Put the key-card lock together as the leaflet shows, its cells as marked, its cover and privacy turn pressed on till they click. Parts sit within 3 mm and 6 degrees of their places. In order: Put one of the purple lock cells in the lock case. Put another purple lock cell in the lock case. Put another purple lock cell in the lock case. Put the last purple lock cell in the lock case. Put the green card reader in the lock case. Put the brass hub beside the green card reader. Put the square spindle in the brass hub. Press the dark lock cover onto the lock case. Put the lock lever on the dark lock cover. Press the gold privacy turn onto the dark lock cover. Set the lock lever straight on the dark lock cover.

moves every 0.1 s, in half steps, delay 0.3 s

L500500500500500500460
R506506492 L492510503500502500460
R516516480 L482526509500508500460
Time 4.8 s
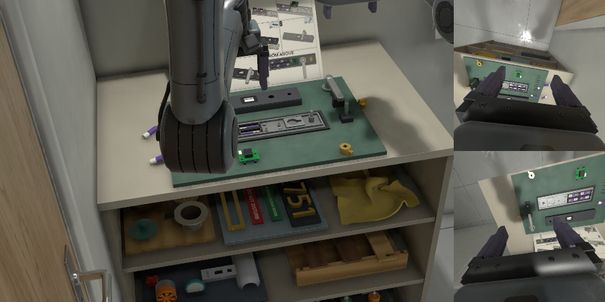C538 R557662577500600500401500484094e593625496 L492664505500600500401500484094e480626417

R531530462 L469548515500518500460
R546542444 L454568525500528500460
R554550430 L443578531500540500465
R557552427 L437582533500550500500
R556552425 L433578534501560502500
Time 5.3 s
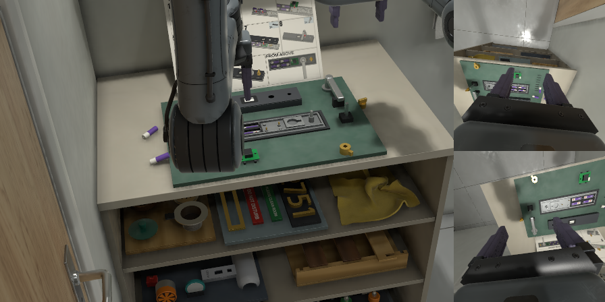C538 R563668569500600500401500484094e597628486 L485674509500600500400500497047e485626419

R556552425 L433574534501568502500
R558550424 L440560529501562502500
R558548424 L454540525502548499500
R560546424 L471520514502528499500
R560544424 L489506506500510500500
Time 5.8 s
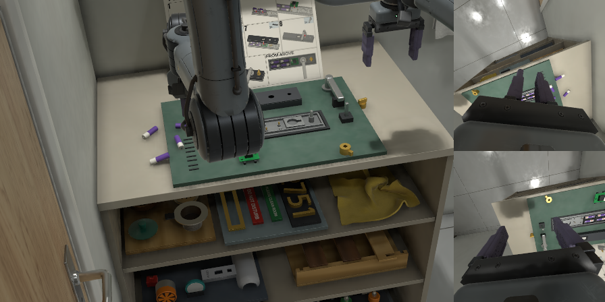C538 R579682548500600500401500484094e607631462 L468695518500600500414500551026e489630431

R559542422
R559540422 L499500498501500502500
R553532433
R539520448
R524510471
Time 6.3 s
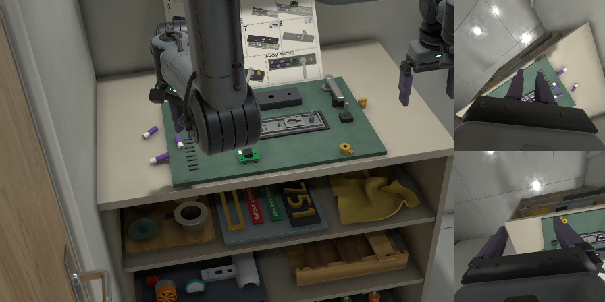C538 R597695525500600500401500484094e611626438 L464697520500600500421500561026e488630434

hold
R501500497
hold
hold
B504500500
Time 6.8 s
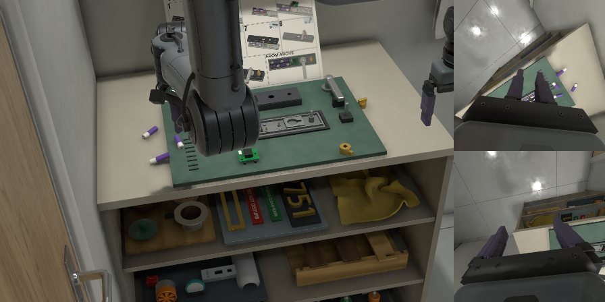C538 R601697519500600500401500484094e610623431 L464697520500600500421500561026e487630434

B513501500
B525502500
B537502500
B547503500
B555504500
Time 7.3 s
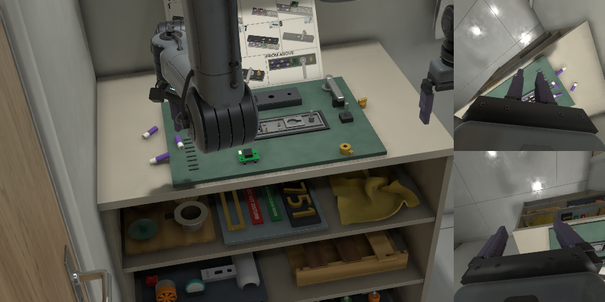C538 R600697524500600500401500484094e609623436 L463697525500600500421500561026e486630439

B560504500
R499500503 B563504501
B562504501
L500500500 B559504500
B554504500
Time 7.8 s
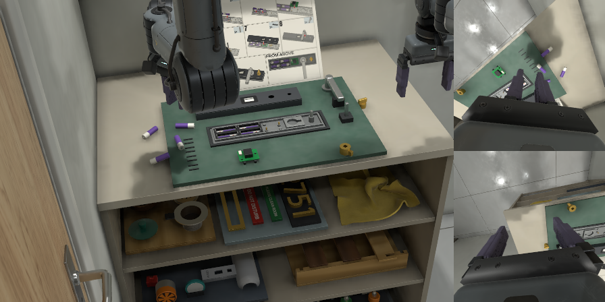C538 R593697554500600500401500484094e602623466 L456697555500600500421500561026e479630469

B546503500
B536502500
B524501500
B512501500
hold
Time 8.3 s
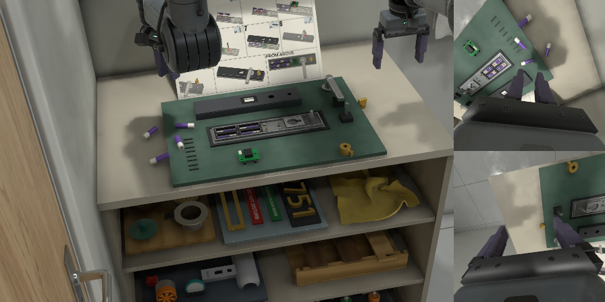C538 R587697582500600500401500484094e596623493 L450697583500600500421500561026e473630496

hold
hold
hold
hold
hold
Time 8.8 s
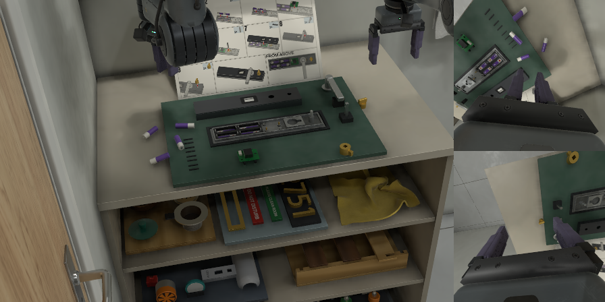C538 R586697584500600500401500484094e595623496 L449697585500600500421500561026e472630499

R500502500 L500502500
R500510500e500510500 L500510500e500510500
R500526500e500528500 L500526500e500528500
R500540500e500540500 L500540500e500540500
R500550500e501542502 L500550500e498542501
R500550500e501540502 L500550500e496540501
R500544500e503540501 L500544500e498540501
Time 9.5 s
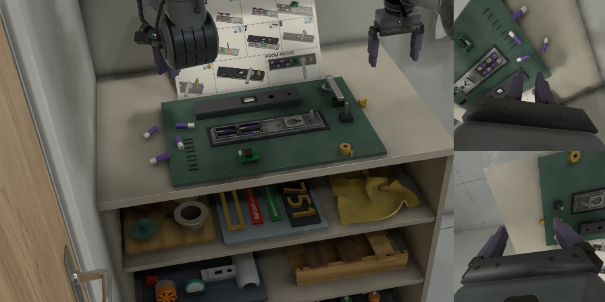C538 R586702584500600500401500484094e595628496 L449702585500600500421500561026e472635499

R500538500e500540500 L500538500e500540500
R502536499e499540498 L500536500e502540499
R500530500e499540498 L500530500e504540499
R500516500e499528498 L502516499e506528498
Re497510499
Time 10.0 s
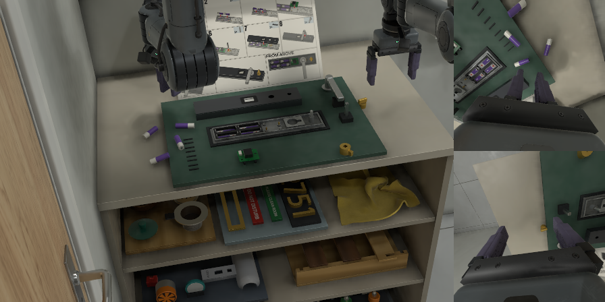C538 R586714584500600500401500484094e595640497 L449714585500600500421500561026e472646499

hold
hold
hold
L485504499
L465508496
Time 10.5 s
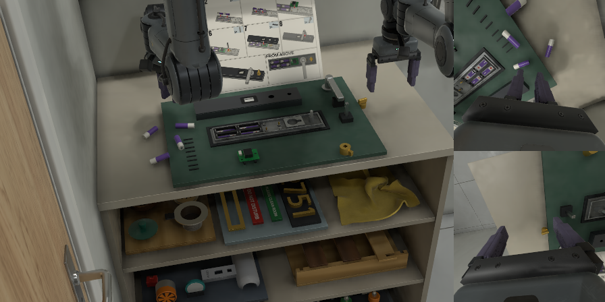C538 R586717584500600500401500484094e595643496 L449717585500600500421500561026e473650499

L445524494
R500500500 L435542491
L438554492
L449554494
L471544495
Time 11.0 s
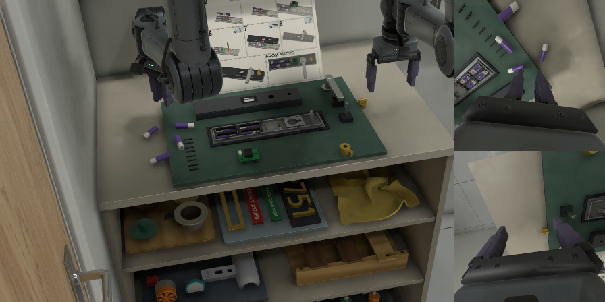C538 R586717584500600500401500484094e595643496 L440721584500600500421500561026e471650502

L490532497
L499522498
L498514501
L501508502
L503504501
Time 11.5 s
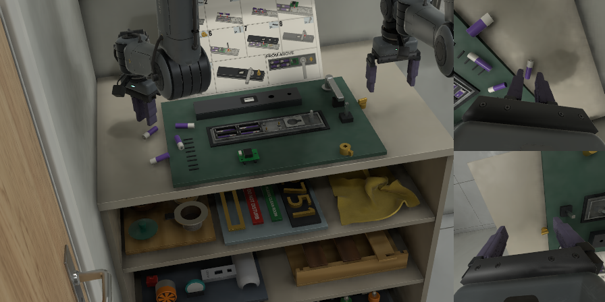C538 R586717584500600500401500484094e595643496 L431733583500600500421500561026e466651505

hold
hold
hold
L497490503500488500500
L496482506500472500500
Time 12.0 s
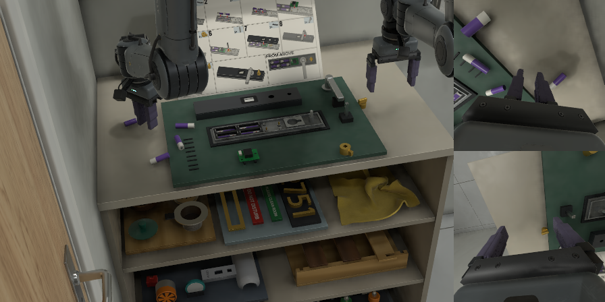C538 R586717584500600500401500484094e595643496 L431735583500600500421500561026e465651505

L493482509500452500500
L491486510500436500500
L489488512500428500500
L491492510500428500500
L491494510500428500500
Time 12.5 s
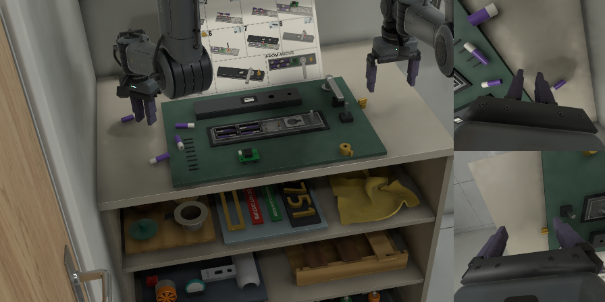C538 R586717584500600500401500484094e595643496 L430731585500600500405500531026e469651507

L491496512500428500500
L489496512498428501500
L489496512498428501500
L491498512500428500500
L491500510501428502500
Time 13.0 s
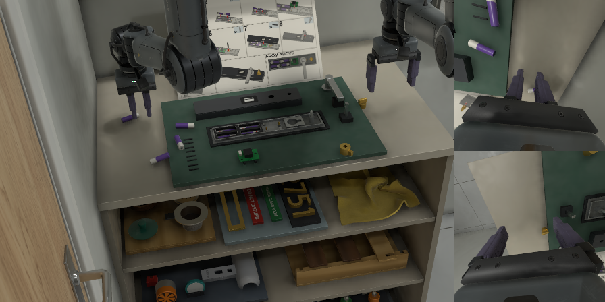C538 R586717584500600500401500484094e595643496 L427729587500600500405500469026e472651513

L491500510501428502500
L489500510500428500500
L489500512500428500500
L489500512500428500500
L491502512500428500500
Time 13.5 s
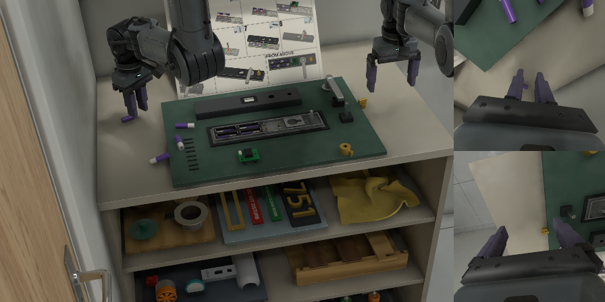C538 R586717584500600500401500484094e595643496 L424729591500600500454500411026e473651520

L489504512498428501500
L489506512498430501500
L491506512500436500500
L494512508500454500500
L496518506500472500500
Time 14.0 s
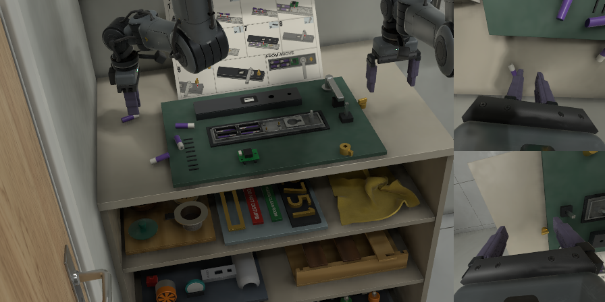C538 R586717584500600500401500484094e595643496 L422730594500600500522500402026e475649532

L497520503
L500516500
L499510498501500502500
L500506500
L498502501
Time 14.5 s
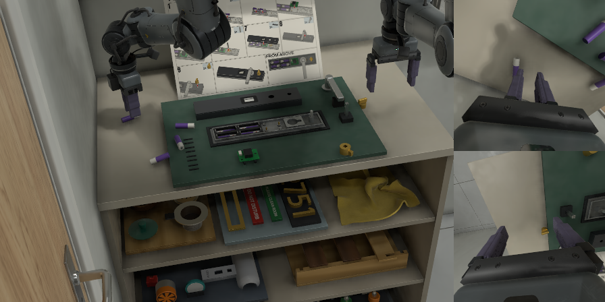C538 R586717584500600500401500484094e595643496 L421734596501600500545499411026e476647538

hold
hold
hold
L494496513
L486494526500498500500
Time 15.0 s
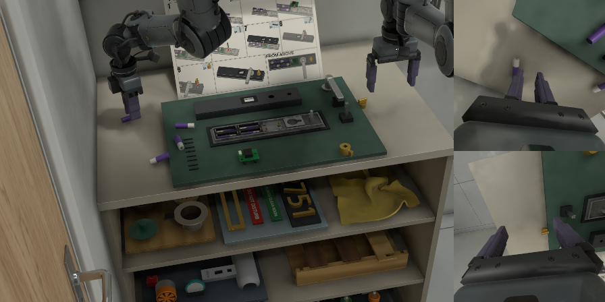C538 R586717584500600500401500484094e595643496 L420735596500600500545500411026e476647539

L480508534
L482524532500498500500
L491526518
L498522505
L502520499
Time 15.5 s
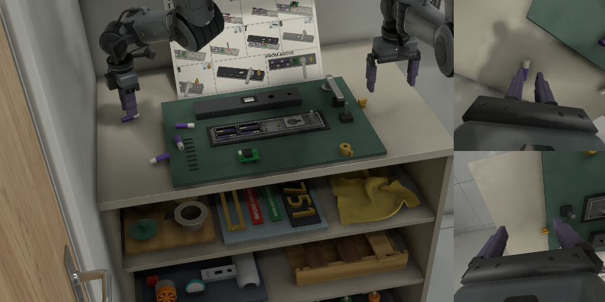C538 R586717584500600500401500484094e595643496 L417738603500600500547500411026e471644545

L501514502
L501508502
L500504500
hold
hold
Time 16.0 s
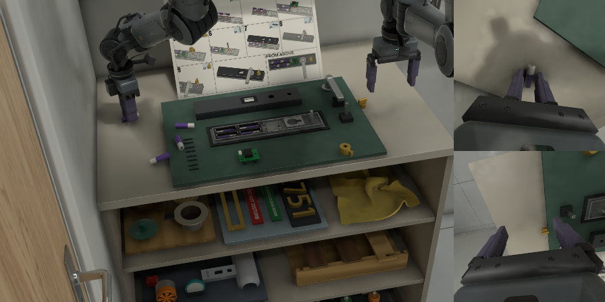C538 R586717584500600500401500484094e595643496 L417741603500600500546500411026e469643548

L500500500500500500483
hold
hold
hold
hold
hold
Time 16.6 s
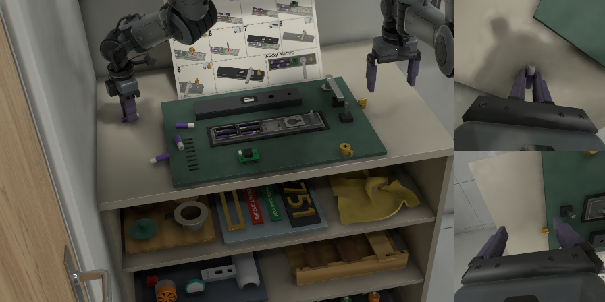C538 R586717584500600500401500484094e595643496 L417742603500600500546500411014e469643548

L499500498500500500496
L500500500500500500504
L500500500
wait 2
L500486500
L504470499500504500500
L523458494500524500500
L542454487500548500500
L555462483497564499500
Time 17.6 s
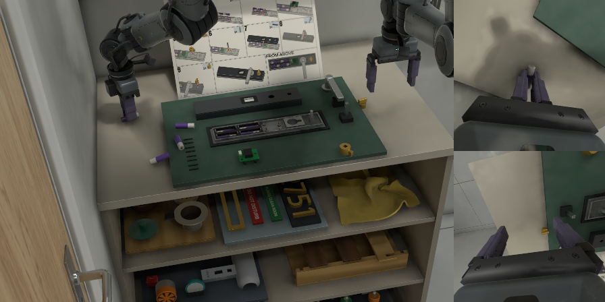C538 R586717584500600500401500484094e595643496 L417739603500600500546500411013e470644546

L559472481497572499500
L558480484500576500500
L559486481499576498500
L559488481499574498500
L558490484500574500500
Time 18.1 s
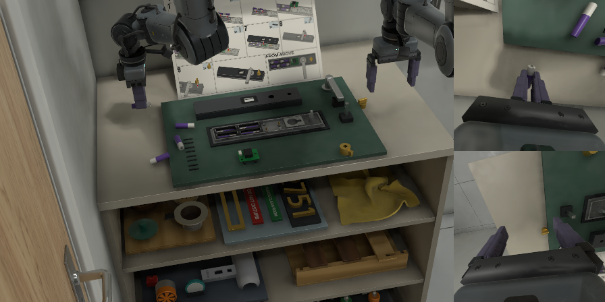C538 R586717584500600500401500484094e595643496 L431729598499600500488500401013e476649528

L556492485500574500500
L557494482499576498500
L557494482499576498500
L555494483500574500500
L558496484502574499500
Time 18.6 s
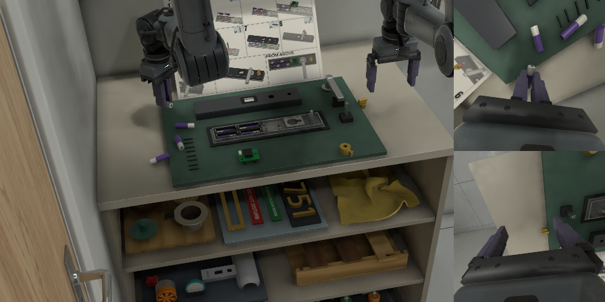C538 R586717584500600500401500484094e595643496 L447726593499600499425499434013e475651512

L558498484499574498500
L558498484499574498500
L556498485500574500500
L557500482500574500500
L557502482499574498500
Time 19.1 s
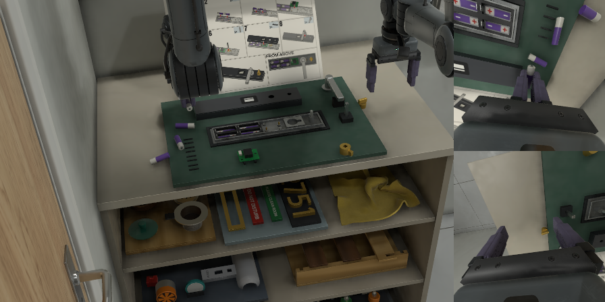C538 R586717584500600500401500484094e595643496 L462725589499600500400499493013e472650501

L558502484499574498500
L558502484500574500500
L560504483500574500500
L559508481499574498500
L562512483499572498500
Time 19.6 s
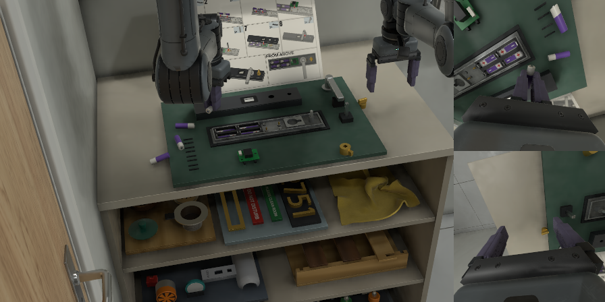C538 R586717584500600500401500484094e595643496 L479725584499600500425499567013e466650496

L560514483499566498500
L544520487500548500500
L527526493500528500500
L512522498499512498500
L506518498
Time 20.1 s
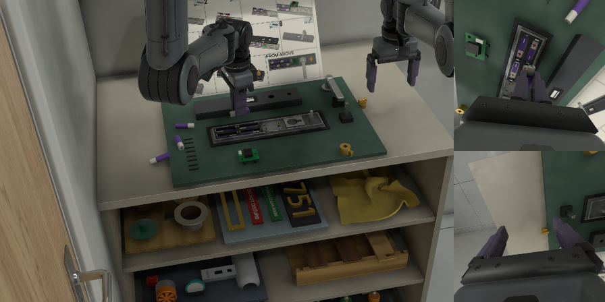C538 R586717584500600500401500484094e595643496 L495729579499600500479500598013e460650499

L502512499
hold
hold
hold
hold
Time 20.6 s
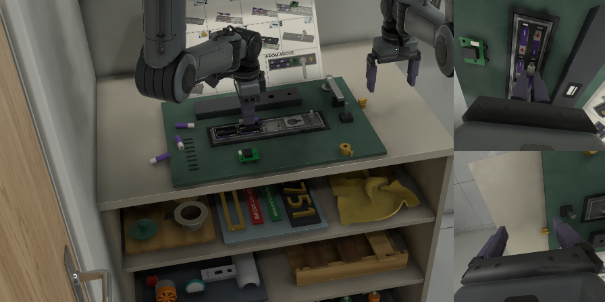C538 R586717584500600500401500484094e595643496 L497733578500600500484500599013e460650501

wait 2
L500504500
L500506500
L500508500
L501508502
L501506502
L502506499
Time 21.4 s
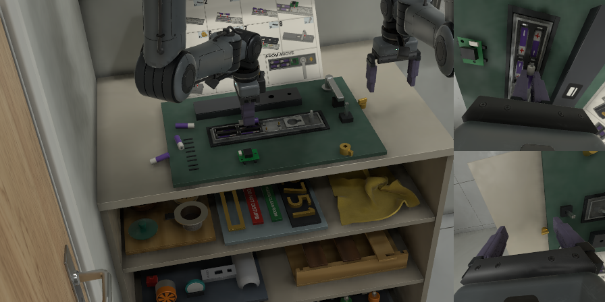C538 R586717584500600500401500484094e595643496 L497734579500600500484500599013e460650501

L501508497
L499508498
L498506501
hold
hold
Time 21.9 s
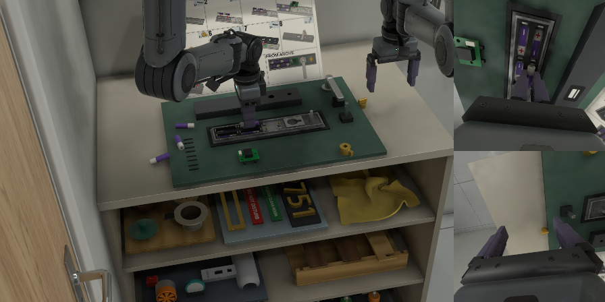C538 R586717584500600500401500484094e595643496 L497736578500600500484500599013e460650502

hold
L502500499500500500510
L500500500500500500503
L500500500
hold
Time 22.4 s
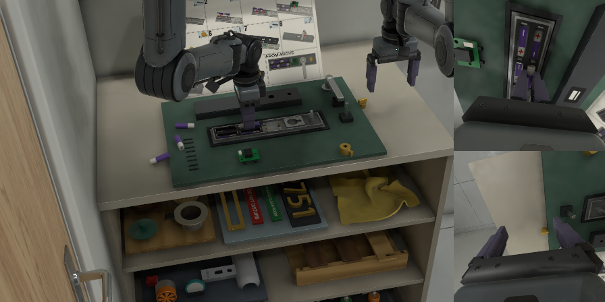C538 R586717584500600500401500484094e595643496 L497737579500600500484500599013e460650502

hold
hold
hold
hold
hold
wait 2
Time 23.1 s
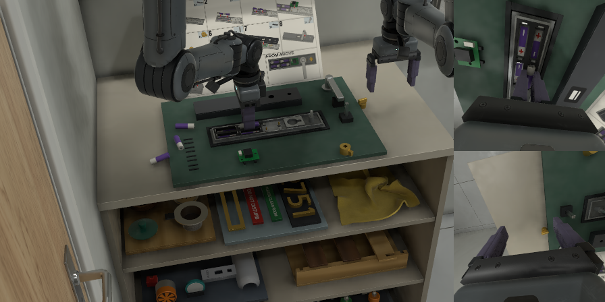C538 R586717584500600500401500484094e595643496 L497737579500600500484500599016e460650502

hold
Le478498516
Le465498527
L499500503e468496528
L500500500500500500500e471496531
L500500500e470494534
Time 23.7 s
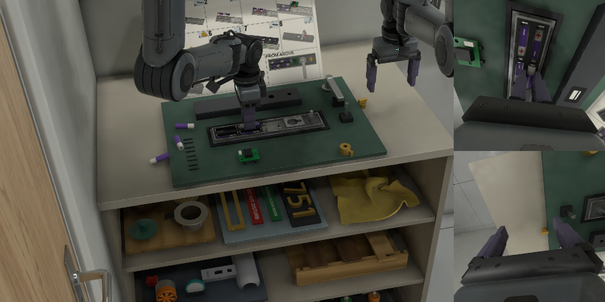C538 R586717584500600500401500484094e595643496 L497737578500600500484500599016e456650506

Le471494538
L500496500500500500510e474494535
L500486500e488498513
L492474496499500498500e500500487
L474464486500500494500
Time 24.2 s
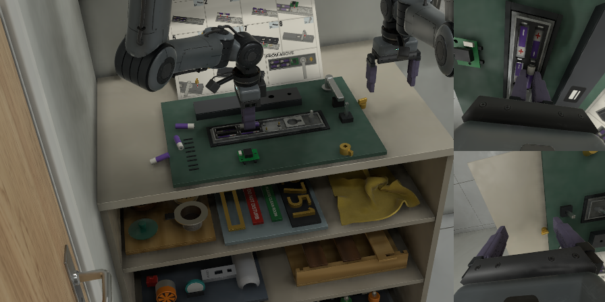C538 R586717584500600500401500484094e595643496 L497737579500600501484499599016e447648515

L449460476501500491500
L427468466500500489500
L418478461502500487500
L413486458502500487500
L411492459502500487500
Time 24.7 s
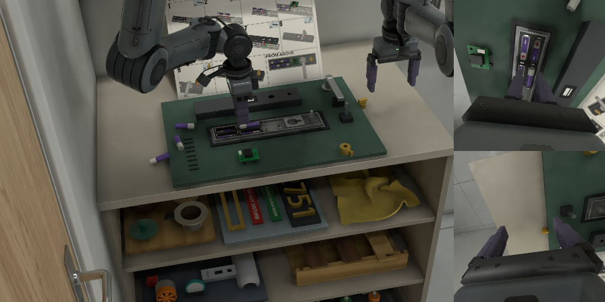C538 R586717584500600500401500484094e595643496 L489728575505600501484499599026e443646504

L411496459502500487500
L413498458502502487500
L413502458502502487500
L414506460504500486500
R492502494 L496498499500500500500
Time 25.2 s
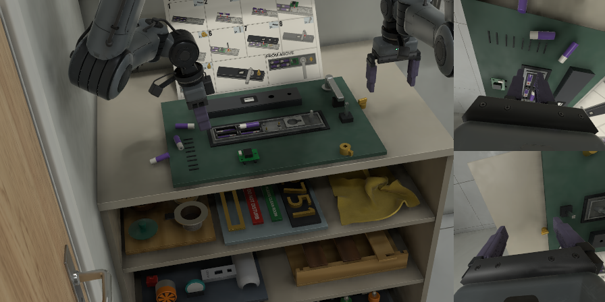C538 R586717584500600500401500484094e595643496 L462725562519598503484500599026e428636490

hold
hold
hold
hold
hold
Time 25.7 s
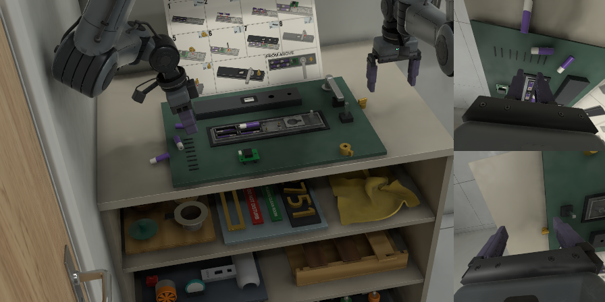C538 R587717585500600500401500484094e595643496 L462725562520598503484500599026e427636490

Le513506495
Le523510492
hold
hold
hold
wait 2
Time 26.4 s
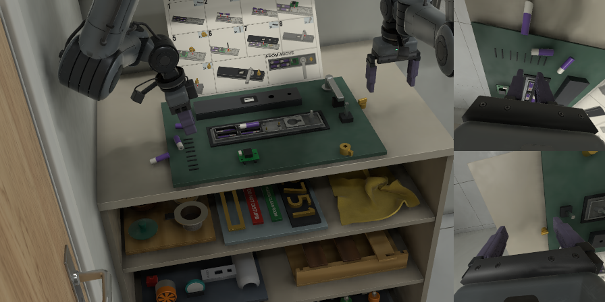C538 R586717584500600500401500484094e595643496 L461725562520598503484500599026e429637489

Le508504497
Le530512489
Le552520486
Le560522485
Le562522489
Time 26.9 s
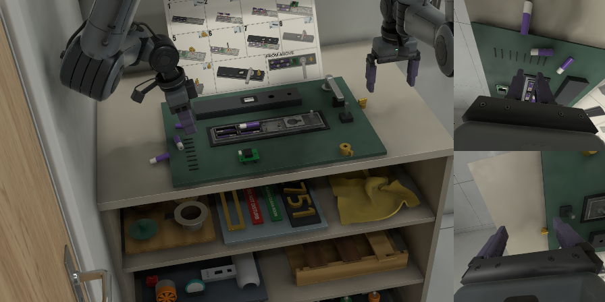C538 R586717584500600500401500484094e595643496 L461725562520598503484500599026e432638488

Le563520493
Le560516496
hold
hold
hold
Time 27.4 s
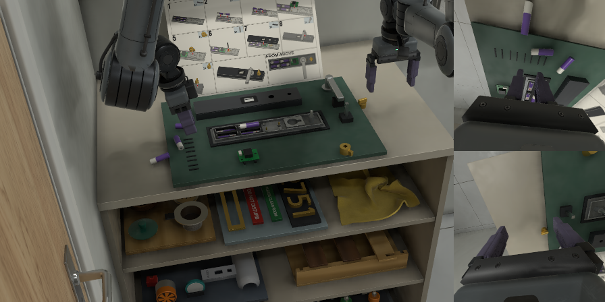C538 R586717584500600500401500484094e595643496 L461725562520598503485500599026e449644485

hold
R500500500
L500500500500498500500
L495496498497484499500e517504500
L492494496493466498500
L489496493488446496500
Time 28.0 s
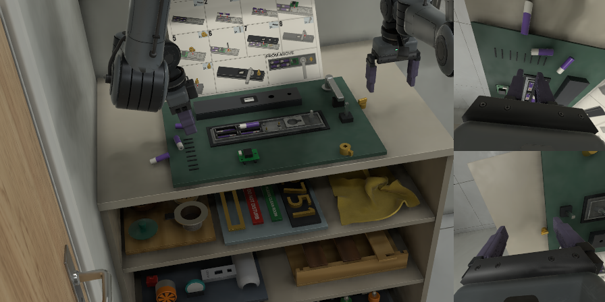C538 R586717584500600500401500484094e595643496 L461725562520598503484500599026e450644485

L485498493485432495500
L485500493483426495500e552510509
L487500492483424495500
L487500494483424495500
L483502493482424496500
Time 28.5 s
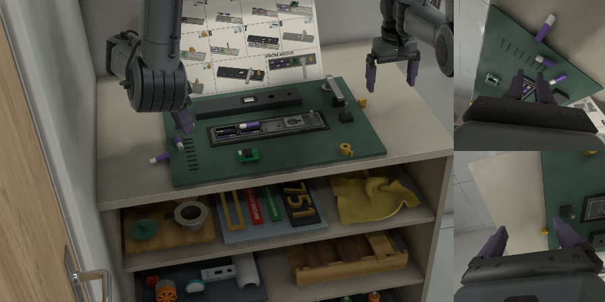C538 R586717584500600500401500484094e595643496 L458724560522597503437512576026e461646486

L485502493482424496500e545508526
L487502492482424496500e536506523
L487502494481426494500e491500503
L483502493481426494500e457496487
L482502491482426496500e456496484
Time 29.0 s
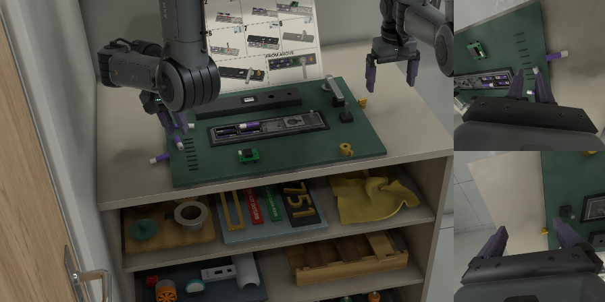C538 R586717584500600500401500484094e595643496 L454724558524597504403523512026e472648491

L487504492481426494500e466496487
L487504494481428494500e472496493
L483504493481428494500e475496494
L485504493481428494500e464492487
L487504492481430494500e451486481
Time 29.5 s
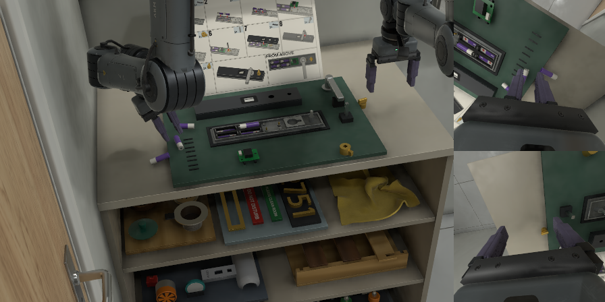C538 R586717584500600500401500484094e595643496 L450725557526596504422524443026e463647488

L485506493479430495500e449486482
L485506493479430495500e454486484
L485506493481432494500e457484486
L485510493483436495500e459484487
L487516494486452496500e470488492
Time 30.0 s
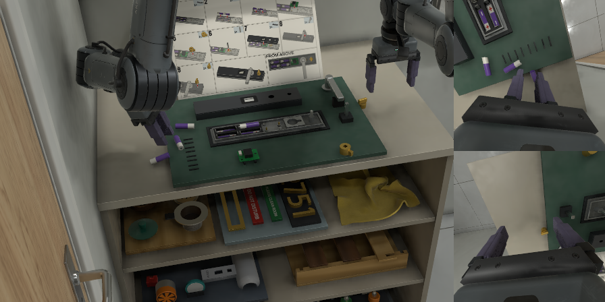C538 R586717584500600500401500484094e595643496 L446727555528596504477511403026e451644484

L482520491490470497500e485496499
L480518492496484499500
L480518490
L492490494501504502500
hold
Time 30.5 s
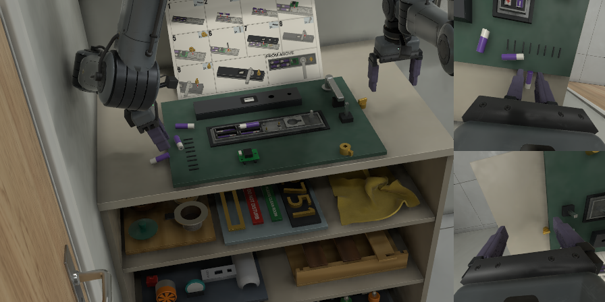C538 R588717585500600500401500484094e595643496 L445731555531595505515501401026e445642483

hold
hold
hold
L498498501500500500500
L505498502
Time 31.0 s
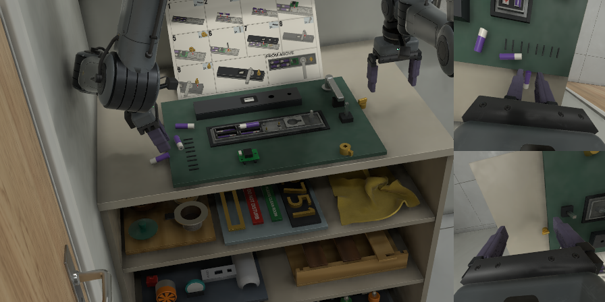C538 R587717584500600500401500484094e595643496 L446730553531595505513501401026e445642483

L512498504
L516500503
hold
hold
hold
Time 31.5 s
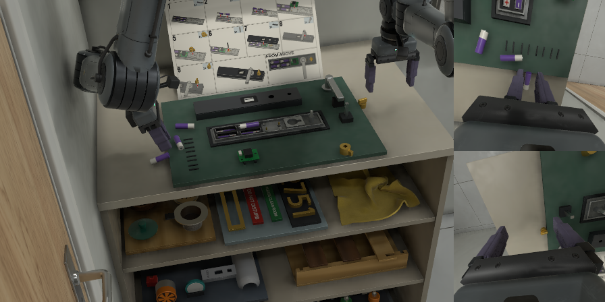C538 R586717584500600500401500484094e595643496 L447730554531595505513501401026e446642482

hold
L496502499498500507500
L489504500496498514500
L487504498498498518500
L486504496497498520500
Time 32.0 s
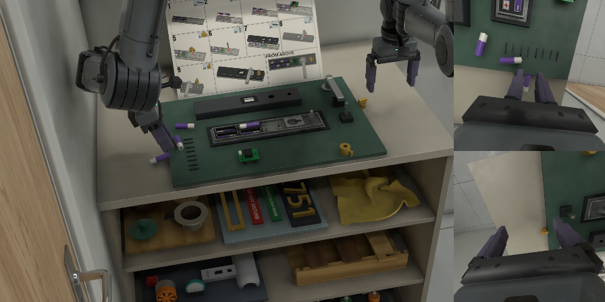C538 R586717584500600500401500484094e595643496 L447730554527596504513500401026e447642482

L486504496496498518500
L489504500497500516500
L492502501499500509500
hold
hold
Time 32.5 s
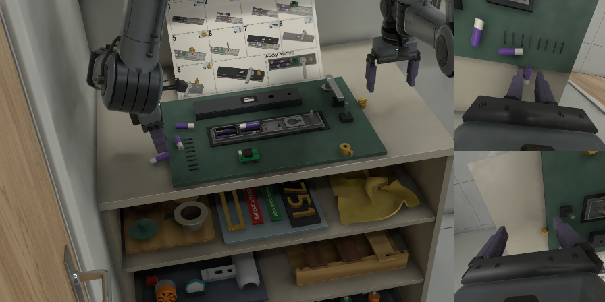C538 R586717584500600500401500484094e595643496 L443731553512599501514500401026e448641479

L500500500
hold
Le530508500
Le556514504
Le564516507
Le562514508
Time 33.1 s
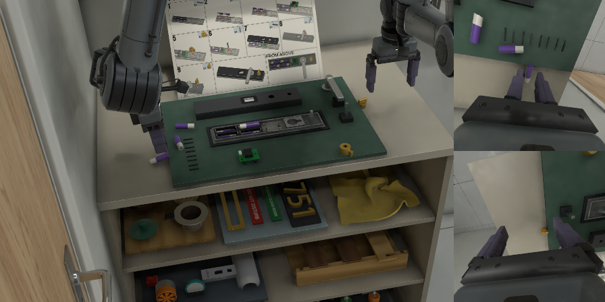C538 R586717584500600500401500484094e595643496 L443731553511599502515500401026e450642479

Le561512510
Le555508511
hold
hold
hold
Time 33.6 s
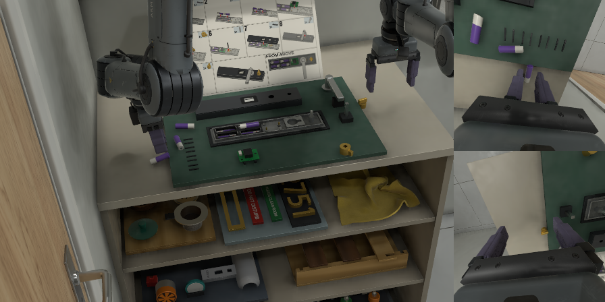C538 R586717584500600500401500484094e595643496 L443731553512599502515500401026e467645482

hold
L500502500
L498516501
L496528499
L497528499
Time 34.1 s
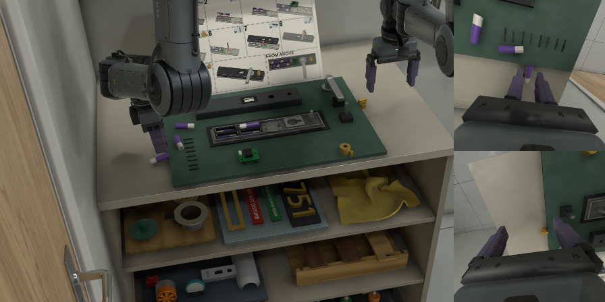C538 R586717584500600500401500484094e595643496 L443731553511599502515500401026e467645482

L500524500
L501518502
L500514500
L500508500
hold
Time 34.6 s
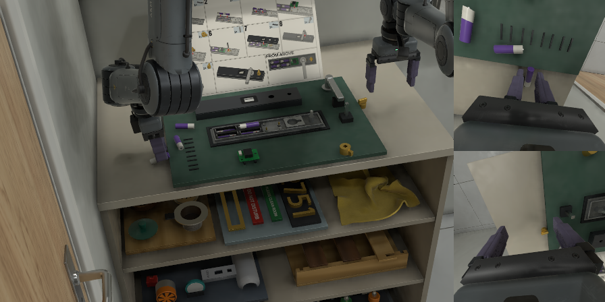C538 R586717584500600500401500484094e595643496 L443739553511599501515500401026e463645482

hold
L500500500500500500483
hold
hold
hold
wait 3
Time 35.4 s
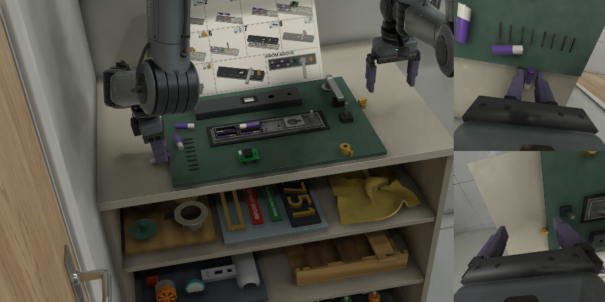C538 R586717584500600500401500484094e595643496 L443739553511599502515500401014e463645482

L500500500500500500496
hold
hold
L500488500
L505472502501500502500
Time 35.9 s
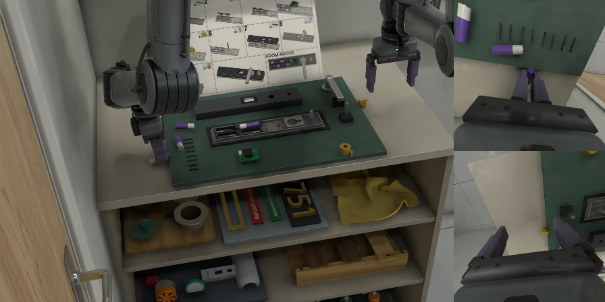C538 R586717584500600500401500484094e595643496 L443739553511599502515500401013e463645482

L521460512499500504500
L542454523499500509500
L561460536498500513500
L575472544497500516500
L580482548497500516500e434500512
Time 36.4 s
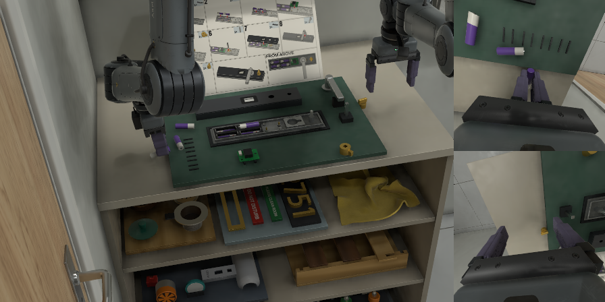C538 R586717584500600500401500484094e595643496 L446733555509600502515500401013e467644480

L582488547497498516500e424506537
L582496545497498516500
L584502545497500516500
L580510542499500515500
L568516537498500513500
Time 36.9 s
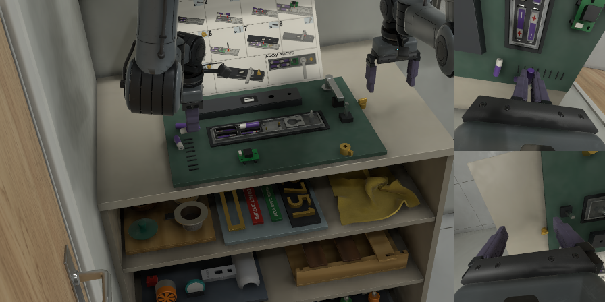C538 R586717584500600500401500484094e595643496 L469726569492600498516500401013e452645487

L544520523498500507500
L523522511499500503500
L509522501
L503516501
L502508499
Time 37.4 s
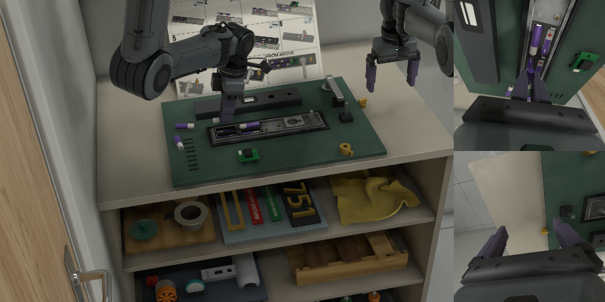C538 R586717584500600500401500484094e595643496 L483730577481598497516500401013e449648505

L500504500
L500502500
hold
hold
hold
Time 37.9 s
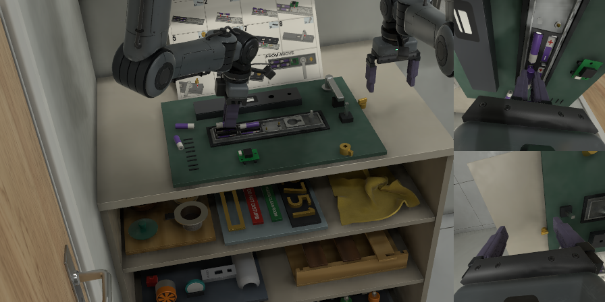C538 R586717584500600500401500484094e595643496 L484733577481598497516500401013e449648506

hold
L500502500501502502500
L500506500499502504500
L498508501
L500506500
L502506499
L502508499
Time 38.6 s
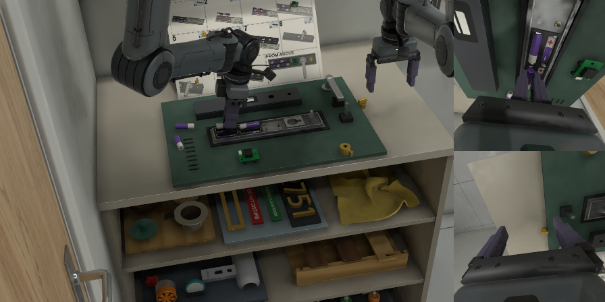C538 R586717584500600500401500484094e595643496 L484734577479598497515500401013e449648508

L500506500
hold
hold
L500500500500500500510
L500500500500500500503
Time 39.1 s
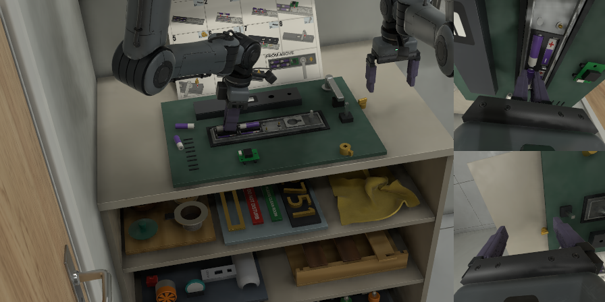C538 R586717584500600500401500484094e595643496 L484736577480598497515500401013e449648508

hold
hold
hold
hold
hold
L500488500
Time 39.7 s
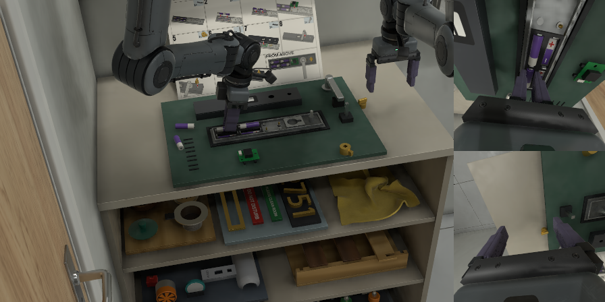C538 R586717584500600500401500484094e595643496 L484736577480598497515500401016e449648508

L500474500
L500468500
L500470500
L500482500
hold
hold
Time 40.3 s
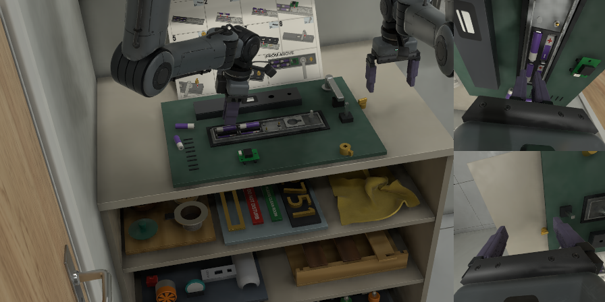C538 R586717584500600500401500484094e595643496 L484730577480598497515500401016e449648506

hold
L499500504
L498498511499502498500
L495494521501504496500
L491492529501506491500
L485492535500510489500
L480492539500512489500e535506492
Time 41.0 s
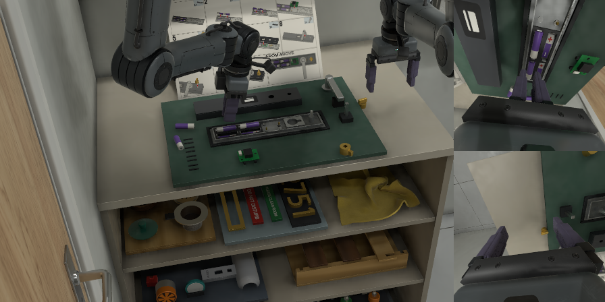C538 R586717584500600500401500484094e595643496 L484729578481598497514500401016e450649506

L469492538502510489500e540506488
L459494529502510489500e540504488
L450498520503512490500e540502488
L445504511502512493500e540502488
L444508498500512494500e538502489
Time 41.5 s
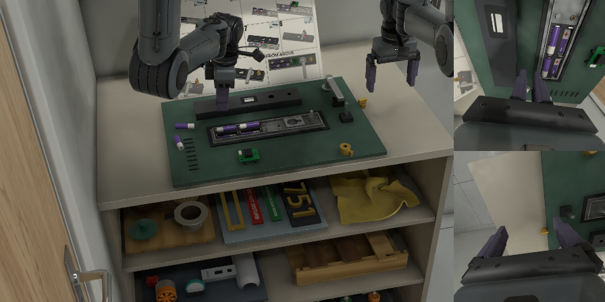C538 R586717584500600500401500484094e595643496 L478726588491600499505500400016e460650504

L444510490500512494500e536500487
L447512481501510496500e531498487
L455514474499508498500e526498489
L464512477499506498500e520498491
L474508481e514498493
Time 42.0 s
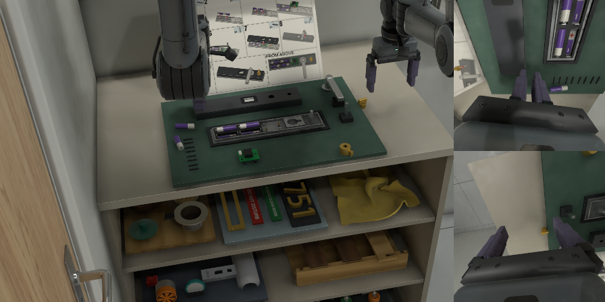C538 R586717584500600500401500484094e595643496 L461728588499600501493500400016e471650500

L485504488500502500500e507498495
L496502495e502500499
hold
hold
hold
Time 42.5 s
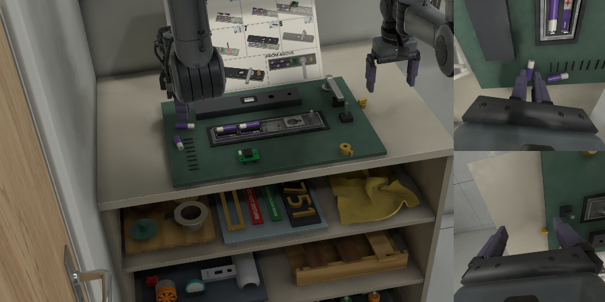C538 R586717584500600500401500484094e595643496 L455731584500600500490500400016e475650499

L500500500500500500510
hold
hold
hold
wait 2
L500502500
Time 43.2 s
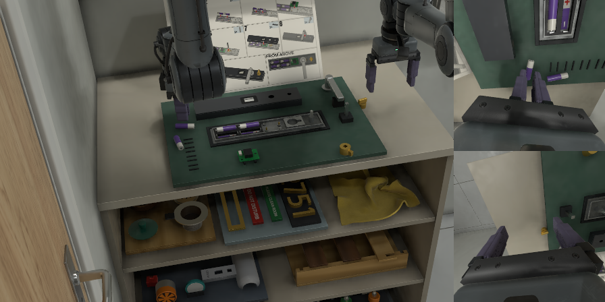C538 R586717584500600500401500484094e595643496 L455731584500600500490500400026e475650499

L502514499
L503528501
L503528501
L502522499
L499518498
L500514500
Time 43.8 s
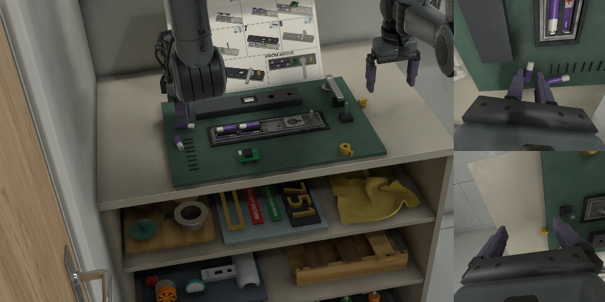C538 R586717584500600500401500484094e595643496 L456735584500600500490500400026e475650500

L500508500
hold
L500500500
hold
L500500500500500500483
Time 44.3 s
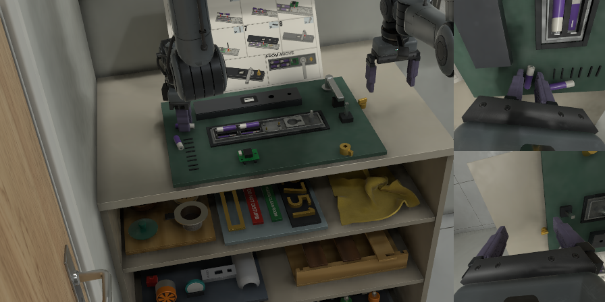C538 R586717584500600500401500484094e595643496 L456738583500600500490500400026e475650501

L500500500
hold
hold
hold
hold
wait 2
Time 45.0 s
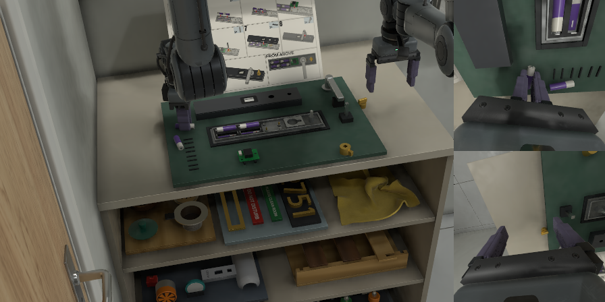C538 R586717584500600500401500484094e595643496 L456738584500600500490500400013e475650501

L500486500
L504470499
L525460487500494500500
L550456474498486501500
L575466465498480501500
L584480462500478500500
L587496459500478500500
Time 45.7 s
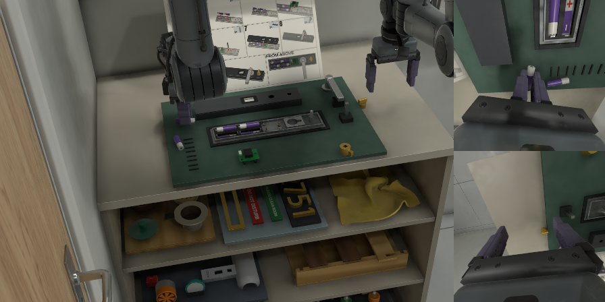C538 R586717584500600500401500484094e595643496 L460731582500600500494500400013e475649495

L580508461500478500500
L555518474500484500500
L528524488
L509522497499498498500
L501518497
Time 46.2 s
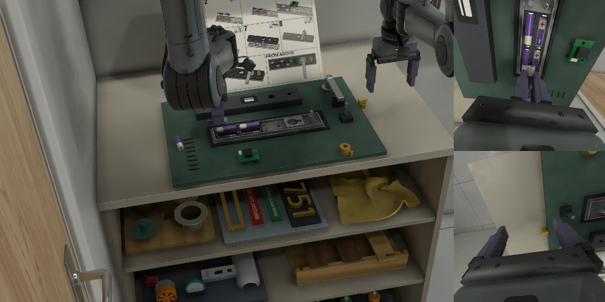C538 R586717584500600500401500484094e595643496 L482730571499600500515500401013e474647487

L500510500
L500504500
hold
hold
hold
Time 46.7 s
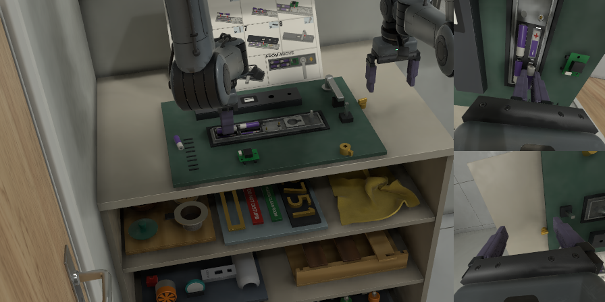C538 R586717584500600500401500484094e595643496 L483734570500600500516500401013e477647487

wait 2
L500504500
L500508500
L500508500
L498506501
L498508501
L500510500
L501508502
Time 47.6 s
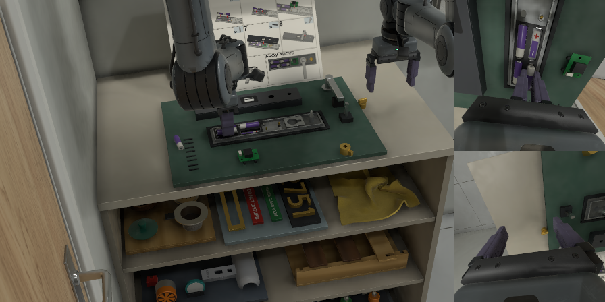C538 R586717584500600500401500484094e595643496 L483735570500600500516500401013e478647488

hold
L500500500
hold
hold
hold
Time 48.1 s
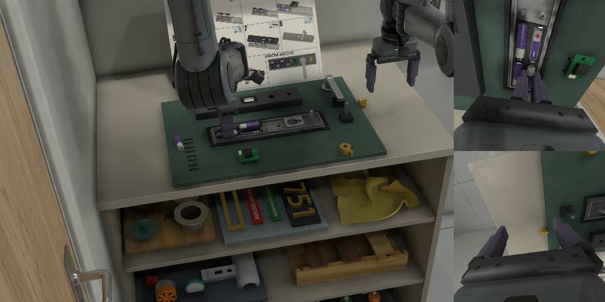C538 R586717584500600500401500484094e595643496 L483737570500600500516500401013e478647488

L500500500500500500510
L500500500500500500503
hold
hold
hold
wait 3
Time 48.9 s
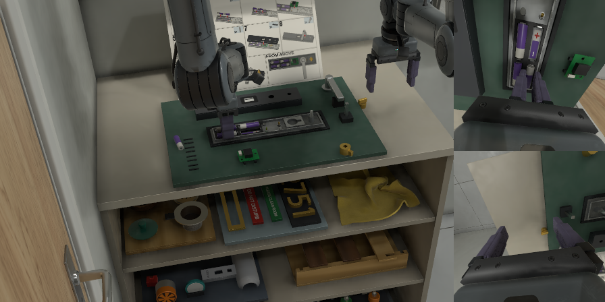C538 R586717584500600500401500484094e595643496 L483737570500600500516500401016e478647488

hold
hold
L500486500
L496470501500504500500
L480460497500524500500
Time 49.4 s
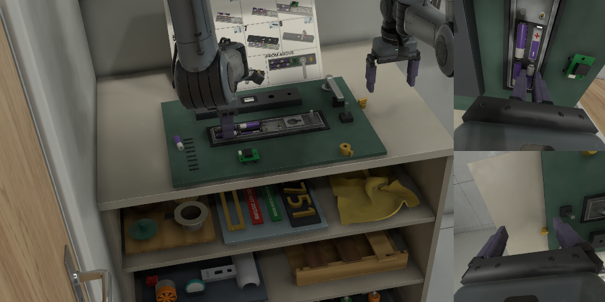C538 R586717584500600500401500484094e595643496 L483737570500600500516500401016e478647488

L463458492500546500500
L452468491500562500500
L447478493500570500500
L446486491500572500500
L446492491500572500500
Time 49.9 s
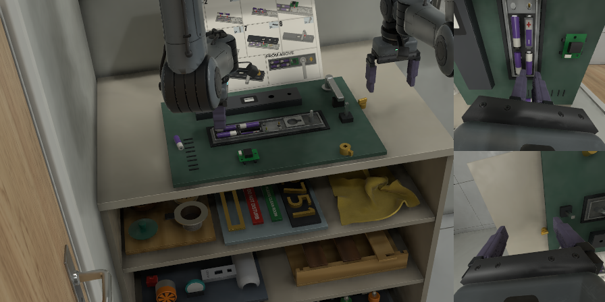C538 R586717584500600500401500484094e595643496 L475727569500600500478500403016e472646483

L446498491500574500500
L444500492500574500500
L444504492500572500500
L449510493500566500500e486504509
L464518494500546500500
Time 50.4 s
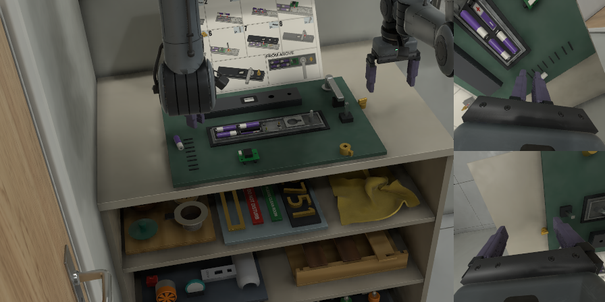C538 R586717584500600500401500484094e595643496 L461725567500600500424500435016e471645481

L475522496500526500500
L490522497
L498518501500502500500
L500510500
L500506500
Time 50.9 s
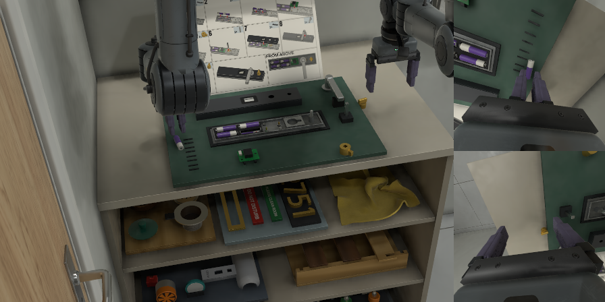C538 R586717584500600500401500484094e595643496 L452730566500600500405500468016e467646483

hold
hold
hold
L502512499500500500510
L502524499
L501524497
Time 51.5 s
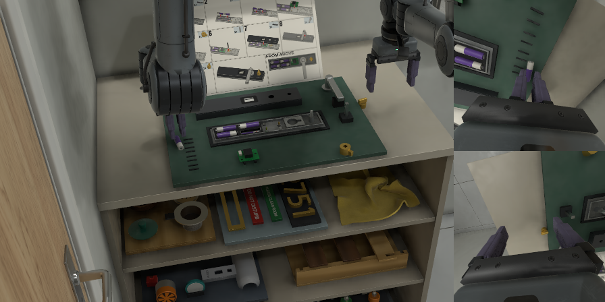C538 R586717584500600500401500484094e595643496 L452732566500600500405500468016e466646483

L502518499500502500500
L500516500
L498512501
L500508500
hold
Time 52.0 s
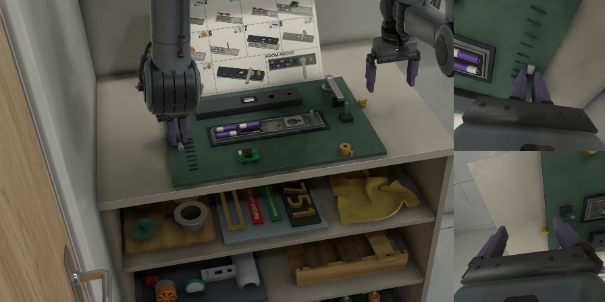C538 R586717584500600500401500484094e595643496 L452737565500600500405500468026e463646484

hold
hold
L500500500500500500483
hold
hold
hold
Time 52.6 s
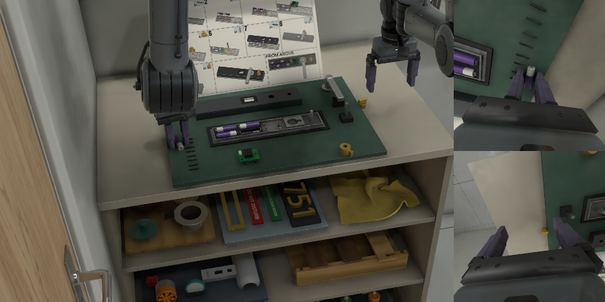C538 R586717584500600500401500484094e595643496 L452738565500600500405500468026e463646485

hold
hold
L500498500500500500496
L500498500500500500504
hold
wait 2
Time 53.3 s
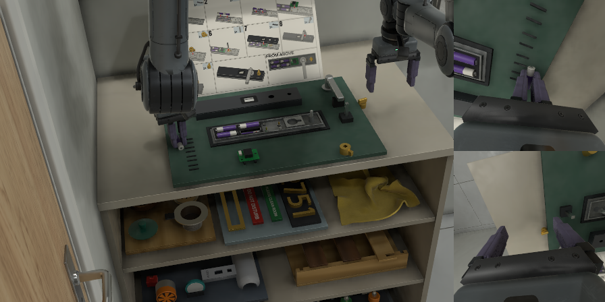C538 R586717584500600500401500484094e595643496 L452738565500600500405500468013e463646484

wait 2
L501486502
L507470502500494500500
L529460505500474500500
L553458507500454500500
L572466511500438500500
L577478513500430500500
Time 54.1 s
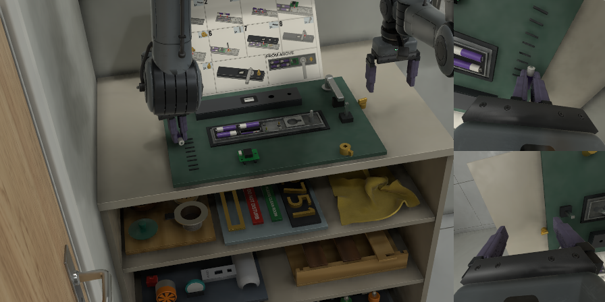C538 R586717584500600500401500484094e595643496 L455732566500600500408500460013e467646483

L579486515500426500500
L581492514500426500500
L579496513500428500500
L579502513500428500500
L581506512500428500500
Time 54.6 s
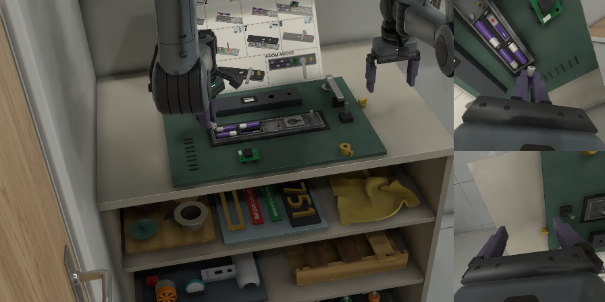C538 R586717584500600500401500484094e595643496 L476726569500600500452500412013e468646483

L577512513500432500500
L556518510500452500500
L532524506500474500500
L511524502
L503518501
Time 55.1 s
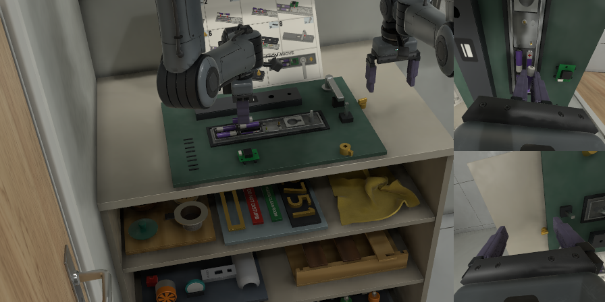C538 R586717584500600500401500484094e595643496 L496729573500600500511500401013e473648492

L500510500
L500506500
hold
hold
hold
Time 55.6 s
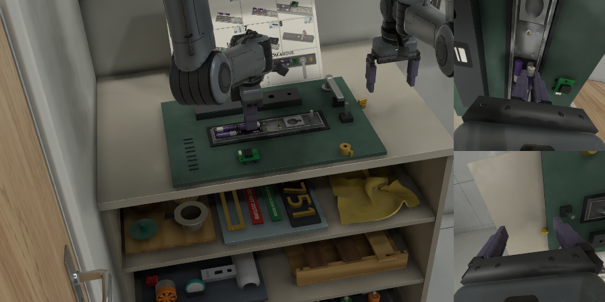C538 R586717584500600500401500484094e595643496 L498733573500600500515500401013e477648493

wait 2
L500502500500498500500
L500504500
L503506501
L503508501e498500501
L500506500
L497506499
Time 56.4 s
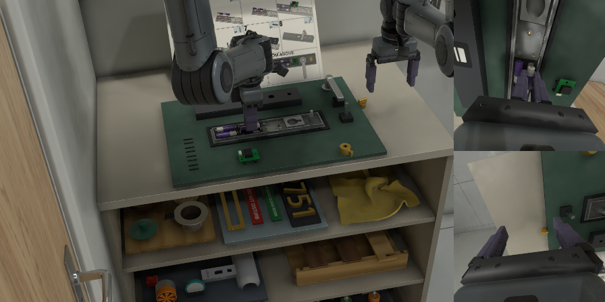C538 R586717584500600500401500484094e595643496 L498734573500600500516500401013e477648493

L500508500
L502508499
L500506500
hold
L500500500
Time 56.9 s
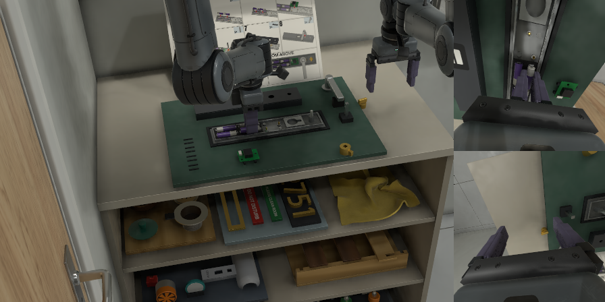C538 R586717584500600500401500484094e595643496 L498736573500600500516500401013e478648494

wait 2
L500500500500500500510
L500500500500500500503
L500494500
L500484500
L500482500
hold
L500498500
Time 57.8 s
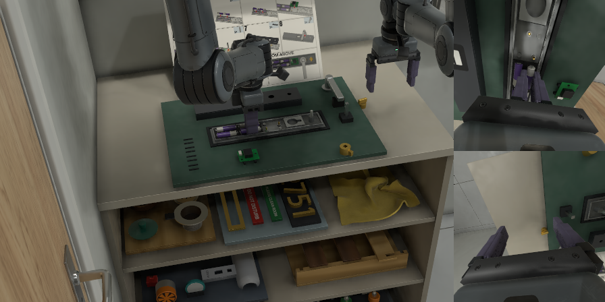C538 R586717584500600500401500484094e595643496 L498736573500600500516500401016e477648493

hold
hold
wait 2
L500482494500500500522
L498464482
L494458453
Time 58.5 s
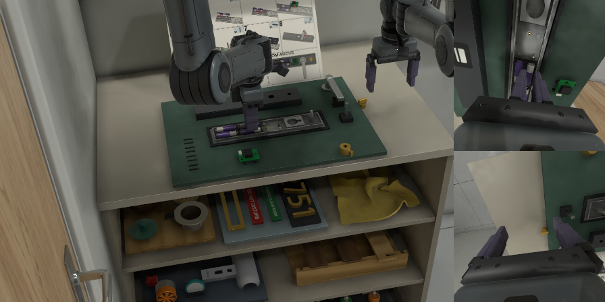C538 R586717584500600500401500484094e595643496 L498734573500600500516500401016e476648493

L490462423
L488478407
L489496408
L495512436
L497522467e514484468
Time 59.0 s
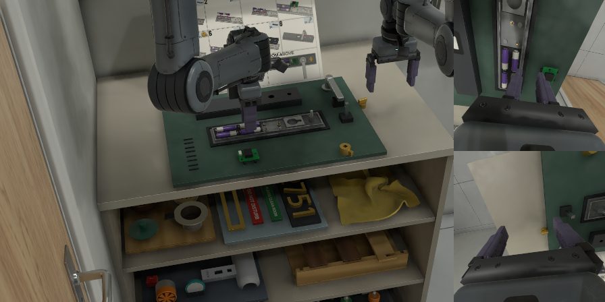C538 R586717584500600500401500484094e595643496 L496724558500600500516500401038e466645480

L498524488e514494486
L499518496e513498495
L500512500e508500499
L501506502e504500501
Le502500499
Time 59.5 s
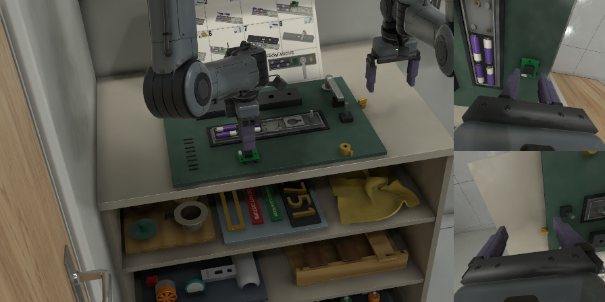C538 R586717584500600500401500484094e595643496 L495729548500600500516500401038e469641472

hold
hold
L501512502
L503524503
L503524503
L501518502
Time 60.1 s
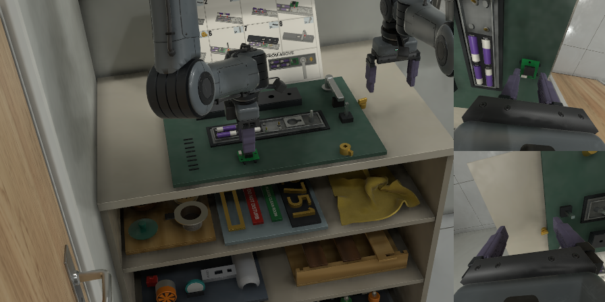C538 R586717584500600500401500484094e595643496 L495730549500600500516500401038e470641472

L497516499
L499514498
hold
hold
hold
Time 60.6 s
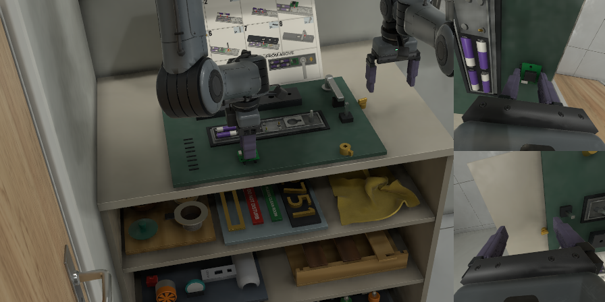C538 R586717584500600500401500484094e595643496 L495736549500600500516500401038e474641473

L500500500500500500479
hold
hold
hold
hold
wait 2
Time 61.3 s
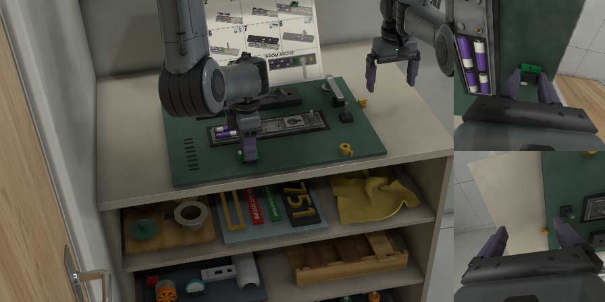C538 R586717584500600500401500484094e595643496 L496736549500600500516500401024e474641473

L500500500500500500494
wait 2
L501484502
L505468509
L518460532
L531460559
L543468580
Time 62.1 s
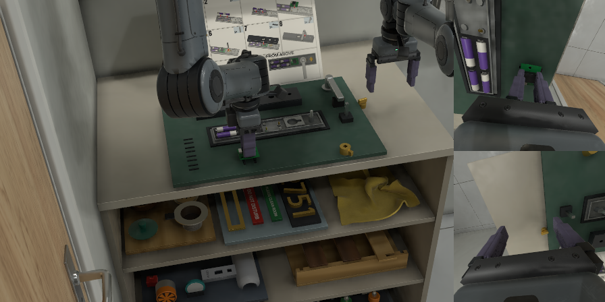C538 R586717584500600500401500484094e595643496 L496733550500600500516500401023e472641473

L548484587e503532592
L549498586e524524587
L545508580e541516575
L532518555
L516524528
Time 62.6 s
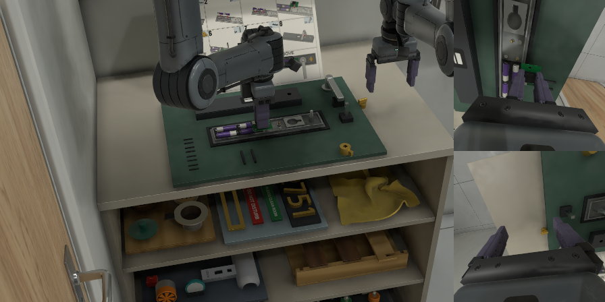C538 R586717584500600500401500484094e595643496 L509727573500600500516500401023e472649495

L505522507
L500516500
L500510500
L500506500
hold
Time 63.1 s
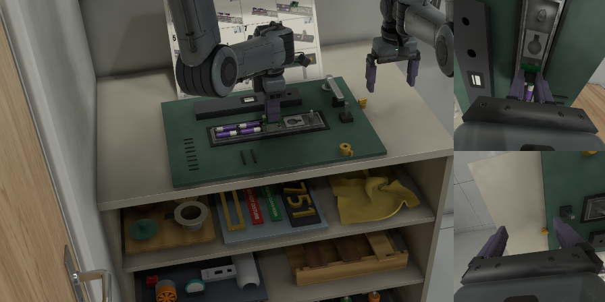C538 R586717584500600500401500484094e595643496 L512732578500600500516500401023e479650502

hold
L498500501
hold
L500500500
hold
hold
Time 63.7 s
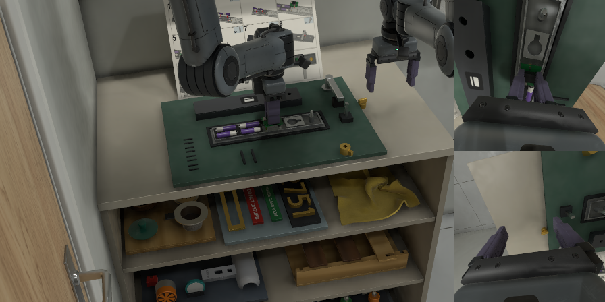C538 R586717584500600500401500484094e595643496 L512733578500600500516500401023e480650502

hold
L500502500
L500506500
L499508498
L500508500
L500508500
L500508500
L500508500
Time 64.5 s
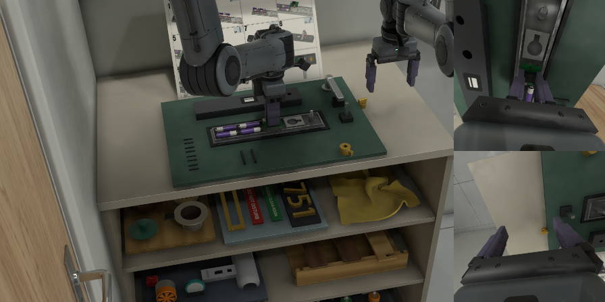C538 R586717584500600500401500484094e595643496 L512734578500600500516500401023e481650502

L500506500
L500504500
L500502500
hold
hold
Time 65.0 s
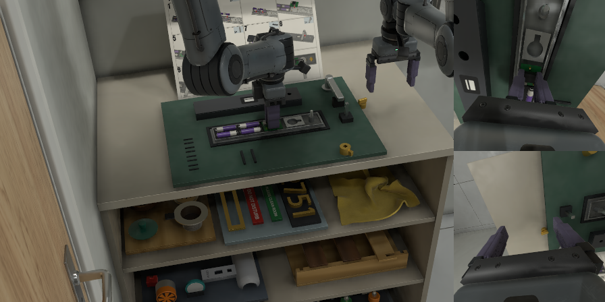C538 R586717584500600500401500484094e595643496 L512736578500600500516500401023e482649502

L500500500500500500510
L500500500500500500506
hold
hold
hold
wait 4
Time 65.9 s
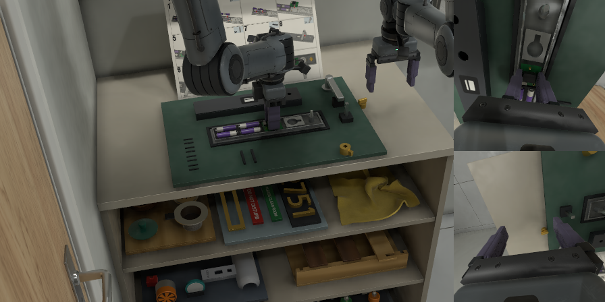C538 R586717584500600500401500484094e595643496 L512736578500600500516500401029e482649502

hold
R489498487500498500460 L500488500
R476498473500496500460 L497474499
R458502453500494500460 L482458496
R442506438500490500500 L460448495
R432512428500490500500 L435452489
R432514426501490502500 L417460487
R432518426501490502460 L408470486
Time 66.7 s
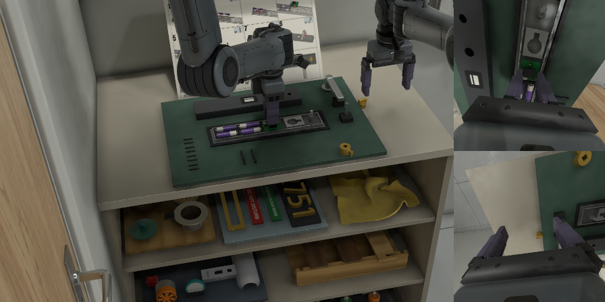C538 R577718575500600500402501479094e606639492 L508728578500600500516500401029e475650500

R432522426498490501468 L406476484
R438526431498490501500 L406482484500500500500
R445528439501490502500 L404486485
R465528459 L403490483
R483528481 L404492485
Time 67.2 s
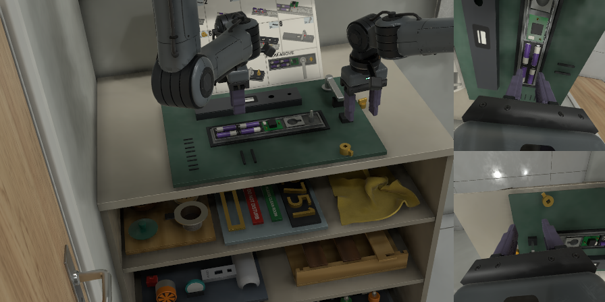C538 R559723555501600500405501470040e625638502 L483719574500600500516500401029e469648489

R491522493498498501500 L406494484
R497516499 L410496485
R500510500 L428498487
R500504500 L451500492
L475500496
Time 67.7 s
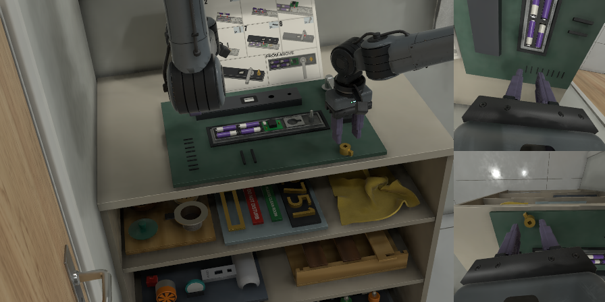C538 R554730549500600500406500467040e624640506 L459717570501600500516500401029e478646485

L491500499
R500500500
hold
hold
R500512500500504500500
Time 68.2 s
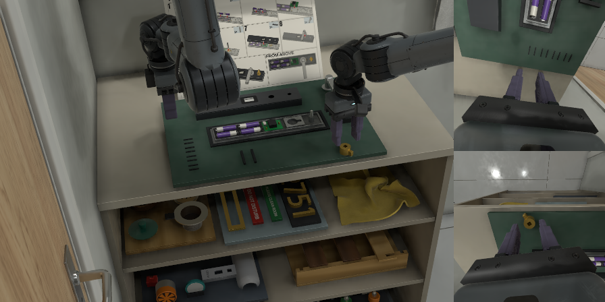C538 R554730549500600500406500467040e624640506 L449717568500600500516500401029e481646486

R498524501500506500500
R498524501500504500500
R500518500500502500500
R500516500
R500512500
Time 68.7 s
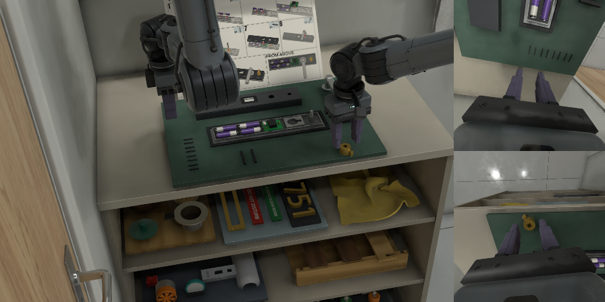C538 R553734549500600500405500470040e622640505 L449717568500600500516500401029e480646486

R501508502
hold
R500500500
hold
R500500500500500500473
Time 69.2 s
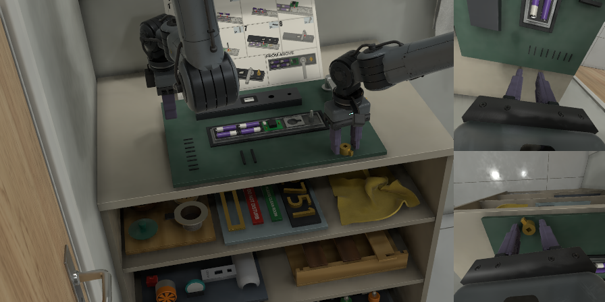C538 R554737549500600500405500470040e620641505 L450717568500600500516500401029e480646486

R500500500
hold
hold
hold
hold
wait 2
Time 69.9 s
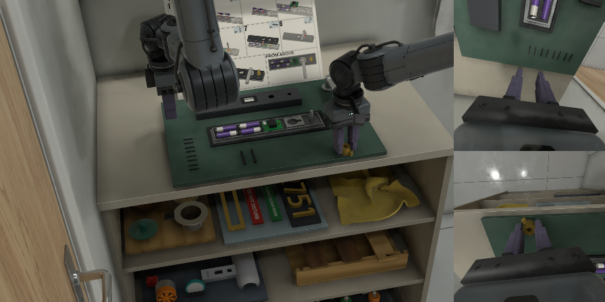C538 R553737549500600500405500470024e620641505 L450717568500600500516500401029e480646486

R500486500
R497470503500496500500
R480460522501480497500
R460458544501462496500
R443466562499446492500
R435476569499434490500
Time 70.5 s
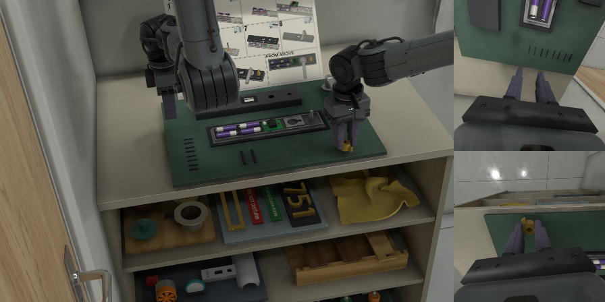C538 R552732551501600500407501464024e622641508 L450717568500600500516500401029e480646486

R430488573497430491500
R432496573494430489500
R433504570494434489500
R440512565495442491500
R460520544496462495500
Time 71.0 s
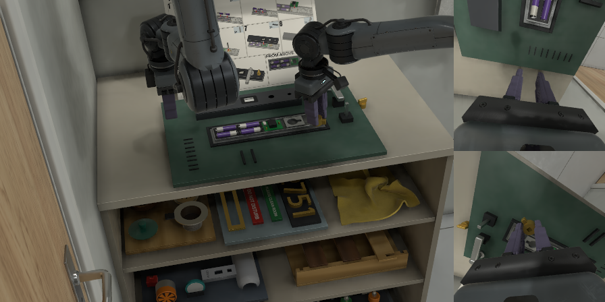C538 R533726572511599501450506413024e608649529 L449717568500600500516500401029e480646486

R480522522499482498500
R494522506
R501518502 L502500499
R500510500
R500504500
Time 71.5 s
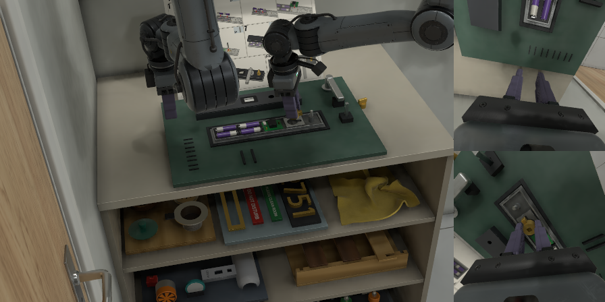C538 R525732580514599502473506404024e595651540 L450717568500600500516500401029e480646486

hold
hold
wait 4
R496502501
R496504501
R498506501
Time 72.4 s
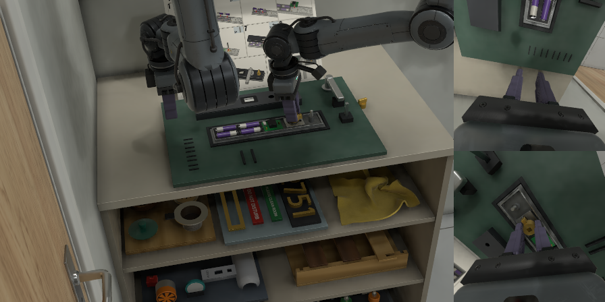C538 R525733580514599502473506404024e595651540 L450717568500600500516500401029e480646486

R497504499
R495502498
R496502499498500507500
R500504500496500518500
R502506499497500520500
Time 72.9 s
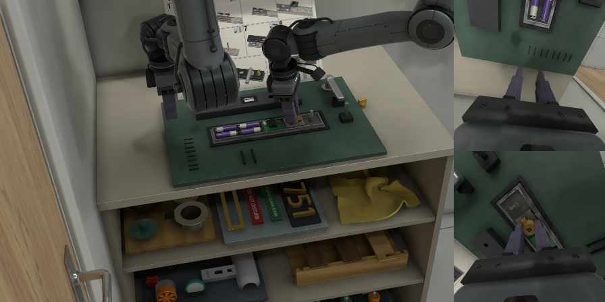C538 R524734580514599502473506404024e593651540 L450717568500600500516500401029e480646486

R504508499499500515500
R503506501499500509500
R503504501
R500502500
hold
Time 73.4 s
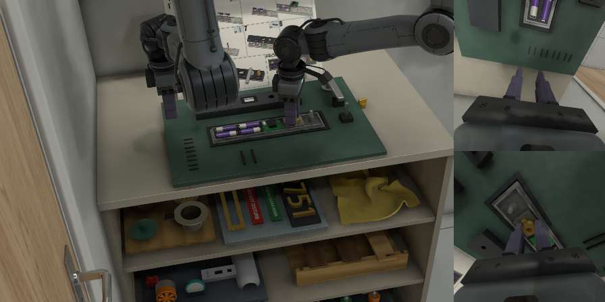C538 R525736580499600500472500404024e596651534 L450717568500600500516500401029e480646486

hold
R500500500500500500510
R500500500500500500507
hold
hold
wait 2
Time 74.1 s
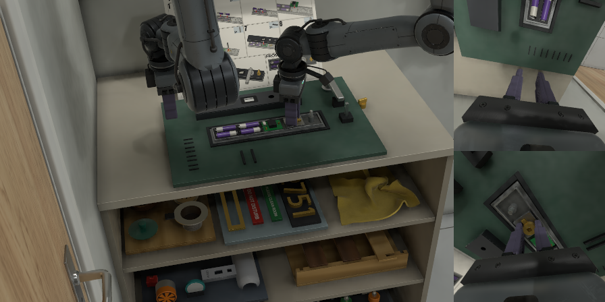C538 R525736580500600500472500404034e596651534 L450717568500600500516500401029e480646486

hold
hold
R500486500
R502470499
R513450500500496500500
R529436503500490500500
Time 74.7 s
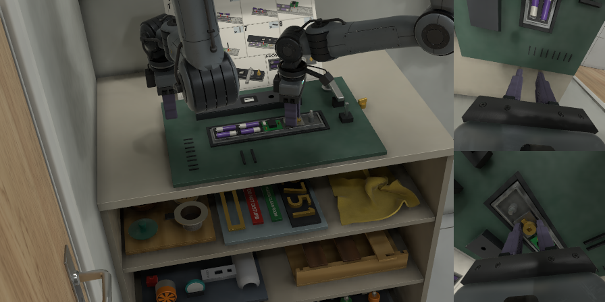C538 R525735580500600500472500404031e596651533 L450717568500600500516500401029e480646486

R554436504500480500500
R575446508499472498500
R589462507499468498500
R596478507500464500500
R594494507500464500500
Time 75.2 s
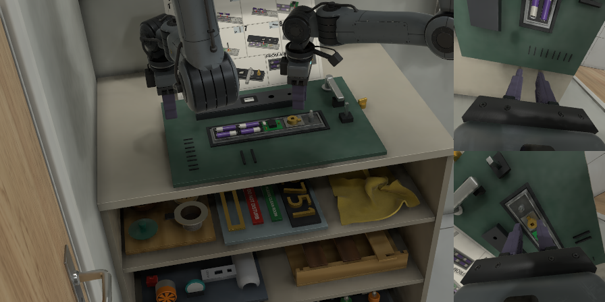C538 R536719581500600500486500401031e603650523 L450717568500600500516500401029e480646486

R583506507499470498500
R554516504499480498500
R526522501500490500500
R509522501
R501516502
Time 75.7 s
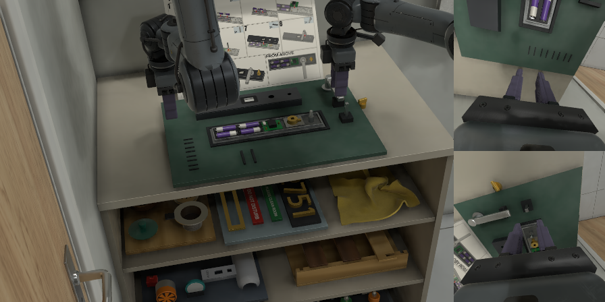C538 R558718582500600499515499401031e607647512 L450717568500600500516500401029e480646486

R499510503
R500506500
hold
hold
hold
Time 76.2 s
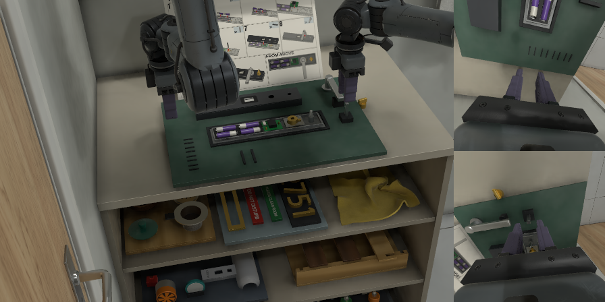C538 R559722583500600500516500401031e610647514 L450717568500600500516500401029e480646486

R501518502500502500493
R503534501
R503536501502502499500
R503530501
R502522499
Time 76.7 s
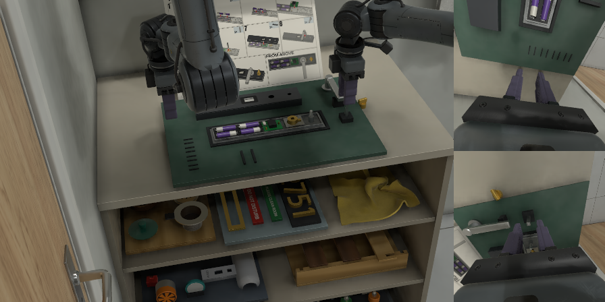C538 R559727583500600500515500401031e612647516 L450717568500600500516500401029e480646486

R500516500
hold
R500502500
R500500500
hold
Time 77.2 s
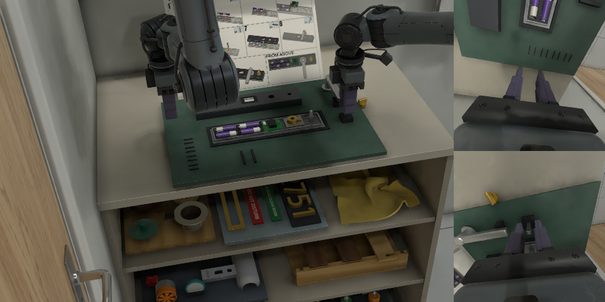C538 R560732583500600500515500401024e615647520 L450717568500600500516500401029e480646486

hold
hold
R500500500500500500476
hold
hold
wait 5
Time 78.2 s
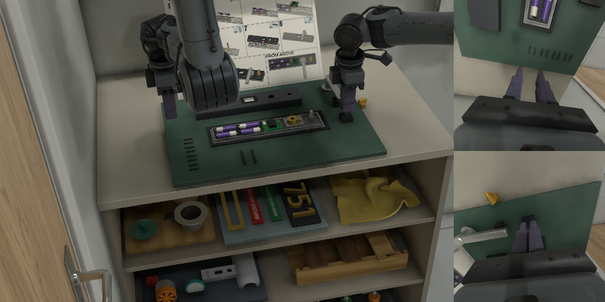C538 R560732583500600500515500401006e615647520 L450717568500600500516500401029e480646486

R500488500
R500474500
R495464498
R485458499
R456458496
R424462495
R404472493500498500500
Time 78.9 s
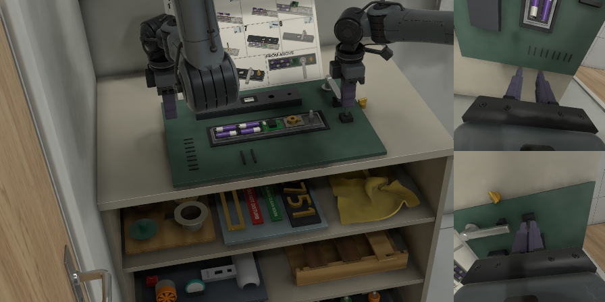C538 R559725583500600500515500401006e612647516 L450717568500600500516500401029e480646486

R398486493
R402500492
R411510493
R439518494
R469524496
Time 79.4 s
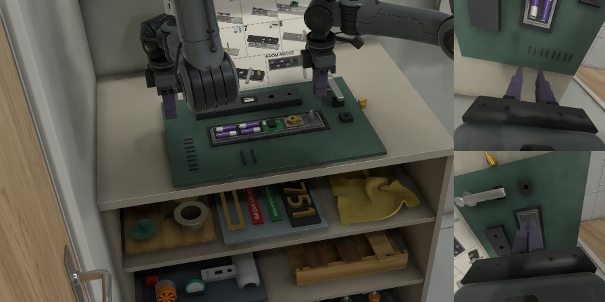C538 R536718581500600500516500401006e602650526 L450717568500600500516500401029e480646486

R489522498
R498518501
R501510502
R500504500
R500502500
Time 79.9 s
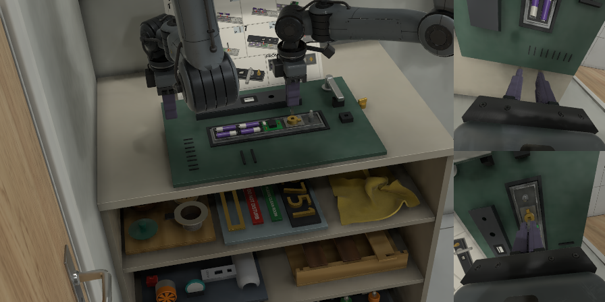C538 R524724580500600500516500401006e598651533 L450717568500600500516500401029e480646486

hold
hold
hold
hold
R502502499499498498500
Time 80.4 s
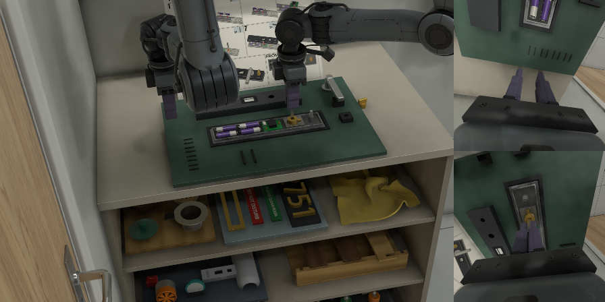C538 R524725580500600500516500401006e598651533 L450717568500600500516500401029e480646486

R502506499
R503508501500498500500
R502508499
R500508500
R498508501
R500510500
R500510500
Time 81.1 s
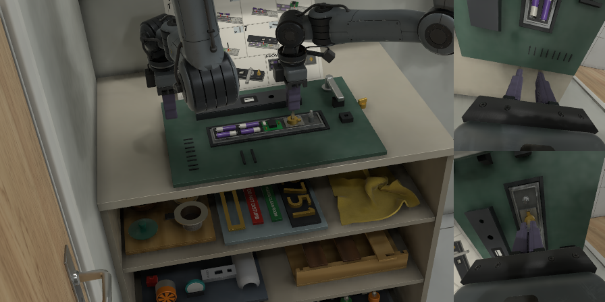C538 R525726580501600500517500401006e598651534 L450717568500600500516500401029e480646486

R502510499
R500510500
R500508500
R500508500
R500506500
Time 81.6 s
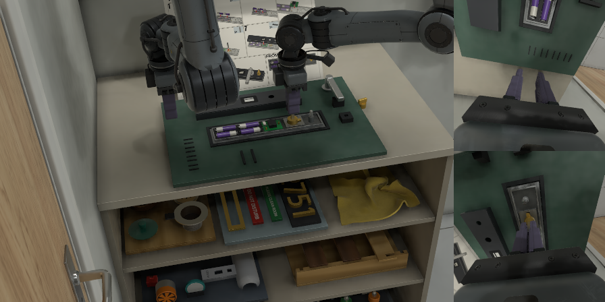C538 R525729580500600500517500401006e598651535 L450717568500600500516500401029e480646486

hold
hold
R500500500500500500510
hold
hold
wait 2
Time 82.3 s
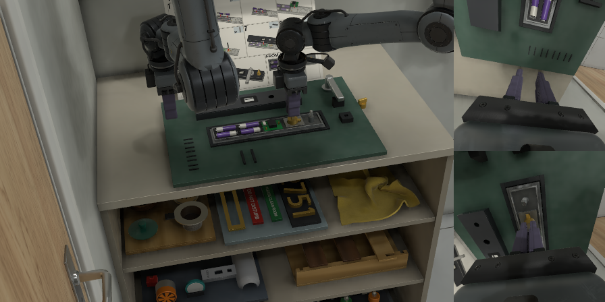C538 R525731580500600500517500401006e598651536 L450717568500600500516500401029e480646486

hold
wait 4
Re501500515
R500494500500500500540
R501482502500500500540
R498472501498500501540
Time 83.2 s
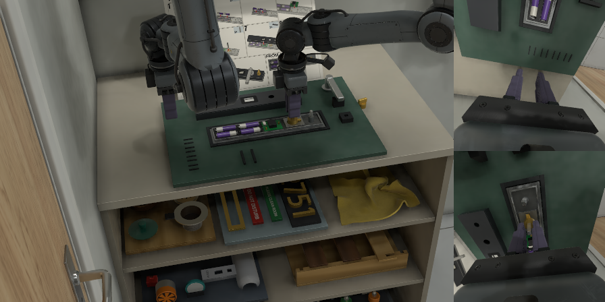C538 R525731580500600500517500401016e598651537 L450717568500600500516500401029e480646486

R494468502500500500540
R480470516500500500540
R454478539500500500537
R431488558
R422496568
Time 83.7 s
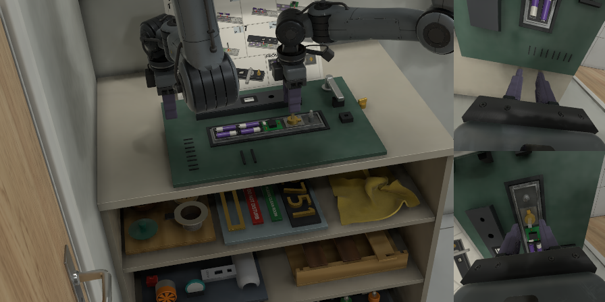C538 R523724582500600500517500401054e596651535 L450717568500600500516500401029e480646486

R420502568500502500500
R421508566
R434516555
R459522535
R481526517e474480535
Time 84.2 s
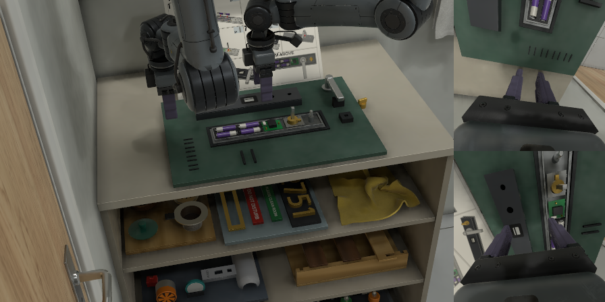C538 R501724601500600500516500401076e575647553 L450717568500600500516500401029e480646486

R493522505
R499514503
R499510498
hold
hold
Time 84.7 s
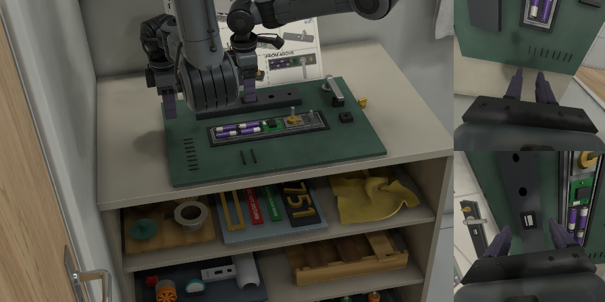C538 R497729605500600500516500401076e567642561 L450717568500600500516500401029e480646486

hold
hold
R501516502
R499530503e487486524
R498530501e486484526
R501524502e487488517
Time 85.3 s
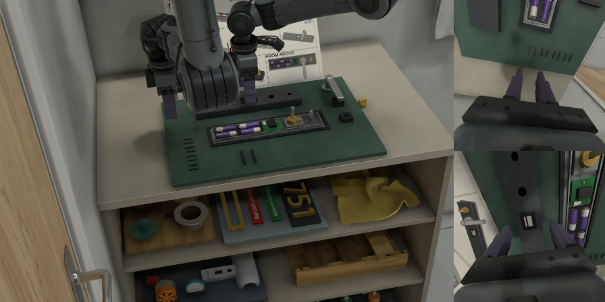C538 R497731605500600500516500401076e567642562 L450717568500600500516500401029e480646486

R501520497e489492512
R500516500
hold
hold
hold
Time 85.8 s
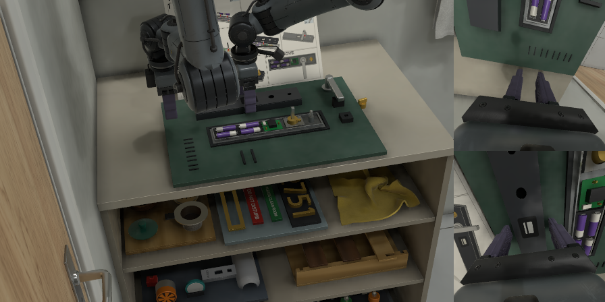C538 R496738605500600500516500401076e563639566 L450717568500600500516500401029e480646486

hold
R500500500500500500472
hold
hold
hold
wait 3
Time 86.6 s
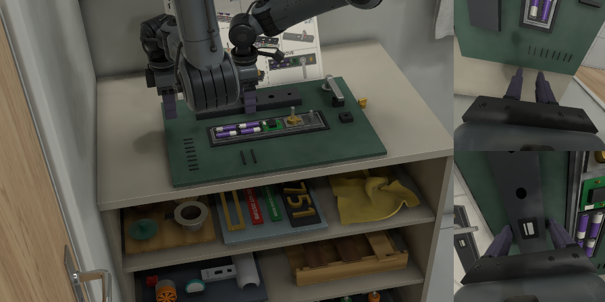C538 R496738605500600500516500401061e563639566 L450717568500600500516500401029e480646486

hold
R500486500
R501468497
R505444485
R514428468
R525432445
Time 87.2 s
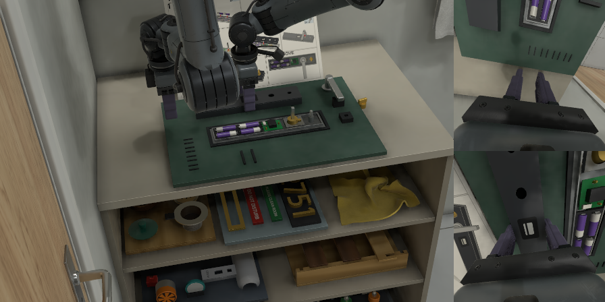C538 R496734604500600500516500401059e565640566 L450717568500600500516500401029e480646486

R535448424
R541470411
R541490411
R531510432
R517522458
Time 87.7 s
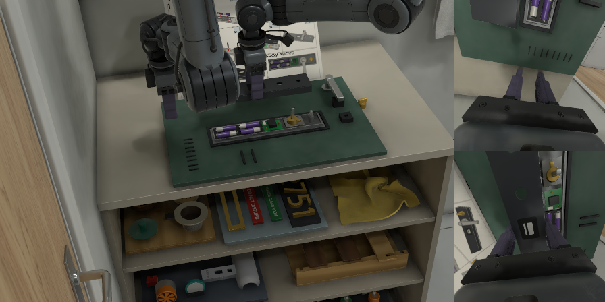C538 R504719588500600500516500401059e579649548 L450717568500600500516500401029e480646486

R507524483
R502522495
R500518500
R501516502
R500510500
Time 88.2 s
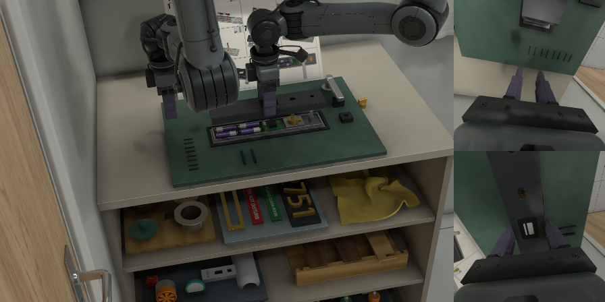C538 R508724577500600500516500401059e587650544 L450717568500600500516500401029e480646486

R500504500
hold
hold
R500500500
hold
hold
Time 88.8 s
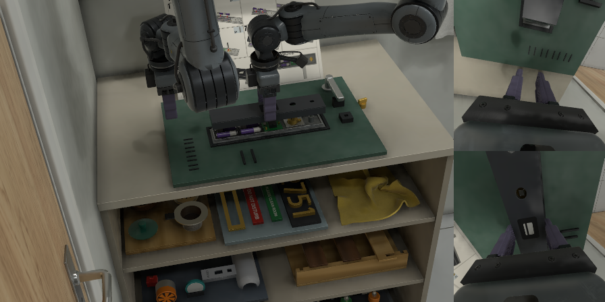C538 R508727578500600500516500401059e587650546 L450717568500600500516500401029e480646486

hold
R500500500
R498504501
R498508501
R500510500
R502510499
R500508500
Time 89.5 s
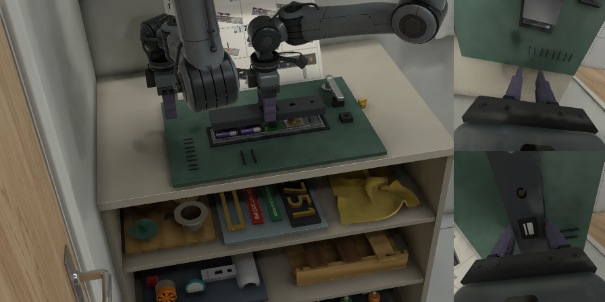C538 R508728578500600500516500401059e587650546 L450717568500600500516500401029e480646486

R498508501
R498510501
R500510500
R500508500
R500508500
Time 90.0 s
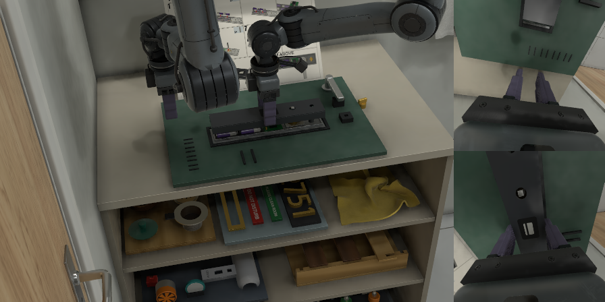C538 R508731578500600500516500401059e586649548 L450717568500600500516500401029e480646486

R500508500
R500508500
R500508500
R500508500
R500508500
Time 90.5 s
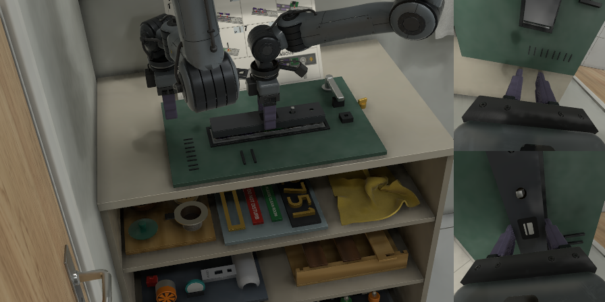C538 R508733577500600500516500401059e586649549 L450717568500600500516500401029e480646486

R500506500
R500506500
R500506500
R500506500
R500506500
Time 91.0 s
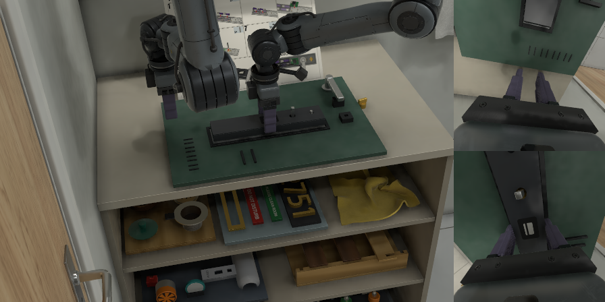C538 R508736578500600500516500401059e586649550 L450717568500600500516500401029e480646486

R500498500
hold
hold
hold
hold
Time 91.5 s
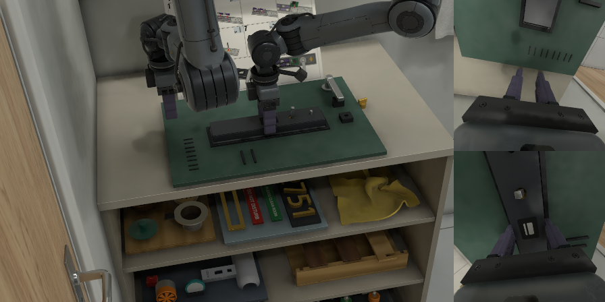C538 R508736577500600500516500401059e585649550 L450717568500600500516500401029e480646486

hold
R500504500
R500510500
R500516500
R502520499
R502526499
R500528500
R500530500
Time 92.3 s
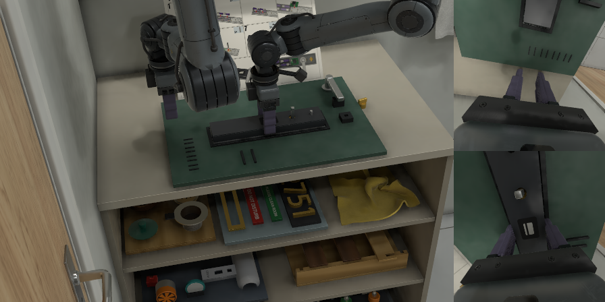C538 R508737578500600500516500401059e585649550 L450717568500600500516500401029e481646486

R500528500
R500522500
R500514500
R500504500
R500498500
R500496500
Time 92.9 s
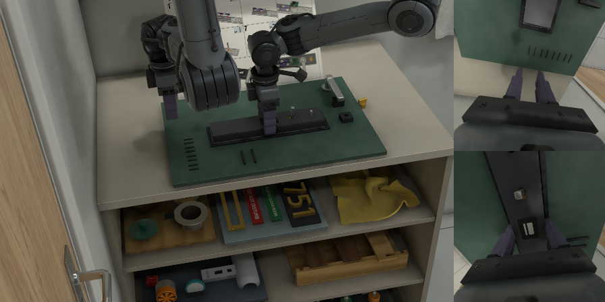C538 R508737578500600500516500401059e585649550 L450717568500600500516500401029e481646486

hold
hold
R500496500500500500510
R500496500500500500506
hold
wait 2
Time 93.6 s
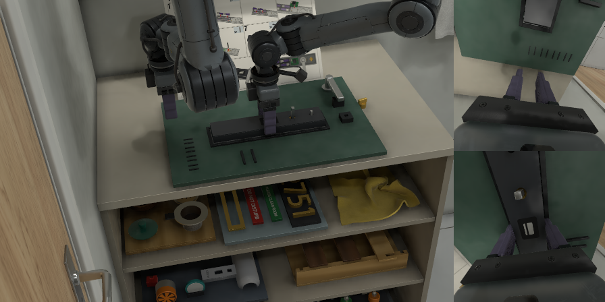C538 R508737578500600500516500401059e585649550 L450717568500600500516500401029e480646486

R502502499
hold
hold
hold
R500488500
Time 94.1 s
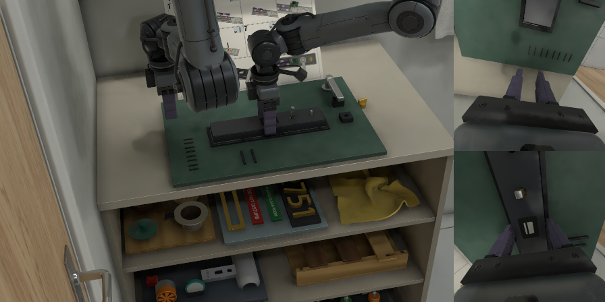C538 R508736578500600500516500401065e585649550 L450717568500600500516500401029e480646486

R503472501500502500500
R508456506500508500500
R520446516500520500500
R542446536500542500500
R565454551500562500500
R574466559500572500500
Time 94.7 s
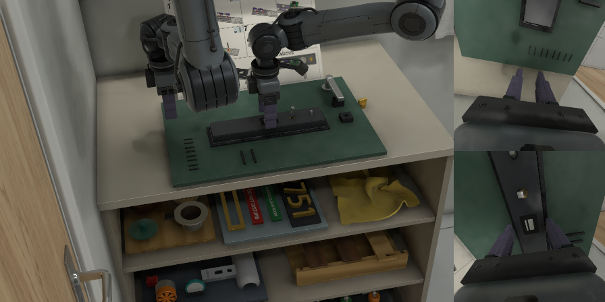C538 R510729579500600500512500401065e588650545 L450717568500600500516500401029e480646486

R574478561500576500500
R574486561500576500500
R574490561499576498500
R574494559499576498500
R572500560502576499500
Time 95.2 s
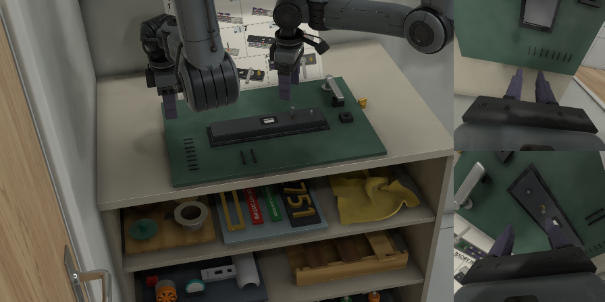C538 R530718595499600500445499416065e593651533 L450717568500600500516500401029e481646486

R574508561502574499500
R571514558500568500500
R551520543500546500500
R529524524501524497500
R512524511501510497500
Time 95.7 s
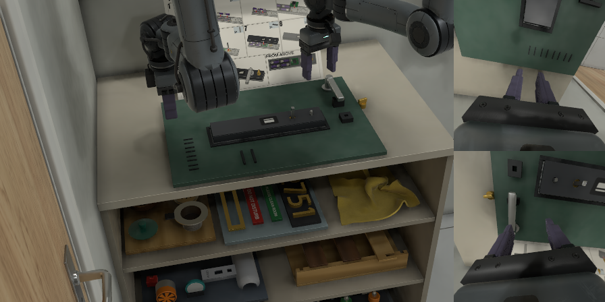C538 R550719611499600499404499473065e592651532 L450717568500600500516500401029e481646486

R503518503
R500510500
R499506498
hold
hold
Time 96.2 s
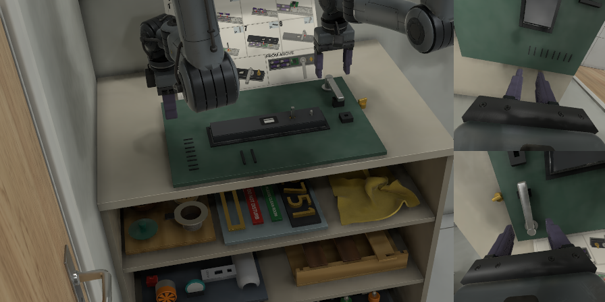C538 R554724615500600500401500484065e592651535 L450717568500600500516500401029e480646486

hold
R500516500500500500466
R500532500
R500532500498500501500
R500526500
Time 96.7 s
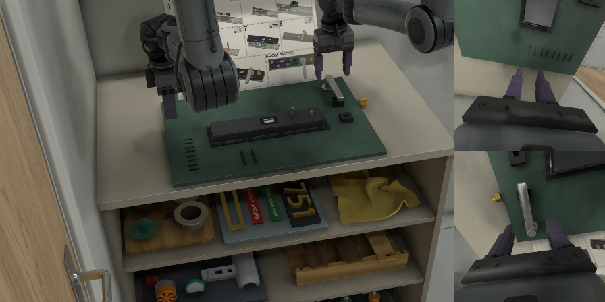C538 R554726614500600500401500484065e593651535 L450717568500600500516500401029e480646486

R498520501
R500514500
R500508500
hold
hold
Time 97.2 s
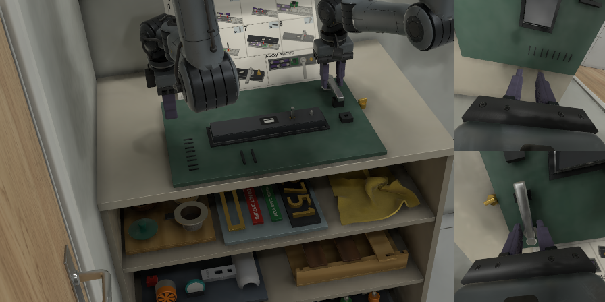C538 R554733614500600499401500484031e592651538 L450717568500600500516500401029e480646486

hold
R500500500500500500476
hold
hold
hold
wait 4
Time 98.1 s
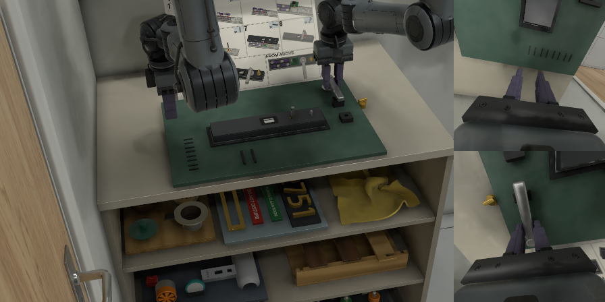C538 R554733614500600499401500484017e592651538 L450717568500600500516500401029e480646486

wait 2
R499486498
R499468496
R491446486
R480430473
R466432452
R455442433
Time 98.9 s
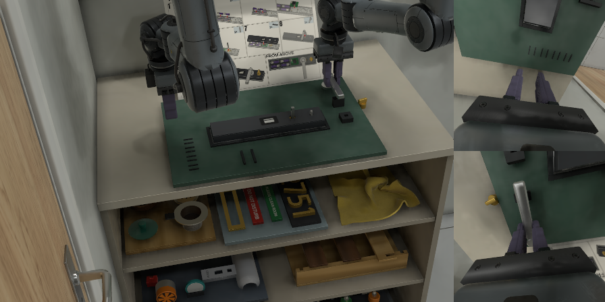C538 R554729614500600499401500484017e592651535 L450717568500600500516500401029e480646486

R448456423
R444470418
R441482417500500500500
R442490414
R444500418
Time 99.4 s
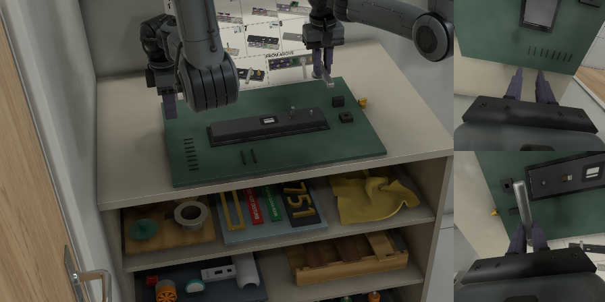C538 R541712595500600500401500484017e596650524 L450717568500600500516500401029e480646486

R448510425
R463518449
R482524472
R492522490
R497516499
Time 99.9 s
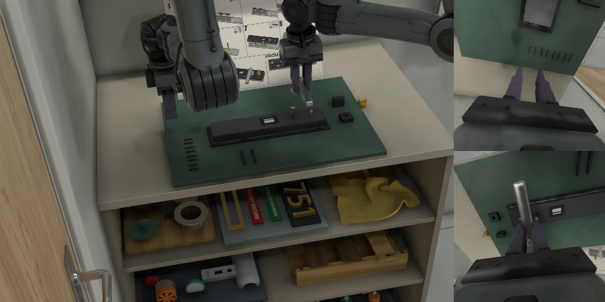C538 R527713575500600500401500484017e602650525 L450717568500600500516500401029e480646486

R498510501
R501504502
hold
hold
hold
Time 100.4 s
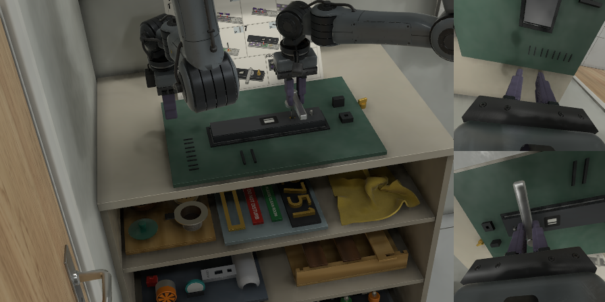C538 R526718573500600499401500484017e601650525 L450717568500600500516500401029e480646486

hold
R500500500
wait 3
R500502500
R502506499
R501508497
R499508498
R500508500
R500508500
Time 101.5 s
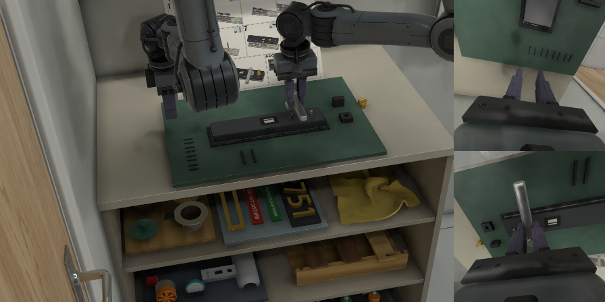C538 R526719573500600500401500484017e602650525 L450717568500600500516500401029e480646486

R500506500
hold
hold
hold
R500508500
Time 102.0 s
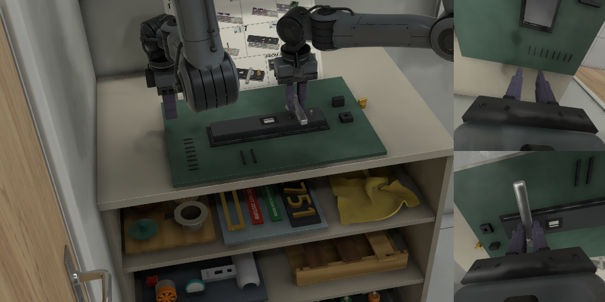C538 R526721573500600500401500484017e601650525 L450717568500600500516500401029e480646486

R500514500
R500516500502500499500
R500516500
R500518500503500501500
R497516499
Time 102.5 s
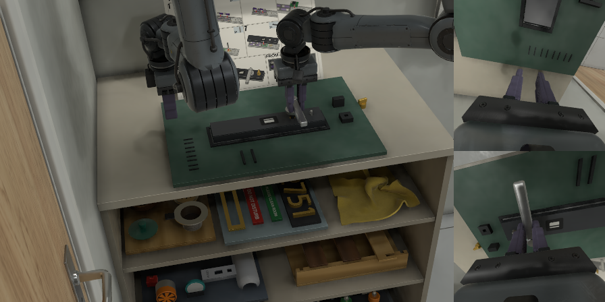C538 R526723573500600500401500484017e601650526 L450717568500600500516500401029e480646486

R500510500503500501500
R500502500504500501500
R500500500506500500500
R500502500507500502500
R501502502507500502500
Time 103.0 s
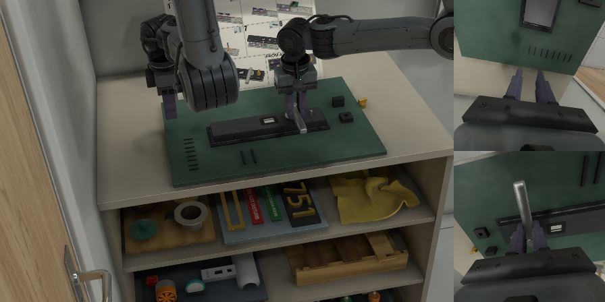C538 R526727573499600502401500484017e603650528 L450717568500600500516500401029e480646486

R501502502504500501500
hold
R501502502503502501500
hold
hold
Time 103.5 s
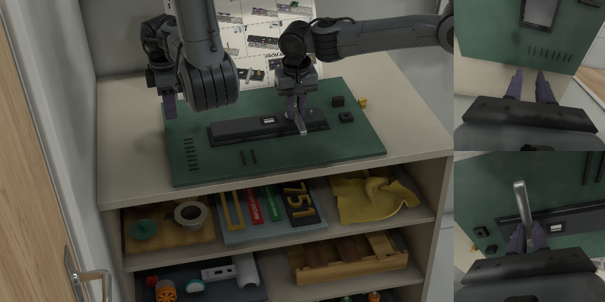C538 R526727573499600507401500484017e605650531 L450717568500600500516500401029e480646486

R500498500500500500500
hold
hold
hold
R498500501500500500513
hold
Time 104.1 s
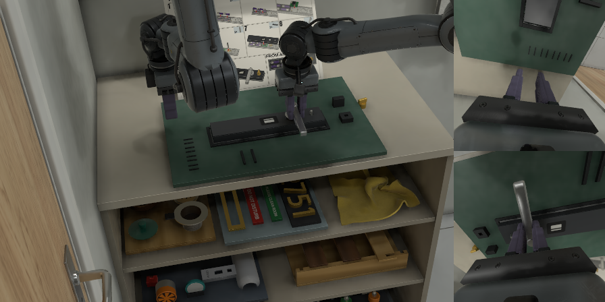C538 R526727573498600508401499485017e606650531 L450717568500600500516500401029e480646486

hold
R500500500
hold
hold
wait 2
R501490502
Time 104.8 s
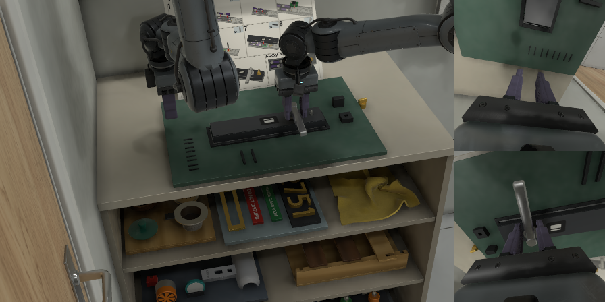C538 R526727573498600508401499485030e606650531 L450717568500600500516500401029e480646486

R501478504
R509468507500506500500
R522466514500516500500
R547470530500538500500
R570478543499558503500
R581488550497568503500
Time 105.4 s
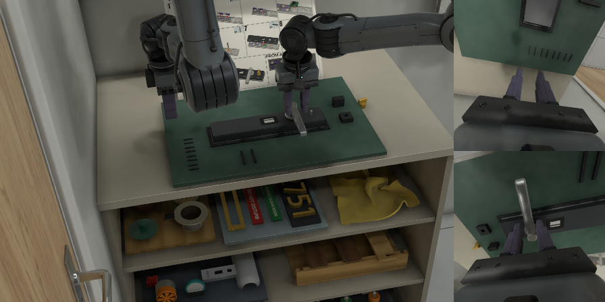C538 R527722574498600508401499488030e608649529 L450717568500600500516500401029e480646486

R584496551497570503500
R582502554497572503500
R584508553496572501500
R584514551494572502500
R584522551494568502500
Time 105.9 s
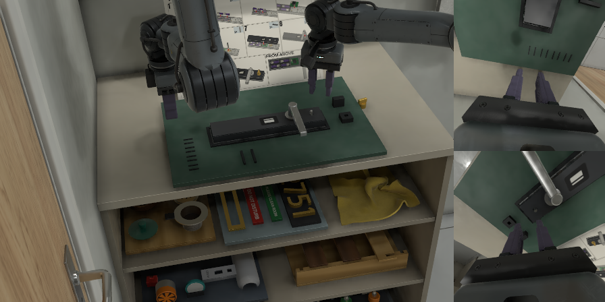C538 R550718588500600506414497550030e607648516 L450717568500600500516500401029e481646486

R576534547496562501500
R563542541496550499500
R538542525497530499500
R515536512
R503528501500502500500
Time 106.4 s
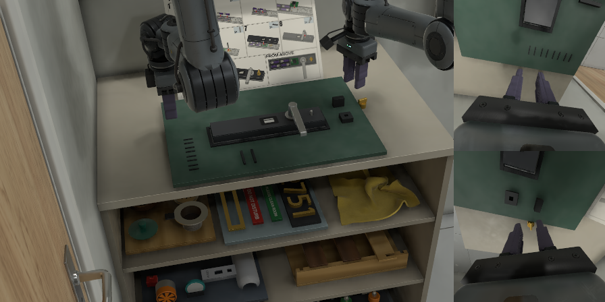C538 R570724600500600501454499589030e592649515 L450717568500600500516500401029e480646486

R498518501
R499510503
R500506500
hold
hold
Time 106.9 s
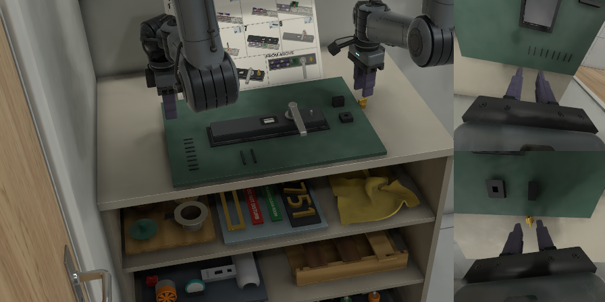C538 R573732602500600500463500593030e589650518 L450717568500600500516500401029e480646486

hold
hold
R500500500500500500494
hold
hold
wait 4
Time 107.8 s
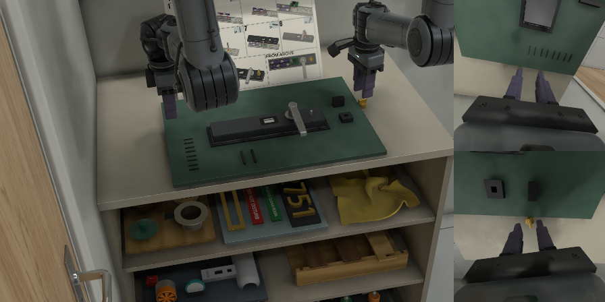C538 R573732602500600500462500593027e589650518 L450717568500600500516500401029e480646486

hold
R500506500
R500520500
R498526501
R498524501
R500518500
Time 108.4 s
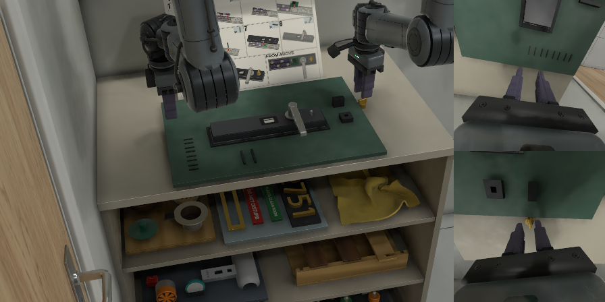C538 R573734602500600500462500593024e588650518 L450717568500600500516500401029e480646486

R500514500
R500510500
R500506500
hold
hold
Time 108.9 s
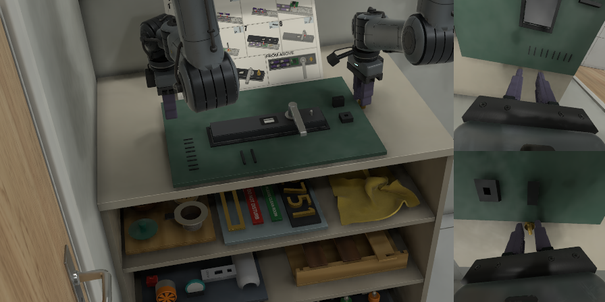C538 R573739602500600500462500593024e586650520 L450717568500600500516500401029e480646486

hold
R500500500500498500476
hold
R500500500500500500500
hold
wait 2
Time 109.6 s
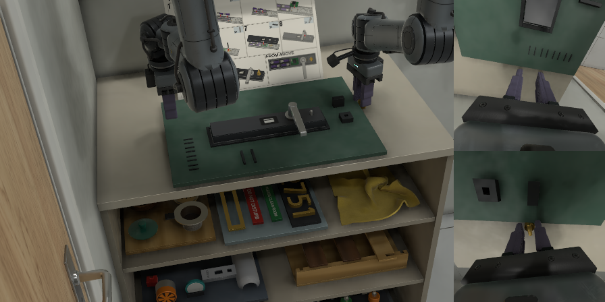C538 R573739602500600500462500592020e586650520 L450717568500600500516500401029e480646486

hold
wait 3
R500488500
R500474500
R497460497500498500500
R489450493500490500500
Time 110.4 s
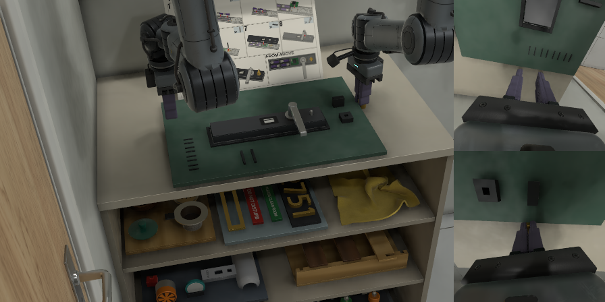C538 R573738602500600500462500592006e587650519 L450717568500600500516500401029e480646486

R471442483500470500500
R453440474500448500500
R442454467500436500500
R439468466500432500500
R437480465498430501500
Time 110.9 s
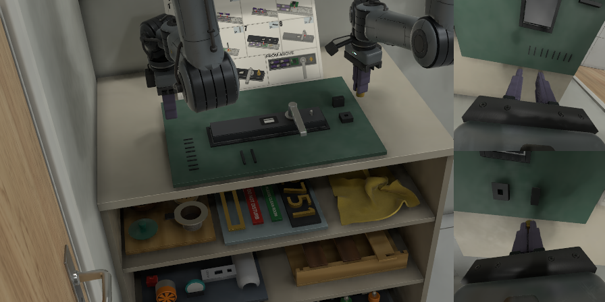C538 R568726599500600501447499585006e594649515 L450717568500600500516500401029e480646486

R437488465498430501500
R437492467500432500500
R437496467500432500500
R439504466498434501500
R444512467498440501500
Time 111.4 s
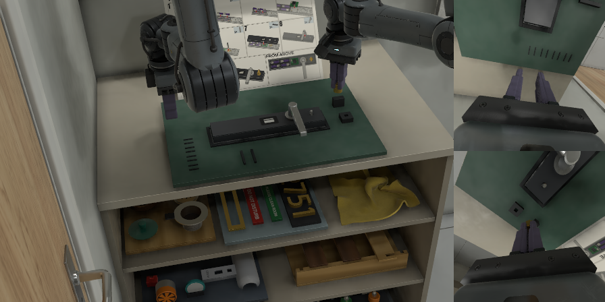C538 R549719589500600501404500528006e603649517 L450717568500600500516500401029e480646486

R461518480501462502500
R481524490501482502500
R492520496
R497516499
R500510500
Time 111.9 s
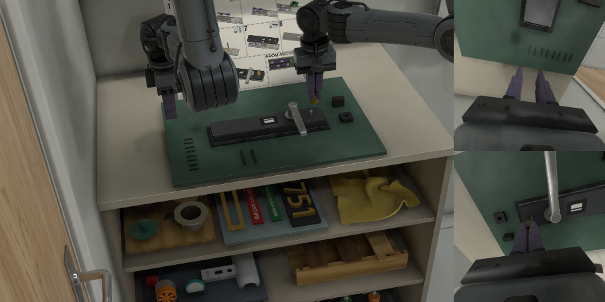C538 R537722582500600501401500485006e603649522 L450717568500600500516500401029e480646486

hold
R500500500
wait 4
R500502500502500499500
R501506502506500500500
R501510502509500501500
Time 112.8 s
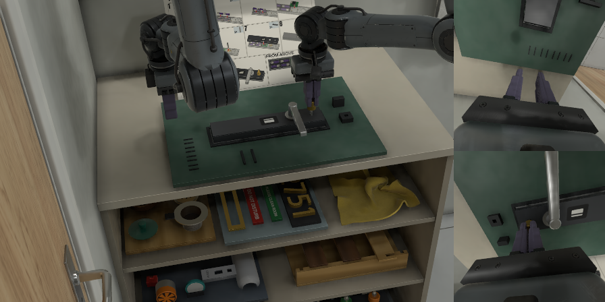C538 R537725582500600500401500484006e602650522 L450717568500600500516500401029e480646486

R500510500507500502500e524498515
R500508500505500502500e517498513
R501506502e506498504
R500508500e501500502
R500510500e499502504
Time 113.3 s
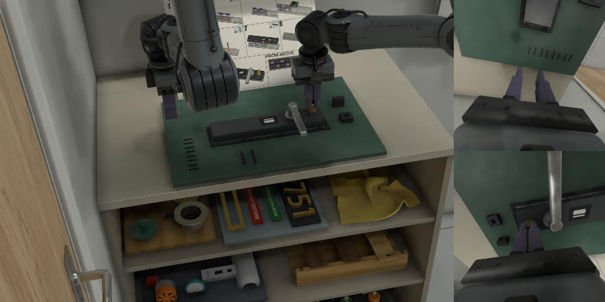C538 R537727582499600506401500484006e607649526 L450717568500600500516500401029e480646486

R500510500e498500501
R500508500e496500501
R499506503e499500503
R500508500e499500503
R500500500
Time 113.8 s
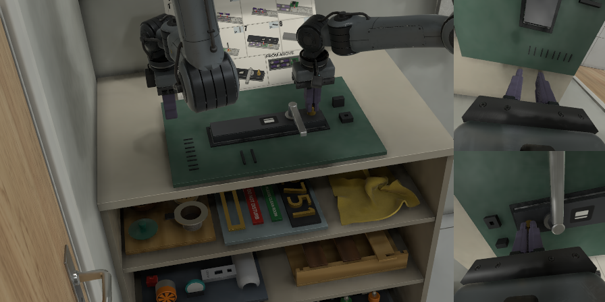C538 R537729582499600506401500484006e607649526 L450717568500600500516500401029e480646486

hold
hold
hold
hold
hold
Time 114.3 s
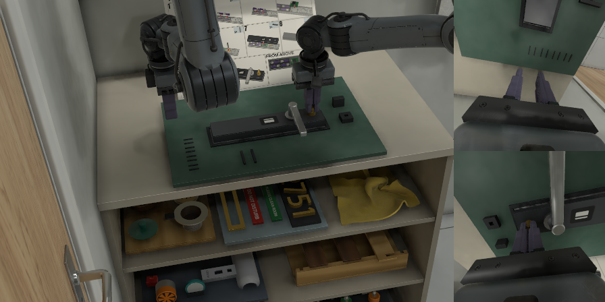C538 R537729582499600506401500484006e607649526 L450717568500600500516500401029e481646486

R500504500
R500510500
R500514500
R500520500
R500524500
R500528500
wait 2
R500520500
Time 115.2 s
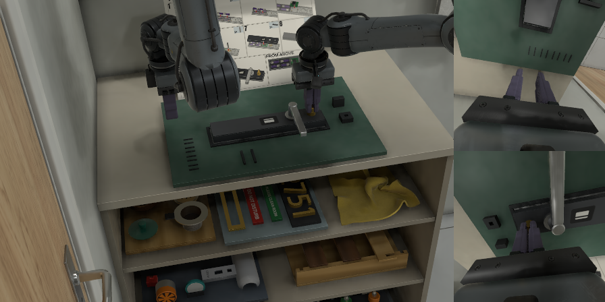C538 R537729582499600506401500484006e606649526 L450717568500600500516500401029e481646486

R501512502
R501506502
R501498502
hold
hold
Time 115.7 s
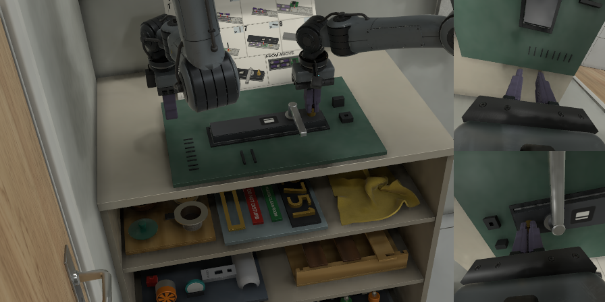C538 R537730582499600506401500484006e606649526 L450717568500600500516500401029e481646486

hold
R501498502502500499520
hold
hold
hold
R500500500
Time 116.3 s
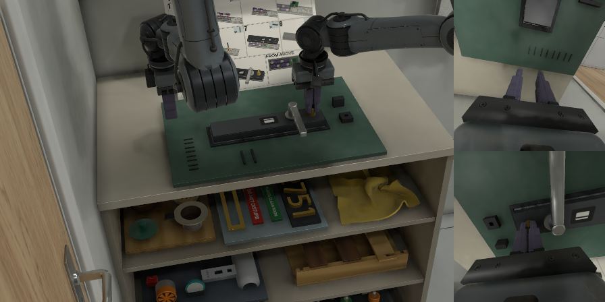C538 R537729582499600506401500484008e606649526 L450717568500600500516500401029e480646486

hold
R500494500
R500484500
R497472497
R494464494
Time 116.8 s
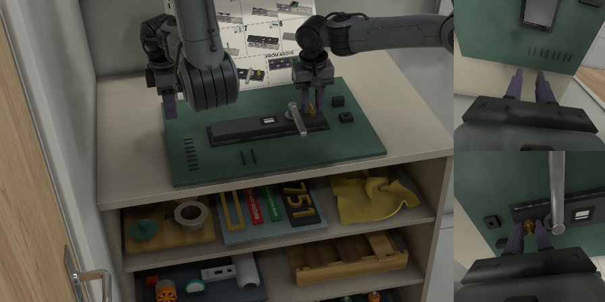C538 R537728582499600506401500484026e607649526 L450717568500600500516500401029e481646486

R479462482503500501500
R458466464
R451476458502500499500
R458490466
R476498479
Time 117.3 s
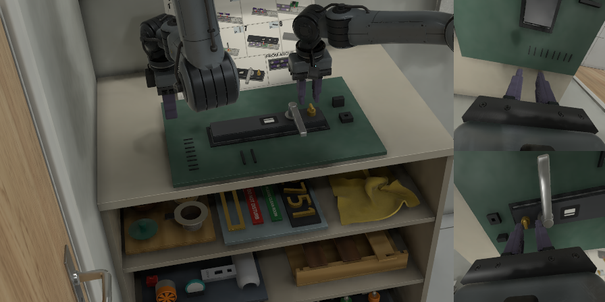C538 R530719576498600508401500484026e609649527 L450717568500600500516500401029e481646486

hold
R497500499
hold
hold
hold
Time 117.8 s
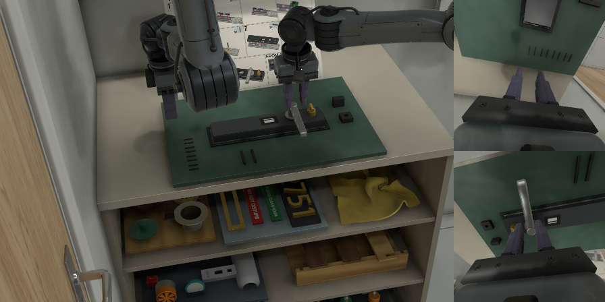C538 R526718573499600508401500484026e608649531 L450717568500600500516500401029e480646486

R500516500503500501505
R500532500
R500534500
R498528501
R500522500
R502516499
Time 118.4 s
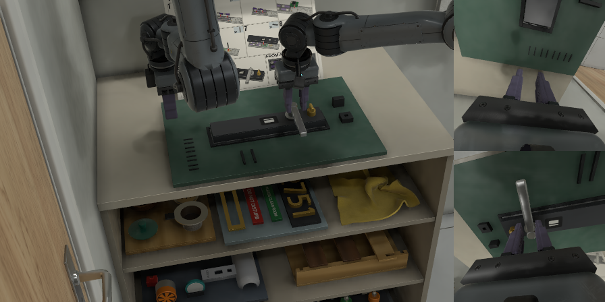C538 R526724573499600509401500484029e607649532 L450717568500600500516500401029e481646486

R500508500
hold
hold
hold
R500500500501500502476
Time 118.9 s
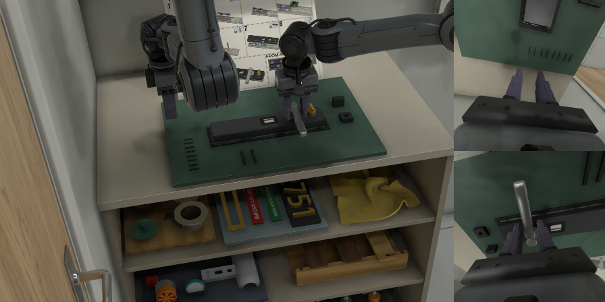C538 R526727573498600509401500484031e606649532 L450717568500600500516500401029e481646486

hold
hold
hold
hold
hold
hold
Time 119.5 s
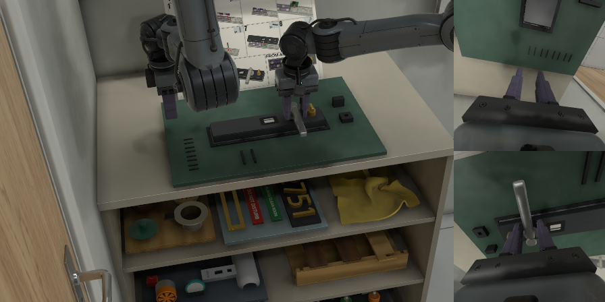C538 R526727573498600510401499484022e607649531 L450717568500600500516500401029e481646486

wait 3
R501500502495500498500
R501498502490500497500
R499498503489500498500
R499498504491500499500
R499500503
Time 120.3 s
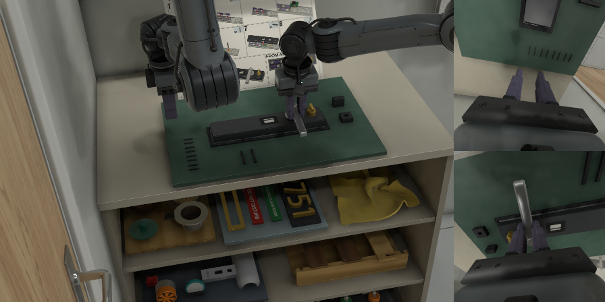C538 R526727573499600506401500484017e604650529 L450717568500600500516500401029e481646486

R501502502502500499500
R500502500506498500500
R501502502507500502500
R501504502507500502500
R501504502506500500500
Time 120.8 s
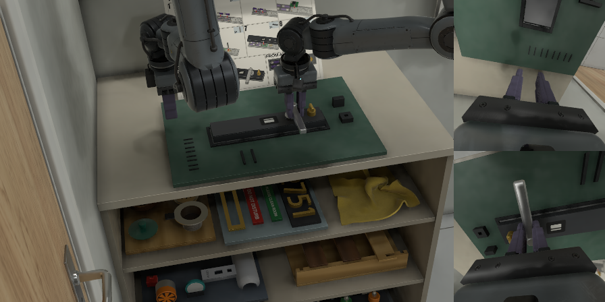C538 R526727573499600503401500484017e603650529 L450717568500600500516500401029e481646486

hold
hold
R500500500500500500500
hold
hold
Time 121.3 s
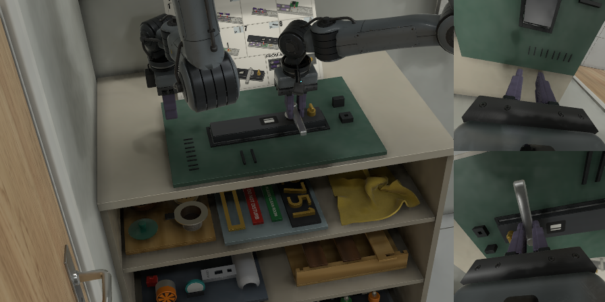C538 R526727573499600507401500483017e605650531 L450717568500600500516500401029e481646486

hold
R499500503500500500513
hold
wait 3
R502492499
R503482501503500501500
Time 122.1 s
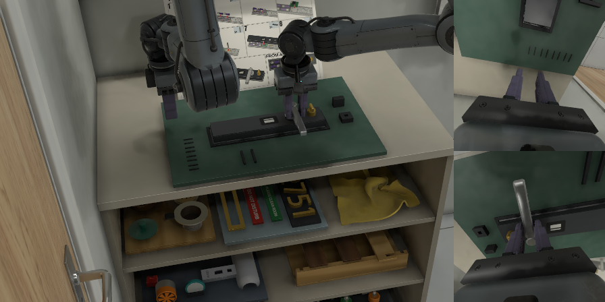C538 R525727574499600507401500483030e605650531 L450717568500600500516500401029e481646486

R501470502
R503460501
R513444500
R530430496497500499500
R554432492495500498500
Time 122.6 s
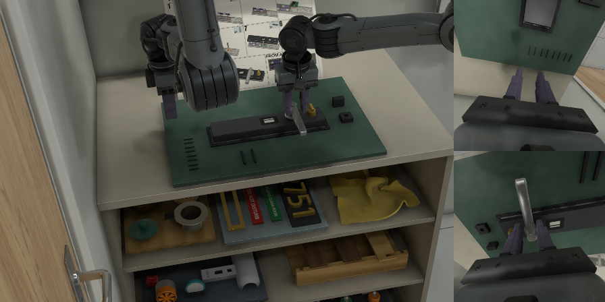C538 R526722574498600508401500483030e607649531 L450717568500600500516500401029e481646486

R573444489493500498500
R585460489493500498500
R589474488493500498500
R574484489493500498500
R554494492495500498500
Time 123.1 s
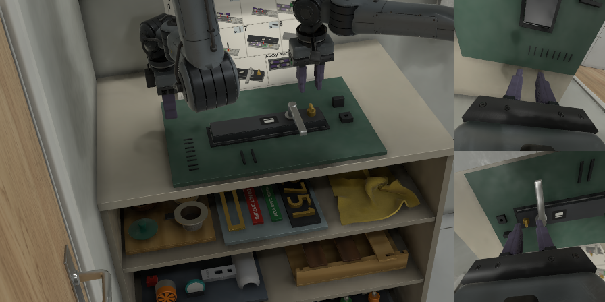C538 R539705572499600504401500484030e616646517 L450717568500600500516500401029e481646486

R528498496
R511500500
hold
hold
hold
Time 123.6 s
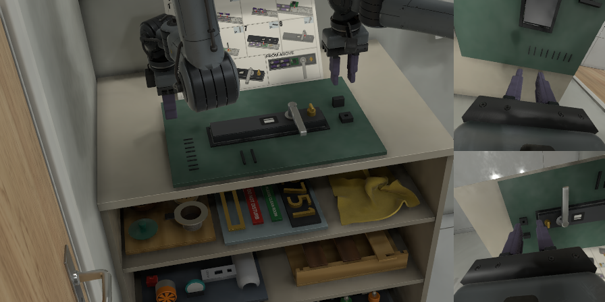C538 R554702570500600500401500483030e618642505 L450717568500600500516500401029e481646486

hold
hold
hold
hold
hold
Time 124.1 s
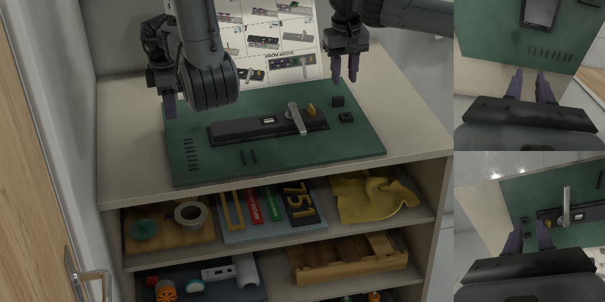C538 R554702570500600500401500483030e618642505 L450717568500600500516500401029e481646486

hold
hold
hold
hold
hold
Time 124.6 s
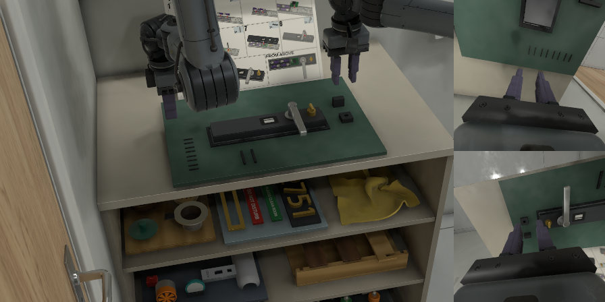C538 R554702570500600500401500483030e618642506 L450717568500600500516500401029e481646486

done
